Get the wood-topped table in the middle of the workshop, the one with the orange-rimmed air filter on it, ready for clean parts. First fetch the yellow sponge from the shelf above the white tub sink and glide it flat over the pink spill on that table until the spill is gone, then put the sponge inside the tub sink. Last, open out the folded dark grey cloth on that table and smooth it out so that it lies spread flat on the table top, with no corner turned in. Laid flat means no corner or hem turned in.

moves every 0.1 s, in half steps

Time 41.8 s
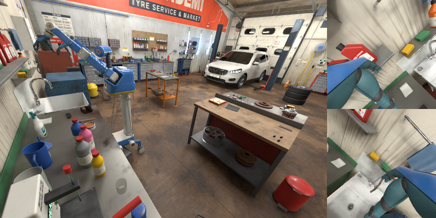C527 R199549670500600500420500440096t515488623i521606624m504606625e248557737 L223532576500600500580500561096t515512623i521394624m504394625e309534586

R504496499 L507498500
hold
B500499499
B499497498
B498495498
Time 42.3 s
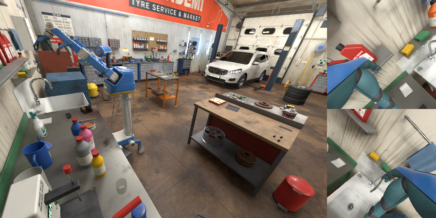C527 R199549670500600500420500440096t515488623i521606624m504606625e248557737 L223532577500600500580500560096t515512623i521394624m504394625e309534586

B498494498
L503498505 B498493497
B497492496
B497491495
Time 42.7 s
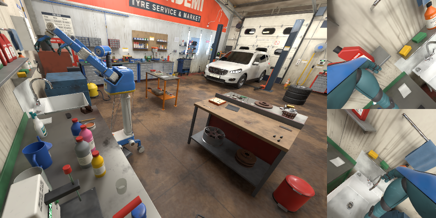C527 R198549675500600500420500441096t515488623i521606624m504606625e248557741 L221532582500600500580500559096t515512623i521394624m504394625e307534590

B497491495
B497491495
B496490495
B496489494
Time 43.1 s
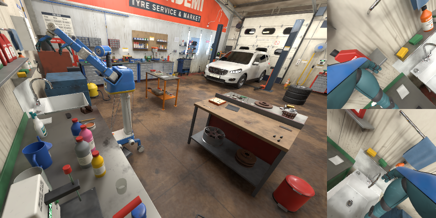C527 R197549682500600500419500442096t515488623i521606624m504606625e248557746 L218532588500600500581500558096t515512623i521394624m504394625e305534595

B497490494
B497491495
B497491496
B497491496
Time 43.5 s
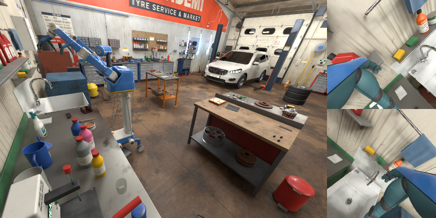C527 R196549688500600500418500443096t515488623i521606624m504606625e248557752 L216532594500600500582500557096t515512623i521394624m504394625e302534599

B498493496
B498494497
B498496498
B499497498
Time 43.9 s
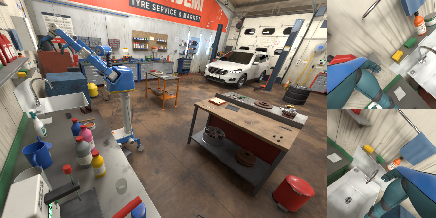C527 R195549692500600500417500444096t515488623i521606624m504606625e248557756 L214532598500600500583500556096t515512623i521394624m504394625e301534602

hold
hold
B500499500
hold
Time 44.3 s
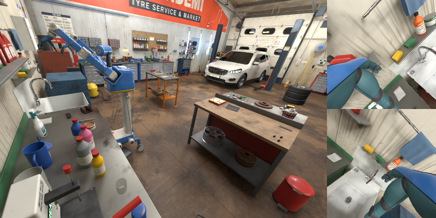C527 R195549692500600500417500444096t515488623i521606624m504606625e248557756 L214532597500600500583500556096t515512623i521394624m504394625e301534603

B499499500
B499499499
B499498499
B500497499
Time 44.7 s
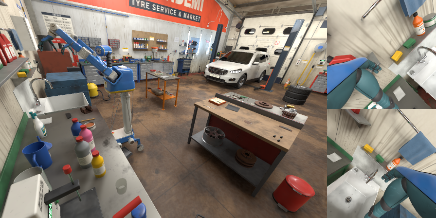C527 R195549693500600500417500444096t515488623i521606624m504606625e248557757 L214532599500600500583500556096t515512623i521394624m504394625e300534604

B499497499
B499497499
B499497498
B499497498
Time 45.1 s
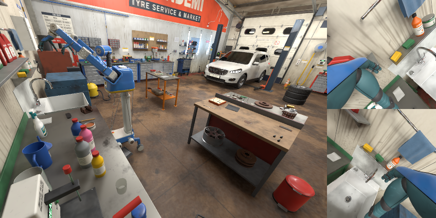C527 R195549695500600500417500444096t515488623i521606624m504606625e248557759 L213532600500600500583500556096t515512623i521394624m504394625e300534605

B499497498
B499496498
B499496498
B498496498
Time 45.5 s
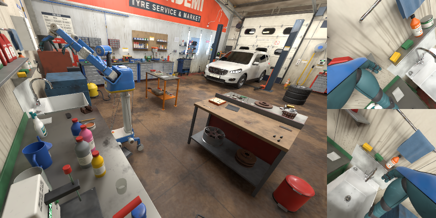C527 R195549697500600500417500445096t515488623i521606624m504606625e248557761 L213532603500600500583500555096t515512623i521394624m504394625e299534607

B498496498
B498495497
B498495497
B500500500
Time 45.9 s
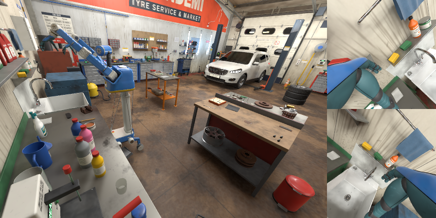C527 R194549701500600500416500445096t515488623i521606624m504606625e248557764 L212532606500600500584500555096t515512623i521394624m504394625e298534609

hold
hold
hold
hold
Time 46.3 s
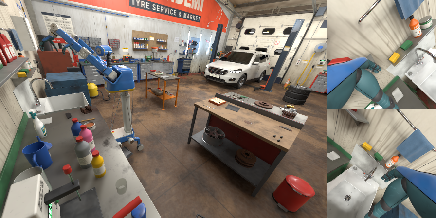C527 R194549699500600500416500445096t515488623i521606624m504606625e248557763 L212532604500600500584500555096t515512623i521394624m504394625e298534608

hold
hold
hold
hold
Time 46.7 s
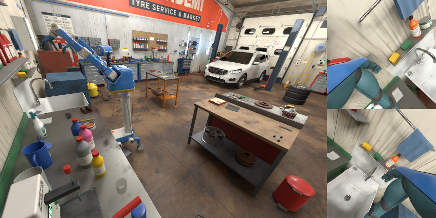C527 R194549700500600500416500445096t515488623i521606624m504606625e248557763 L212532605500600500584500555096t515512623i521394624m504394625e298534609

hold
hold
hold
hold
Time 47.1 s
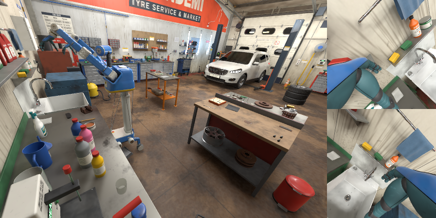C527 R194549699500600500416500445096t515488623i521606624m504606625e248557763 L212532605500600500584500555096t515512623i521394624m504394625e298534608

hold
hold
hold
B500501500
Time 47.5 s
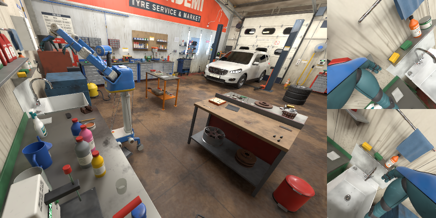C527 R194549700500600500416500445096t515488623i521606624m504606625e248557763 L212532605500600500584500555096t515512623i521394624m504394625e298534608

B501503501
B502505503
B502505503
B500500500
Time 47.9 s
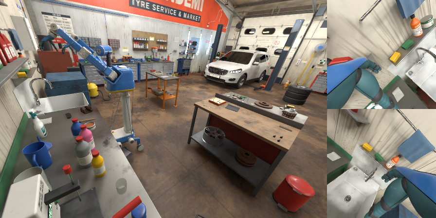C527 R195549697500600500417500445096t515488623i521606624m504606625e248557760 L213532602500600500583500555096t515512623i521394624m504394625e299534606

B503494499
B510486499
B518480500
B518480500
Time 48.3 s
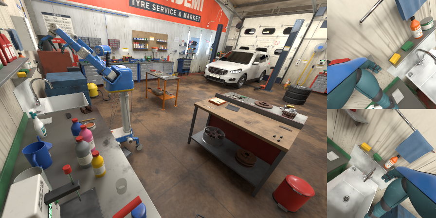C527 R190548699499600500417500445096t515488623i521606624m504606625e243557763 L208531604499600500583500555096t515512623i521394624m504394625e293534609

B511488500
hold
hold
hold
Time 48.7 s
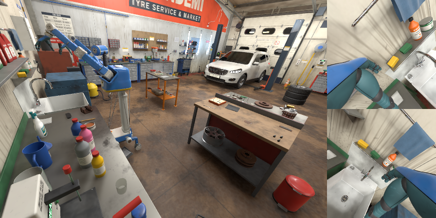C527 R183550702501600499417501445096t515488623i521606624m504606625e238557764 L200533607501600499583499555096t515512623i521394624m504394625e289534609

hold
hold
hold
hold
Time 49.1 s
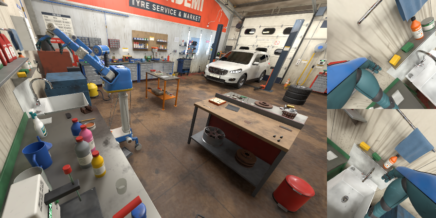C527 R186549698500600500417500445096t515488623i521606624m504606625e239557763 L204532604500600500583500555096t515512623i521394624m504394625e290534609

hold
hold
hold
R514492495 L514496495
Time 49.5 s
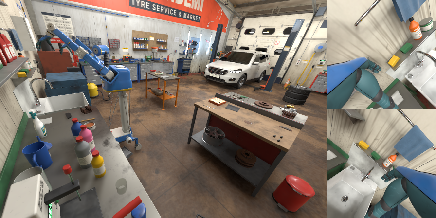C527 R185549701500600499416500445096t515488623i521606624m504606625e239557764 L202532607500600499583500555096t515512623i521394624m504394625e289534610

B502497500
B506492500
B507490500
R490504507 B504491500
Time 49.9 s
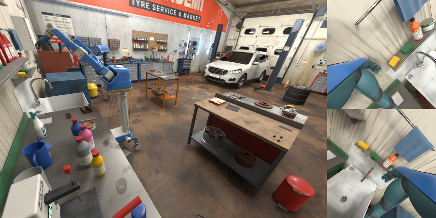C527 R182549701500600500417500445096t515488623i521606624m504606625e236557765 L200532606500600500583500555096t515512623i521394624m504394625e286535611

B501484500
B501470500
B502457500
B503454500
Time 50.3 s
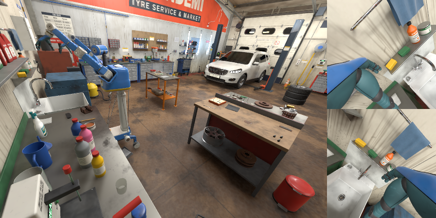C527 R177548710499600501417500445096t515488623i521606624m504606625e229557774 L194532615499600501583500555096t515512623i521394624m504394625e279534620

B502460499
B501474499
hold
hold
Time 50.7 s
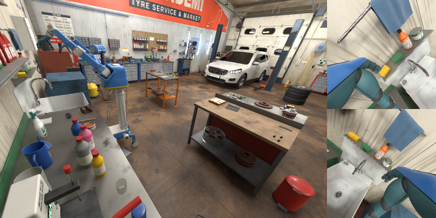C527 R164552726502600498416500445096t515488623i521606624m504606625e222557784 L181533632502600498584500555096t515512623i521394624m504394625e272535630

hold
hold
hold
hold
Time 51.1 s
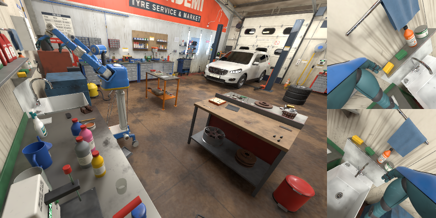C527 R172548715499600501417500445096t515488623i521606624m504606625e223556782 L189532620499600501583500555096t515512623i521394624m504394625e274534627

L486504532
hold
hold
hold
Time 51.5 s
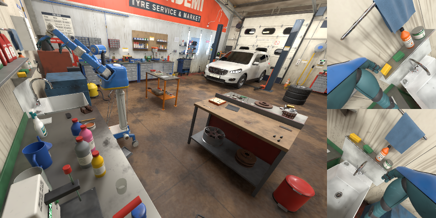C527 R167550722501600499416500445096t515488623i521606624m504606625e223557783 L185533628501600499584500555096t515512623i521394624m504394625e272535630

hold
R514492485 L516498484 B497498500
L511500492 B488492500
B477485500
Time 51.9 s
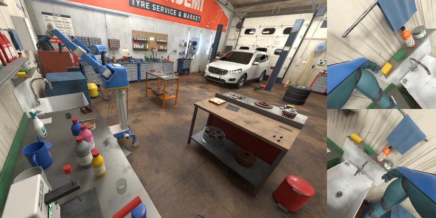C527 R170549720500600501416501445096t515488623i521606624m504606625e223557785 L187533625500600501583499555096t515512623i521394624m504394625e274534631

B472483499
B478486499
B491491498
B499486494
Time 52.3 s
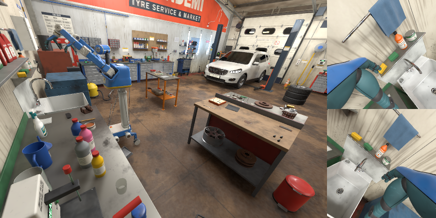C527 R175549737500600498416499446096t515488623i521606624m504606625e228557795 L193531643500600498584501554096t515512623i521394624m504394625e277534641

B501472486
B500457480
B500449476
B499448476
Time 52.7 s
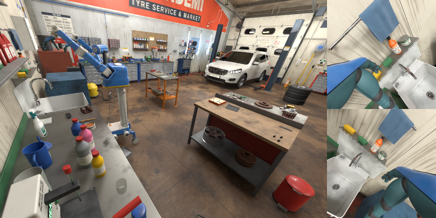C527 R166549751500600502413501450096t515488623i521606624m504606625e224557813 L177534655500600502587499550096t515512623i521394624m504394625e265535656

B499454479
B499468485
B500486492
B502493488
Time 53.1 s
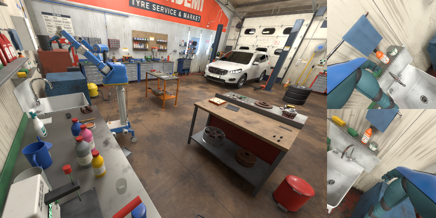C527 R159551780501600498411500454096t515488623i521606624m504606625e221557830 L166532685501600497589500546096t515512623i521394624m504394625e256534671

B507487474
R519484457 B513474456
B517464443
B518457437
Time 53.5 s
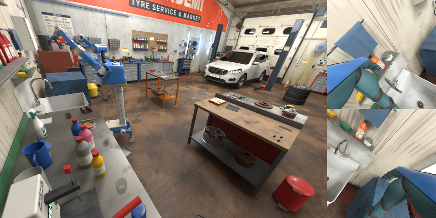C527 R162547791499600502406500466096t515488623i521606624m504606625e225557844 L157532695499600502594500534096t515512623i521394624m504394625e241534682

B517457439
B514465449
B510477463
B504491482
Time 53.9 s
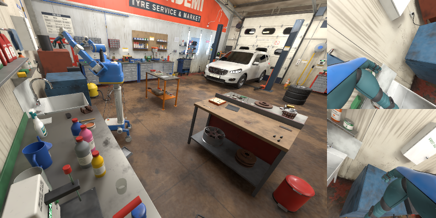C527 R155552837501600497402501479096t515488623i521606624m504606625e231557867 L137534743501600497598499521096t515512623i521394624m504394625e223535706

hold
hold
hold
hold
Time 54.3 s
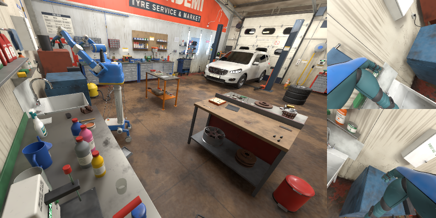C527 R161547822500600501402500479096t515488623i521606624m504606625e231556866 L142531727500600501598500521096t515512623i521394624m504394625e223534702

hold
hold
hold
hold
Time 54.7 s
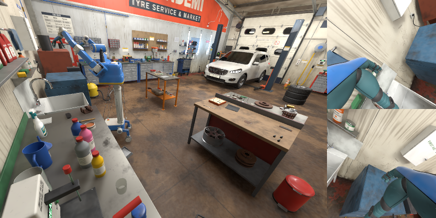C527 R158550829500600499402500479096t515488623i521606624m504606625e232557868 L140533735500600499598500521096t515512623i521394624m504394625e223535706

hold
hold
R506492481 L508500480 B500500500
L506502491
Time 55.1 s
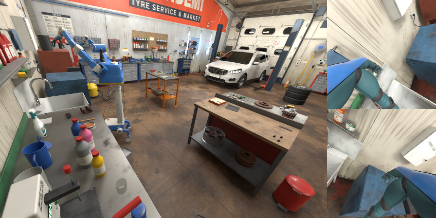C527 R159549827500600500402500479096t515488623i521606624m504606625e232557867 L141532733500600500598500521096t515512623i521394624m504394625e223534705

L501504504504502499500
L495506511509502499500
L490512507514502500500
L485514496522500499500
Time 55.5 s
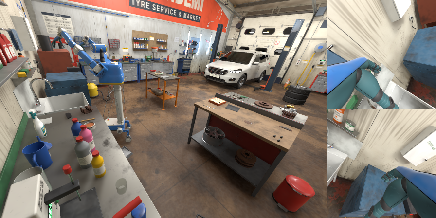C527 R159549830500600500402500479096t515488623i521606624m504606625e232557868 L139534735501600505598498520096t515512623i521394624m504394625e221535704

L481516487529500499500
L479518481536500499500
L479520481540500498500
L482516481548498498500
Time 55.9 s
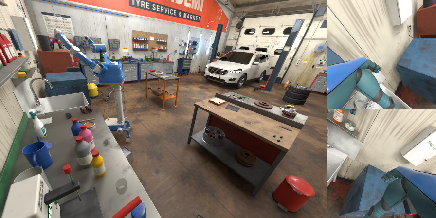C527 R158549829500600500402500479096t515488623i521606624m504606625e232557868 L134538734503595530598491519096t515512623i521394624m504394625e218539693

L483512483554496496500
L485504476560494494500
L490498468566494492500
L496488456570492492500
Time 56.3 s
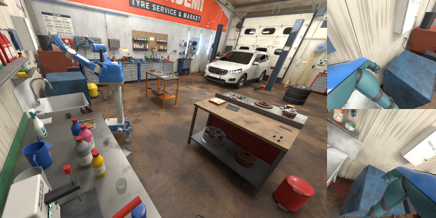C527 R159549829500600500402500479096t515488623i521606624m504606625e232557868 L130538731504575566596480517096t515512623i521394624m504394625e214546677

L502480442575488491500
L514470426578486489500
L526460413581486486500
R505496497 L540452398583486485500
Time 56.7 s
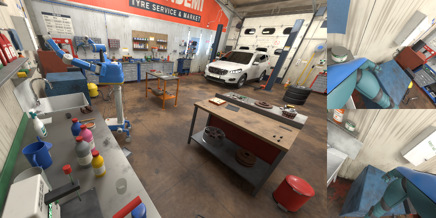C527 R158549829500600500402500479096t515488623i521606624m504606625e232557868 L132531718501532595593464511096t515512623i521394624m504394625e216559655

L553448388583486485500
L569446379582486483500
L585444375582488481500e582568395
L600446379580490477500e599562402
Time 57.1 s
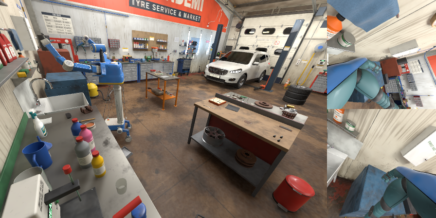C527 R158549829500600500402500479096t515488623i521606624m504606625e232557868 L145519694492478597587451496096t515512623i521394624m504394625e228574634

L613452390576492475500e606554414
L620458407572494473500
L616464429571498469500
L605476452575502461500
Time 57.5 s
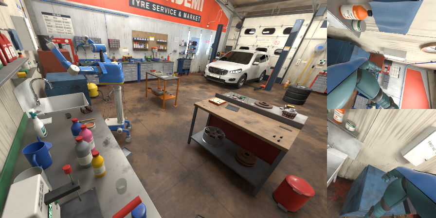C527 R159549828500600500402500479096t515488623i521606624m504606625e232557868 L166510676480437575576442472096t515512623i521394624m504394625e250582618

L586488468578506454500e607516468
L562500480582508449500e595510478
L540512486585510447500e582502488
L522524489588512447500e570496494
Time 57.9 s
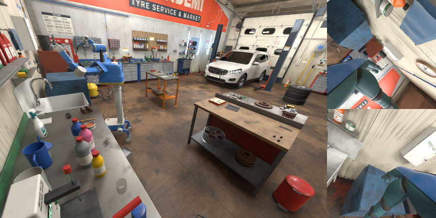C527 R159549829500600500402500479096t515488623i521606624m504606625e232557868 L176510670456417535553444436096t515512623i521394624m504394625e271584613

L509534489588514447500e560492499
L503542490589514449500e554490500
L503550493590516450500
L503556498589516453500
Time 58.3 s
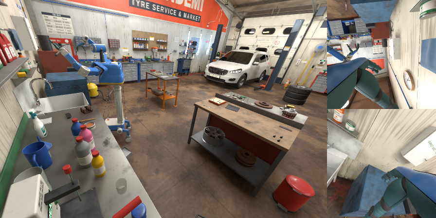C527 R159549829500600500402500479096t515488623i521606624m504606625e232557868 L176519667429430493531478407096t515512623i521394624m504394625e282582613

L500562500591516455500e540474508
L501568504587514457500e537468510
L502570506588512462500e534466510
L502574499591510462500e527466513
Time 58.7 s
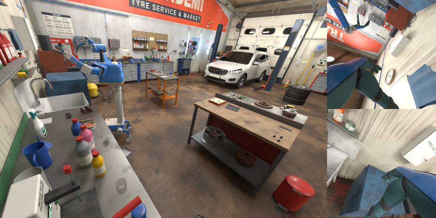C527 R159549829500600500402500479096t515488623i521606624m504606625e232557868 L175535667412465468523528407096t515512623i521394624m504394625e290577614

L499574488593504465500e519466513
L497574472597496467500e515464514
L494572450604486470500e510460515
L492564430599476473500e506460515
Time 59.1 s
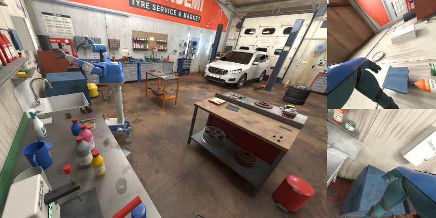C527 R159549829500600500402500479096t515488623i521606624m504606625e232557868 L173551660411512456537573443096t515512623i521394624m504394625e293570617

L493554419587468477500
L498546415575464481500
L502538420563464485500e500474510
L506534427554466486500
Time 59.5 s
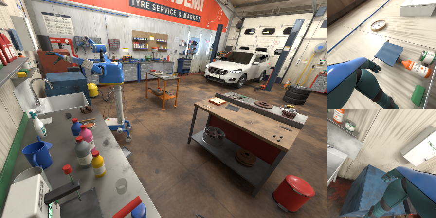C527 R158549829500600500402500479096t515488623i521606624m504606625e232557868 L172562644425546452555583494096t515512623i521394624m504394625e293564619

L511532436547468486500
L513526446541470488500
L513524453536474489500
L515522462532476490500
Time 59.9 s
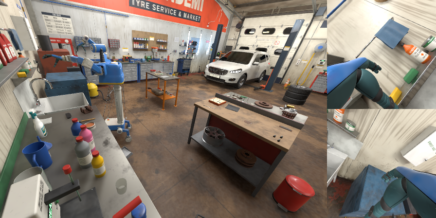C527 R159549829500600500402500479096t515488623i521606624m504606625e232557868 L174568634438563453560577523096t515512623i521394624m504394625e293561620

L515520470527480490500
L514518475521482492500
L513514481518486494500e495494503
L512510486514488495500e496496501
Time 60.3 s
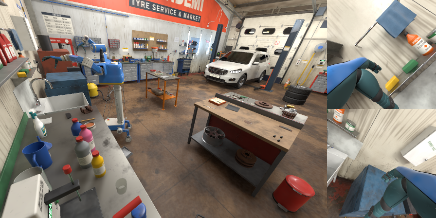C527 R159549829500600500402500479096t515488623i521606624m504606625e232557868 L177572629447573457560568543096t515512623i521394624m504394625e292560621

L510506490511492495500e496498501
L505502494506494498500
L503500498
hold
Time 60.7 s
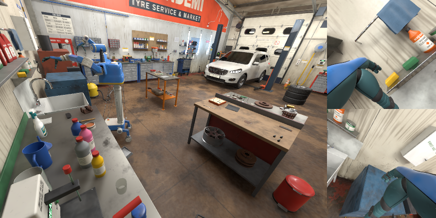C527 R159549829500600500402500479096t515488623i521606624m504606625e232557868 L178574628450576459559565549096t515512623i521394624m504394625e292559621

hold
hold
hold
L504496499
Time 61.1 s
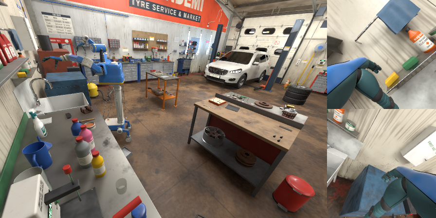C527 R159549829500600500402500479096t515488623i521606624m504606625e232557868 L178574628450576459559565549096t515512623i521394624m504394625e292559621

L506494501
L506494501
hold
hold
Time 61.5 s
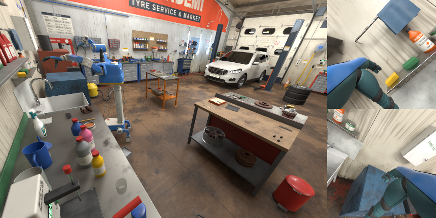C527 R159549829500600500402500479096t515488623i521606624m504606625e232557868 L178574628450576459559565549096t515512623i521394624m504394625e292560621

hold
hold
Le497510495
hold
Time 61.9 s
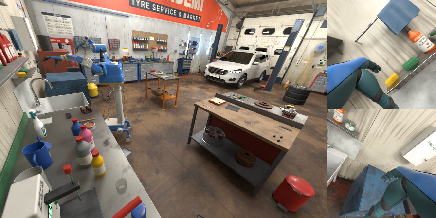C527 R159549829500600500402500479096t515488623i521606624m504606625e232557868 L178573628450576459559565549096t515512623i521394624m504394625e292560621

L504500499502500499500
L504496499e497510495
Le497512495
hold
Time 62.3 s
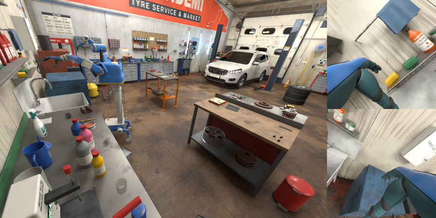C527 R159549829500600500402500479096t515488623i521606624m504606625e232557868 L178574628451577459559564549096t515512623i521394624m504394625e291563620

hold
hold
Le495506496
hold
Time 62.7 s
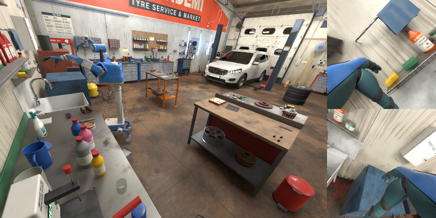C527 R159549829500600500402500479096t515488623i521606624m504606625e232557868 L178573628450577459559564549096t515512623i521394624m504394625e291563620

hold
hold
hold
hold
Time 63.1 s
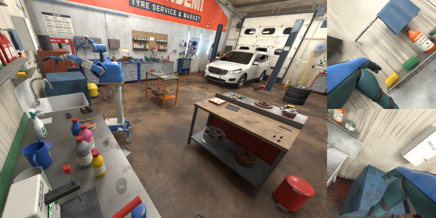C527 R159549829500600500402500479096t515488623i521606624m504606625e232557868 L178573628451577459559564549096t515512623i521394624m504394625e291564620

hold
L503498498
L505496497
L506496491498498501500
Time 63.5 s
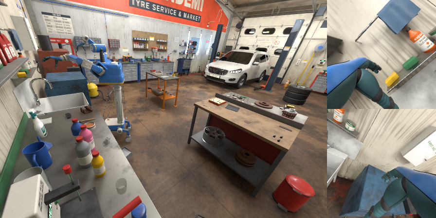C527 R159549829500600500402500479096t515488623i521606624m504606625e232557868 L179573628451577459559564549096t515512623i521394624m504394625e291564619

L510494486498496501500
L512494482500494500500
L514492478501494502500
L516494474501492502500
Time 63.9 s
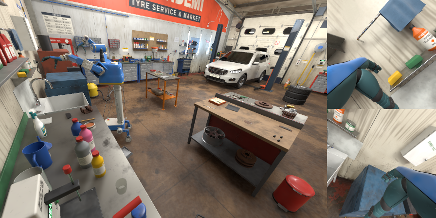C527 R159549829500600500402500479096t515488623i521606624m504606625e232557868 L180573624451576457557565551096t515512623i521394624m504394625e292565619

L518494470500492503500
L518496467501492502500
L518496467501492502500
L517498466503490500500e507516493
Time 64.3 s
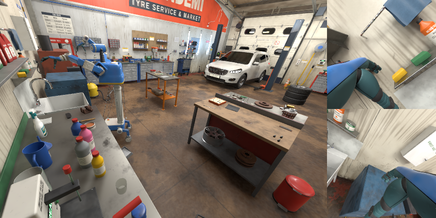C527 R159549829500600500402500479096t515488623i521606624m504606625e232557868 L183572617453576455553565555096t515512623i521394624m504394625e295567618

L516502467504492502500e501524492
L512504469504492502500e500526490
L508508470506492501500e496528488
L506510474506494501500e493526490
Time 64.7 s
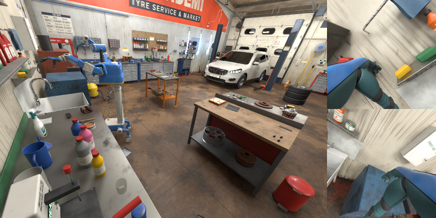C527 R159549829500600500402500479096t515488623i521606624m504606625e232557868 L185574612455577455550563559096t515512623i521394624m504394625e295572617

L500510480507496500500e490526490
L498514487507498500500e484524492
L491512494506500498500e480524490
L486514500506500498500e476520490
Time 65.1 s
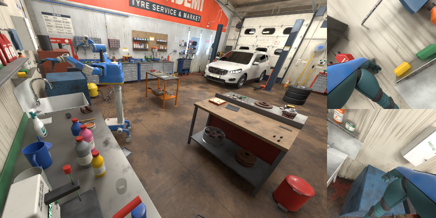C527 R159549829500600500402500479096t515488623i521606624m504606625e232557868 L183577609456580458550560563096t515512623i521394624m504394625e293577614

L480514507506502498500e471520491
L477512512503504498500e470518492
L474510516502506496500e468514493
L474506521502506496500e462510495
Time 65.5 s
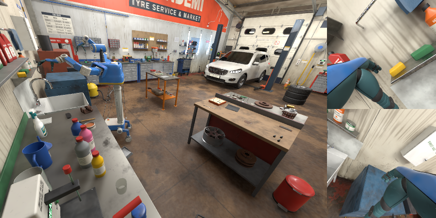C527 R158549829500600500402500479096t515488623i521606624m504606625e232557868 L179580611457581461552558563096t515512623i521394624m504394625e287581613

L473504524502506496500e460508496
L472502530500506497500e459506497
L472500530499508496500e463498500
L475498530498508497500e466500500
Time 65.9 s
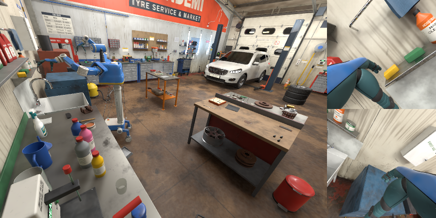C527 R158549829500600500402500479096t515488623i521606624m504606625e232557868 L172581617458583463557556560096t515512623i521394624m504394625e279581613

L478496528498508497500e470494502
L481496528498506497500e470494502
L483494524498506497500e472494503
L486494522496504498500e477496502
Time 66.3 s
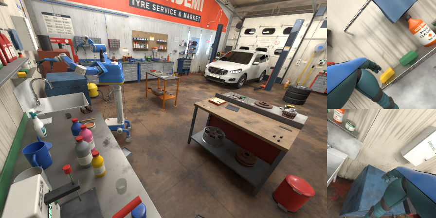C527 R159549829500600500402500479096t515488623i521606624m504606625e232557868 L168580622458583464561555557096t515512623i521394624m504394625e273580613

L490494517496504498500e482494503
L494494512e488496501
L497496507e493498500
hold
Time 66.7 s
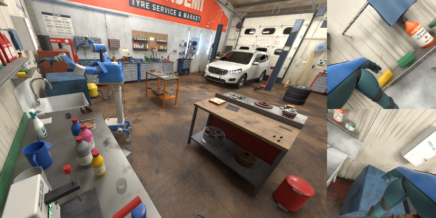C527 R158549829500600500402500479096t515488623i521606624m504606625e232557868 L166580625458583463562556555096t515512623i521394624m504394625e271579613

hold
L503496498t500499500i500501500m500501500
L495496486503500498500t500489501i500512501m500512500
L485494472505498494500t500488501i500514501
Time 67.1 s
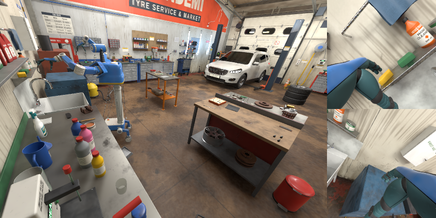C527 R159549829500600500402500479096t515488623i521606624m504606625e232557868 L166580623459584464562555556088t515505624i521403625m504401625e270579613

L470492448510494490500t500493501i500506500m500511500
L459490429514492485500t500495500i500503500
L451490414517492483500t500495500i500503500m500501500
L449488411517492483500t500487501i500509501m500502500
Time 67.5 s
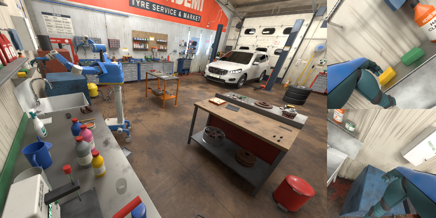C527 R159549829500600500402500479096t515488623i521606624m504606625e232557868 L159579612468590469564544563075t515498624i521408625m504408625e262581615

L448490414516492484500t500496500i500503500m500502500
L448492417516492484500t500503500i500498500m500501500
L445500419514494485500
L444506425512496489500
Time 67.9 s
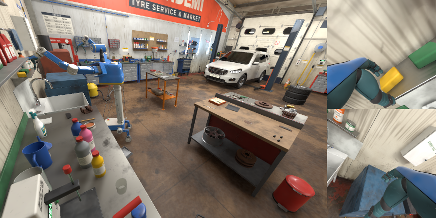C527 R159549829500600500402500479096t515488623i521606624m504606625e232557868 L147579594482596480566527571073t515497625i521409626m504409625e247581620

L446518435509498491500
L457526450505500497500
L474534467502500499500
L488538479
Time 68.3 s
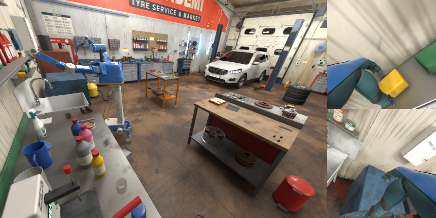C527 R158549829500600500402500479096t515488623i521606624m504606625e232557868 L139585585485598484566522572074t515498625i521409626m504409625e236580626

L499538491
L502536496
L504526499
L503518500
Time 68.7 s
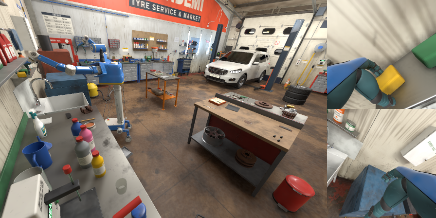C527 R159549829500600500402500479096t515488623i521606624m504606625e232557868 L138591584485597483566523572074t515498625i521409626m504409625e237584624

L503510500
hold
hold
hold
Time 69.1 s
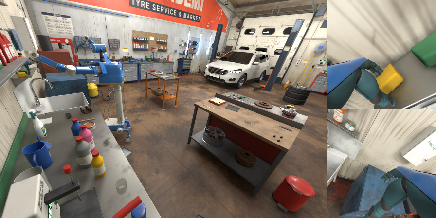C527 R159549829500600500402500479096t515488623i521606624m504606625e232557868 L138592584484597483566523572075t515498625i521408626m504408625e238585624

L503500500503500498500t500490500i500511500m500512500
L502500499
L500502500505500494500t500490500i500511500m500512500
L500504500507500493500t500491500i500510500m500505500
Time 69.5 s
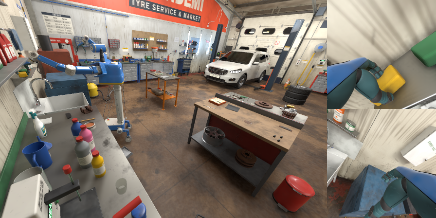C527 R159549829500600500402500479096t515488623i521606624m504606625e232557868 L138592584487598485566520572054t515488625i521418626m504419625e236584625

L500502500507500493500t500492500i500505500m500505500
L502502499507500495500t500498500i500505500m500505500
Lt500497500i500501500m500505500
Lt500496500m500505500
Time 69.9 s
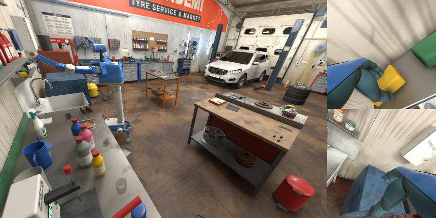C527 R159549829500600500402500479096t515488623i521606624m504606625e232557868 L138592584489599488567516573050t515486625i521420626m504421626e234583627

hold
Lt500499499m500501499
Lt500493498i500506499m500503499
Lt501487498i500510499m500506499
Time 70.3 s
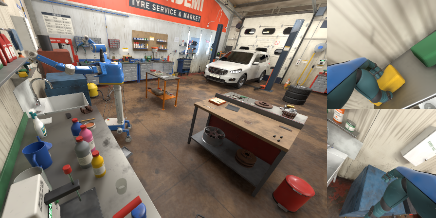C527 R159549829500600500402500479096t515488623i521606624m504606625e232557868 L138592584489599488567516573047t515484624i521421625m504421625e234583627

L503502500t501483497i500512498m500507499
Lm500507499
Lt501487498i500510499m500507499
Lm500507499
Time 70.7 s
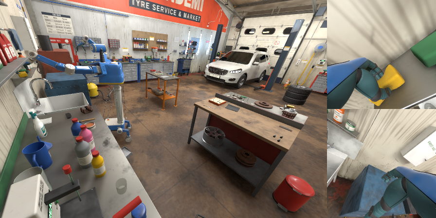C527 R159549829500600500402500479096t515488623i521606624m504606625e232557868 L138592584489599488567516573034t516475623i521427625m504425625e234583627

Lt500491498
Lt500494499i500506499
L504498502t500498500i500503500m500504500
L508488504t500499500i500502500m500503500
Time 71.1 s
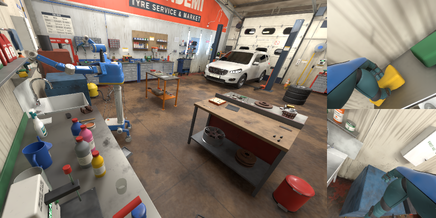C527 R159549829500600500402500479096t515488623i521606624m504606625e232557868 L138592584489599488567516573036t516477624i521427625m504426625e234583627

L513474511t500499500
L520458518t500498500i500502500e510480497
L532452534t500498500e522482489
L549458551e538490478
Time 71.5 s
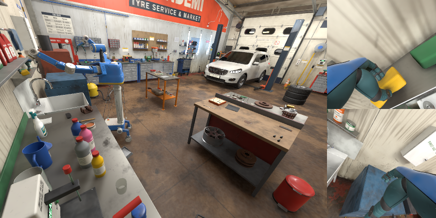C527 R158549829500600500402500479096t515488623i521606624m504606625e232557868 L142585589489599489567516573040t516481625i521426626m504427625e236580625

L563472568i500502500m500502500e552500470
L570480578500502500500
L567488587503508498500t500496500
L557494597504516495500
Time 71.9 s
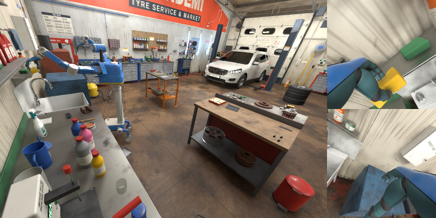C527 R159549829500600500402500479096t515488623i521606624m504606625e232557868 L155582604490599489569515571042t515482625i521425626m504426626e248580619

L545500601507524493500t500496499
L537504606507528490500
L534506606507530490500
L534506609507532490500
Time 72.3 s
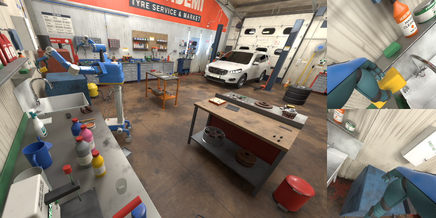C527 R159549829500600500402500479096t515488623i521606624m504606625e232557868 L161583622493600493580509559042t515483625i521425626m504426626e252581617

L534506606509532491500
L534504606509530491500
L531504591507526493500e492498503
L523502570505520494500
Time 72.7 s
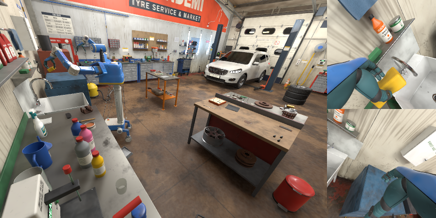C527 R159549829500600500402500479096t515488623i521606624m504606625e232557868 L168585644498600499591502541042t515483624i521425626m504426626e252582617

L514500544504512495500
L507500520
L503498505
hold
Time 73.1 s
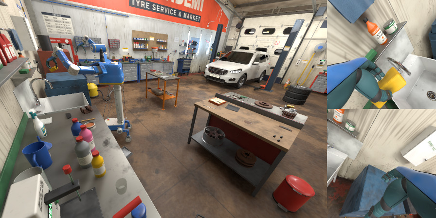C527 R158549829500600500402500479096t515488623i521606624m504606625e232557868 L169585648500600500593500538042t515483624i521425626m504426626e251581618

hold
hold
hold
B498499501
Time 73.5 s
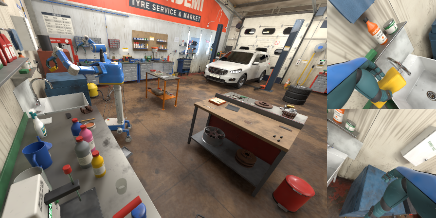C527 R159549829500600500402500479096t515488623i521606624m504606625e232557868 L169585648500600500593500538042t515483624i521425626m504426626e251581618

B492497504
B483495508
B474492512
B466489516
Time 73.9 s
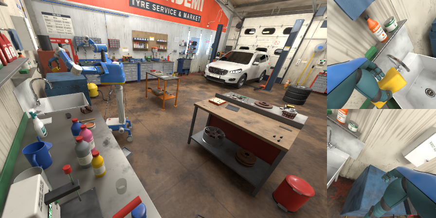C527 R162550828501600500403501477096t515488623i521606624m504606625e235557870 L178586648501600500592499540042t515483624i521425626m504426626e260581620

B458486521
B450483524
B444481527
B440479529
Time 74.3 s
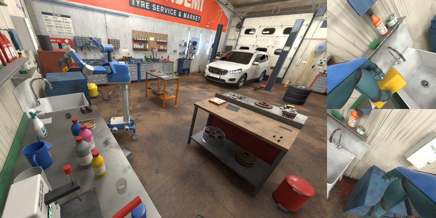C527 R177549831500600500405500470096t515488623i521606624m504606625e245557877 L206586652500600500588500547042t515483624i521425626m504426626e286581629

B436478531
B433477532
B431476534
B431476534
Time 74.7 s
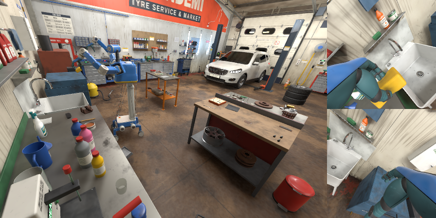C527 R195549836500600500408500461096t515488623i521606624m504606625e258557888 L241586660500600500584500555042t515483624i521425626m504426626e322581645

B432477533
B435478532
B438478531
B443480528
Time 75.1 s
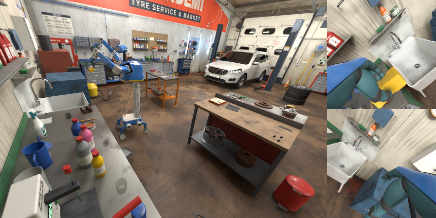C527 R213549843500600500412500452096t515488623i521606624m504606625e270557899 L274585672500600500578500562042t515483624i521425626m504426626e357582664

B448483525
B454485522
B462487518
B470490515
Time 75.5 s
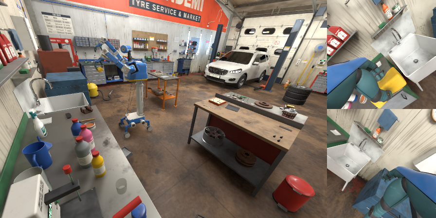C527 R223549848500600500415500448096t515488623i521606624m504606625e278557909 L293585681500600500575500566042t515483624i521425626m504426626e380582679

B479493511
B488496506
B496500503
B499505505
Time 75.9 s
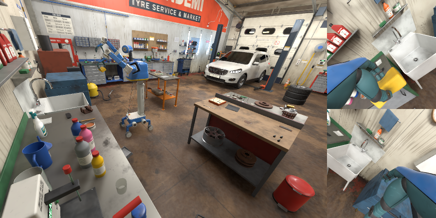C527 R225549849500600500416500446096t515488623i521606624m504606625e280557911 L300585684500600500573500568042t515483624i521425626m504426626e387582684

B501513511
B500521518
B500528524
B499536531
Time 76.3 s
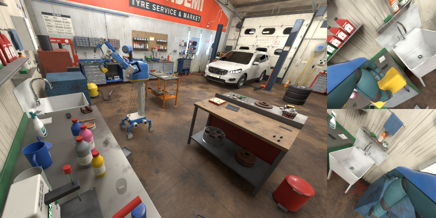C527 R228550833501600499419500441096t515488623i521606624m504606625e280557900 L312585672500600500569500572042t515483624i521425626m504426626e399582679

L515500490501502502500 B499542537
L510500493 B498549544
B498554549
B498559553
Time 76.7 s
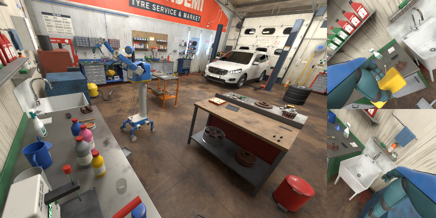C527 R239550801500600500426500432096t515488623i521606624m504606625e283557871 L341585650500600500561500579042t515483624i521425626m504426626e428582667

L507498500 B497563557
B497567560
B496570563
Lt500496500 B496573565
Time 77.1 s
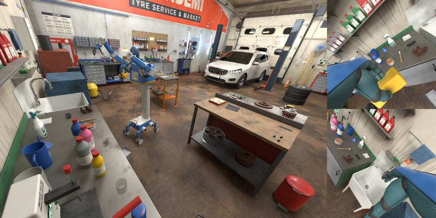C527 R265550750501600500441500419096t515488623i521606624m504606625e293557833 L394585622500600500545500590042t515483624i521425626m504426626e471582656

B496574566
B496575568
B496575568
B496574567
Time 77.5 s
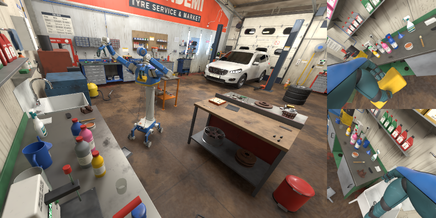C527 R296550710501600500456500410096t515488623i521606624m504606625e311557792 L445586606500600500528500596043t515483625i521425626m504426626e520582653

B497571563
B496569562
B497566559
B497561555
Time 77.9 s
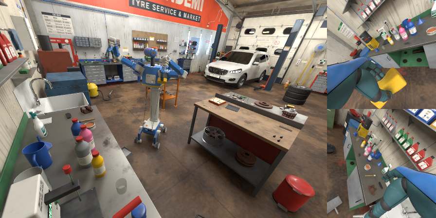C527 R337549674500600500473500404096t515488623i521606624m504606625e336557758 L502586599500600500511500599043t515483625i521425626m504426626e566582658

B498556551
B498551546
B499545540
B499539534
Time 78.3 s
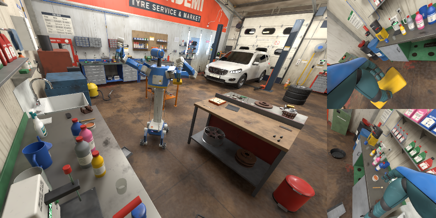C527 R374549651500600500487500401096t515488623i521606624m504606625e358557736 L549586601499600500496500600043t515483625i521425626m504426626e599582668

B499532528
B499524522
B500517516
B500509508
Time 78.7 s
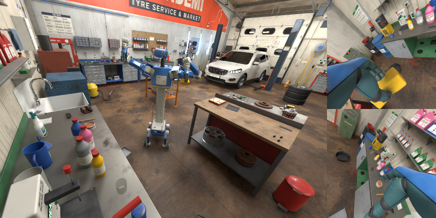C527 R390549644500600500493500400096t515488623i521606624m504606625e370557726 L567586604499600500490500599043t515483625i521425626m504426626e616582674

B501502503
B505500504
B511500508
B517501513
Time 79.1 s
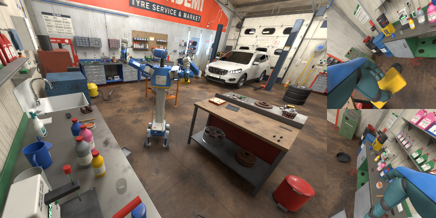C527 R389549640501600500495500400096t515488623i521606624m504606625e371557721 L567585604500600500488500599043t515483625i521425626m504426626e617582674

B523501517
B529502522
B534503526
B538503530
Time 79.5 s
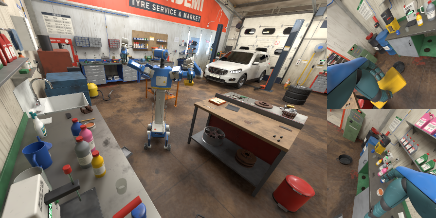C527 R398549619500600500502500400096t515488623i521606624m504606625e373557702 L578585595500600500482500598043t515483625i521425626m504426626e622582670

B543503534
B549504538
B553504541
Lt500501500i500498500m500498500 B557505545
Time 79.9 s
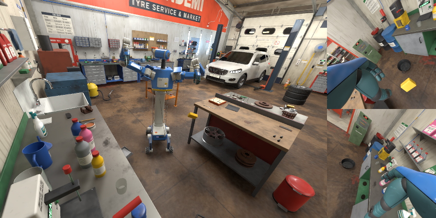C527 R413549588500600500513500401096t515488623i521606624m504606625e379557669 L595585584500600500471500596036t515479625i521428626m504428625e630582664

B561505548
B565506551
B568506553
B570507555
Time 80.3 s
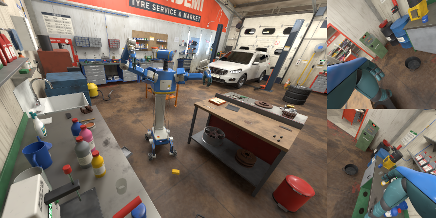C527 R436550554500600500526500403096t515488623i521606624m504606625e394557626 L616585574500600500458500591040t515481625i521425626m504426626e642582658

B573508557
B573508557
B575507558
B577507560
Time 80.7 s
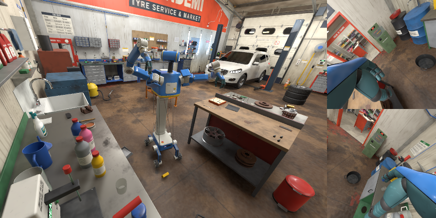C527 R471549515500600500542500409096t515488623i521606624m504606625e418557579 L646585565500600500444500583040t515481625i521425626m504426626e658582652

B577508560
B576508560
B577508561
B575508560
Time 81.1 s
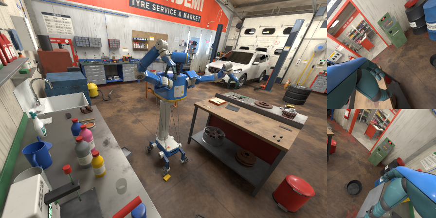C527 R521550478500600501559500419096t515488623i521606624m504606625e451557535 L682585561500600500429500570040t515481625i521425626m504426626e674582649

B573508558
B573507557
B570507554
B568506553
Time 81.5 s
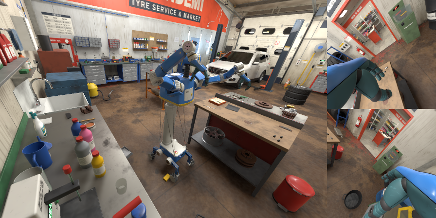C527 R567549455500600500571500430096t515488623i521606624m504606625e489557499 L713585564500600500418500557040t515481625i521425626m504426626e690582649

B565506551
B561505548
B557505545
B553505542
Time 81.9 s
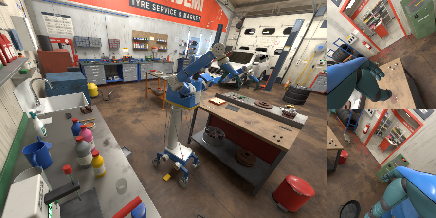C527 R608550442500600501580500440096t515488623i521606624m504606625e526557474 L737586569500600500411500545040t515481625i521425626m504426626e704582651

B549505539
B544504534
B540503531
B534502527
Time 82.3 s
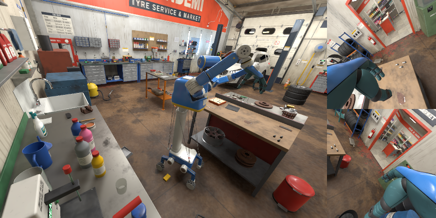C527 R639549437500600500586500448096t515488623i521606624m504606625e555557460 L755586576500600500407500537040t515481625i521425626m504426626e714582654

B528502523
B523501518
B517501513
B512501509
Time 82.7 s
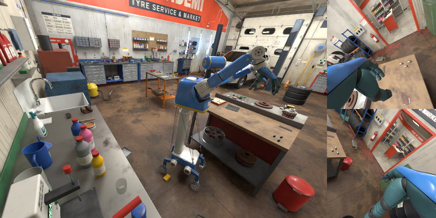C527 R654549435500600500588500453096t515488623i521606624m504606625e571557453 L763586580500600500405500532040t515481625i521425626m504426626e718582656

hold
hold
hold
hold
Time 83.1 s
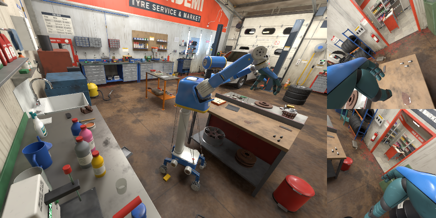C527 R654549435500600500588500453096t515488623i521606624m504606625e573557452 L763585581500600500405500532040t515481625i521425626m504426626e719582656

hold
hold
hold
hold
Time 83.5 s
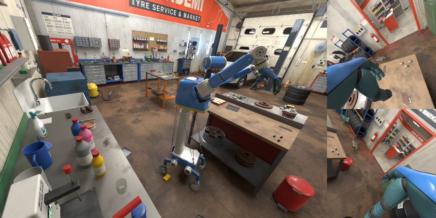C527 R654549435500600500588500453096t515488623i521606624m504606625e573557452 L763586580500600500405500532040t515481625i521425626m504426626e719582656

hold
hold
R497498502 L497498502
R498510501e502512499 L498510501e502512499
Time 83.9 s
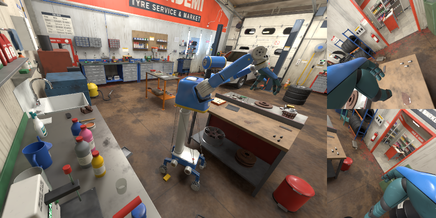C527 R654549435500600500588500453096t515488623i521606624m504606625e573557452 L763585580500600500405500532040t515481625i521425626m504426626e719582656

R498526501e502528499 L498528501e502530499
R498544501e498542501 L500544503e500544500
R500554503e496550501 L500554503e500552503
R498550504e497550500 L500550503e500550500
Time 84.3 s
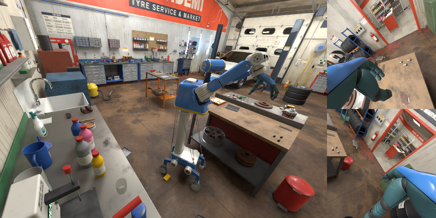C527 R654559435500600500588500453096t515488623i521606624m504606625e572564452 L763595580500600500405500532040t515481625i521425626m504426626e719589657

R497546502e500548500 L497546502e500548500
R497542502e503546500 L497542502e500546497
R497538502e507546500 L497538502e502546496
R498526501e510536500 L498526501e504538492
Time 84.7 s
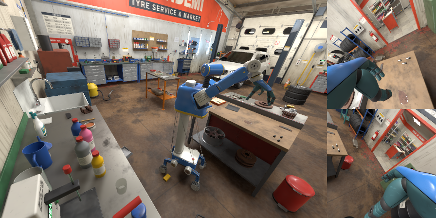C527 R654567435500600500588500453096t515488623i521606624m504606625e572574452 L763603580500600500405500532040t515481625i521425626m504426626e719598657

L498510501
hold
R496496505
hold
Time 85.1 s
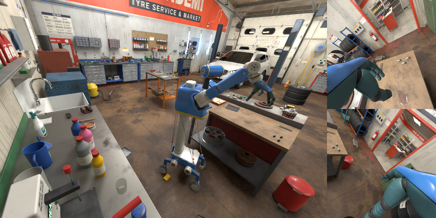C527 R654568435500600500588500453096t515488623i521606624m504606625e573576452 L763604580500600500405500532040t515481625i521425626m504426626e719600656

hold
hold
B496501499
B489503495
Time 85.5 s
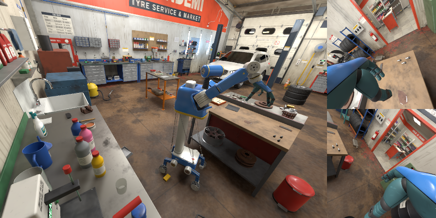C527 R654569435500600500588500453096t515488623i521606624m504606625e572576453 L763605580500600500405500532040t515481625i521425626m504426626e719600656

B479506491
B470509487
B461512484
B453515481
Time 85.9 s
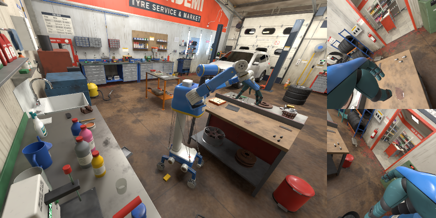C527 R638569443500600501586500449096t515488623i521606624m504606625e559576462 L752604583500600500407500536040t515481625i521425626m504426626e713600661

B446517478
B441519475
B438520473
B434521471
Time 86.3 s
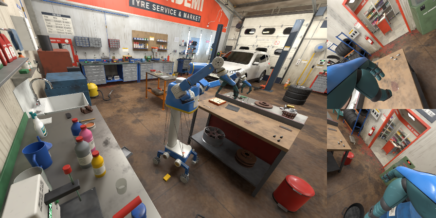C527 R609568460500600500582500443096t515488623i521606624m504606625e534576484 L734604592500600500409500542040t515481625i521425626m504426626e701600671

B432522471
B432522471
R499496506 B433521472
B435520473
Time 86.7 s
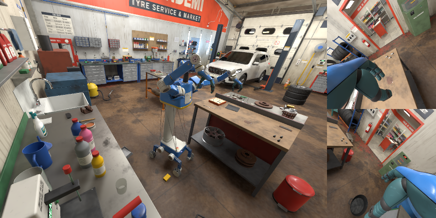C527 R582568479500600500578500437096t515488623i521606624m504606625e506576512 L716604602500600500413500549040t515481625i521425626m504426626e688600684

B439519474
B444518476
B451516479
B457514482
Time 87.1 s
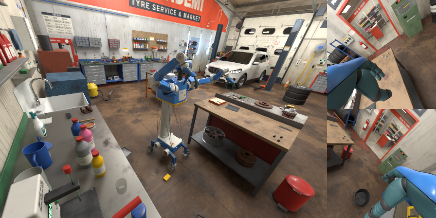C527 R558568500500600500573500432096t515488623i521606624m504606625e484576537 L700604612500600500416500555040t515481625i521425626m504426626e678601696

B466510485
B474507489
B484505493
B493502496
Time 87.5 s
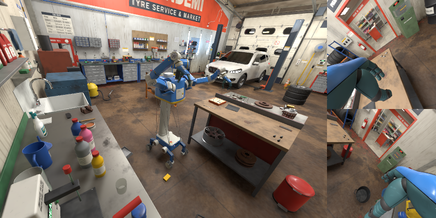C527 R547568511500600500571500429096t515488623i521606624m504606625e475576550 L693604618500600500418500558040t515481625i521425626m504426626e674601702

B498498493
B499493484
B498488471
B497483458
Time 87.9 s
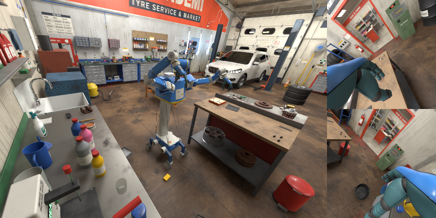C527 R537568508499600500566501425096t515488623i521606624m504606625e467576552 L689605607499600500422499563040t515481625i521425626m504426626e673601695

B496479447
B495475438
B494472430
B493471425
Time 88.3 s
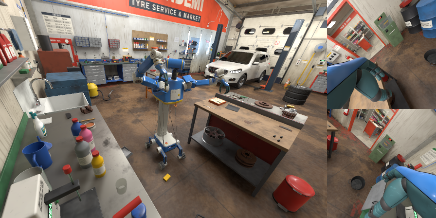C527 R497568506500600500551500414096t515488623i521606624m504606625e440576561 L665604574500600500435500576040t515481625i521425626m504426626e668600666

B492469421
B492469420
B493469420
B493470422
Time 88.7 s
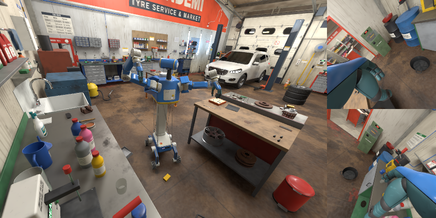C527 R456568512500600500533500406096t515488623i521606624m504606625e408576581 L635604545500600500452500588040t515481625i521425626m504426626e654600631

B493471428
B494474435
B495478442
B496482453
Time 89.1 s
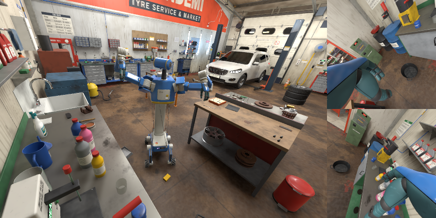C527 R414569527501600500512500401096t515488623i521606624m504606625e385576602 L596604522500600500471500596040t515481625i521425626m504426626e636600604

B497486465
B499491477
hold
hold
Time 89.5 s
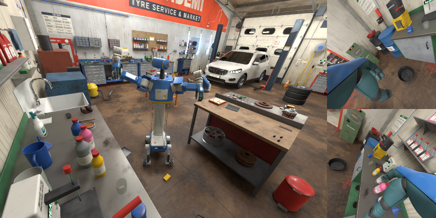C527 R405568533501600500507500400096t515488623i521606624m504606625e378576611 L586604517500600500477500597040t515481625i521425626m504426626e628601595

hold
hold
hold
hold
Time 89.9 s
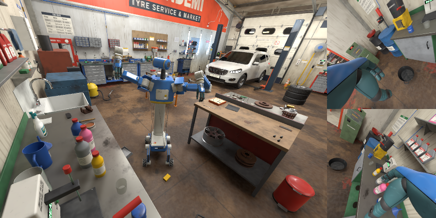C527 R407568533500600500507500400096t515488623i521606624m504606625e378576611 L587604517500600500477500597040t515481625i521425626m504426626e628601595

hold
hold
hold
hold
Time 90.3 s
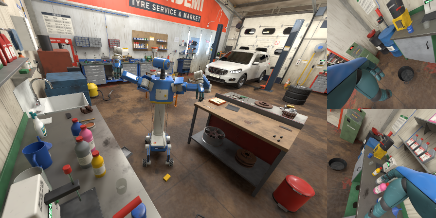C527 R406568533500600500507500400096t515488623i521606624m504606625e378576611 L587604517500600500477500597040t515481625i521425626m504426626e628600594

hold
hold
R500500503 L500500503
R500506503e502508499 L500506503e499510498
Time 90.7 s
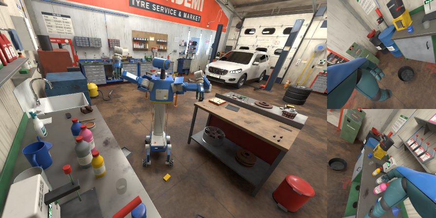C527 R406568533500600500507500400096t515488623i521606624m504606625e378576611 L587604517500600500477500597040t515481625i521425626m504426626e628601595

R500514503e500516497 L501514502e499518498
R502520503e500524497 L502522503e499526498
R501526502e500530497 L501526502e499530498
R502534503e502538499 L500536503e499538498
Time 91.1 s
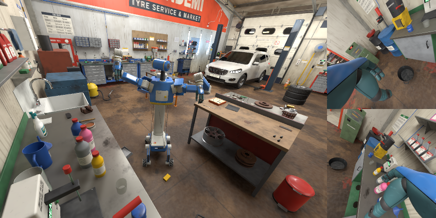C527 R406574533500600500507500400096t515488623i521606624m504606625e378580611 L587610517500600500477500597040t515481625i521425626m504426626e628605595

R501542504e502544499 L501542502e499546498
R502548503e500548500 L502548503e499550498
R501554502e498550501 L502552503e501552502
R501556502e497552502 L500556503e501552502
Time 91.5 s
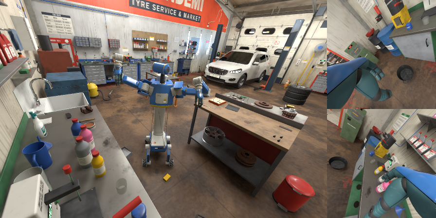C527 R406584533500600500507500400096t515488623i521606624m504606625e378590612 L587620517500600500477500597040t515481625i521425626m504426626e628614595

R500550503e498550501 L500550503e500550500
R500544503e500548500 L500546503e499548498
R500542503e500546497 L500542503e499548498
R501542504e500546497 L501544502e499546498
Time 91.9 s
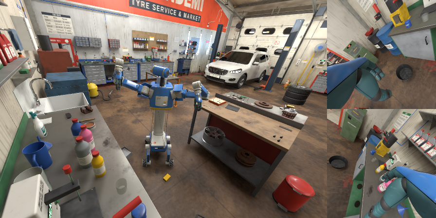C527 R406593533500600500507500400096t515488623i521606624m504606625e377599612 L587629517500600500477500597040t515481625i521425626m504426626e628624595

R501544504e500546500 L501544502e499548498
R501546502e500546500 L502546503e500548500
R501542502e502544499 L501542504e499546498
R501544502e500546497 L500544503e499548498
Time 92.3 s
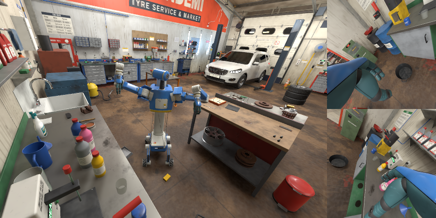C527 R406603533500600500507500400096t515488623i521606624m504606625e377608612 L587639517500600500477500597040t515481625i521425626m504426626e628633595

R501542504e500546497 L500542503e499546498
R500542503e500546497 L501542502e499546498
R500544503e500546500 L501546502e500548500
R501544502e500546500 L501544502e499548498
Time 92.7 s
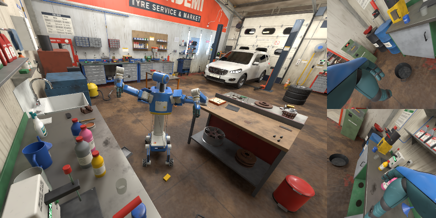C527 R406612533500600500507500400096t515488623i521606624m504606625e377617612 L587648517500600500477500597040t515481625i521425626m504426626e628642595

R502544503e502546499 L500544503e499548498
R501546502e500548497 L500544503e499548498
R500544503e500546497 L501546502e499548498
R500542503e502544499 L501544502e499546498
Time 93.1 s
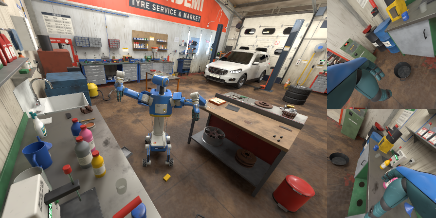C527 R406621533500600500507500400096t515488623i521606624m504606625e377627612 L587657517500600500477500597040t515481625i521425626m504426626e628651595

R501540504e502546499 L501542502e499548498
R502544503e500548497 L501544504e499548498
R501544502e500546497 L501544504e499548498
R501546502e500546500 L501546502e500548500
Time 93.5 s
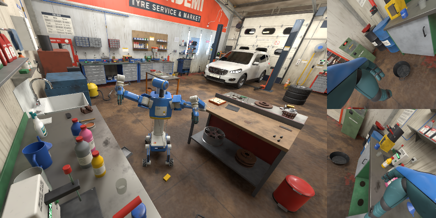C527 R406630533500600500507500400096t515488623i521606624m504606625e377636612 L587666518500600500477500597040t515481625i521425626m504426626e628660595

R500542503e502546499 L501542502e499546498
R500544503e500548497 L501544502e499548498
R500544503e500548497 L500546503e499548498
R501546502e500546500 L500546503e499548498
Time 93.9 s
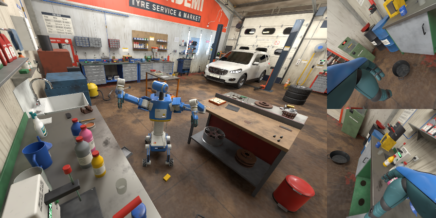C527 R406639533500600500507500400096t515488623i521606624m504606625e377645612 L587675517500600500477500597040t515481625i521425626m504426626e628669595

R501546502e500546500 L501546502e499548498
R501544502e500546500 L501542502e499548498
R500542503e500546497 L501542502e499546498
R500542503e500546497 L500542503e499546498
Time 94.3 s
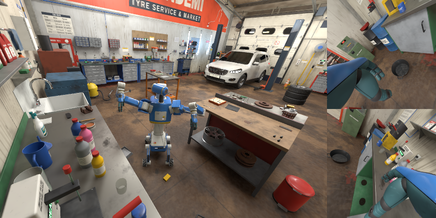C527 R406648533500600500507500400096t515488623i521606624m504606625e377654612 L587684517500600500477500597040t515481625i521425626m504426626e628678595

R500542503e500546497 L500544503e500546500
R502542503e502544499 L501542502e499546498
R502544503e502546499 L501544502e499548498
R501546502e500548500 L501548502e499552498
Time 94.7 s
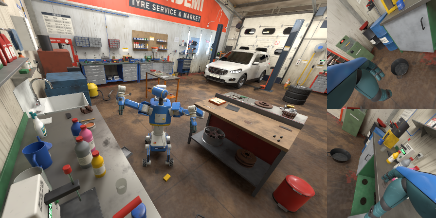C527 R406657533500600500507500400096t515488623i521606624m504606625e377663612 L587693517500600500477500597040t515481625i521425626m504426626e628687595

R501544502e500546497 L500546503e499548498
R501540502e500544497 L501540502e499546498
R500534503e502542496 L501534502e498542497
R500528503e504536495 L501528502e497538495
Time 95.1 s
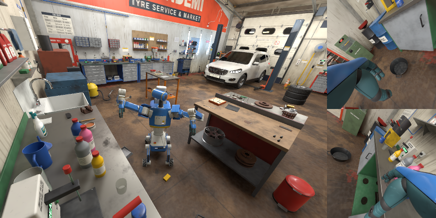C527 R406665533500600500507500400096t515488623i521606624m504606625e377672612 L587702517500600500477500597040t515481625i521425626m504426626e628696595

R501520502e504528495 L500522503e498528497
R501514502e502518496 L500514503e499518498
hold
hold
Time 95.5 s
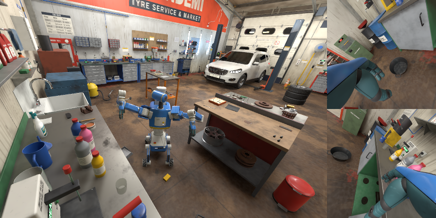C527 R406668533500600500507500400096t515488623i521606624m504606625e378676611 L587704518500600500477500597040t515481625i521425626m504426626e628700594

hold
hold
hold
R501504502 L501504502
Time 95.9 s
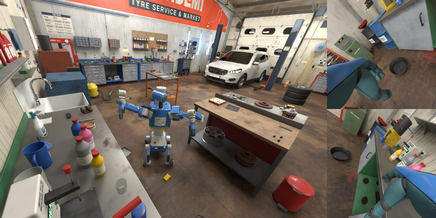C527 R406668533500600500507500400096t515488623i521606624m504606625e378676611 L587704518500600500477500597040t515481625i521425626m504426626e628700594

R501516502e500518500 L501516502e499520498
R501532502e502534499 L501532502e499536498
R501546502e500550500 L501548502e499550498
R501556502e497554502 L501558502e501554502
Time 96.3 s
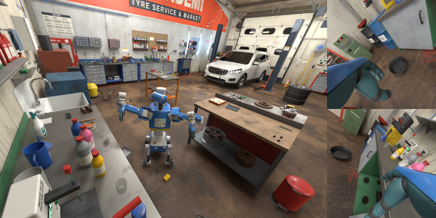C527 R406676533500600500507500400096t515488623i521606624m504606625e378682611 L587712517500600500477500597040t515481625i521425626m504426626e628706595

R501556504e495552503 L500556503e501552502
R500546503e498546501 L500546503e500546500
R501540502e500542500 L501540502e499544498
R501538502e502542499 L501538502e499542498
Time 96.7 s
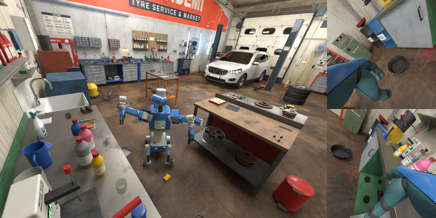C527 R406685533500600500507500400096t515488623i521606624m504606625e377691612 L587721518500600500477500597040t515481625i521425626m504426626e628716595

R501542502e500546500 L501544502e499546498
R500540503e502544499 L500542500e499544498
R500540503e502544496 L501540502e498546497
R500530503e504540492 L501530502e497542495
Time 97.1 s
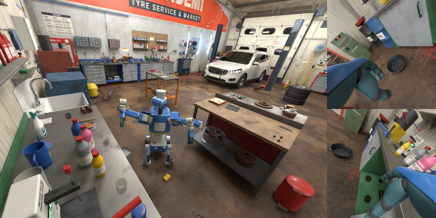C527 R406693533500600500507500400096t515488623i521606624m504606625e377700612 L587729517500600500477500597040t515481625i521425626m504426626e628724595

R501516502e504524492 L500514503
hold
hold
R500498503
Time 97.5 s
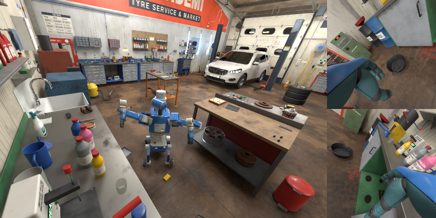C527 R406695533500600500507500400096t515488623i521606624m504606625e378703611 L587731518500600500477500597040t515481625i521425626m504426626e628728594

hold
hold
L495516503500498500500t500509500i500492500m500491500
L490538507500496500500t500520500i500480500m500479500
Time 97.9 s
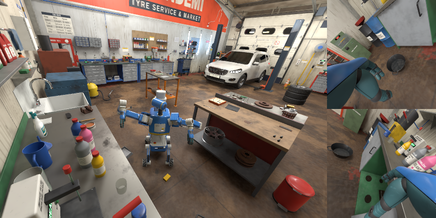C527 R406695533500600500507500400096t515488623i521606624m504606625e378703611 L586733518500600500476500597050t515486625i521420626m504421626e628728594

L481570511500492500500t500519500i500481500
L473590514500490500500
L467606516500490500500
L467610516500488500500
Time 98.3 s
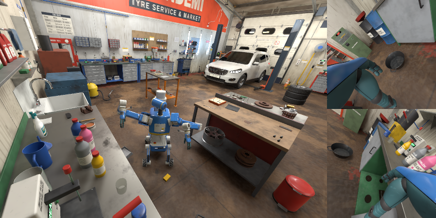C527 R406695533500600500507500400096t515488623i521606624m504606625e378703611 L581751520500600500470500595082t515502625i521405626m504405626e630734597

L467612516500488500500
L467610516500488500500
L467610516500488500500
L466610517500488500500e493548490
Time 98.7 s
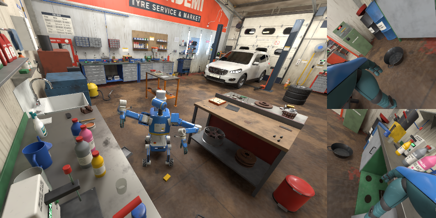C527 R406695533500600500507500400096t515488623i521606624m504606625e378703611 L575773523500600500462500592082t515502625i521405626m504405626e630743596

L466610517500488500500e493550490
L467608516498490501500
L467610516500488500500
L467610516500488500500
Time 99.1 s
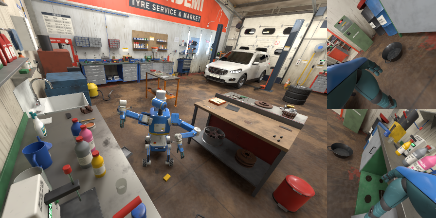C527 R406695533500600500507500400096t515488623i521606624m504606625e378703611 L569792526500600500456500590082t515502625i521405626m504405626e628754594

L467610516500488500500
L468610518500488500500
L468610518500488500500e471566491
L466612517500488500500e468568493
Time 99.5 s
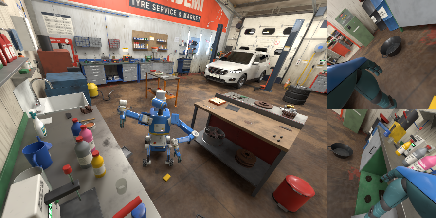C527 R406695533500600500507500400096t515488623i521606624m504606625e378703611 L562817530500600500447500585082t515502625i521405626m504405626e623767592

L467612516498488501500e465566496
L467610516498490501500
L467610516500490500500
L467610516500488500500
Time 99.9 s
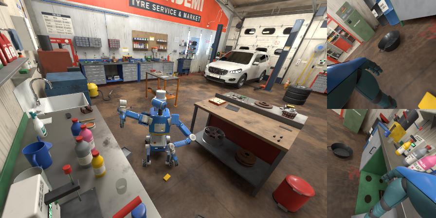C527 R406695533500600500507500400096t515488623i521606624m504606625e378703611 L555839532500600500441500581082t515502625i521405626m504405626e615780592

L467610516500488500500e452564502
L468610518500488500500e452560505
L466610517500488500500e447558506
L466610517498488501500e444558511
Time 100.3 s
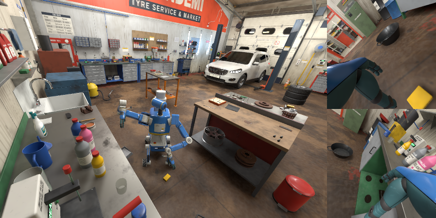C527 R406695533500600500507500400096t515488623i521606624m504606625e378703611 L549858535500600501435500576082t515502625i521405626m504405626e606793593

L467608516498488501500e441554510
L467610516498488501500e437552511
L467608516500488500500e434550511
L469602515500490500500e434544511
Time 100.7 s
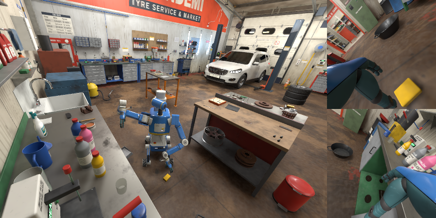C527 R406695533500600500507500400096t515488623i521606624m504606625e378703611 L542883539500600501429500570082t515502625i521405626m504405626e593803595

L477582512500492500500
L484556509498494501500
L491528504
hold
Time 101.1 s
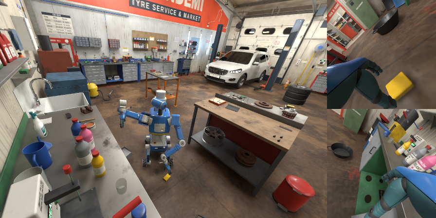C527 R406695533500600500507500400096t515488623i521606624m504606625e378703611 L539893540500600500426500567082t515502625i521405626m504405626e585808597

hold
hold
hold
hold
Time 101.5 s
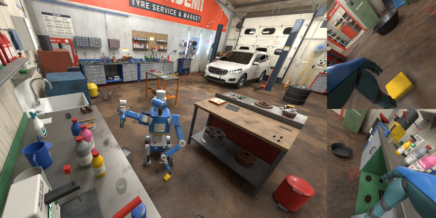C527 R406695533500600500507500400096t515488623i521606624m504606625e378703611 L539893540500600500426500568082t515502625i521405626m504405626e585808597

L500498497
hold
hold
hold
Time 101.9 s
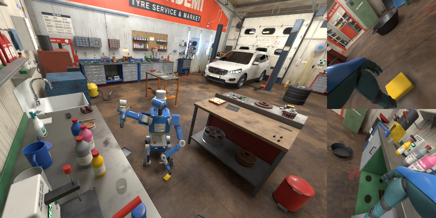C527 R406695533500600500507500400096t515488623i521606624m504606625e378703611 L539893540500600500426500568082t515502625i521405626m504405626e585808597

L500510497
L501528494
L502550489
L502566486
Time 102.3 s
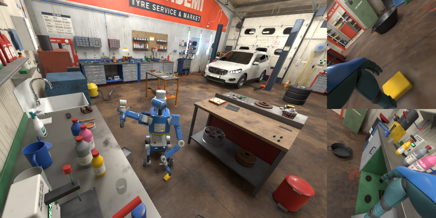C527 R406695533500600500507500400096t515488623i521606624m504606625e378703611 L539900538500600500426500567082t515502625i521405626m504405626e581810597

L501566487e448510493
L500558493e451508493
L499548496e455508495
L500544500
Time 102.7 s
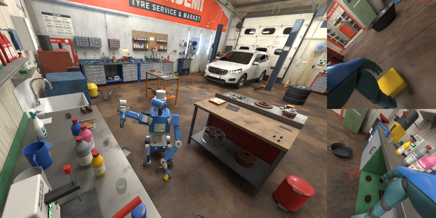C527 R406695533500600500507500400096t515488623i521606624m504606625e378703611 L539912537500600500426500568082t515502625i521405626m504405626e572811596

L501532502
L501520502
L500510500
hold
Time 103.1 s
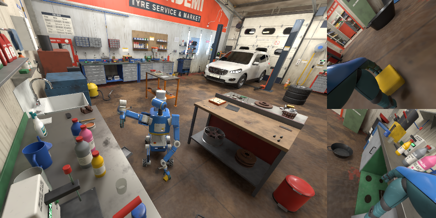C527 R406695533500600500507500400096t515488623i521606624m504606625e378703611 L539916537500600500426500567082t515502625i521405626m504405626e567812596

hold
L500496500
hold
Lt500489500i500510500m500512500
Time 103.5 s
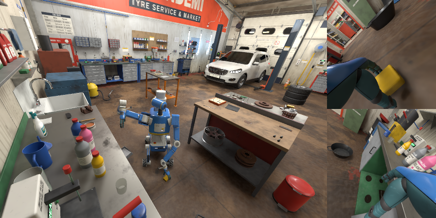C527 R406695533500600500507500400096t515488623i521606624m504606625e378703611 L539916537500600500426500568081t515501625i521405626m504406626e567812596

L500500500
Lt500490500i500509500m500512500
Lt500491500i500509500m500512500
Lt500491500i500510500m500505500
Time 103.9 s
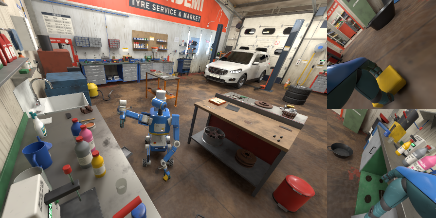C527 R406695533500600500507500400096t515488623i521606624m504606625e378703611 L539917537500600500426500568057t515490625i521417626m504420626e566812596

Lt500491499i500510499m500506499
Lt500491499i500506499m500505499
Lt500499499i500503499m500502499
Lt500493499i500507499m500504499
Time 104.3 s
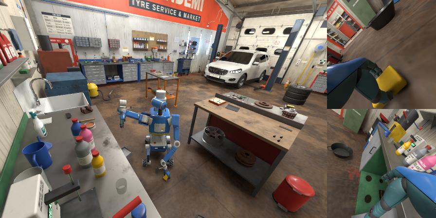C527 R406695533500600500507500400096t515488623i521606624m504606625e378703611 L539917537500600500426500568049t515487624i521423625m504423625e566812596

Lt501486499i500511499m500506499
Lt501483498i500512498m500507499
Lt501484498i500511498m500507499
Lt501486497i500510498m500507499
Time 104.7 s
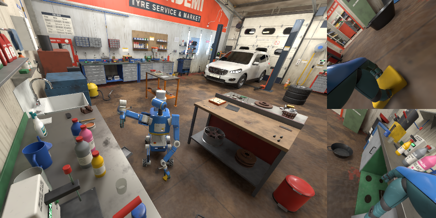C527 R406695533500600500507500400096t515488623i521606624m504606625e378703611 L539917537500600500426500568035t516479624i521430625m504428625e566812596

Lm500507499
Lt500491499i500507499m500505499
Lt500495500i500505500m500504500
Lt500497500i500503500m500503500
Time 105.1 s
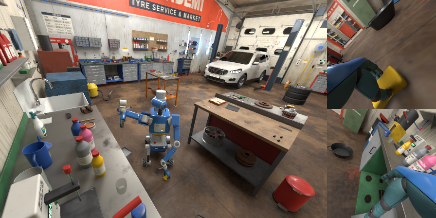C527 R406695533500600500507500400096t515488623i521606624m504606625e378703611 L539916537500600500426500568035t516480624i521431625m504430625e566812596

hold
Lt500496499
Lt500496500i500503500
Lt500496500
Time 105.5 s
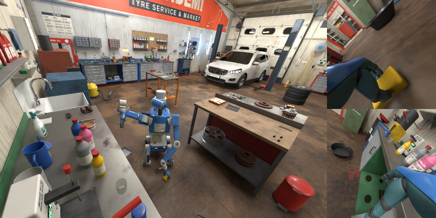C527 R406695533500600500507500400096t515488623i521606624m504606625e378703611 L539916537500600500426500568039t515483625i521430626m504430626e566812596

hold
Lt500495499i500503499
hold
hold
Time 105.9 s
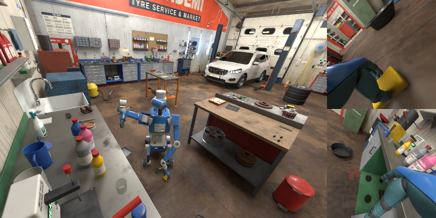C527 R406695533500600500507500400096t515488623i521606624m504606625e378703611 L539916537500600500426500568040t515485624i521429626m504430626e566812596

Lm500503500
hold
hold
L500484500
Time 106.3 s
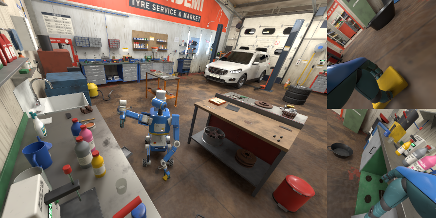C527 R406695533500600500507500400096t515488623i521606624m504606625e378703611 L539916537500600500426500568041t515485624i521429626m504429626e566812596

L500466500t500495500
L503440500
L503422500e563484495
L502410499e562480490
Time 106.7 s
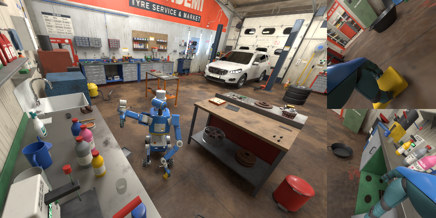C527 R406695533500600500507500400096t515488623i521606624m504606625e378703611 L539905537500600500426500568042t515486625i521429626m504430626e575811596

L500412500e552480490
L500428500
L500448500
L500472500
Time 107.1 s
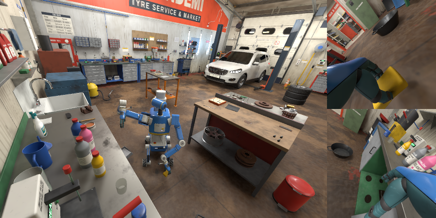C527 R406695533500600500507500400096t515488623i521606624m504606625e378703611 L539892537500600500426500568042t515486625i521429626m504430626e584808595

hold
hold
hold
hold
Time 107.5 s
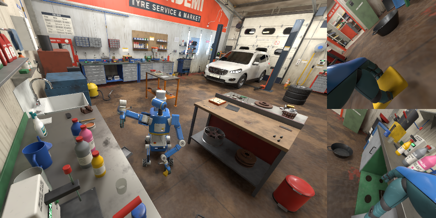C527 R406695533500600500507500400096t515488623i521606624m504606625e378703611 L539892537500600500426500568042t515486625i521429626m504430626e584807595

hold
hold
hold
L507482500500502500500
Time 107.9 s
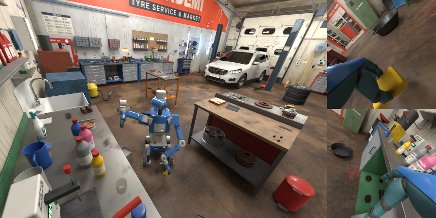C527 R406695533500600500507500400096t515488623i521606624m504606625e378703611 L539892537500600500426500568042t515486625i521429626m504430626e584807595

L516462498500504500500
L531434495500508500500
L539414496500510500500e570462494
L546398496500512500500e577450494
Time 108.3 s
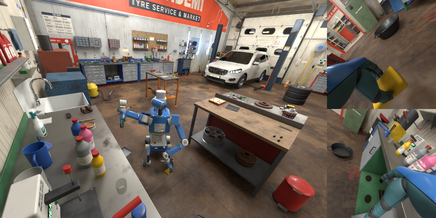C527 R406695533500600500507500400096t515488623i521606624m504606625e378703611 L545878536500600500430500572042t515486625i521429626m504430626e594803595

L546396496500512500500e575446498
L548394495500512500500e572444500
L550394494500512500500e568440503
L548396495500512500500e565438505
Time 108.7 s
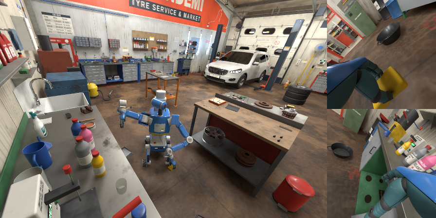C527 R406695533500600500507500400096t515488623i521606624m504606625e378703611 L555858535500600500436500577042t515486625i521429626m504430626e608792595

L548394495500512500500e562432507
L548394495500512500500e559430510
L548394495502512499500e554428510
L548394495502514499500e552424514
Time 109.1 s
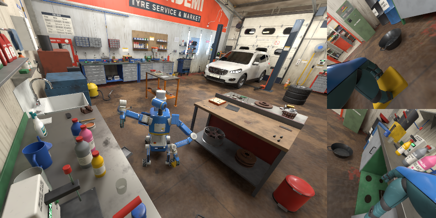C527 R406695533500600500507500400096t515488623i521606624m504606625e378703611 L564838534500600500443500582042t515486625i521429626m504430626e620778596

L548394495500514500500e547422518
L548394495500512500500e546418523
L548394495500512500500e541418527
L548394495500512500500e537416530
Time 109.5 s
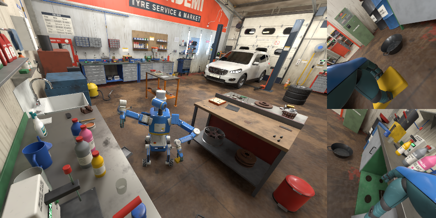C527 R406695533500600500507500400096t515488623i521606624m504606625e378703611 L573818533500600500451500587042t515486625i521429626m504430626e629763601

L548394495500512500500e536412536
L548396498500512500500
L546402496500512500500
L536420496500510500500
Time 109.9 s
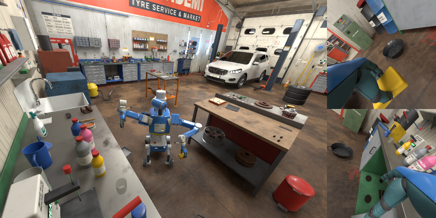C527 R406695533500600500507500400096t515488623i521606624m504606625e378703611 L582798532500600500458500591042t515486625i521429626m504430626e635746608

L525442497500506500500
L513470501
L506488501
hold
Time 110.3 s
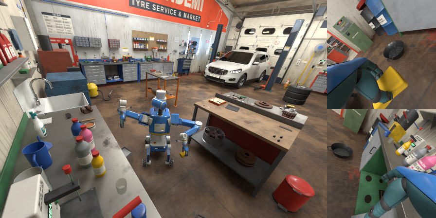C527 R406695533500600500507500400096t515488623i521606624m504606625e378703611 L585793531500600500460500591042t515486625i521429626m504430626e636740612

hold
R501496502 L500496500
R501492502e500494500 L501490502e500492500
R501484502e500486500 L501484502e500484500
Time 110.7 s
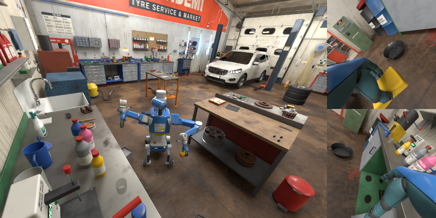C527 R406695533500600500507500400096t515488623i521606624m504606625e378703611 L585793531500600500459500591042t515486625i521429626m504430626e636740612

R500476503e500478500 L501476502e500478500
R500470503e500472500 L500472500e500474500
R500464503e500464500 L500464500e500466500
R501456502e500458500 L500456500e500460500
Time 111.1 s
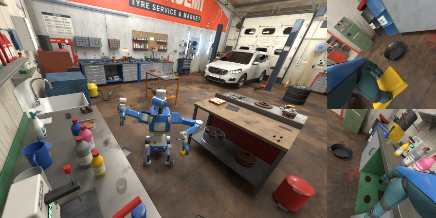C527 R406689533500600500507500400096t515488623i521606624m504606625e378698611 L585787531500600500459500591042t515486625i521429626m504430626e636735612

R501450502e500454497 L500450503e500456500
R501442502e502450496 L500444503e500452500
R500440503e504448495 L500440503e500448500
R500446503e502452496 L500446500e500452500
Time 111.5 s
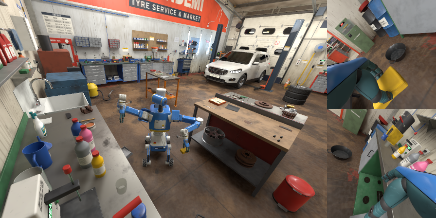C527 R406679533500600500507500400096t515488623i521606624m504606625e378688610 L585777531500600500459500591042t515486625i521429626m504430626e636725612

R500450503e500454497 L501450502e500454500
R500452500e500454500 L500454500e500456500
R501452502e500454500 L501452502e500456500
R501452502e500454500 L501452502e500456500
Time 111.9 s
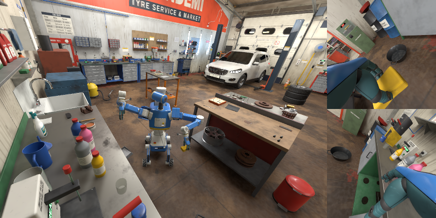C527 R406670533500600500507500400096t515488623i521606624m504606625e378679610 L585768531500600500459500591042t515486625i521429626m504430626e636716612

R501450502e499454498 L501450502e500454500
R500448503e500452500 L498450501e500452500
R500450503e500452500 L498452501e500454500
R500450503e500454500 L500450503e500454500
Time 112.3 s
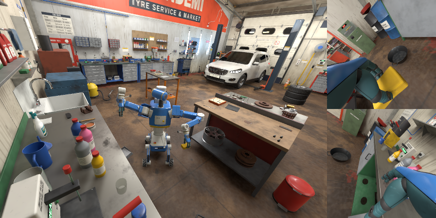C527 R406660533500600500507500400096t515488623i521606624m504606625e378670610 L584758531500600500459500591042t515486625i521429626m504430626e636707612

R501452502e500454500 L501452502e500454500
R501454502e500454500 L501452502e500454500
R501452502e500454500 L500452500e500456500
R500450503e500454500 L500450500e500454500
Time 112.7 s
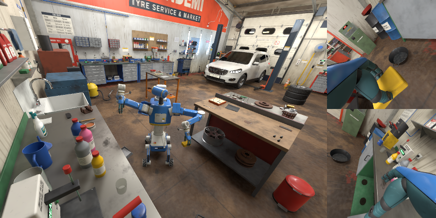C527 R406652533500600500507500400096t515488623i521606624m504606625e378661610 L585750531500600500459500591042t515486625i521429626m504430626e636698612

R500450503e500454500 L501452502e500454500
R500454503e500456500 L501454502e500456500
R501454502e500456500 L500452503e500458500
R501454502e500456500 L498452501e500458500
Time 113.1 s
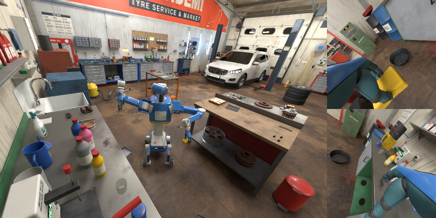C527 R406642533500600500507500400096t515488623i521606624m504606625e378652610 L585740531500600500459500591042t515486625i521429626m504430626e636689612

R501452502e500456500 L500454503e500456500
R500454503e500456500 L501454502e500456500
R500454503e500456500 L501454502e500456500
R500452503e500456497 L500452500e500456500
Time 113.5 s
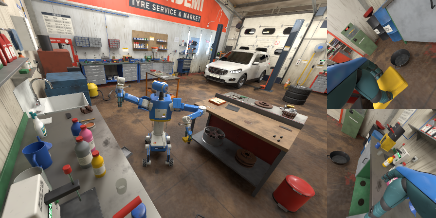C527 R406634533500600500507500400096t515488623i521606624m504606625e378643610 L585731531500600500459500591042t515486625i521429626m504430626e636680612

R502450503e500454497 L500452500e500456500
R501450502e500452497 L501450502e500454500
R501450502e500452500 L500450503e500454500
R500448503e500452500 L500448503e500452500
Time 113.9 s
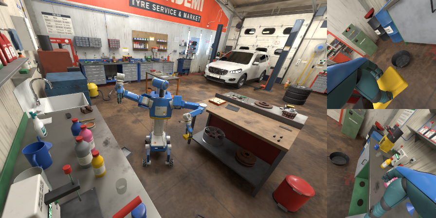C527 R406624533500600500507500400096t515488623i521606624m504606625e378634610 L585722531500600500459500591042t515486625i521429626m504430626e636671612

R501450504e500452500 L500450503e500454500
R500452503e500454500 L501452502e500454500
R501454502e500454500 L501454502e500456500
R501450502e502454499 L501452502e500454500
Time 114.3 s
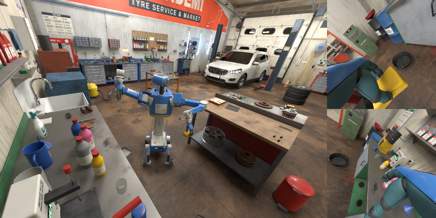C527 R406616533500600500507500400096t515488623i521606624m504606625e378625610 L585714531500600500459500591042t515486625i521429626m504430626e636662612

R502452503e502456499 L501454502e500458500
R500456503e500460500 L501456502e500460500
R500456503e499458498 L498456501e499460498
R500452503e499454498 L498452501e499456498
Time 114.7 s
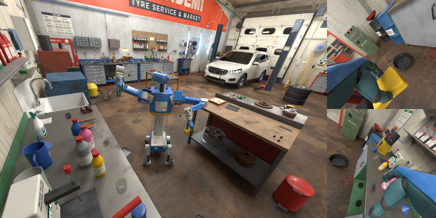C527 R406607533500600500507500400096t515488623i521606624m504606625e378617610 L585705531500600500459500591042t515486625i521429626m504430626e636654612

R500450503e500450500 L500450503e500452500
R500452503e500454500 L501452502e500454500
R502458503e498458501 L501458502e500458500
R502464503e498460504 L501464502e500462500
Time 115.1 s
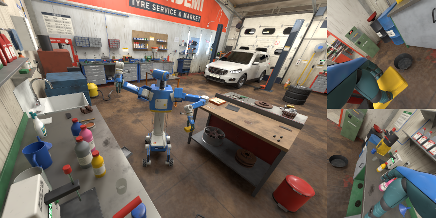C527 R406598533500600500507500400096t515488623i521606624m504606625e378608610 L585696531500600500459500591042t515486625i521429626m504430626e636645612

R501472502e498468504 L501472502e500470500
R500478503e500478503 L500478503e500480500
R500486503
hold
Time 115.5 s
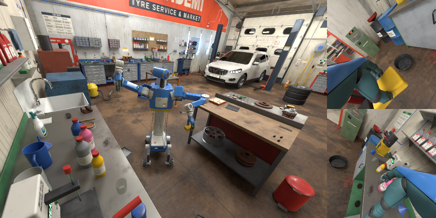C527 R406595533500600500507500400096t515488623i521606624m504606625e378603611 L585693531500600500459500591042t515486625i521429626m504430626e636640612

hold
hold
L501494502
hold
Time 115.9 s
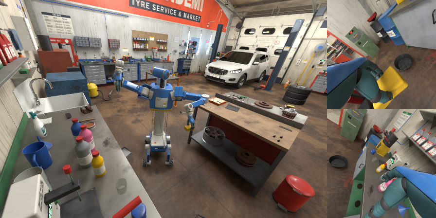C527 R406595533500600500507500400096t515488623i521606624m504606625e378603611 L585693531500600500459500591042t515486625i521429626m504430626e636640612

hold
R501490502e499492498 L501490502e500492500
R501478502e499480498 L501476502e500480500
R502460503e499462498 L501460502e500464500
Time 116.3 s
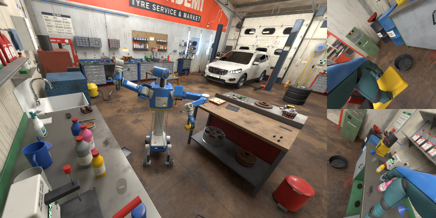C527 R406593532500600500507500400096t515488623i521606624m504606625e378601611 L585691531501600500459500591042t515486625i521429626m504430626e636638612

R501446504e502452499 L500448503e499454498
R501434504e505444494 L500436503e500446500
R500442503e504450495 L500442503e500450500
R500450503e502454496 L501448502e500454500
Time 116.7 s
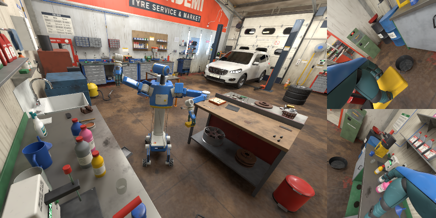C527 R406582533500600500507500400096t515488623i521606624m504606625e378592610 L585680531500600500459500591042t515486625i521429626m504430626e636629612

R500456503e499458498 L501456502e500458500
R500452503e500454500 L500452500e500456500
R500450503e502452499 L500450503e499456498
R502454503e500456500 L500454503e499458498
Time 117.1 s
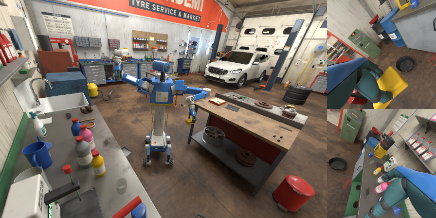C527 R406573533500600500507500400096t515488623i521606624m504606625e378583610 L585671531500600500459500591042t515486625i521429626m504430626e636620612

R502458503e500458500 L500458503e500460500
R501464502e497462502 L501466502e500462500
R500476503e496474505 L501478502e500474500
hold
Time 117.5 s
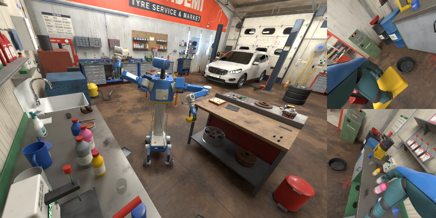C527 R406568533500600500507500400096t515488623i521606624m504606625e378576611 L585666531500600500459500591042t515486625i521429626m504430626e636613612

hold
hold
hold
hold
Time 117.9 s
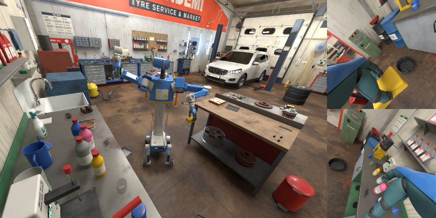C527 R406568533500600500507500400096t515488623i521606624m504606625e378576611 L585666531500600500459500591042t515486625i521429626m504430626e636613612

B501500501
B505502506
B512505515
B520509525
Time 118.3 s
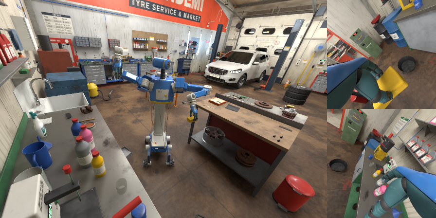C527 R409568528501600500510500400096t515488623i521606624m504606625e380576607 L589665531501600499457501590042t515486625i521429626m504430626e638613612

B528512535
B536516544
B542519552
B548522559
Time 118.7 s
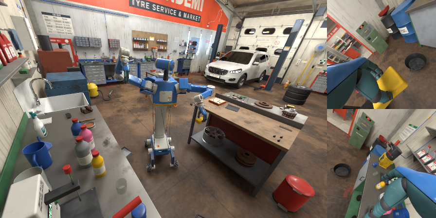C527 R436568501500600500523500403096t515488623i521606624m504606625e394575578 L613666528501600500445500584042t515486625i521429626m504430626e649612616

B552524565
B558527572
B561530578
B563531580
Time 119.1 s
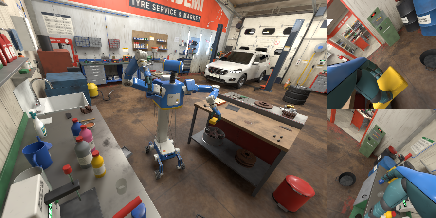C527 R483568467501600500543500410096t515488623i521606624m504606625e424575536 L650666532501600500429501570042t515486625i521429626m504430626e667612625

B564532582
B566532583
B566532584
B565532583
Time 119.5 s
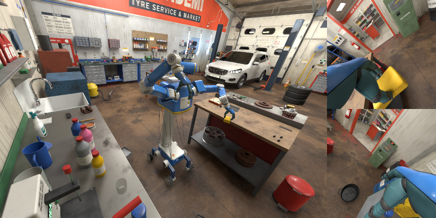C527 R545568443500600500563500423096t515488623i521606624m504606625e471575495 L692666545500600500414500551042t515486625i521429626m504430626e685612640

B563531581
B561530577
B557527572
B552525566
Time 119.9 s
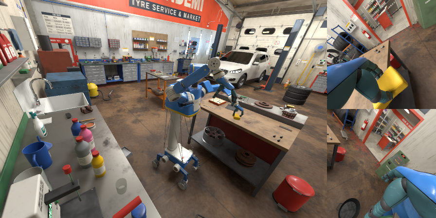C527 R605568434500600501579501438096t515488623i521606624m504606625e522576468 L725666566500600500405500531042t515486625i521429626m504430626e698612657

B547522560
B542519553
B535515543
B528512535
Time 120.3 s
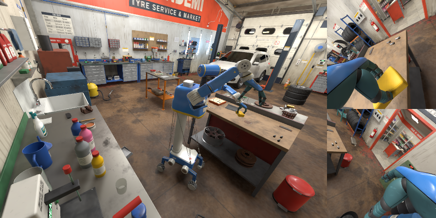C527 R642568436500600500586501449096t515488623i521606624m504606625e560576456 L743666582500600500402500518042t515486625i521429626m504430626e705612670

B520509526
B512505516
hold
hold
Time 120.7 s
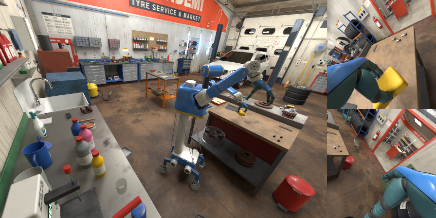C527 R656568438499600500589501454096t515488623i521606624m504606625e573576454 L749666590500600500401500513042t515486625i521429626m504430626e706612675

hold
hold
R502500499
hold
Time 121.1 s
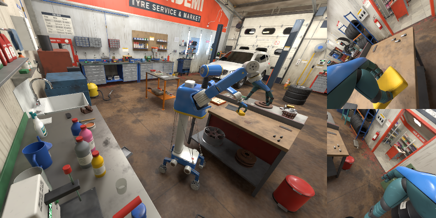C527 R654568437500600500589500454096t515488623i521606624m504606625e573576454 L748666589500600500401500513042t515486625i521429626m504430626e706613675

hold
hold
hold
hold
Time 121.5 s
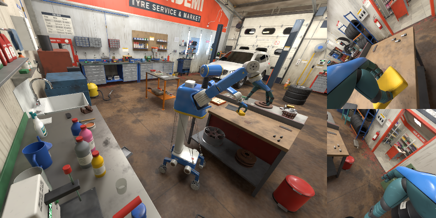C527 R654568437500600500589500454096t515488623i521606624m504606625e573576454 L748666589500600500401500513042t515486625i521429626m504430626e706613675

hold
L516502501
L535508504
L563516506
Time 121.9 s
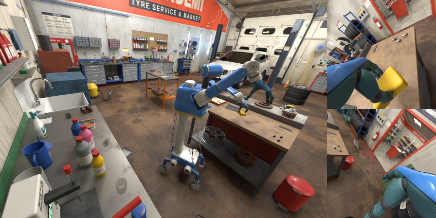C527 R654568437500600500589500454096t515488623i521606624m504606625e573576454 L753667589500600500401500513042t515486625i521429626m504430626e707613674

L585522508
L599526508
L602526508
L602526508499502498500
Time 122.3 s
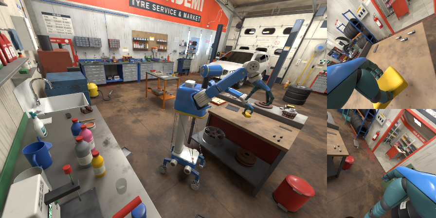C527 R654568437500600500589500454096t515488623i521606624m504606625e573576454 L772672590500600500401500513042t515486625i521429626m504430626e710619670

L602526508
L602526508
L602524508
L600524509e532520445
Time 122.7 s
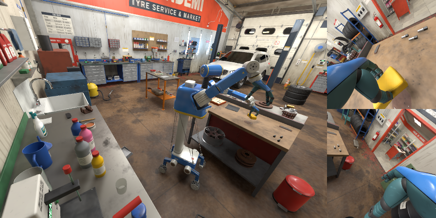C527 R654568437500600500589500454096t515488623i521606624m504606625e573576454 L792678591500600500401500514042t515486625i521429626m504430626e715624662

L597524509
L578518506
L554512503
L527504503
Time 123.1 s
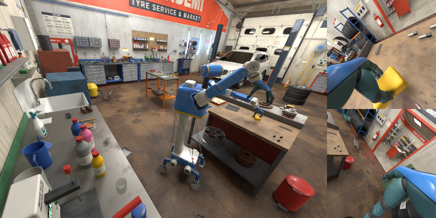C527 R655568437500600500589500454096t515488623i521606624m504606625e573576454 L805682592500600500401500514042t515486625i521429626m504430626e720627653

hold
hold
hold
hold
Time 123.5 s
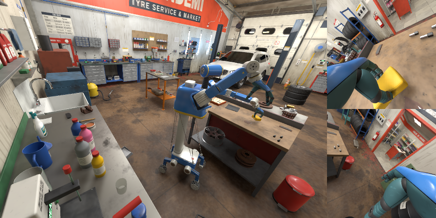C527 R654568437500600500589500454096t515488623i521606624m504606625e573576454 L807682592500600500401500514042t515486625i521429626m504430626e720628652

hold
hold
L497496502
hold
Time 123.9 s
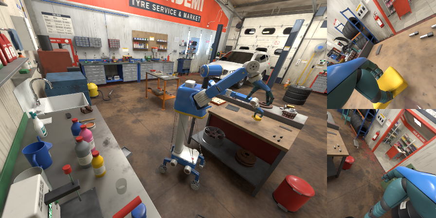C527 R654568437500600500589500454096t515488623i521606624m504606625e573576454 L807682592500600500401500514042t515486625i521429626m504430626e720628652

hold
hold
L498508501
L501522502
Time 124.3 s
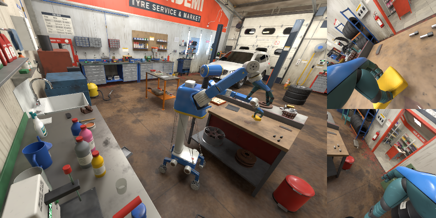C527 R654568437500600500589500454096t515488623i521606624m504606625e573576454 L807683592501600500401501514042t515486625i521429626m504430626e720628652

L502542503
L505554504
L504556502
L501548502
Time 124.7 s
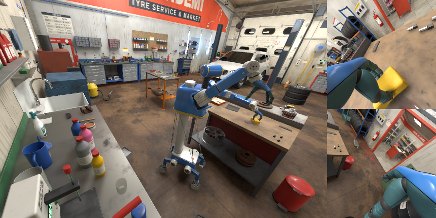C527 R654568437500600500589500454096t515488623i521606624m504606625e573576454 L808693593500600500401500514042t515486625i521429626m504430626e720633650

L492534503
L482522503
L469510505
L459506507
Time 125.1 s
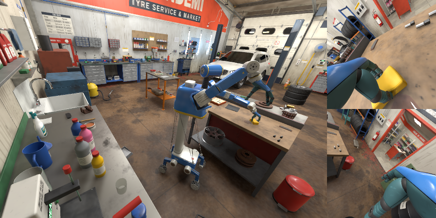C527 R654568437500600500589500454096t515488623i521606624m504606625e573576454 L804697593501600500401501514042t515486625i521429626m504430626e718635652

L454502508
L453502509
L451502508
L451502508e487488529
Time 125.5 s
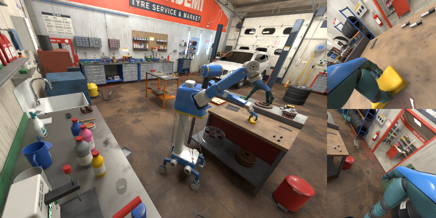C527 R654568437500600500589500454096t515488623i521606624m504606625e573576454 L796697594501600500401501514042t515486625i521429626m504430626e715634658

L451502508
L450502509
L450502509
L451502508
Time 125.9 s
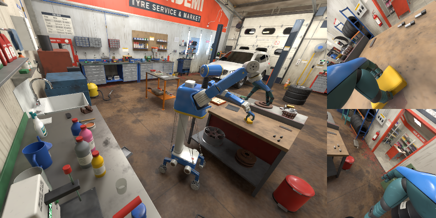C527 R654568437500600500589500454096t515488623i521606624m504606625e573576454 L787698596501600500401501514042t515486625i521429626m504430626e712632664

L451500508
L451502508
L451502508
L451502508
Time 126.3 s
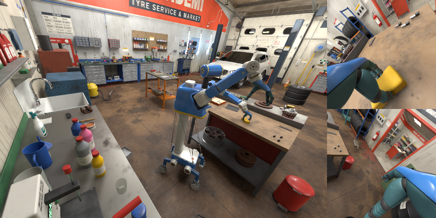C527 R654568437500600500589500454096t515488623i521606624m504606625e573576454 L779698597501600500401501514042t515486625i521429626m504430626e709630669

L451500508
L450502509
L451502508
L451500508
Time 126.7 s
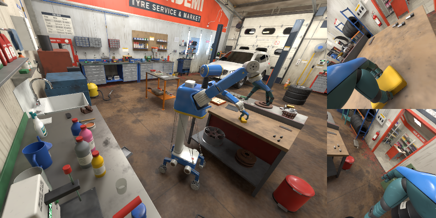C527 R654568437500600500589500454096t515488623i521606624m504606625e573576454 L769698598501600500401501514042t515486625i521429626m504430626e706629673

L454494508
L457486509
L463470510
L468452510501496502500
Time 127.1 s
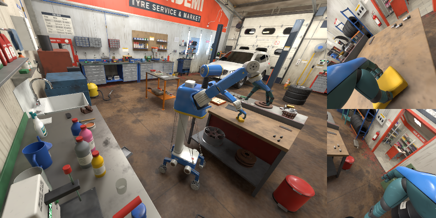C527 R654568437500600500589500454096t515488623i521606624m504606625e573576454 L762694600501600500401501514042t515486625i521429626m504430626e703625677

L465430520500488500500e487444519
L458416530500480500500e482430523
L449408542500474500500
L446404548500470500500
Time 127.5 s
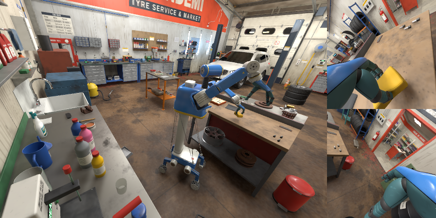C527 R654568437500600500589500454096t515488623i521606624m504606625e573576454 L754679606501600500400501500042t515486625i521429626m504430626e699613682

L443404551500468500500
L446408548500468503500
L456424539500474503500
L470446527501482502500
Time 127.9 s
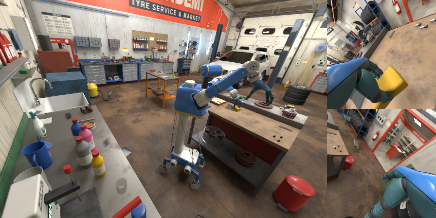C527 R654568437500600500589500454096t515488623i521606624m504606625e573576454 L745663614500600500402500480042t515486625i521429626m504430626e690595685

L483472514
L495488506500496500500
hold
hold
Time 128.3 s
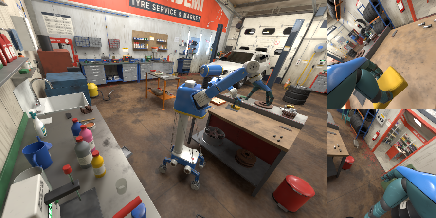C527 R654568437500600500589500454096t515488623i521606624m504606625e573576454 L743660615500600500403500478042t515486625i521429626m504430626e688591686

hold
B499500499
B495500496
B489500492
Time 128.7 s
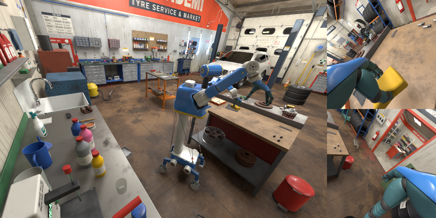C527 R654568437500600500589500454096t515488623i521606624m504606625e572576454 L743661615500600500402500478042t515486625i521429626m504430626e688591686

B483500487
B477500482
B472500477
B466499473
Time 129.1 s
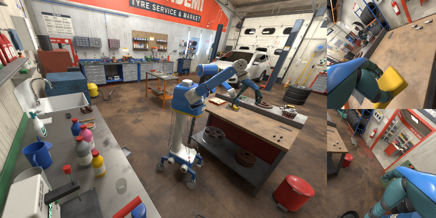C527 R635568439500600500586500448096t515488623i521606624m504606625e557576460 L736661612500600500401500484042t515486625i521429626m504430626e685591686

B461500469
B456500465
B452500461
B447500458
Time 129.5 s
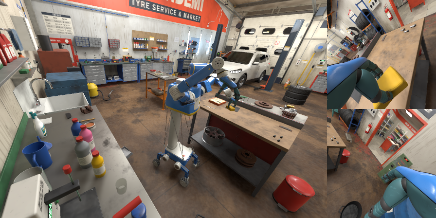C527 R603568445500600500580500440096t515488623i521606624m504606625e529576474 L721661606500600500400500494042t515486625i521429626m504430626e679591685

B443501455
B439501452
B436501448
B433501446
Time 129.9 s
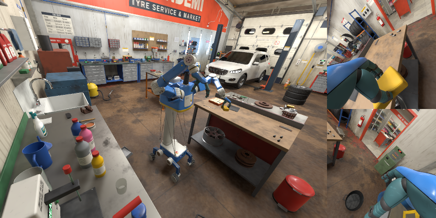C527 R561568459500600500570500429096t515488623i521606624m504606625e494576497 L701660602500600500400500509042t515486625i521429626m504430626e671591686

B430502444
L499498506 B427502442
B426502440
B424502439
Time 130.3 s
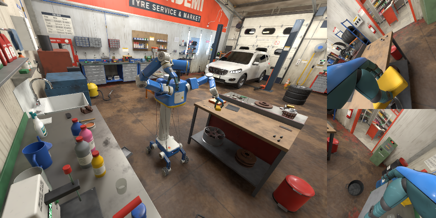C527 R515568484500600500557500418096t515488623i521606624m504606625e455576532 L677660600500600500403500526042t515486625i521429626m504430626e662591688

B424502439
B423502439
B423502439
B424502439
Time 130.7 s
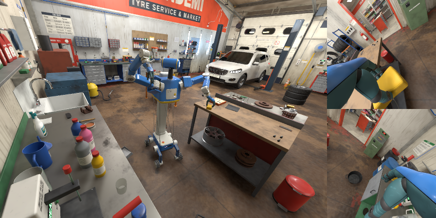C527 R476568513500600500544500410096t515488623i521606624m504606625e421576576 L654660603501600500409500540042t515486625i521429626m504430626e653591693

B424502439
B426502440
B427502442
B429502443
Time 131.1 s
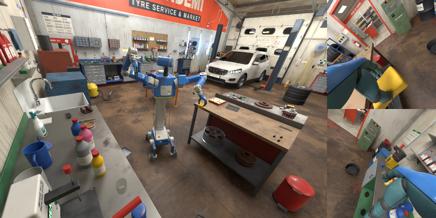C527 R436568557500600500525500403096t515488623i521606624m504606625e396576623 L628660610500600500418500558042t515486625i521429626m504430626e644591698

B432501446
B436501448
B438501451
B443501454
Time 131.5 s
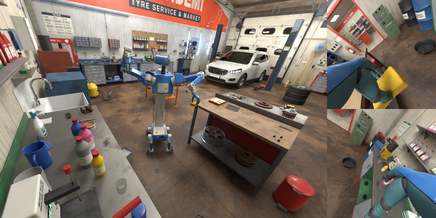C527 R411568596500600500510500401096t515488623i521606624m504606625e382576668 L609660620500600500428501569042t515486625i521429626m504430626e638591704

B446501457
B451500461
B456500465
B461500468
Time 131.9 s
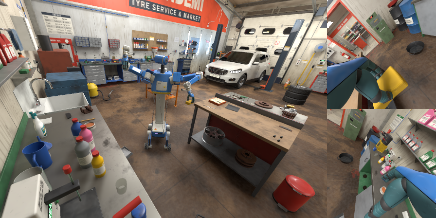C527 R396568627500600500499500400096t515488623i521606624m504606625e375576704 L596660629500600500436501577042t515486625i521429626m504430626e634592709

B467500473
B471500477
B477500481
B482500486
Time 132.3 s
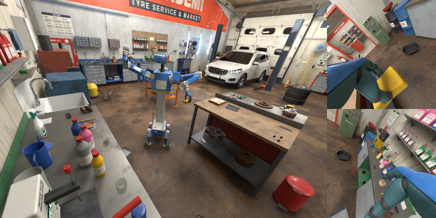C527 R390568646500600500493500400096t515488623i521606624m504606625e373576725 L589660634500600500441501581042t515486625i521429626m504430626e632592712

B489499491
B494500495
B499498497
B500492493
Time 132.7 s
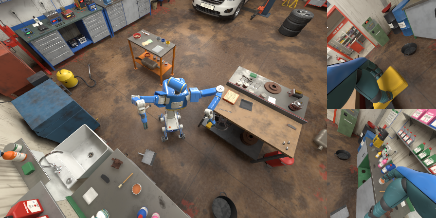C560 R456784374500600500516500401096t515488623i521606624m504606625e421792449 L653877408500600500424500565042t515486625i521429626m504430626e676808494

B500483487
B500475480
B500467473
B499460467
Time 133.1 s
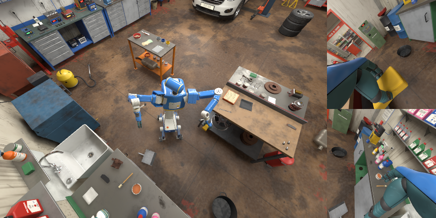C560 R438784378499600500509500400096t515488623i521606624m504606625e409792454 L636878399499600500429500570042t515486625i521429626m504430626e667808485

B498453461
B498449457
B498443451
B497438447
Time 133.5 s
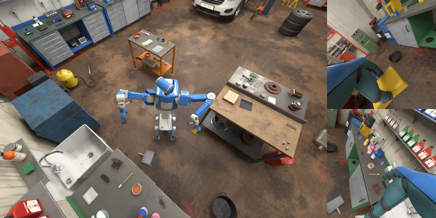C560 R399784390500600500496500400096t515488623i521606624m504606625e383792469 L599877385500600500439500579042t515486625i521429626m504430626e642808467

B497434444
B496431441
B496428439
B496426438
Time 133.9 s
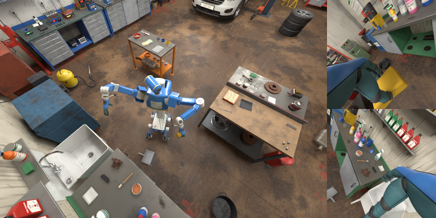C560 R353784414500600500479500402096t515488623i521606624m504606625e352792494 L548877374500600500453500588042t515486625i521429626m504430626e607808449

B496426437
B496426437
B496427438
B496429439
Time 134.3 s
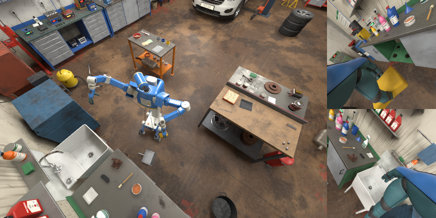C560 R309785448500600500461500408096t515488623i521606624m504606625e323792526 L494877373500600500470500595042t515486625i521429626m504430626e565808436

B496431441
B497434444
B498439449
B498445453
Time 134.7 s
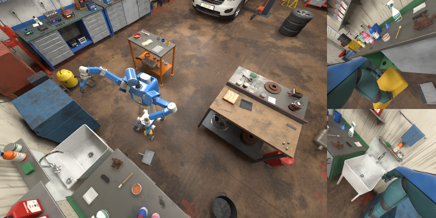C560 R276785484501600500447500415096t515488623i521606624m504606625e302792560 L447877381501600500485500599042t515486625i521429626m504430626e527808430

B498450458
B498457463
B499464469
B499470474
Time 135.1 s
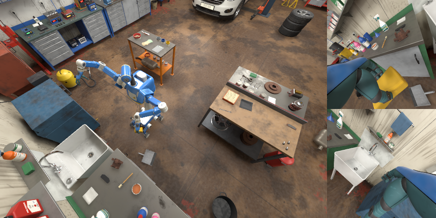C560 R259785509501600500439500421096t515488623i521606624m504606625e292792584 L418877389500600499496501600042t515486625i521429626m504430626e501807431

B500478481
B500486488
B501494495
B504498496
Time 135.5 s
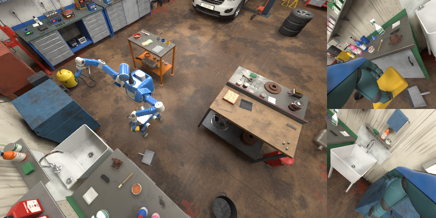C560 R254785517501600500436500423096t515488623i521606624m504606625e288792592 L410877392500600499499501600042t515486625i521429626m504430626e491807431

B511499493
B520499487
B530498480
B539496474
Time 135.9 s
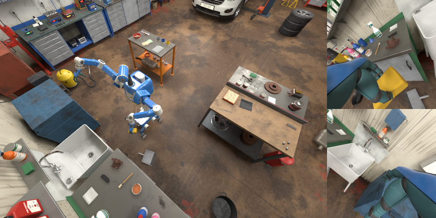C560 R249784517500600500433500426096t515488623i521606624m504606625e285792591 L399877385499600500503500600042t515486625i521429626m504430626e482808422

B547494469
B553494465
B558494461
B564493457
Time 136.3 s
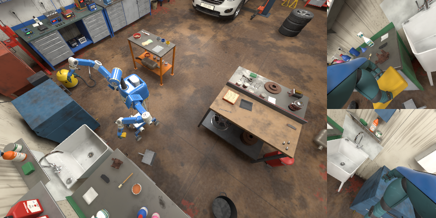C560 R230784518500600500425500434096t515488623i521606624m504606625e276792588 L365877371500600500514500599042t515486625i521429626m504430626e454808401

B567492455
B570492452
B571492451
B573491451
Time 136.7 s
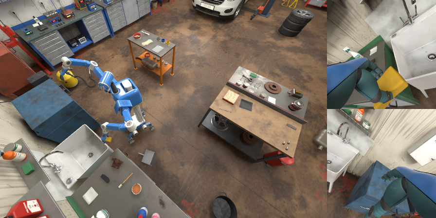C560 R207784522500600500417500445096t515488623i521606624m504606625e263792586 L320877358500600500528500596042t515486625i521429626m504430626e414808376

B572491452
B569492453
B565492455
B561493459
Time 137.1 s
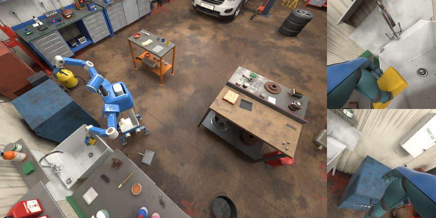C560 R185784530500600500410500456096t515488623i521606624m504606625e249792586 L275877352500600500540500592042t515486625i521429626m504430626e370808357

B556494463
B551495466
B543495470
B534496476
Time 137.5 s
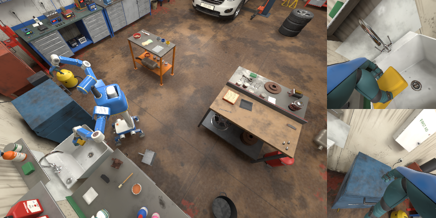C560 R170785537500600500406500465096t515488623i521606624m504606625e239792587 L243877352500600500549500587042t515486625i521429626m504430626e336808347

B526498482
B517499489
B508500495
hold
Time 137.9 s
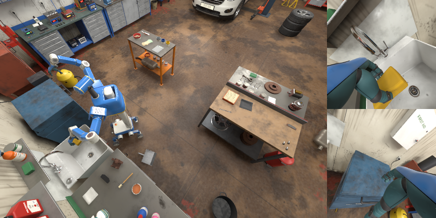C560 R166785540500600500405500468096t515488623i521606624m504606625e235792587 L234877352500600500551500586042t515486625i521429626m504430626e324808344

hold
hold
hold
hold
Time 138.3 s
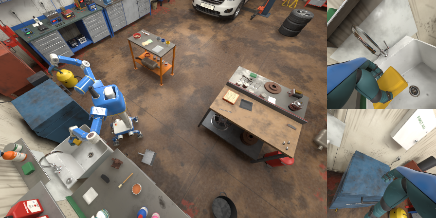C560 R167784540500600500405500468096t515488623i521606624m504606625e235792587 L235877352500600500551500586042t515486625i521429626m504430626e324808344

hold
hold
hold
L501510487
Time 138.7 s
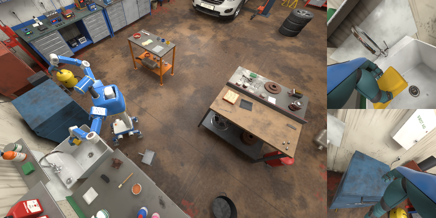C560 R167784540500600500405500468096t515488623i521606624m504606625e235792587 L234877352500600500551500586042t515486625i521429626m504430626e324808344

L497526471
L492548447
L487564430500498500500
L487576419
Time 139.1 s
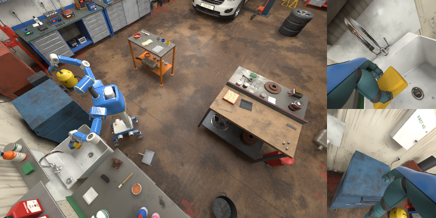C560 R167784540500600500405500468096t515488623i521606624m504606625e235792587 L232887341500600500551500586042t515486625i521429626m504430626e323812342

L486580417
L486578417500498500500
L486578417
L486578422
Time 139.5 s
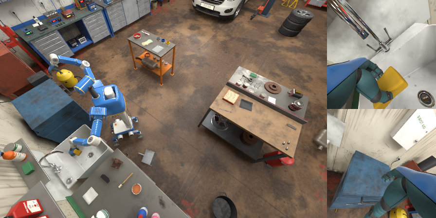C560 R167784540500600500405500468096t515488623i521606624m504606625e235792587 L229903325501600501549499587042t515486625i521429626m504430626e320822340

L486582428501498502500
L490590448
L496600469502498499500
L500608489505500496500
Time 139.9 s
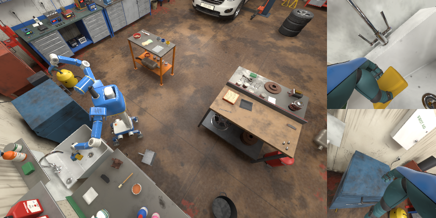C560 R167784539500600500405500468096t515488623i521606624m504606625e235792587 L227920316501600502549498587042t515486625i521429626m504430626e316836339

L501612497506500498500e472574505
L500616500506500498500
L500616500506500498500
L500616500507500497500
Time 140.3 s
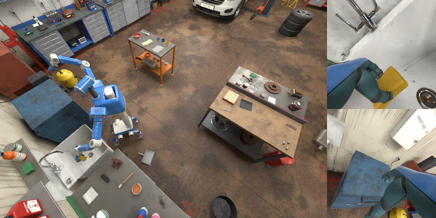C560 R167784539500600500405500468096t515488623i521606624m504606625e235792587 L227942315503600506549493587042t515486625i521429626m504430626e310851340

L502616499507500497500
L503614501506500498500
L501612502505500496500
L501614502505500496500e446572537
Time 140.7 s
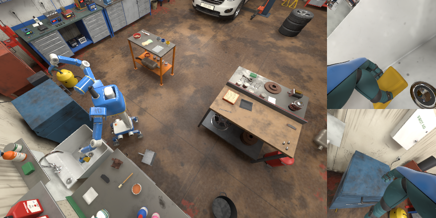C560 R167784539500600500405500468096t515488623i521606624m504606625e235792587 L227966315506599511548487587042t515486625i521429626m504430626e304866346

L500612500506500498500
L499602498504500499500
L502590499504500499500
L500566500
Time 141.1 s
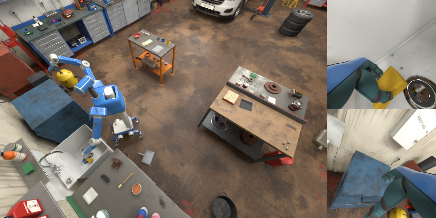C560 R167784539500600500405500468096t515488623i521606624m504606625e235792587 L227988316508598515548483586042t515486625i521429626m504430626e292879355

L502550499
L502532499
L502520499
L502510499
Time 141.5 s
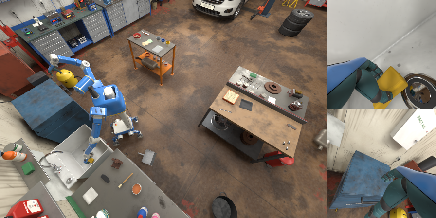C560 R167784540500600500405500468096t515488623i521606624m504606625e235792587 L227995315508599515548483586042t515486625i521429626m504430626e285885361

L503502501
hold
Lm500502499
hold
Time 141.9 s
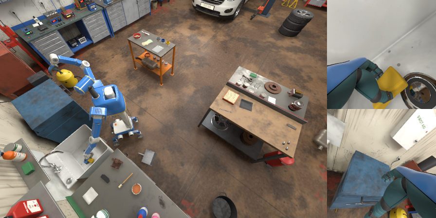C560 R167784540500600500405500468096t515488623i521606624m504606625e235792587 L227995315508599515548483586042t515486625i521429626m504430626e285885362

Lt500495500i500501500m500500499
Lt500501500i500493500m500492500
Lt500508500i500484500m500484500
Lt500509499i500484499m500484499
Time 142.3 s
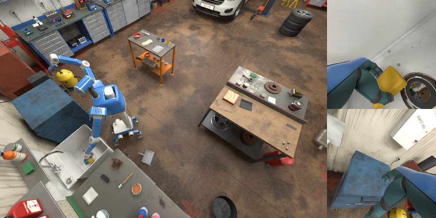C560 R167784540500600500405500468096t515488623i521606624m504606625e235792587 L227995316508599515548483586059t515492625i521417626m504417626e285885362

Lt500508499i500487499m500488499
Lt500504500i500495500
Lm500498500
hold
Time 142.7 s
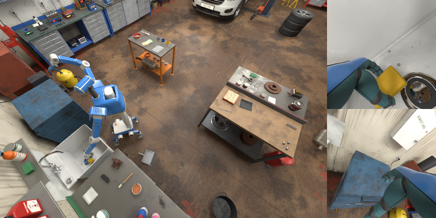C560 R167784540500600500405500468096t515488623i521606624m504606625e235792587 L227995315508599515548483586073t515497625i521409626m504409625e285885362

Lm500501500
hold
hold
Rt500511501i500489501m500488500 L500486500t500502500i500498500m500498500
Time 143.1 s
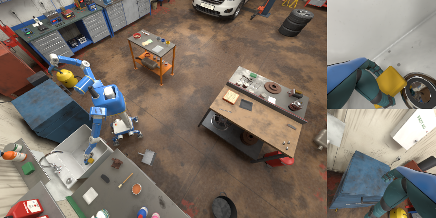C560 R167784540500600500405500468096t515488623i521606624m504606625e235792587 L227995315508599515548483586072t515497625i521410626m504410625e285885362

L500472500
Rt500513501i500487500m500488500 L502450499
Rt500512500i500489500m500488500 L505432502
Rt500512500i500488500m500488500 L506412504e552438443
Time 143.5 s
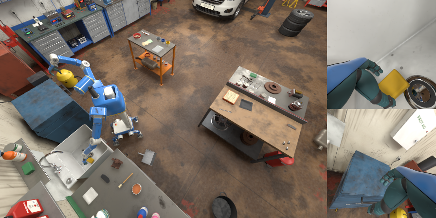C560 R167784540500600500405500468067t515506625i521587625m504588625e235792587 L227985316508599515548483586076t515499625i521408626m504408625e292880356

Rt500511500i500488500m500488500 L507400508
Rt500501500i500499500m500499500 L511388511
Rt500510499i500495499m500497499 L513380516502500499500
Rt500503500i500496500m500495500 L514376518
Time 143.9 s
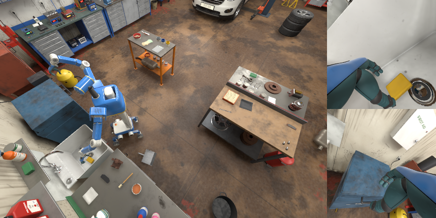C560 R167784539500600500405500468054t515513624i521581625m504582625e235792587 L229967317508599514548484586076t515499625i521408626m504408625e303865345

Rt500504500m500495500 L514376518
Rt500504500i500497500m500499500 L513378516
Rt501518497i500489498m500496499 L513376516e532410479
Rt500505500i500496500m500497500 L513376516e528410484
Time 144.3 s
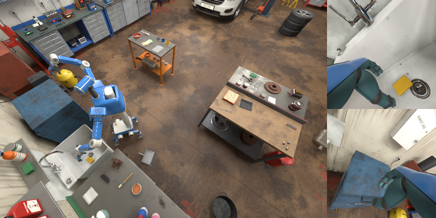C560 R167784539500600500405500468038t515522624i521573625m504577625e235792587 L231943320508599515548483586076t515499625i521408626m504408625e312849340

Rt500495501i500504501m500499501 L513376516e530406490
Rm500501501 L513376516
Rt500494500i500504500m500501500 L514378518
L508384520500506500500
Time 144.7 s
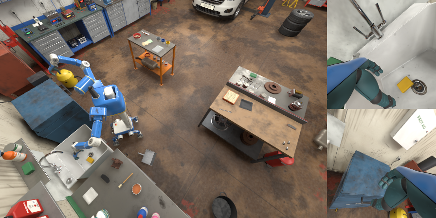C560 R167784539500600500405500468043t515518624i521576625m504576625e235792587 L234917324508599515548483586076t515499625i521408626m504408625e317831339

L502396527500512500500
L491416536499522503500
L480434547498530505500
L473448552496536506500
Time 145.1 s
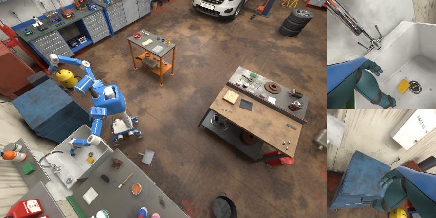C560 R167784540500600500405500468044t515517624i521576625m504576625e235792587 L231902331508599512562486577076t515499625i521408626m504408625e321819340

L471450552496538506500
L472452554496540506500
L472452554497540508500
L472452554497542508500
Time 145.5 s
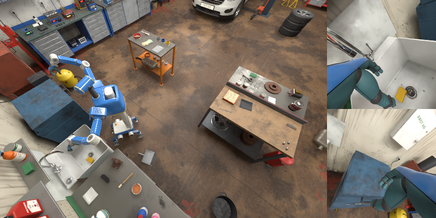C560 R167784539500600500405500468044t515517624i521576625m504576625e235792587 L226893342506600507581491558076t515499625i521408626m504408625e322816341

L470450555497540508500
L470450555496540506500
L472452554496540506500
L474452553496540506500
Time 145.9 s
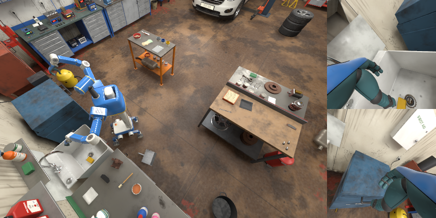C560 R167784540500600500405500468044t515517624i521576625m504576625e235792587 L220884352503600503594496535076t515499625i521408626m504408625e321814341

L473454552497538508500
L480462540496530506500
L486472529498522505500
L495484515499512503500
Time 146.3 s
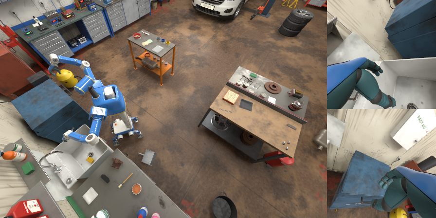C560 R167784540500600500405500468044t515517624i521576625m504576625e235792587 L215877359500600500599500516076t515499625i521408626m504408625e319815341

hold
hold
L502498499
hold
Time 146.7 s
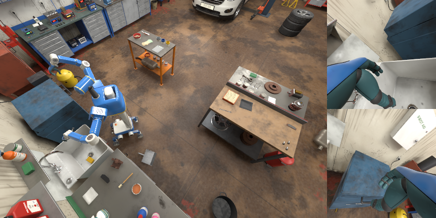C560 R167784540500600500405500468044t515517624i521576625m504576625e235792587 L215877359500600500599500515076t515499625i521408626m504408625e319815341

hold
hold
R504496500
hold
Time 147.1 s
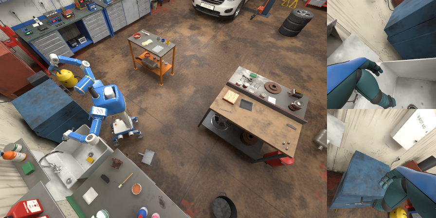C560 R167784540500600500405500468044t515517624i521576625m504576625e235792587 L215877359500600500599500515076t515499625i521408626m504408625e319815341

hold
R504496500
hold
hold
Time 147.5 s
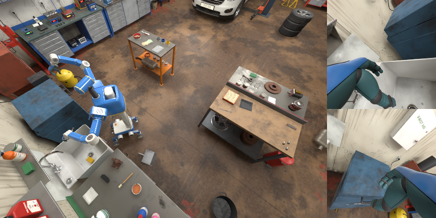C560 R167784540500600500405500468044t515517624i521576625m504576625e235792587 L215877359500600500599500515076t515499625i521408626m504408625e319815341

B498500501
B492500505
B484499510
B475498515
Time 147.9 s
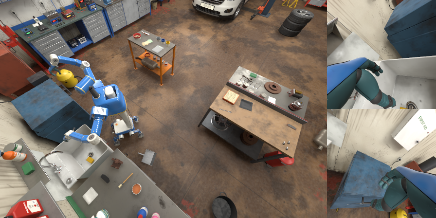C560 R169784538501600500406501466044t515517624i521576625m504576625e237792587 L221878359500600500599500517076t515499625i521408626m504408625e324815342

B467497520
B459497525
B452496529
B445496533
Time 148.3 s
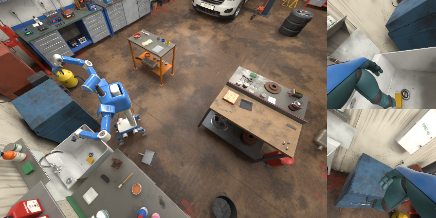C560 R182784535500600500409500459044t515517624i521576625m504576625e244792589 L247877360500600500597500524076t515499625i521408626m504408625e348814350

B440495537
B435494540
B432493542
B428493543
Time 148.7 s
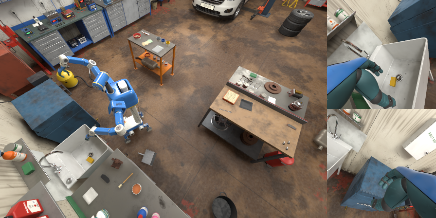C560 R201784532500600500414500448044t515517624i521576625m504576625e256792592 L286877366500600500593500536076t515499625i521408626m504408625e387815368

B428493544
B426493545
R500498506 B428493545
B429494544
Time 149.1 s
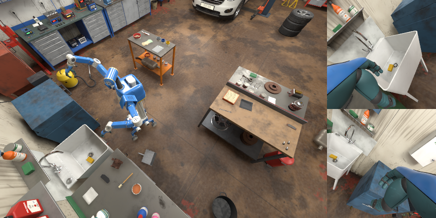C560 R223784531500600500422500438044t515517624i521576625m504576625e269792598 L329877378499600500588500548076t515499625i521408626m504408625e428815392

B431494542
B435494540
B440494537
B445495534
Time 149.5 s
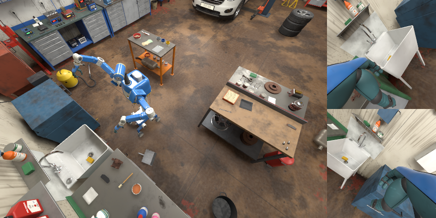C560 R242784533500600500429500429044t515517624i521576625m504576625e280792605 L365877392499600500582501557076t515499625i521408626m504408625e462815418

B451496530
B459497525
B466498521
B474498516
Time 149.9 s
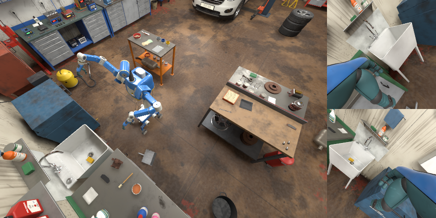C560 R252784535500600500434500425044t515517624i521576625m504576625e287792610 L384877403499600500578501562076t515499625i521408626m504408625e482815438

B483499511
B491500505
B498502503
B502507508
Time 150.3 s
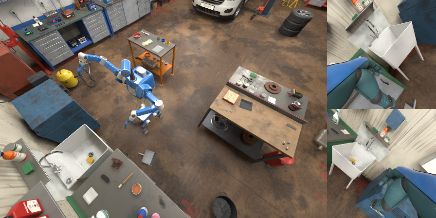C560 R255784535500600500436500423044t515517624i521576625m504576625e289792611 L390877406500600500577500564076t515499625i521408626m504408625e488815443

B505515516
B506524524
B507531531
R522490489 B508537538
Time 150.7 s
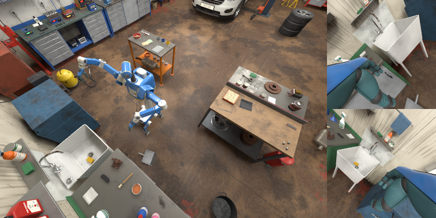C560 R262785515501600500442500419044t515517624i521576625m504576625e291792596 L407877397500600500572500570076t515499625i521408626m504408625e500815442

B510544545
B511550551
B512556557
B512559562
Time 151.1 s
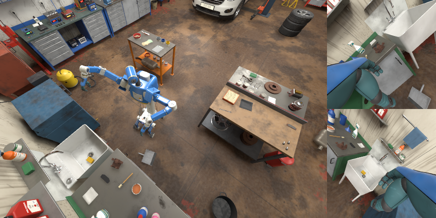C560 R285784476501600500455500411044t515517624i521576625m504576625e299792563 L445877381500600500560500580076t515499625i521408626m504408625e529814441

B513564567
B513567570
B513570573
B514573575
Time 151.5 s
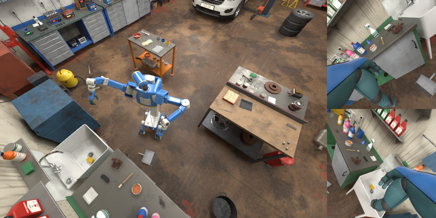C560 R322784431501600500474500403044t515517624i521576625m504576625e318792519 L499877371500600500542500591076t515499625i521408626m504408625e568814446

B514573575
B514574576
B514574576
B514572575
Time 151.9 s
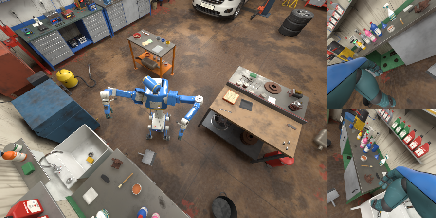C560 R372784392500600500496500400044t515517624i521576625m504576625e349792478 L558877372500600500521500598076t515499625i521408626m504408625e608814461

B513569572
B512566569
B512564566
B512558560
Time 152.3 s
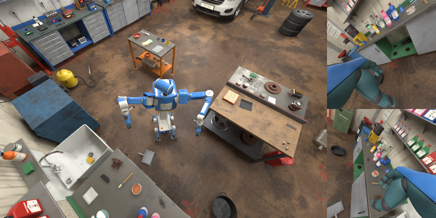C560 R424784368500600500516500401044t515517624i521576625m504576625e384792446 L610877385500600500502500600076t515499625i521408626m504408625e641815482

B512553556
B510547549
B509542543
B508535537
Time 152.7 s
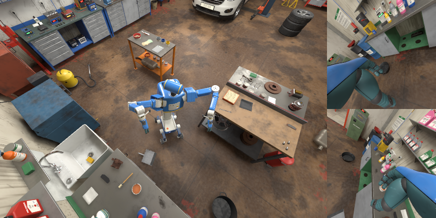C560 R463784357500600500529500404044t515517624i521576625m504576625e413792428 L644878400499600500488500599076t515499625i521408626m504408625e663815501

B507528530
B505521522
B503513514
B501505506
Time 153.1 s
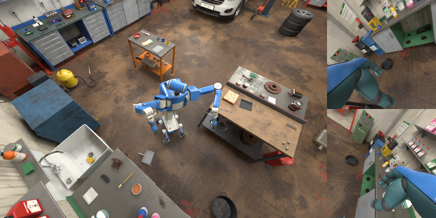C560 R479784354500600500535500406044t515517624i521576625m504576625e428792421 L658878407499600500482500598076t515499625i521408626m504408625e672815511

B503501505
B509498510
B518497518
B525496526
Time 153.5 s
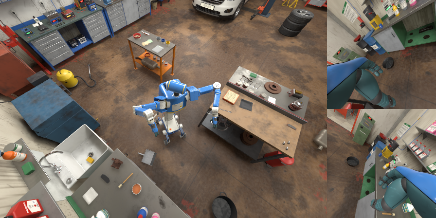C560 R481784350501600500537500407044t515517624i521576625m504576625e431792414 L659876408500600499479501598076t515499625i521408626m504408625e672815512

B532496534
B539495542
B546494548
B552494555
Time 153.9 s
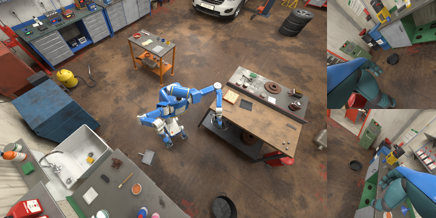C560 R507784326500600500550500413044t515517624i521576625m504576625e445792387 L675877407500600500466500594076t515499625i521408626m504408625e673815512

B557493561
B561493566
B566493571
B570493575
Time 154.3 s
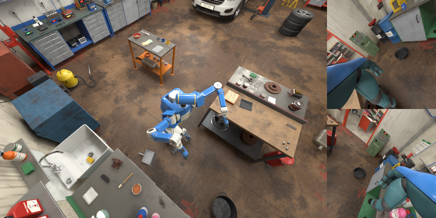C560 R548784297500600500566500425044t515517624i521576625m504576625e474792348 L696877410500600500448500586076t515499625i521408626m504408625e675815514

B572493577
B573493579
B574493580
B575492581
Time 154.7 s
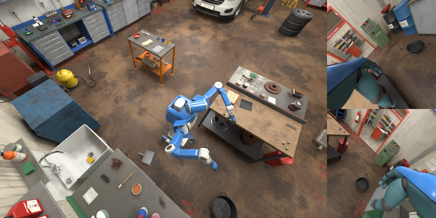C560 R595784278500600501580500439044t515517624i521576625m504576625e518792308 L718877418500600500432500574076t515499625i521408626m504408625e676815516

B574492579
B573493579
B570493575
B567493572
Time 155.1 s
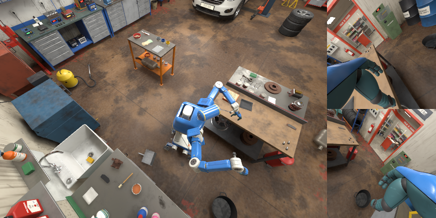C560 R659785267500600501592501461044t515517624i521576625m504576625e570792280 L742877434500600500416500554076t515499625i521408626m504408625e676815518

B564493569
B559494563
B553494557
B547494551
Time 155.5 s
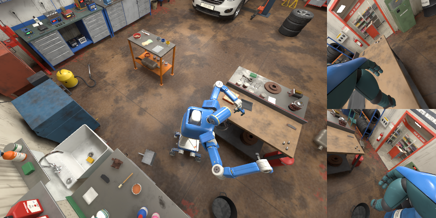C560 R705784270499600500598501479044t515517624i521576625m504576625e616792266 L757877449500600500408500538076t515499625i521408626m504408625e677814519

B541494545
B535495538
B527496530
B521497523
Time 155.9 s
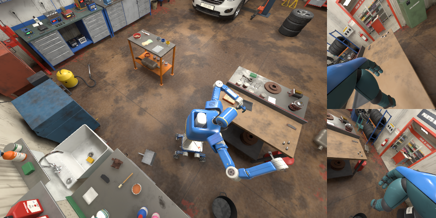C560 R730784275500600500599501489044t515517624i521576625m504576625e646792262 L764877459500600500404500528076t515499625i521408626m504408625e677814520

B513498514
B506499507
B505497509
B510492520
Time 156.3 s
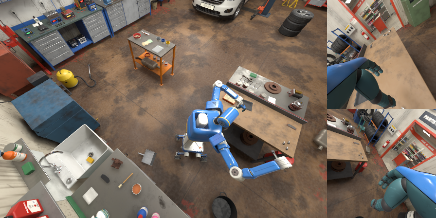C560 R736784278500600500600500492044t515517624i521576625m504576625e654792261 L764877463500600500403501525076t515499625i521408626m504408625e676815521

B519487536
B527482550
B534479562
B538476570
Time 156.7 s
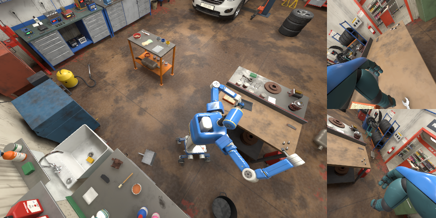C560 R764784287500600500600500507044t515517624i521576625m504576625e681792258 L763877473500600500401500510076t515499625i521408626m504408625e669815518

B540475574
B540475575
B539476572
B536477567
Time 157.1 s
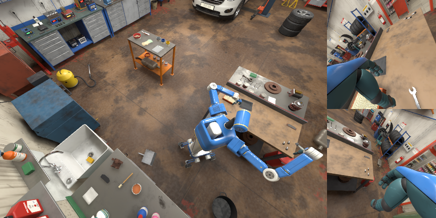C560 R795784302500600500597500526044t515517624i521576625m504576625e724792260 L759877485500600500400500491076t515499625i521408626m504408625e656815511

B531480558
B524484547
B517489532
B508495516
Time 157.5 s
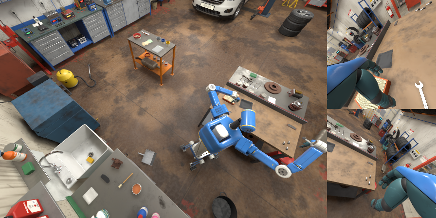C560 R818785319499600500592501540044t515517624i521576625m504576625e751792267 L755877495500600500403500477076t515499625i521408626m504408625e649815506

hold
hold
hold
hold
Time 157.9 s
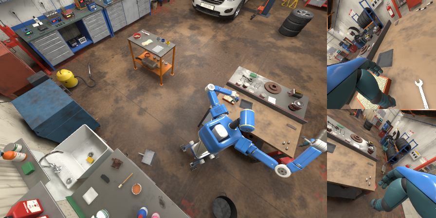C560 R816784320500600500592500540044t515517624i521576625m504576625e753792267 L753877496501600500403501477076t515499625i521408626m504408625e649814506

hold
hold
hold
hold
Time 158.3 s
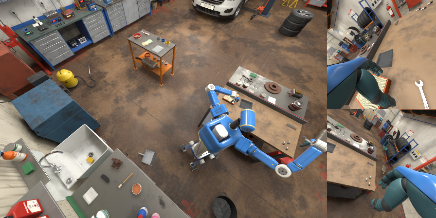C560 R817784320500600500592500540044t515517624i521576625m504576625e753792267 L754877496500600500403500477076t515499625i521408626m504408625e649815506

hold
hold
hold
B503498505
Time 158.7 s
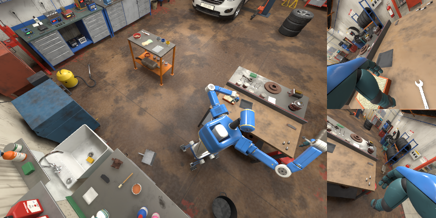C560 R817784320500600500592500540044t515517624i521576625m504576625e753792267 L754877496500600500403500477076t515499625i521408626m504408625e649815506

B510495516
B519490531
B528486545
B535483557
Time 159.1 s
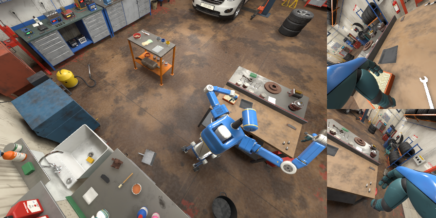C560 R829783334500600500587500549044t515517624i521576625m504576625e769792273 L750877503501600500406501467076t515499625i521408626m504408625e646815503

B541481566
B545479572
B548478576
B547479576
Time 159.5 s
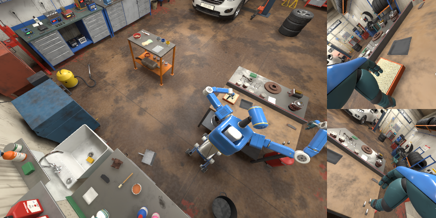C560 R856784368500600500575500566044t515517624i521576625m504576625e806792295 L742877516500600500415500448076t515499625i521408626m504408625e640815495

B546480574
B541481566
B535483557
B527487545
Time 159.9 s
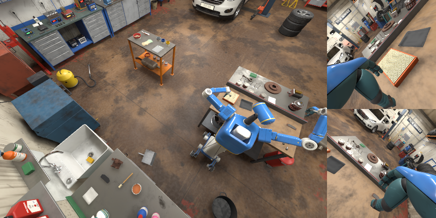C560 R872785403499600500562501579044t515517624i521576625m504576625e837792323 L733877527500600500426500433076t515499625i521408626m504408625e635815486

B518491530
B509495515
hold
hold
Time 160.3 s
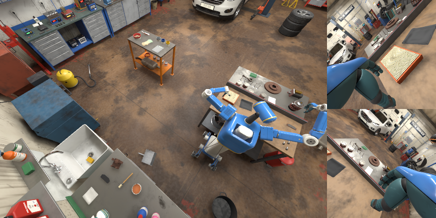C560 R874784410500600500558500581044t515517624i521576625m504576625e845792332 L730877529500600500428500430076t515499625i521408626m504408625e634814484

hold
hold
hold
hold
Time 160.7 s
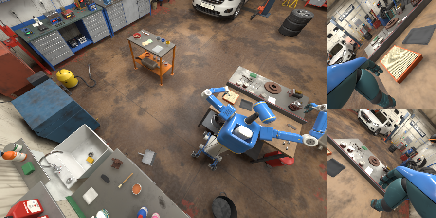C560 R873784410500600500558500581044t515517624i521576625m504576625e845792332 L730877529500600500428500430076t515499625i521408626m504408625e634815484

hold
hold
hold
hold
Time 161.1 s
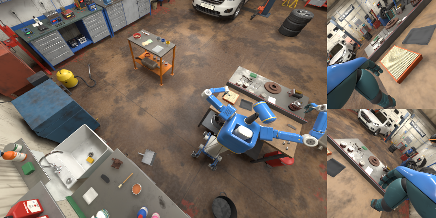C560 R873784410500600500558500581044t515517624i521576625m504576625e845792332 L730877529500600500428500430076t515499625i521408626m504408625e634815484

hold
R498498501
R499500509497496497500
R498502522493490494500
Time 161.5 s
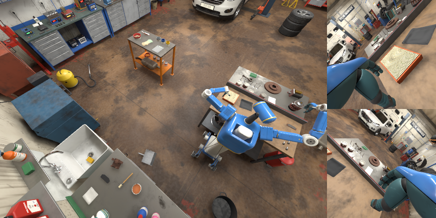C560 R873784411501600499557501582044t515517624i521576625m504576625e845792332 L730877529500600500428500430076t515499625i521408626m504408625e634815484

R497508542490484491500
R497514562485478489500
R495524579481472486500e520488567
R493536595478464483500e524496583
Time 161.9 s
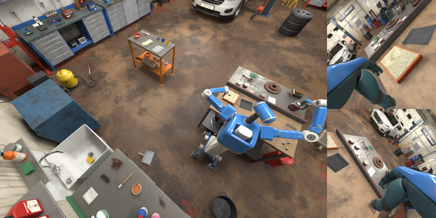C560 R873788423510599489544506590044t515517624i521576625m504576625e848789341 L730877529500600500428500430076t515499625i521408626m504408625e634815484

R490552610476456484500e528504597
R486568622475450486500e526512608
R477586632474446489500e525526617
R469608637475440491500e524544624
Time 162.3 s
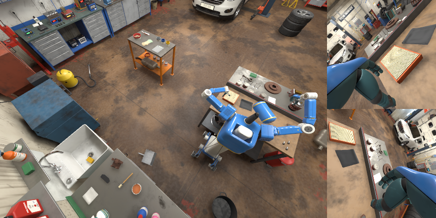C560 R871803447524594477512520597044t515517624i521576625m504576625e853791361 L730877529500600500428500430076t515499625i521408626m504408625e634815484

R459628639479436496500e522568627
R449648637481434501500e516588627
R439662628483434507500e507608620
R426674616487432511500e497620615
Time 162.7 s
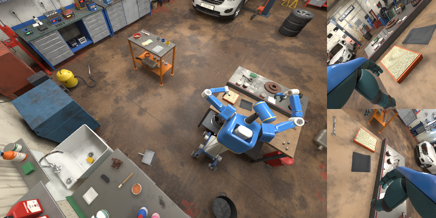C560 R862832474533592478469533589044t515517624i521576625m504576625e857807386 L730877529500600500428500430076t515499625i521408626m504408625e634815484

R415678601491436516500e485632603
R405680585497440520500e475642588 Le501504502
R396676569501444525500e465644574
R394664553504450526500e456640556
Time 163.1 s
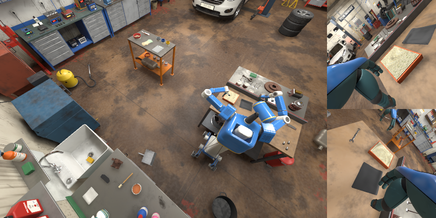C560 R843867492526596488432527568044t515517624i521576625m504576625e853834403 L730877529500600500428500430076t515499625i521408626m504408625e634815484

R394654538505456528500e447634545
R397638528507464527500e442624532
R404620519509470527500e442610521
R412602511508476525500e443594514
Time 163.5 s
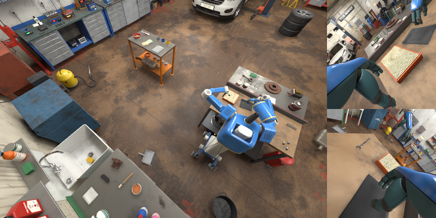C560 R823894498510599496414510551044t515517624i521576625m504576625e842858410 L730877529500600500428500430076t515499625i521408626m504408625e634814484

R424580504506480521500e450574509
R438562501507486517500e457560504
R454544499505490513500e466544501
R473524498
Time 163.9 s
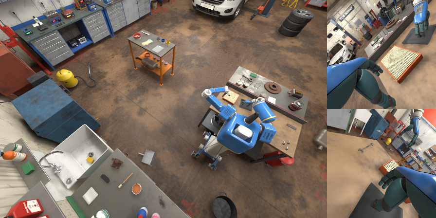C560 R811906499499600500410499543044t515517624i521576625m504576625e833871411 L730877529500600500428500430076t515499625i521408626m504408625e634815484

R488510496501498504500
hold
hold
hold
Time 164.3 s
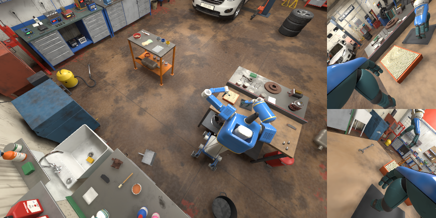C560 R810907499498600501409498542044t515517624i521576625m504576625e832872411 L730877529500600500428500430076t515499625i521408626m504408625e634815484

hold
R501496497
R503496497
hold
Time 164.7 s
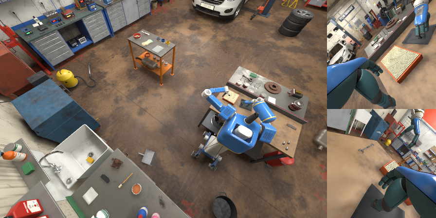C560 R810907499498600501409498542044t515517624i521576625m504576625e832872411 L730877529500600500428500430076t515499625i521408626m504408625e634815484

hold
hold
R501498497 L517502495503502497500t501492500i500508500m500510500
R501500497 L539510495506504493500t501489500i500511500m500512500
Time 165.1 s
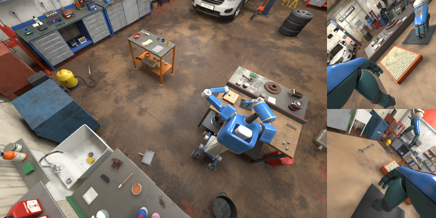C560 R810907499498600501409498542044t515517624i521576625m504576625e833872411 L731878529502600501428502431067t515495625i521412626m504413625e634815484

R504502499 L570520492510508487500t500490500i500510500m500512500
R504506499 L593528491513512484500t500490500i500509500m500505500
R504508500 L610532490516514481500t500497500i500504500m500504500
R504508499 L613532492517514478500t500498500i500504500m500503500
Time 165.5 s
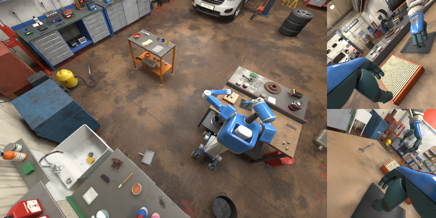C560 R811909499498600501409498542044t515517624i521576625m504576625e832872411 L750884528513599509424515437048t515485625i521422626m504422625e641830492

R504506499 L612534490517514478500t500501500m500501500
R503506497 L611534488517514478500t500495499i500505499m500501499
R504506499 L613534487518514480500t500497500i500500499m500501500
R504506499 L610534489518512480500t500495500i500503500m500502500
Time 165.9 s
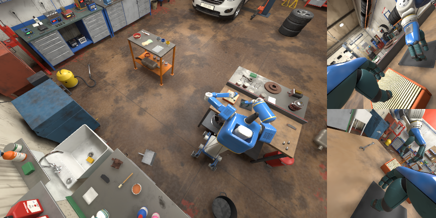C560 R812911499498600501409498542044t515517624i521576625m504576625e832873411 L772891527527595518421533447043t515482624i521425625m504424625e654850498

R504508499 L591528492514510481500t499500500i500498500m500500501
R503512497 L568522492510508487500t500501500
R500516496 L539510495506506493500i500498500m500499500
R499518496 L516502496505502496500e514506503
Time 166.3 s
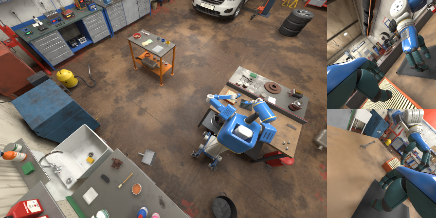C560 R812914499498600501409498542044t515517624i521576625m504576625e831873411 L785895526535591521422541454044t515483625i521424625m504424625e665862499

R499516498 L503496497e501498502
R499510498 Le501498502
L499496498
R501500497
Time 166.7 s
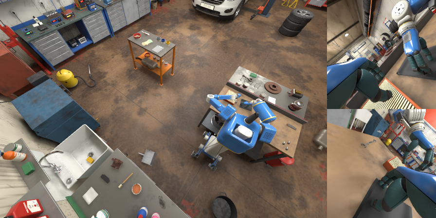C560 R812916499498600501409498542044t515517624i521576625m504576625e831874411 L785895526536591522422543454044t515483625i521424625m504423625e665862499

hold
hold
hold
hold
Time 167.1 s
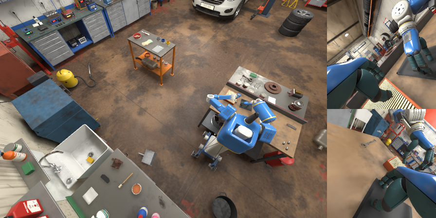C560 R812916499498600501409498542044t515517624i521576625m504576625e831874411 L785895526536591522422543454044t515483625i521424625m504423625e665862499

hold
L503498497
hold
Rt499500501m500501500
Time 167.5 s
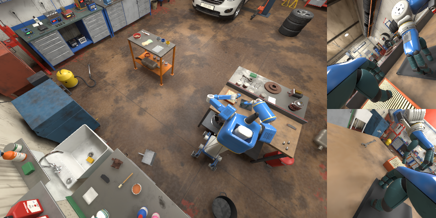C560 R812916499498600501409498542044t515517625i521576625m504576625e831874411 L785895526536591522422542454044t515483625i521424625m504423625e665862499

L501496497
hold
Rt499500500
Rt500506499i500495500m500495500
hold
Ri500495500m500495500
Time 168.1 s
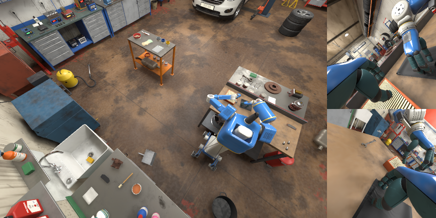C560 R812916499498600501409498542036t515521624i521572625m504573625e831874411 L785895526536591522422542454044t515483625i521424625m504423625e665862499

Rt500504500i500496500m500495500
hold
Rm500499500
Rt500508498i500495499m500498499
Rt501513497i500492498m500496499
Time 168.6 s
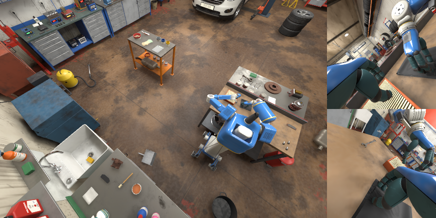C560 R812916499498600501409498542029t515524624i521568625m504569625e831874411 L785895526536591522422542454044t515483625i521424625m504423625e665862499

Rt501513497i500492498
Rm500496499
Rt500502500i500498500m500498500
Rt500498501i500500501
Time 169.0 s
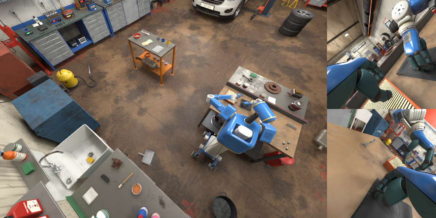C560 R812916500498600501409498542012t516536622i521561623m504564624e831874411 L785895526536591522422542454044t515483625i521424625m504423625e665862499

Rt499496502i500501501
Ri500501501
Rt500497501
Rm500499501
Rt500498501
Rt500498501
hold
Rt500502500i500498500m500498500
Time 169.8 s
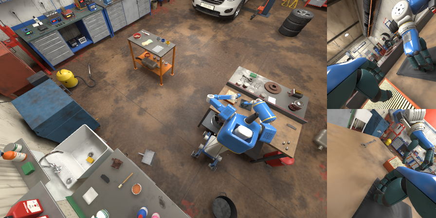C560 R812916500498600501409498542016t516532624i521562625m504563625e831874411 L785895526536591522422542454044t515483625i521424625m504423625e665862499

Rt500507498i500495499m500497499
Rt501511497i500492498m500495498
Rt501510497
Rm500497499
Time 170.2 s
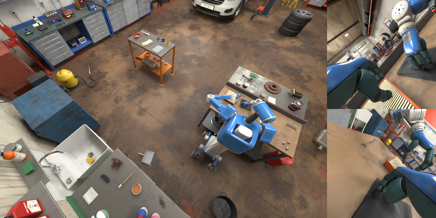C560 R812916500498600501409498542003t516540622i521556624m504559624e831874411 L785895526536591522422542454044t515483625i521424625m504423625e665862499

Ri500497499m500498500
Rt500505499
Ri499496499m500498500
hold
Rt500506498m500497499
Ri500495498
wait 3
R501494497
R502486495
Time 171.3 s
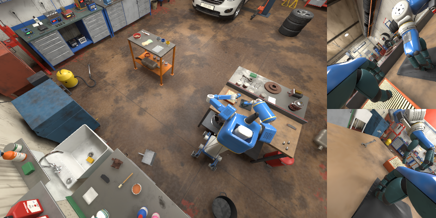C560 R812916500498600501409498542001t516540622i521556624m504557624e831874411 L785895526536591522422542454044t515483625i521424625m504423625e665862499

R504476494
R508464493501500502500 L501498497500502500500
R514460492501502504500 L505500491499506503500
R521462487504506505500 L513502484499514507500
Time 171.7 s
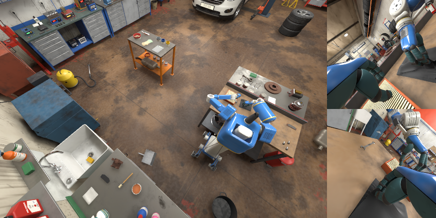C560 R814910499497600501410497543001t516540622i521556624m504557624e833873410 L785895525536591521421542455044t515483625i521424625m504423625e665861499

R528470483505512507500 L523506476500522511500
R532474479507516508500 L529510471499530513500
R535476475508518510500 L533514465500534515500
R537478474509518512500 L535514464500534515500
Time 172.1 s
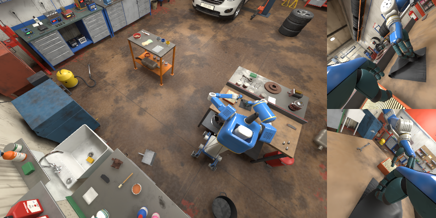C560 R819905496493600506414491551001t516540622i521556624m504557624e836875404 L790898520532594515411535470044t515483625i521424625m504423625e670855503

R537480474509518512500 L536514462500536515500
R535480475508518510500 L535512464498536516500
R533478476508518510500 L535512464498536516500
R534478478509518512500 L535512464500534515500
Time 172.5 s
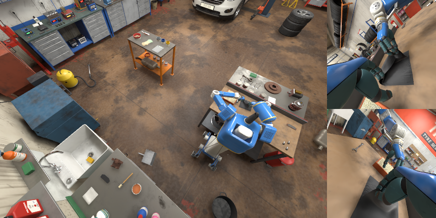C560 R826902491487598513422482560001t516540622i521556624m504557624e839878395 L797901513524597507403525492044t515483625i521424625m504423625e680848507

R534480478509518512500 L535514464500534515500
R535480475508520510500 L535514464500534515500
R533478476508518510500 L535514463498536516500
R533478476508518510500 L535514463498536516500
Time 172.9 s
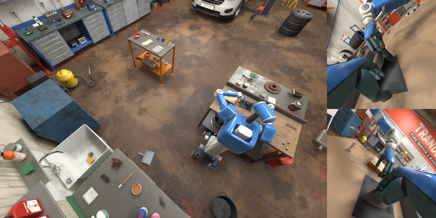C560 R832899488483597520431474567001t516540622i521556624m504557624e841880387 L803904508516599503402516511044t515483625i521424625m504423625e692846509

R532478479509518512500 L533514463500536515500
R533480476508518510500 L535514464500534515500
R529482480508516510500 L530510468499530513500
R520486486505512507500 L522506474500524511500
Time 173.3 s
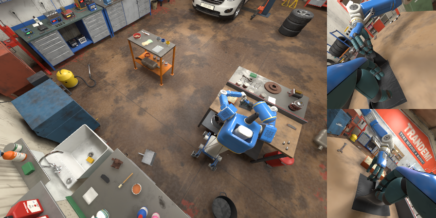C560 R839894484479593528442464574001t516540622i521556624m504557624e841883380 L810908500505600499407505536044t515483625i521424625m504423625e705848507

R512490491504508505500 L511504485500514506500
hold
L497498499
hold
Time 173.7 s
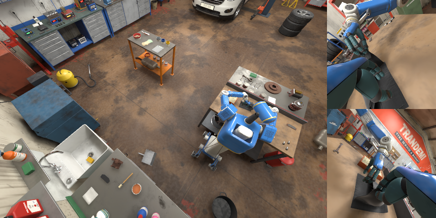C560 R841893483478592531446462575001t516540622i521556624m504557624e841883379 L812908498502600499409502542044t515483625i521424625m504423625e709848506

L497496499
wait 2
R496498500
L496498500
hold
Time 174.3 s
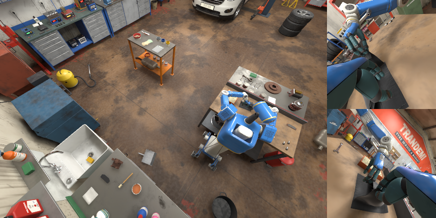C560 R841894483478592531446462575001t516540622i521556624m504557624e841883379 L812908498502600499409502542044t515483625i521424625m504423625e709848506

R496498500
hold
hold
hold
L493506503500504500500
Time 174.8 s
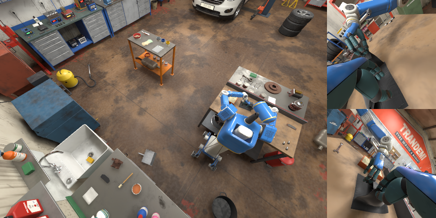C560 R840894483478592531446462575001t516540622i521556624m504557624e841883379 L811908498502600499409502542044t515483625i521424625m504423625e708848506

L488516507500506500500
L485524510500508500500e499512496
L487526510
L491524506500504500500
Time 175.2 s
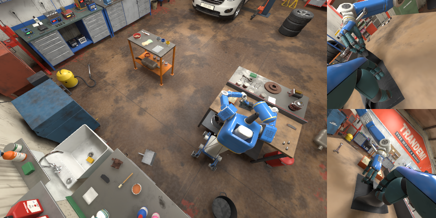C560 R840894483478592531446462575001t516540622i521556624m504557624e841883379 L810912500502600499411502546044t515483625i521424625m504423625e708850506

L496520500
L499512498
L497508499
hold
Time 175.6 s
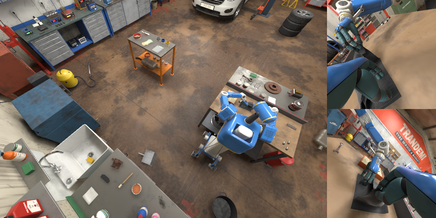C560 R840894483478592531446462575001t516540622i521556624m504557624e841883379 L809916500502600499412502547044t515483625i521424625m504423625e708852505

hold
hold
Lt500495500i500505500m500505500
hold
Lt500495500i500505500m500505500
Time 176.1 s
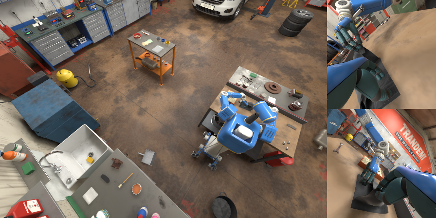C560 R840894483478592531446462575001t516540622i521556624m504557624e841883379 L809916500502600499411502546037t515480625i521427625m504427625e708852505

Lt500495500i500504500m500505500
Li500502500m500501500
Lt500491498i500505499m500503499
Lt501486497i500509498m500504499
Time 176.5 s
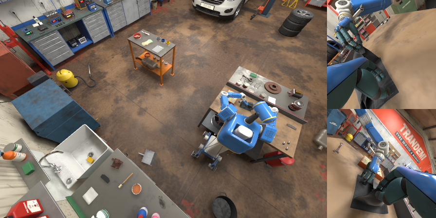C560 R840894483478592531446462575001t516540622i521556624m504557624e841883379 L809916500502600499411502546029t515475624i521431625m504430625e708852505

Lm500505499
hold
Lt500499500m500502500
Lt499503501i500499501
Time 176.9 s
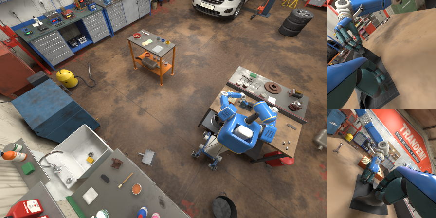C560 R840894483478592531446462575001t516540622i521556624m504557624e841883379 L809917500502600499411502546012t516464622i521439623m504435624e708853505

Lt499504501
hold
Lt500503501i500499501m500500501
Lt500503501
hold
Lm500501500
hold
L499494498t500504501i500496500m500497500
L497490499t500510501i500490500m500492500
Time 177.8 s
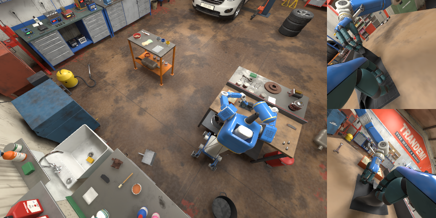C560 R840894483478592531446462575001t516540622i521556624m504557624e841883379 L809916500502600499411502546018t515469624i521437625m504436625e708852505

L497490499t500513500i500487500m500488500
Lt500510500
L497496499
hold
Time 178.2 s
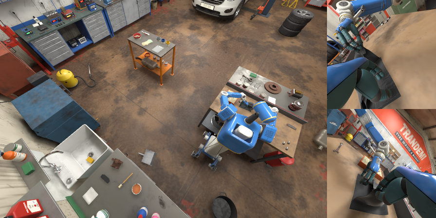C560 R840894483478592531446462575001t516540622i521556624m504557624e841883379 L809915500502600499411502546042t515482624i521424625m504424625e708852505

hold
L496498500
L496500500
hold
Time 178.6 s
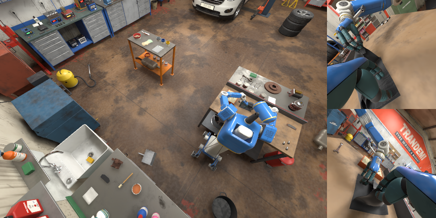C560 R840894483478592531446462575001t516540622i521556624m504557624e841883379 L809916500502600499411502546044t515482624i521424625m504424625e707852505

L497502499
L499504498
L499504498
hold
hold
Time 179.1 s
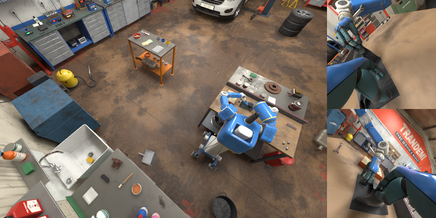C560 R840894483478592531446462575001t516540622i521556624m504557624e841883379 L809916500502600499411502546044t515483624i521424625m504424625e708853505

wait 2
Lt500495500i500504500m500505500
hold
Lt500495500i500504500m500505500
Lt500496500i500504500m500504500
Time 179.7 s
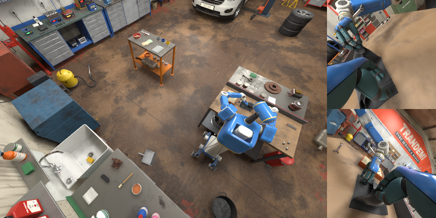C560 R840894483478592531446462575001t516540622i521556624m504557624e841883379 L809916500502600499411502546035t515478624i521428625m504429625e708853505

Lt500496500
Lt500498500i500501500m500501500
Lt501493498i500504499m500502499
Lt501487497i500507499m500504499
Lt501487497i500507499m500504499
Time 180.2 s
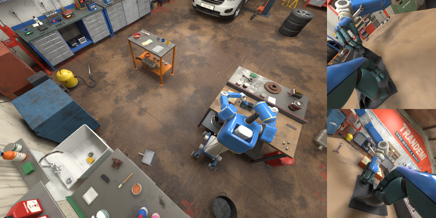C560 R840894483478592531446462575001t516540622i521556624m504557624e841883379 L809916500502600499411502546027t515474624i521431625m505432625e708853505

Li500505499m500503499
L497498499i500504500m500503500
Lt500501501i500501500m500502500
Lt499503502i500499501
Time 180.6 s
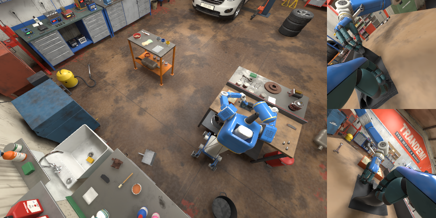C560 R840894483478592531446462575001t516540622i521556624m504557624e841883379 L809917500502600499411502546013t516464622i521437624m505436624e708853505

Lt499503502m500501501
Lt500503501
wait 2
Lt500502501
Lt500498500i500502500m500502500
Lt500494499i500505499m500503499
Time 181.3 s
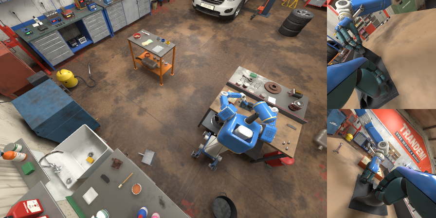C560 R840894483478592531446462575001t516540622i521556624m504557624e841883379 L809916500502600499411502546014t515467623i521438625m505438625e708853505

Lt501490497i500507498m500504498
Lt501491497i500506498m500504498
Lt501493498m500503500
hold
Li499505499
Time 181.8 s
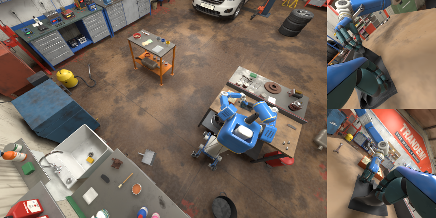C560 R840894483478592531446462575001t516540622i521556624m504557624e841883379 L809917500502600499411502546006t516462622i521440624m505442624e708853505

Lt500493498i499506499m500501500
hold
Li500507498m500502499
Lt501492498
hold
Lm500501500
Li499507498
L497496499t501492497
L497490499i500508498
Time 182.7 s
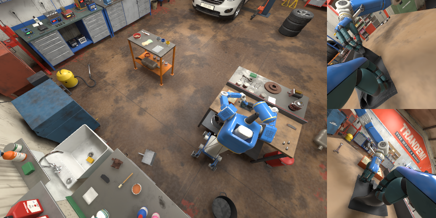C560 R840894483478592531446462575001t516540622i521556624m504557624e841883379 L808916500502600499411502546003t516461623i521441625m505445623e708853505

L500480500
L500470500t500494498m500501500
L499462498i499505498
L497460497
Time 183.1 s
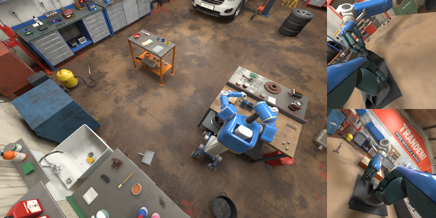C560 R840894483478592531446462575001t516540622i521556624m504557624e841883379 L809912501502600499411502546000t516458622i521443625m505446623e707850506

L497464497
L497472499i500506498
L497482499
hold
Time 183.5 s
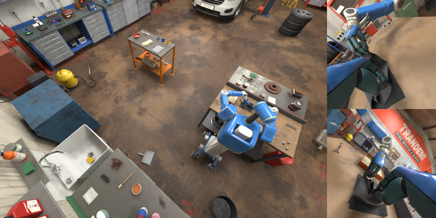C560 R840894483478592531446462575001t516540622i521556624m504557624e841883379 L809907500502600499411502546000t516457622i521443625m505446623e707848507

hold
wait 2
R509490496 L505484507499498498500
R524480495503500501500 L512468514498498494500e507486501
R545466495506502504500 L524444527497496493500
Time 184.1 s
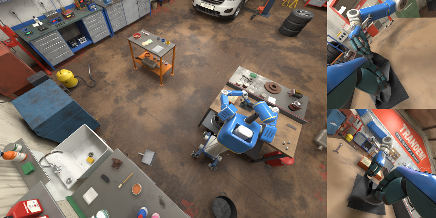C560 R843892483477592532446461575001t516540622i521556624m504557624e842882379 L810903502504600498411504546000t516458622i521443625m505446623e707847507

R560458493509504507500 L529426536496494491500
R568452492509504507500 L536414542496492489500
R572452491509502507500 L537412543495492487500
R570448492509502505500 L536412542495492487500
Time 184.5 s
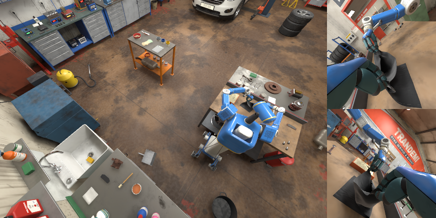C560 R855884482474589537449455573001t516540622i521556624m504557624e845878380 L817889510510599495410511541000t516457622i521443625m505446623e711842507

R566444493509504505500 L534410538496492489500t501495499
R558432494510508504500 L530406531497490488500e525462499
R549420493510510504500 L523404521497488488500m500501500e515460500
R539408491509512505500 L519402514498486490500t501495498e511460500
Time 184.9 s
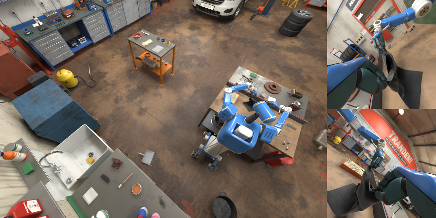C560 R868870481472585545455447572001t515540622i521556624m504557624e849871382 L824870516519598493408520534000t515457622i522443625m505447623e715836507

R536400492509512505500 L516398509498486490500i499507497e511456500
R531402492508512503500 L516400507498488490500m500501500
R534398493510514503500 L516398507498488490500
R532398494510514504500 L518400508498488490500i499507498
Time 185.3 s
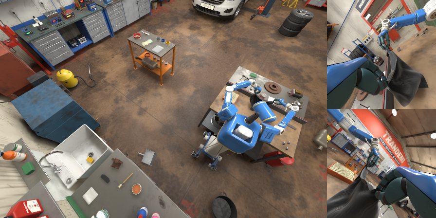C560 R874853480474582551462443573001t515540622i521556624m504557624e852864383 L828853518525597494407525527000t515457622i521443625m505447623e717827507

R534400493510514504500 L517398506498486490500
R532400494509512505500 L517402504496488491500
R532404494508512503500 L515404505496488491500e517454489
R524422495506510504500 L510424504499490492500
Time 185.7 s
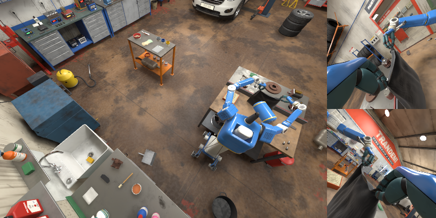C560 R882835479476578558470437572001t515540622i521556624m504557624e856855385 L832834519531595494407531518000t515457622i521443625m505447623e720819505

R516446496505508502500 L506444504500492494500
R506472498 L501470502
hold
R496496500
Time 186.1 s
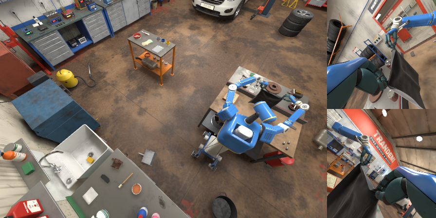C560 R884828478477576560473435571001t515540622i521556624m504557624e856851385 L834827520533594495407534515000t515457622i521443625m505447623e721815504

hold
hold
hold
hold
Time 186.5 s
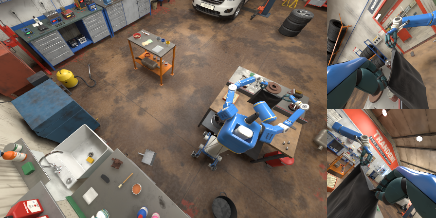C560 R884828478477576560473435571001t515540622i521556624m504557624e856851385 L834827519534594495407534515000t515457622i521443625m505447623e721815504

R496496500 L494496500
hold
hold
L495498498
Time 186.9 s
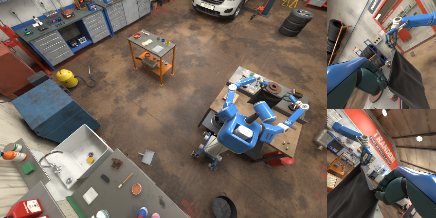C560 R884828478477576560473435571001t515540622i521556624m504557624e856851385 L833827520534594495407534515000t515457622i521443625m505447623e720815504

R495496498
hold
hold
hold
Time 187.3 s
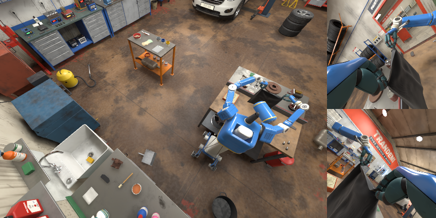C560 R884828478477576560473435571001t515540622i521556624m504557624e856852385 L833827520534594495407534515000t515457622i521443625m505447623e720815504

hold
hold
hold
hold
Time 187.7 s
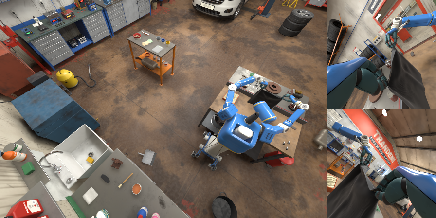C560 R884828478477576560473435571001t515540622i521556624m504557624e856852385 L833827520534594495407534515000t515457622i521443625m505447623e720815504

hold
hold
hold
R496496500
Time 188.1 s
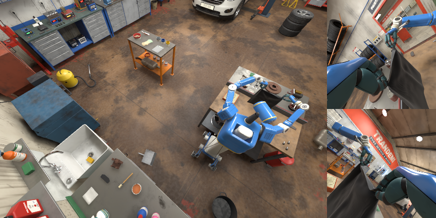C560 R884828478477576560473435571001t515540622i521556624m504557624e856852385 L833827520534594495407534515000t515457622i521443625m505447623e720815504

hold
hold
hold
hold
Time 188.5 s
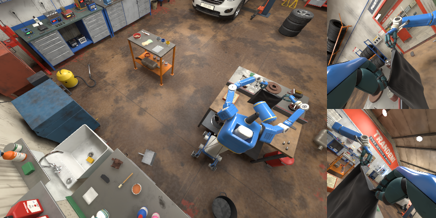C560 R884828478477576560473435571001t515540622i521556624m504557624e856852385 L833827520534594495407534515000t515457622i521443625m505447623e720815504

hold
hold
hold
hold
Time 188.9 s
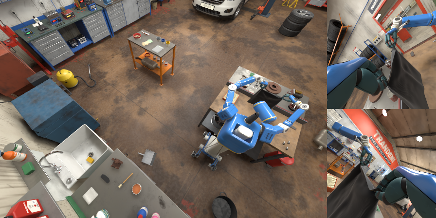C560 R884828478477576560473435571001t515540622i521556624m504557624e856852385 L833827520534594495407534515000t515457622i521443625m505447623e720815504

hold
hold
hold
hold
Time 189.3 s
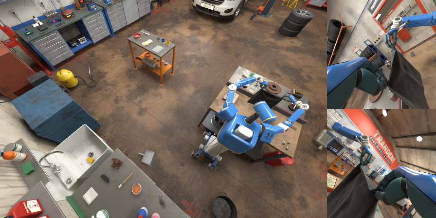C560 R884828478477576560473435571001t515540622i521556624m504557624e856852385 L833827520534594495407534515000t515457622i521443625m505447623e720815504

hold
hold
hold
hold
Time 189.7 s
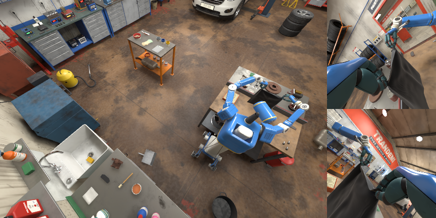C560 R884828478477576560473435571001t515540622i521556624m504557624e856852385 L833827520534594495407534515000t515457622i521443625m505447623e720815504

hold
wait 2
R494504496500498500500 L494506496
R491516493 L491516493500502500500
R486530486500496500500 L486530486500504500500
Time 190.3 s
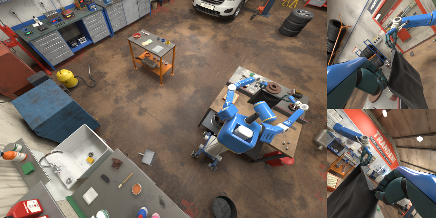C560 R883830477476576560472435571001t515540622i521556624m504557624e856853385 L833830519533594495407534516000t515457622i521443625m505447623e719816505

R482540481500494500500 L481540480500506500500
R476544471500490500500 L473544470500510500500
R467542461500488500500 L466544462499512498500
R459540452500486500500e492540458 L458540454499514498500e458528513
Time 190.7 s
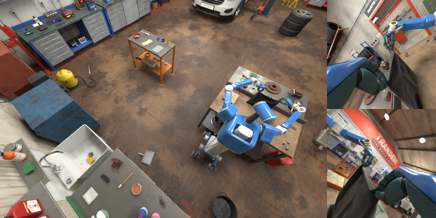C560 R879839472472576559468435569001t515540622i521556624m504557624e855860380 L828839513534594492409534522000t515457622i521443625m505447623e714822507

R455538447500486500500 L453540448500514500500
R454542443500486500500 L452542444501514504500
R454550443500486500500 L453552441502514506500
R452560444500486500500 L454558443503514507500
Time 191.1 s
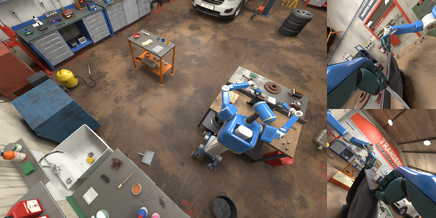C560 R870848461468576556462435566001t515540622i521556624m504557624e852869370 L819848502531595491410532531000t515457622i521443625m505447623e704827509

R453564446501486502500 L454564443503514507500
R452566444501486502500 L454564443501512508500e467522503
R454564443501486502500 L452564444501512508500e468516502
R454566443500486500500 L452564444504512509500
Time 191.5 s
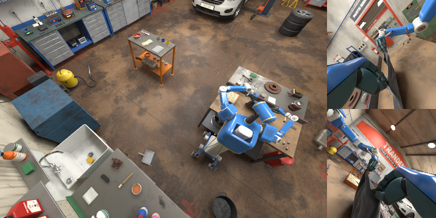C560 R861862450462575554457434562001t516540622i521556624m504557624e845880360 L810861492525596490412527538000t515457622i521443625m505447623e697831510

R454566443500488500500 L454564443504514509500
R452566444503488501500 L453568441504514509500t501494498
R454564443503486501500 L454566443503512507500
R452566444501486502500 L453566441504512509500
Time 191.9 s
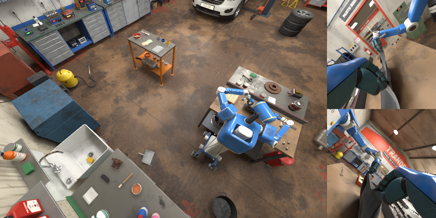C560 R852875439457574551452433557001t516540622i521556624m504557624e837889351 L801875480519598491414521547000t515457622i521443625m505447623e692835510

R452566444500486500500 L454564443504512509500i500507497
R454566443500488500500 L454564443504512509500e488514498
R456562444501488502500 L454562443506512509500e488514498
R454556445501488504500 L456556442506512510500e497508499
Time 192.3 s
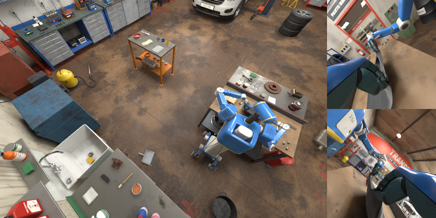C560 R843888428453574548448432553001t516540622i521556624m504557624e827895342 L792888470512599493417514554000t515457622i521443625m505447623e689838510

R454552445503486503500 L456552442507514512500
R455548447503486503500 L456548444508514514500
R458544450504486505500 L460544447510512513500
R467532459501490504500 L468532457508510510500
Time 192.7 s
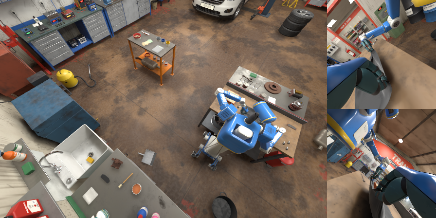C560 R835898418447571546446430546001t516540622i521556624m504557624e819898335 L784897459503600498421503561000t515457622i521443625m505447623e690840510

R476524471501492504500 L475522469506508509500
R487510484 L485510484
L493502494
hold
hold
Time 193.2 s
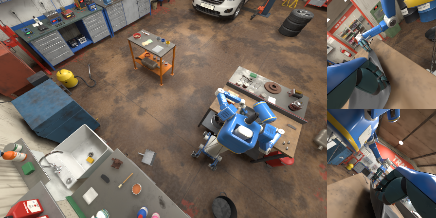C560 R832900415445570545446429544001t516540622i521556624m504557624e816899333 L782900457500600500423500563000t515457622i521443625m505447623e691841509

hold
hold
R500498500 L500498500
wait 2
R498496501
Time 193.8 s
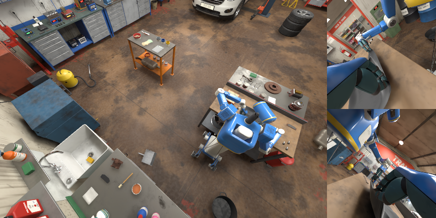C560 R833900415445570545446429545001t516540622i521556624m504557624e816899333 L782900457500600500423500563000t515457622i521443625m505447623e692841509

hold
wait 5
R496498495t500504499i500496499m500499500 L495498498t501497499i500506498m500499500
R493498492t500496501i500503501m500505501 L491500495t500505501i500499499m500493501
R489500489t499487502i500510501m500510501 L487500490t500515503i500491501m499486502
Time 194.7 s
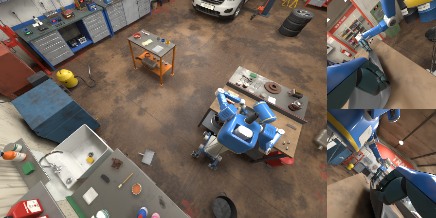C560 R833900415445570545446429545002t516540622i521557624m504558624e815899333 L782900456500600500423500563000t515458622i521443624m505445624e691841509

R488500486t499484502i500513501m500512501 L486500486t500518503i500488501m500485502
R487502484 L485500484t500513501
R486500482 L483502485m500496500
R489498483497502497500i500501500m500501500 L483498490499498498500
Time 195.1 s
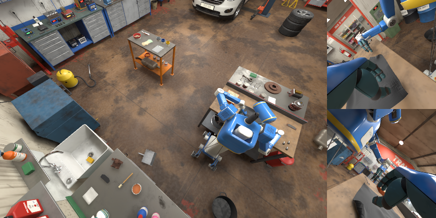C560 R830901412445570545446429545030t515525624i521569625m504570625e813899330 L779901453500600500423500563029t515475624i521431626m504431625e690841509

R493492483493504494500 L483494494499496498500
R503482486489508487500 L482484503499492496500
R510472487482512481500 L481476512499488496500
R515466490478516477500 L480468519499484496500
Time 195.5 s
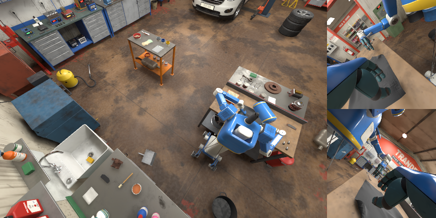C560 R831899409452577542443437552030t515524624i521569625m504570625e813897326 L776898454502600499420502560029t515475624i521431626m504431625e685840509

R517462489476516477500 L478466520499482496500
R517462489476516477500 L478468520496482495500
R517462489476516477500 L480468521496484495500
R518464491478516477500 L480468521496484495500
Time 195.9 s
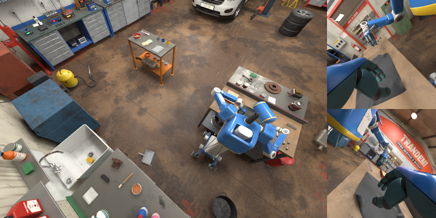C560 R836892407469590532441456568030t515524624i521569625m504570625e819890320 L773892458505600497413505550029t515475624i521431626m504431625e677836509

R518466491478516477500 L480468521498484494500
R514474492482512481500 L483474516499486496500
R509480494487510488500 L489480511499490496500
R503488497493504494500 L493490503
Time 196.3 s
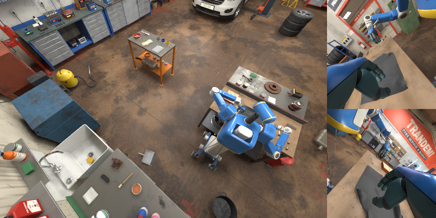C560 R840887405484596521444473578030t515524624i521569625m504570625e824884317 L770887462508600496409509541029t515475624i521431626m504431625e670833507

L496496501
hold
hold
R493506505499500498500 L525508497501500502500e536508509
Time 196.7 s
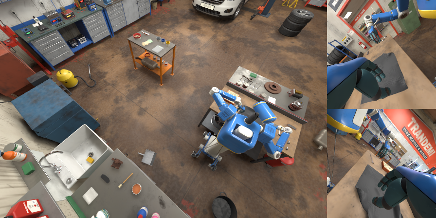C560 R840887405484597521443474578030t515524624i521569625m504570625e824883317 L770887462508600496409509541029t515475624i521431626m504431625e669833507

R490516513496498495500 L553520494501498502500
R488528520493496494500 L584532490501496502500
R489534526491496493500 L599538489501496502500
R487538527490496491500 L607542488501496504500
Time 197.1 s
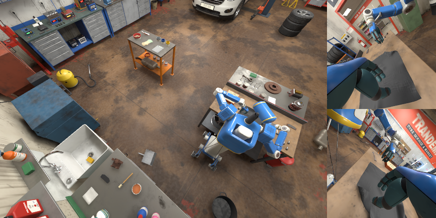C560 R838893409488598516441480578030t515524624i521569625m504570625e825884319 L787894460506600497408507539029t515475624i521431626m504431625e686839509

R484536526490496491500 L607540488503496503500
R482536524490496491500 L607540488503494503500
R483534526491496493500 L607540488503494501500
R483536528490494491500 L607542488503494501500e607528470
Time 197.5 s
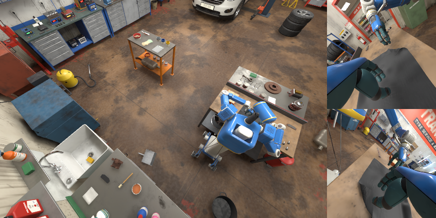C560 R835901414493599508438489577030t515524624i521569625m504570625e828884322 L808903457503600498407504536029t515475624i521431626m504431625e708847507

R484536526490494491500 L605542488e603520466
R484536524493496492500 L601540490501496502500e596520460
R485536521493498494500 L589538490501496502500
R489536515496498495500 L555532493
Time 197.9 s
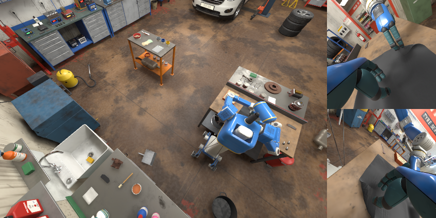C560 R833909418498600502435497576030t515524624i521569625m504570625e830885327 L827911455501600499406501534029t515475624i521431626m504431625e727851499

R492534507 L525530497501498497500
R496532500 L503526501
R495530493 L496524501
R500522478 L496514501
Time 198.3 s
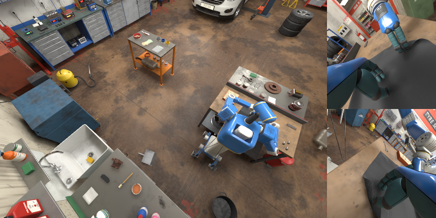C560 R833916418498600502435497576030t515524624i521569625m504570625e828887326 L829917455502600499406502533029t515475624i521431626m504431625e730855496

R502510462 L498506501
R504500451
R505498447
R504498445
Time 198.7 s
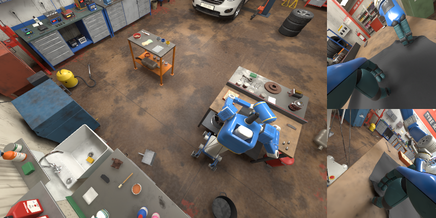C560 R834917409498600502435497576030t515524624i521569625m504570625e824885319 L829917455502600499406502533030t515475624i521431626m504431625e730855496

R505498447
R505498447 Lt500501501
R506498446
R506498444
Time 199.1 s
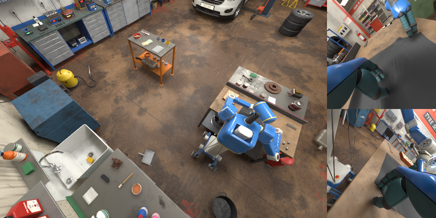C560 R835917398498600502435497576031t515524624i521570625m504570625e819882311 L829917455502600499406502533030t515476625i521431626m504431625e730855496

R505496447
R504492451 L496496501
R503484458 L496486500
R500470474 L489468500500502500500
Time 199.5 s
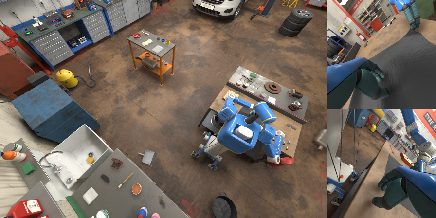C560 R836915389498600502435497576030t515524624i521569625m504570625e814878304 L829916455502600499406502533030t515476625i521431626m504431625e730855496

R495456493497498499500 L478452498500504500500
R490460513497496499500 L447456495500512500500
R486472525500494500500 L417472492500518500500t500499499
R483484533500492500500 L396484492500522500500
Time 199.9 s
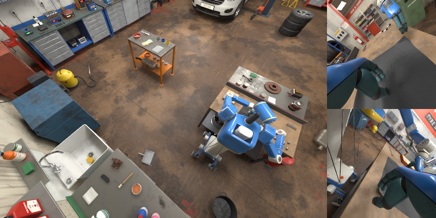C560 R835909392498600502433498574030t515524624i521569625m504570625e817876304 L818909454502600500409502541030t515476624i521431626m504431625e723851501

R481488533500490500500 L390488490500524500500e422484531
R481490533499490498500 L388488489501524502500e423476528
R482490531499492498500 L390490488501524502500
R485488532499492498500 L390490488499524503500
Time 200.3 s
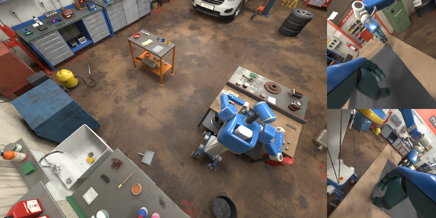C560 R832908397499600501428499570030t515524624i521569625m504570625e823877309 L799907453502600500415502553029t515475624i521431626m504431625e707848507

R485488532500492500500 L392490489499524503500
R485490527500492500500 L406492490501522502500
R487492522500494500500 L424494492501518502500
L455494494
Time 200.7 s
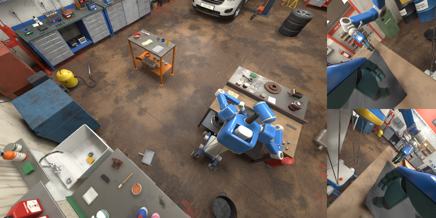C560 R830906403499600501425499566030t515524624i521569625m504570625e827878314 L781906451501600500424501565029t515475624i521431626m504431625e693844509

hold
hold
L499498498
hold
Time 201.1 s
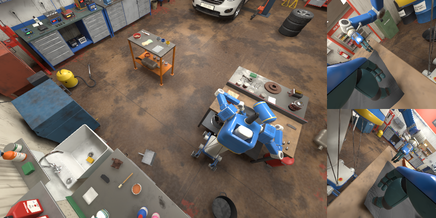C560 R830906404499600501425499566030t515524624i521569625m504570625e828878315 L779906451501600500425501566029t515475624i521431626m504431625e692844509

R496500501t500491500i500509500m500509500 L497500499t500509500i500491500m500491500
R496504501 L497504499
R497510503 L499510496
R499516503m500502500 L498516494t500503500
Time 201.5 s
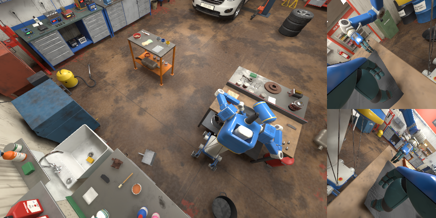C560 R830908404499600501425499566047t515516624i521578625m504578625e828878315 L779907451501600500425501566046t515484624i521422626m504422625e692845509

R498520505 L499522492
R497522503 L499524492
R497522503 L498524494
R498522501 L497522497
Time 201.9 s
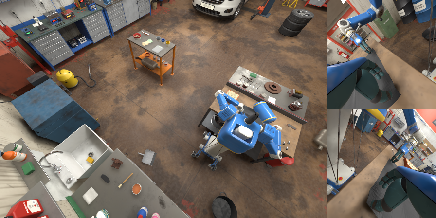C560 R830913405499600501425499566048t515515624i521578625m504578625e827880315 L779912449500600500425500566047t515484624i521422626m504422625e693848508

R498520501 L497520499
R498518501 L497520499
R498516501 L497516499
R497512499 L497512499
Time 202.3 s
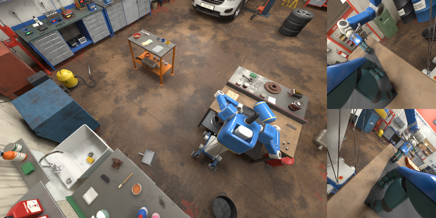C560 R830917405499600501425499566048t515515624i521578625m504578625e825881316 L779916449500600500425500566047t515484624i521422626m504422625e693851507

R497506499 L497506499
hold
Rt501500500
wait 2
R498500501t501505500i500495500m500495500 L500500500t500495500i500505500m500505500
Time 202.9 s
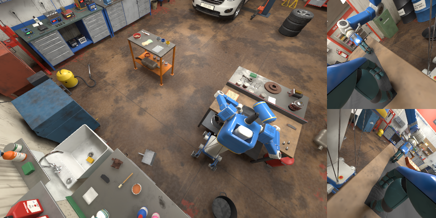C560 R830917405499600501425499566048t514515624i521578625m504578625e825881315 L779917449501600500425501566047t515484624i521422625m504422625e693851507

R496500501 L501500497
R493500503i500495500m500495500 L503500497t500495500i500505500m500505500
R493500505t500504500i500495500m500495500 L503500497t500496500i500505500m500505500
R493500505t500504500i500495500m500495500 L503500497t500496500i500505500
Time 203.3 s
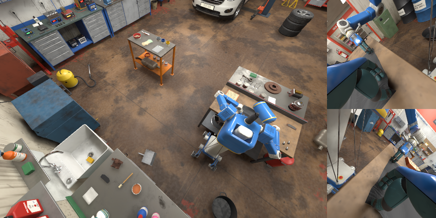C560 R829917406499600501425499566039t515518624i521573625m504572625e825881316 L780917449501600500425501566036t515479624i521427626m504428625e694851507

R493500505t500504500 L505500496m500503500
R491502504t500505500 L504500494m500501500
R491502504t500501500 L502500495t500494499i500505499m500503499
R493500503t501506499i500495499m500498499 L503500497t501488498i500508498m500504499
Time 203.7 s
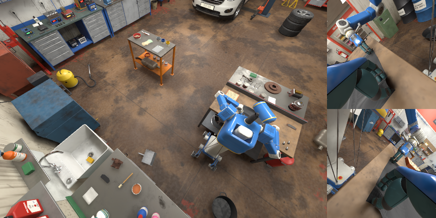C560 R828917406500600501425499566032t514521624i521569625m504569625e825881316 L781917448501600500425501566029t515475624i521432625m504431625e695852507

R493500505t501511498i500492498m500496499 L503500497t501488497i500508498m500505499
Rt501513497i500491498m500495499 Lt501493499i500505499
R496500501t501509498m500496499 Lt500500501i500501500
Rt500502500i500498500 Lt499503502i500499501m500501501
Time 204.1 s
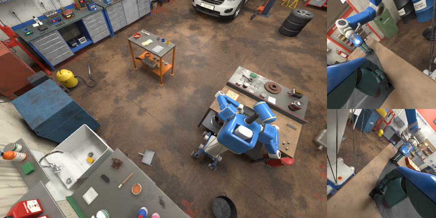C560 R828917407499600501425499566014t516533622i521561624m504564624e825882317 L781917447500600500425501566013t516465622i521439624m504436624e696852507

Rt500498501m500499500 Lt499504501
Rt500496502i500501501m500500501
Rm500499501 Lm500501500
Rt500497501
Lt500502500
Rt500501500i500498500m500498500 Lt500498500i500502500m500501500
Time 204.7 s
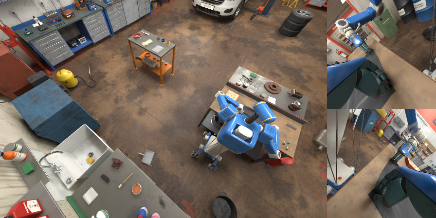C560 R828917407499600501425499566015t516531623i521561625m504562625e825882317 L781917447501600500425501566016t515469623i521438625m504437625e696852507

R498500501t500506499i500495499m500496499 L499500498t501493499i499505499m500503499
R496500501t501509498i500493498m500496499 L501500497t501490498i499507498m500504499
R494500502t501509498i500493498m500496499 L501500497t501491498i500507498
R493498503 L501498497i500505499m500503499
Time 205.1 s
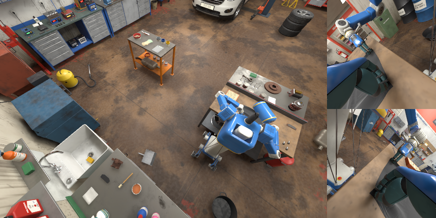C560 R827917407499600501425499566004t516538622i521557624m504558624e825882317 L782917447501600500425501566004t516461622i521443623m504441624e696853507

R493498503t500504499i499495499m500498500 L501498497t500496499
R494498502t500504499i499495499m500498500 L502498495t500496499i500505499m500503500
R494498502i500495499m500498500
Rt500505499i500494499m500498500 L501498497t500495499i500505499m500503500
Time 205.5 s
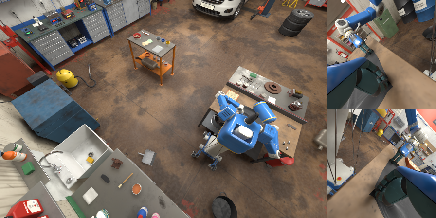C560 R826917408499600501425499566000t516540622i521555624m504555624e825882317 L783917446501600500425501566002t516460622i521444624m504443624e697853507

R496498501m500498500 Lt500494498
Rt500506498i500494498m500498499 Li499505498m500503499
Rt500507498i500494498m500498500 L497498499t500493498i499506498
R498498501m500498500
Ri499494498
R497494499t500507498i499493498 L498492501m500503499
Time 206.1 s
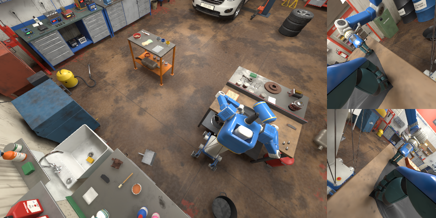C560 R826917408499600501425499566000t516540623i521554625m504553624e826882318 L783917446501600500425501566001t516460623i520444624m504444624e697853507

R497486499m500498499 L497484499
R497472499t500508497i500492497 L497472499i500507498
R497460499m500497499 L497462499
R497456499e511494506 L498456501e501468508
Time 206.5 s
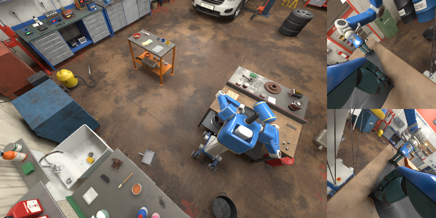C560 R826913408499600501425499566000t516540623i521554625m504552624e827881318 L783913446500600500425500566001t516460623i521445625m504444624e697851507

R497460499 L498460501t500492497m500503499
R497470499 L497470499
hold
hold
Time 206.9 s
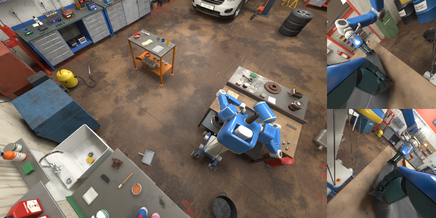C560 R826908408499600501425499566000t516540623i522554625m504552624e828880318 L783907446501600500425501566001t516460623i521445625m504444624e698846508

hold
hold
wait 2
R503482507501502502500 L500484506499498498500
R507464517 L504466516497496497500
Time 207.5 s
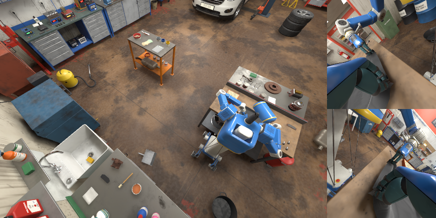C560 R827906409498600501425498567000t516540623i522554625m504552624e829880319 L783906447501600499424501565001t516460623i521445625m504445624e698846508

R514440531503504503500 L512440530496492495500
R521422541506506504500 L517420538495490493500
R523408547507508508500 L521408543494488491500
R524404549507508508500 L521406543494486491500
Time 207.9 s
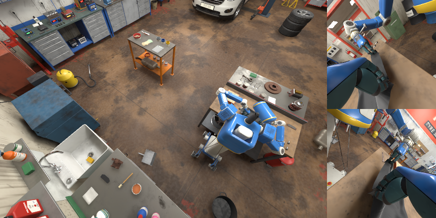C560 R831891417495600505428493569000t516540623i522554625m504551624e837878327 L788891454506600496420507560001t516460623i521445625m504445624e694839510

R523406547507508508500 L520408544494486491500
R524406549507508506500 L522406545494486491500
R528408549507510506500 L526408548494488491500e488462503
R532412554509510505500e539474564 L531410550494488491500e496464501
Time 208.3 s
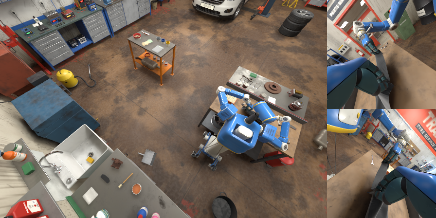C560 R837873427491599510433487573000t516540623i522554625m504551624e846872338 L793873463512599493416514552001t516460623i521445625m504444624e691832510

R539418555509512507500e536474563 L537416554496486491500e504470500
R542422557509512507500 L540422557496486491500
R546420557509514505500 L543422560496486491500
R544422558509512505500 L543422560496488491500
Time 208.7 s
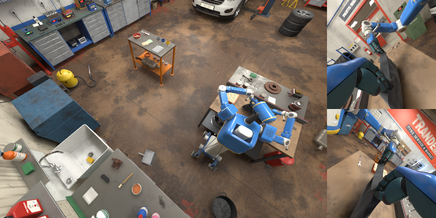C560 R846858438487598516440479577000t516540623i522554625m504551624e853866350 L802858474518598491412520543001t516460623i521445625m504444625e693827510

R546422557509514505500 L543422558496488491500
R547422559509514505500 L543422560496486491500e527476498
R547422559508514503500 L543422560497486488500e529474497
R544422558510512503500 L543424558498486490500e531476496
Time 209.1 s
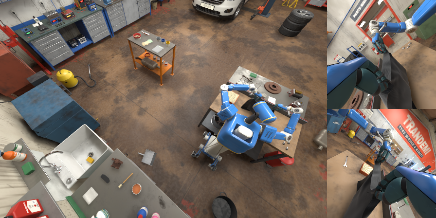C560 R855843450485596522448473581000t516540623i522554625m504551624e858857361 L811843486525596491410527535001t516460623i521445625m504444625e698822510

R544422558510514504500 L543424558498486490500e535478495
R544422558510514504500 L543422560496486491500e538480493
R545428559509514505500 L544428562496486489500e540482493
R545434559509514505500 L544436562497488488500e544482491
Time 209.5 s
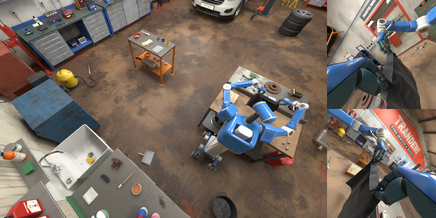C560 R865829462484594529456467583000t516540623i522554625m504552624e860847373 L821829498532594490409533526001t516460623i521445625m504444625e705818509

R548450561510514504500 L545450564497488488500
R549462562512512502500 L545460564499488487500
R550470562512512502500 L547468563499488487500
R551472564510512503500 L547472565499488487500
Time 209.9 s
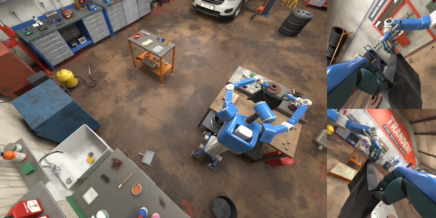C560 R875822474484592537464460584000t516540623i522554625m504552624e859840384 L831822510539592492410540519001t516460623i521445625m504444625e714816507

R549472562510512504500 L547476565498488490500
R545474559510512504500 L544474562498488490500
R536478546510510503500 L534478549501490491500
R523482532506508500500 L521484532501492491500
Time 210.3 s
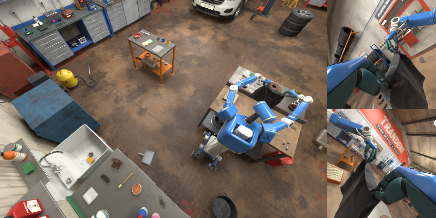C560 R884819485483589543470454584000t516540623i522554625m504552624e857832394 L840819521545589493412545513001t516460623i521445625m504444625e725816502

R510488515504504499500 L508490514
L500494504
hold
hold
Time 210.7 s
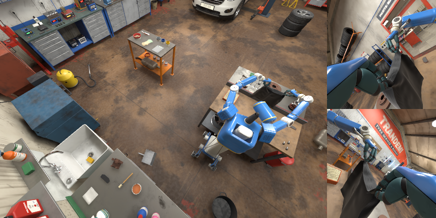C560 R886818487485588544471453584000t516540623i522554625m504552624e856830396 L841817523547588494413547511000t516460623i521445625m504445625e727816502

hold
hold
hold
R495496498 L493496499
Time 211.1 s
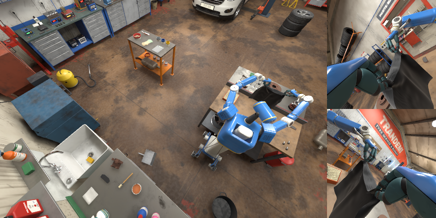C560 R886818487485588544471453584000t516540623i522554625m504552624e856830396 L841818523547588494413547511000t516460623i521445625m504445625e727816502

hold
R495496498 L493496499
hold
hold
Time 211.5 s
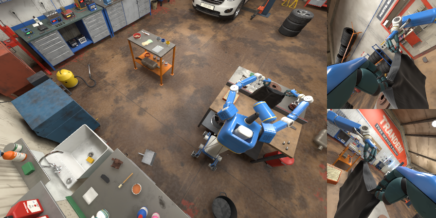C560 R885818487485588544471453584000t516540623i522554625m504552624e856830396 L841817523547588494413547511000t516460623i521445625m504445625e726816502

hold
hold
hold
hold
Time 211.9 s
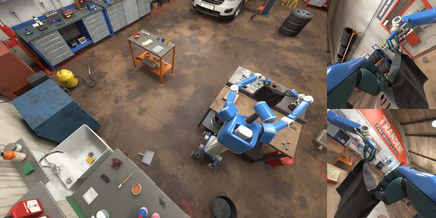C560 R886818487485588544471453584000t516540623i522554625m504552624e856830396 L841817523547588494413547511000t516460623i521445625m504445625e726816502

hold
hold
hold
hold
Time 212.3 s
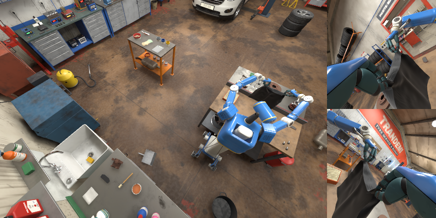C560 R886818487485588544471453584000t516540623i522554625m504552624e856830396 L841817523547588494413547511000t516460623i521445625m504445625e726816502

hold
hold
hold
hold
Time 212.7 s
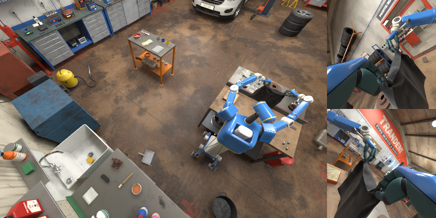C560 R886818487485588544471453584000t516540623i522554625m504552624e856830396 L841817523547588494413547511000t516460623i521445625m504445625e726816502

hold
hold
hold
hold
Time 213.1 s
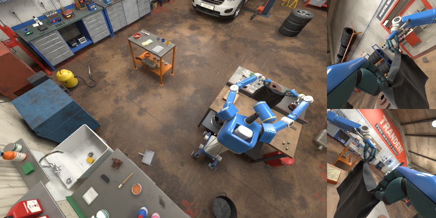C560 R886818487485588544471453584000t516540623i522554625m504552624e856830396 L841817523547588494413547511000t516460623i521445625m504445625e726816502

hold
hold
hold
hold
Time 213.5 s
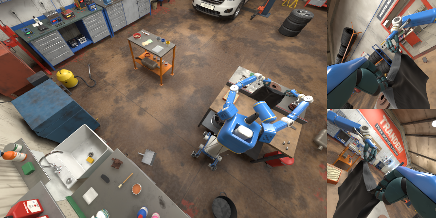C560 R886818487485588544471453584000t516540623i522554625m504552624e856830396 L841817523547588494413547511000t516460623i521445625m504445625e726816502

hold
hold
hold
hold
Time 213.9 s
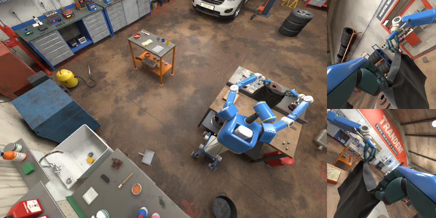C560 R886818487485588544471453584000t516540623i522554625m504552624e856830396 L841817523547588494413547511000t516460623i521445625m504445625e726816502

hold
hold
hold
hold
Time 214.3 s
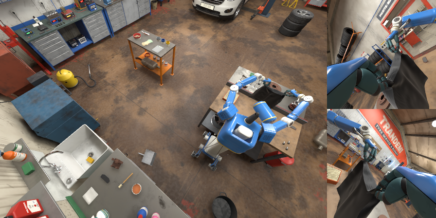C560 R886818487485588544471453584000t516540623i522554625m504552624e856830396 L841817523547588494413547511000t516460623i521445625m504445625e726816502

hold
hold
hold
hold
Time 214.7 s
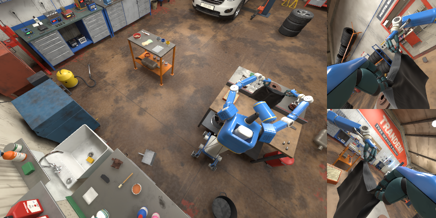C560 R886818487485588544471453584000t516540623i522554625m504552624e856830396 L841817523547588494413547511000t516460623i521445625m504445625e726816502

hold
hold
hold
hold
hold
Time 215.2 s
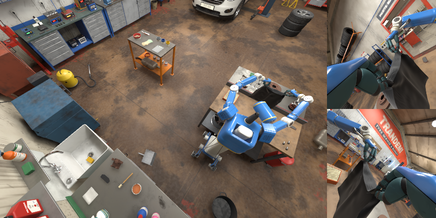C560 R886818487485588544471453584000t516540623i522554625m504552624e856830396 L841817523547588494413547511000t516460623i521445625m504445625e726816502

hold
hold
hold
hold
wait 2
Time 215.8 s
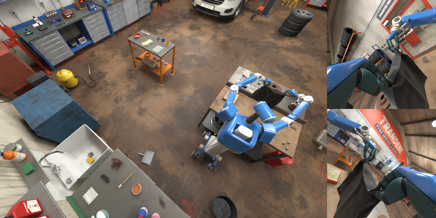C560 R886818487485588544471453584000t516540623i522554625m504552624e856830396 L841817523547588494413547511000t516460623i521445625m504445625e726816502

R495506498 L494508496
R491520495 L493520494501502502500
R491538493497498499500 L491538493e492518507
R490550491497496499500 L490550491500504504500e490524506
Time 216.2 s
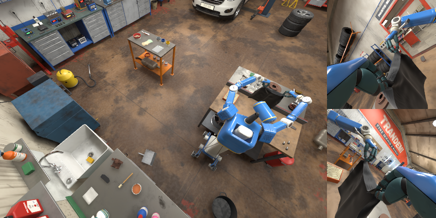C560 R885823486485589543471454584000t516540623i522554625m504552624e857834394 L840823522546589494412546512000t516460623i521445625m504445624e725817503

R487558488495494498500 L487560488500504504500e482528509
R483558483495494498500 L483558483500506504500
R474552474495492498500 L475552475502508506500
R468544463495490498500 L468544463502510506500
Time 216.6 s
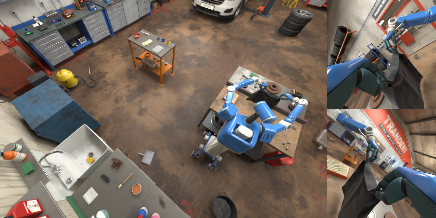C560 R882835482484590540466457584000t516540623i522554625m504552624e857842390 L837834518542590493411543517000t516460623i521445625m504445624e721823505

R463538455495490498500 L463538455500510506500
R459534452495488498500 L459536452500512506500
R459534452494488496500 L459534452500512506500
R457538452492488497500 L458538450501512508500
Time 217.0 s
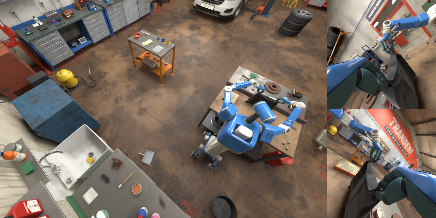C560 R875841474483592536460460583000t516540623i522554625m504552624e858851382 L831841510538592491411540523000t516460623i521445625m504445624e713827508

R457544451492488497500 L457544451501512508500
R456548449492488497500e498534451 L456548449504512509500e466514507
R453552448491486495500 L455554447504512509500
R453554446491486495500 L454554445504512509500
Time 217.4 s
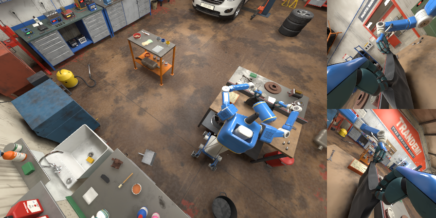C560 R866853463483594529451467581000t516540623i522554625m504552624e857858372 L822853499531594490411533531000t516460623i521445625m504445624e706830509

R453556446491486495500 L454556445504514509500i500507497
R453556448491488495500 L456554444504514509500e473514502
R453556448491488495500 L454558445504512509500
R453554448491488495500 L454556445504512509500
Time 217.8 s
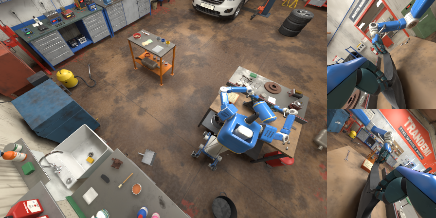C560 R859863454485596523445472578000t516540623i522554625m504552624e854865361 L814863490526596490412527539000t516460623i521445625m504445624e700833510

R453556446491488493500 L454558443504512509500i499507498
R453556446491488493500 L456554444504512509500
R453556448491488495500 L456556444504512509500
R453556448491486495500 L457556446504514509500m501503499e485514500
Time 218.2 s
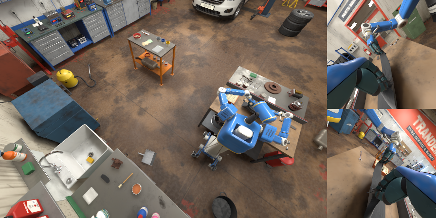C560 R849876442487598516437480575000t516540623i522554625m504551624e851870351 L804876478518598491414520548000t516461623i521445625m504445624e696837510

R453554448491486495500 L455556447504512509500e487512499
R453554448491488493500 L455554447504512509500e493510499
R456552449491488493500 L457552446504512511500t500491497
R457548451491488493500 L460548449506512510500
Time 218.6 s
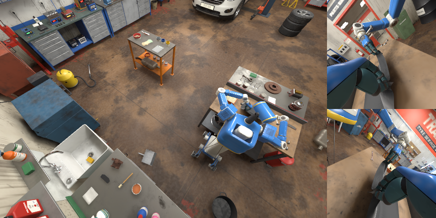C560 R840887432491599509430487570000t516540623i522554625m504551624e846874342 L796887468511599493417513555000t516461623i521445625m505446624e693839510

R460544454493490492500 L463546450506510510500
R461542455492490490500 L464542454506510510500
R461542457491490488500 L463542455507510512500i500507497
R462538459490490491500 L465538456508510510500
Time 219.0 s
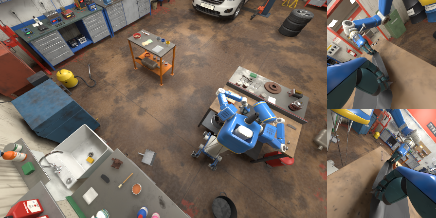C560 R833896423497600503425496565000t516540623i522554625m504551624e842875334 L789896459503600497421504561000t516461623i521445625m505446624e694841509

R470530467493492492500 L471530464506508509500
R478520477 L480520476504504505500
R487510488497498497500 L489510487501502504500
hold
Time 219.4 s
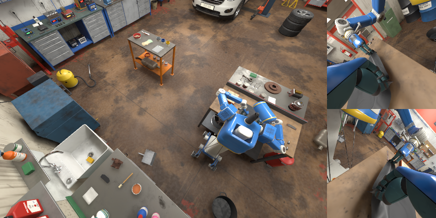C560 R830900419500600500423500563000t516540623i522554625m504551624e840875329 L786900455500600500422500563000t516461623i521445625m505446624e695842509

hold
hold
hold
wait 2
R500498500 L498498501
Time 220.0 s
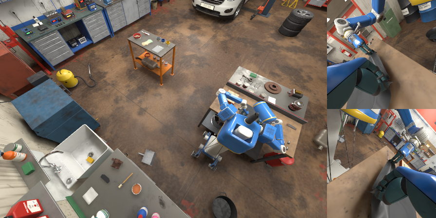C560 R830900419500600500423500563000t516540623i522554625m504551624e840875330 L786900455500600500423500563000t516461623i521445625m505446624e696842509

hold
hold
hold
L497496499
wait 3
R497498497m500499500 L495498498
R493498494t500501499i499499499m500504500 L492500497t500498499i499501499m499498500
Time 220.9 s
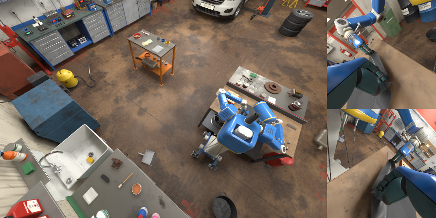C560 R830900419500600500423500563000t516540623i522554625m504551624e840875330 L786900455500600500422500563000t516461623i521445625m505446624e696842509

R491500488t499491501i499509500m500513501 L488502492t499508501i500492501m499490501
R490500485t499485502i500514501m500515501 L487502488t499515502i500487501m500486501
R487502484t500486502i500514501m500513501 L483502485i500487501
R486502482i500507501 L483502485i500493500m500494500
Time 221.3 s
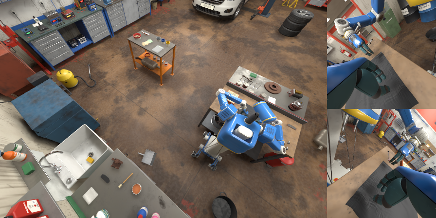C560 R829901417500600500423500563024t515527624i521567625m504566625e839875327 L784901453500600500422500563024t515472625i521433626m504433625e695843509

R490500480t500497500 L480500488t500503500
R496494480503504501500 L480494493499496498500
R512480476503512503500 L471480507499488496500
R527462470504520505500 L461462522497480493500e435472500
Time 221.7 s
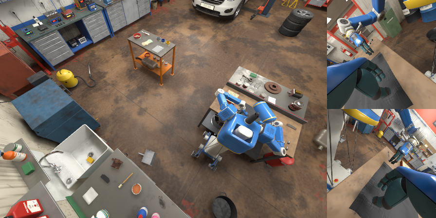C560 R828900413499600501425498566029t515525624i521569626m504569625e836875322 L780900452501600499421501561029t515475625i521431625m504431625e691843509

R543446463507526506500 L450446537496474491500e410458497
R550440463507530506500 L449440544494470491500e404452491
R545448467507526506500 L455448539495474493500
R532460477504520505500 L468462528496480495500
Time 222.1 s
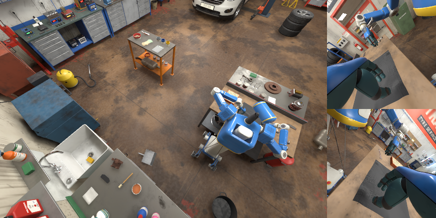C560 R837890406495600506438492578029t515525624i521569626m504569625e833872315 L772890460507600497411507545029t515475625i521431625m504431625e673834508

R517478489 L483480516
R507490497500504500500 L494490507499496498500
hold
hold
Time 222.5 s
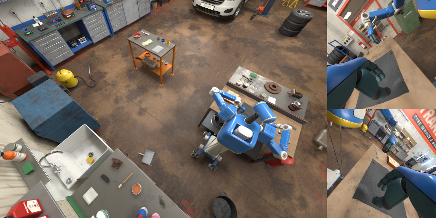C560 R840887405495600507442491581029t515525624i521569626m504569625e832871313 L770887462508600496409509541029t515475625i521431625m504431625e669832507

hold
R499510524 L522510506501502502500
R502522553497498499500 L549524515
R507538583497496497500 L579538526501504504500
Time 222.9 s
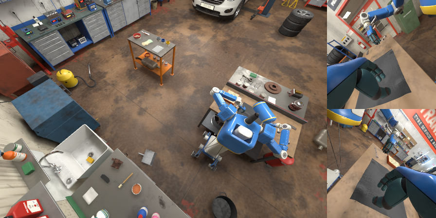C560 R840889409495600507441491580029t515525624i521569626m504569625e835871317 L774889463508600497410508542029t515475625i521431625m504431625e674835508

R511544599497494497500 L598546534501504504500
R510548606499494496500e539526597 L604548534501506504500
R508548607499494496500 L603548532503506503500
R505548605499496496500 L601546531
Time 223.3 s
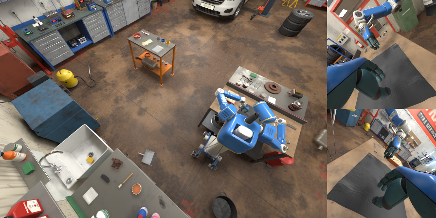C560 R843899429496600504438495578029t515525624i521569626m504569625e843875335 L794899469504600497411505545029t515475625i521431625m504431625e693843509

R505546605499496496500 L601546533503504501500
R505546605499496498500 L599548534503504501500
R507546598499494498500 L594546531503506501500
R505544571499496498500 L567544523503504501500e568524475
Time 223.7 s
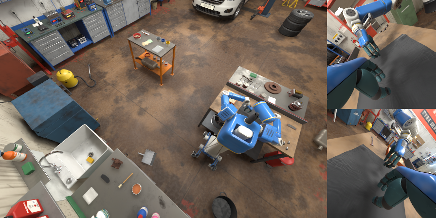C560 R845908447497600502436496577029t515525624i521569626m504569625e846879355 L811908475503600498412503548029t515475625i521431625m504431625e712849505

R501540540 L537540513e542520481
R501532508 L506532509e512516491
R506524489 L486524508
R518512476 L470512516
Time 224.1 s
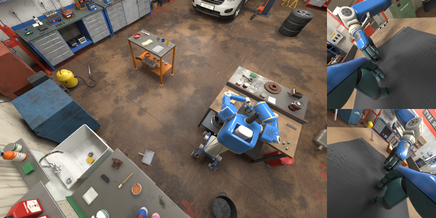C560 R846916454498600502435497576029t515525624i521569626m504569625e844881359 L818916478502600499413502549029t515475625i521431625m504431625e717853503

R530504467 L462504524
R536500460 L456500530
R538498459 L455496529
R533488463t500496501 L460488524
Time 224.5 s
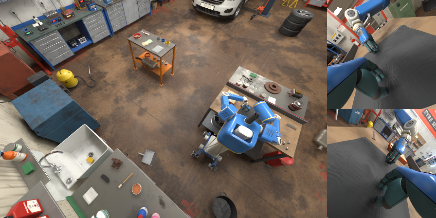C560 R853917447498600502435497576027t515527624i521569626m504569625e845880354 L811917483502600499413502549028t516474624i521431625m504431625e709853505

R524476469 L466476518t499503500
R503462469 L469464497
R476460462t500500499 L465458473t500501500
R447470442t500501499 L447470443e461474511
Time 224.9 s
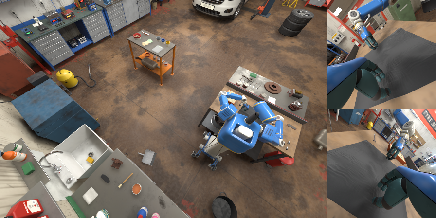C560 R854912441498600502435497576030t515524624i521569626m504569625e846877348 L805912483502600499413502549030t515476624i521431625m504431625e703850507

R426486422t500501500 L430486422e450482509
R417498410 L421500409t500499500e448492506
R416502409 L420502407
R417502410 L421502409
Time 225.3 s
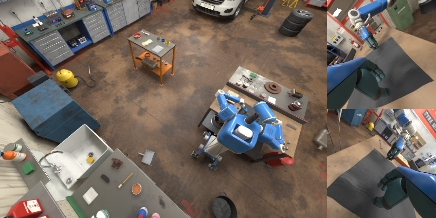C560 R840911425499600502435497576030t515524624i521569626m504569625e839877329 L791910468502600500413502549030t515476624i521431625m504431625e693848508

R422504419e449494415 L425504416
R442514441 L445514438
R467524466 L469524465
R493528481 L482530492
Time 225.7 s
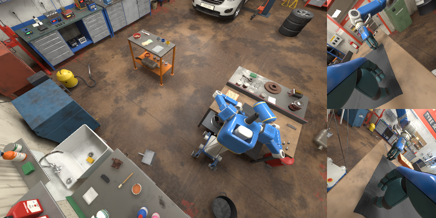C560 R828913412499600502435497576029t515525624i521569626m504569625e831876316 L780913455502600499413502549030t515475624i521431625m504431625e687851507

R507524486 L484524504
R519506482 L477506513
R521484477 L472484516
R521452477500502500500 L472454516499498498500
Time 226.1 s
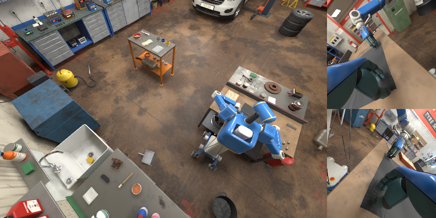C560 R831916409498600502435497576029t515525624i521569626m504569625e829875313 L776915457502600499413502549030t515475624i521431625m504431625e682851507

R519428484503506501500 L479428517499494498500
R533408485503510503500 L476408527499490496500
R547400483505516502500 L470398538498484494500
R556394478506518504500 L461394543497482493500
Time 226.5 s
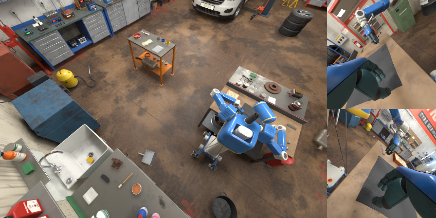C560 R838900406497600505440494580029t515525624i521569626m504569625e831869311 L772900462505600498410505543030t515475624i521431625m504431625e673840507

R555394476506520504500 L459394544496480491500
R557392475507520506500 L460392546496480491500e424416470
R556396478507520506500 L463396543497480493500
R550408480506516504500 L468410539498484494500
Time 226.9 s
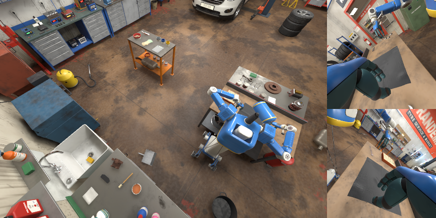C560 R849879401494599510451488587029t515525624i521569626m504569625e833863309 L765879471511599497405511530030t515475624i521431625m504431625e658824502

R539428484505512502500 L475428529498488494500
R522456491503508501500 L484456519499492496500
hold
hold
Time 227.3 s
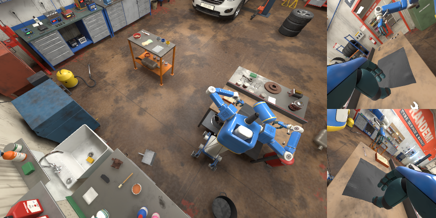C560 R854870399494599513457486589029t515525624i521569626m504569625e835861310 L761870475514599497404514524030t515475624i521431625m504431625e651818498

hold
R497498499
hold
R499494496t500488500i500512499m500511500 L493496499t500512500i500488500m500488500
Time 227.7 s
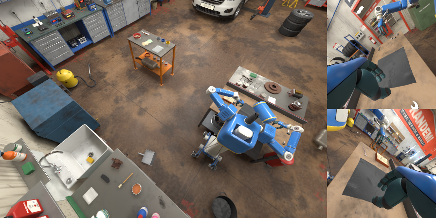C560 R855870399494599513457486589030t515524624i521570626m504570625e835861309 L762870475513599497404514524031t515476624i521430625m504430625e651818498

R503490490t500477500i500523499m500523500 L487492501t500524500i500476500m500480501
R508484482500502500500t500477500i500522500 L480484504500498500500t500523500i500478500m500479500
R510478472m500514500 L470478506m500486499
R515474466500504500500i500505500 L460474507500496500500
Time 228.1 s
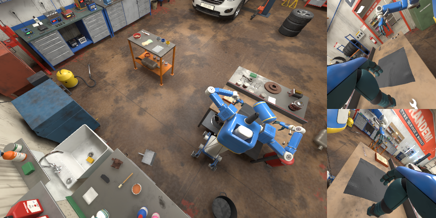C560 R857867396494599513458486590078t515500625i521593626m504593625e834860309 L758867476513599497404514523078t515500625i521406626m504407625e648815495

R515472462 L456472509
R517470461500504500500 L457470511500496500500
R518470463 L459470510
R518470465499504498500 L459472510500498500500
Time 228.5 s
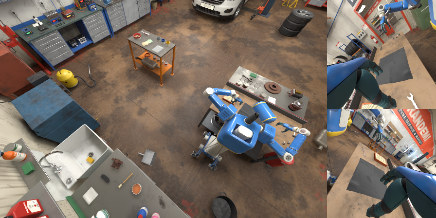C560 R860862388494599513460486590080t515499624i521594626m504594625e833859307 L750862478514599498403514521080t515501624i521406626m504406625e639810487

R516470465 L459472510500498500500
R513474469500502500500 L464476508
R509480475500502500500 L472480505500498500500
R507488484 L483488505
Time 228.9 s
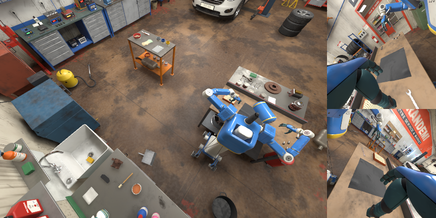C560 R863858383495599513461486591080t515499624i521594626m504594625e833858306 L744858480514599498403514520080t515501624i521406626m504406625e633804479

hold
L496498501
L497498499
hold
hold
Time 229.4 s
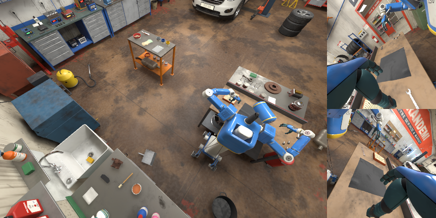C560 R863858383495599513462486591080t515499624i521594626m504594625e833858306 L743857480514599498403514520080t515501624i521406626m504406625e633804478

hold
hold
hold
hold
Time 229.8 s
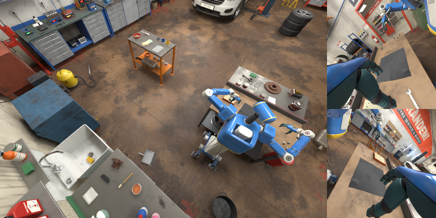C560 R863858383495599513462486591080t515499624i521594626m504594625e833858306 L743857480514599498403514520080t515501624i521406626m504406625e633804478

hold
hold
hold
hold
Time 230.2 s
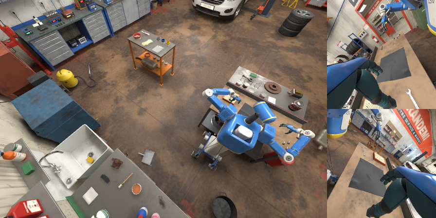C560 R863858383495599513462486591080t515499624i521594626m504594625e833858306 L743857480514599498403514520080t515501624i521406626m504406625e633804478

done
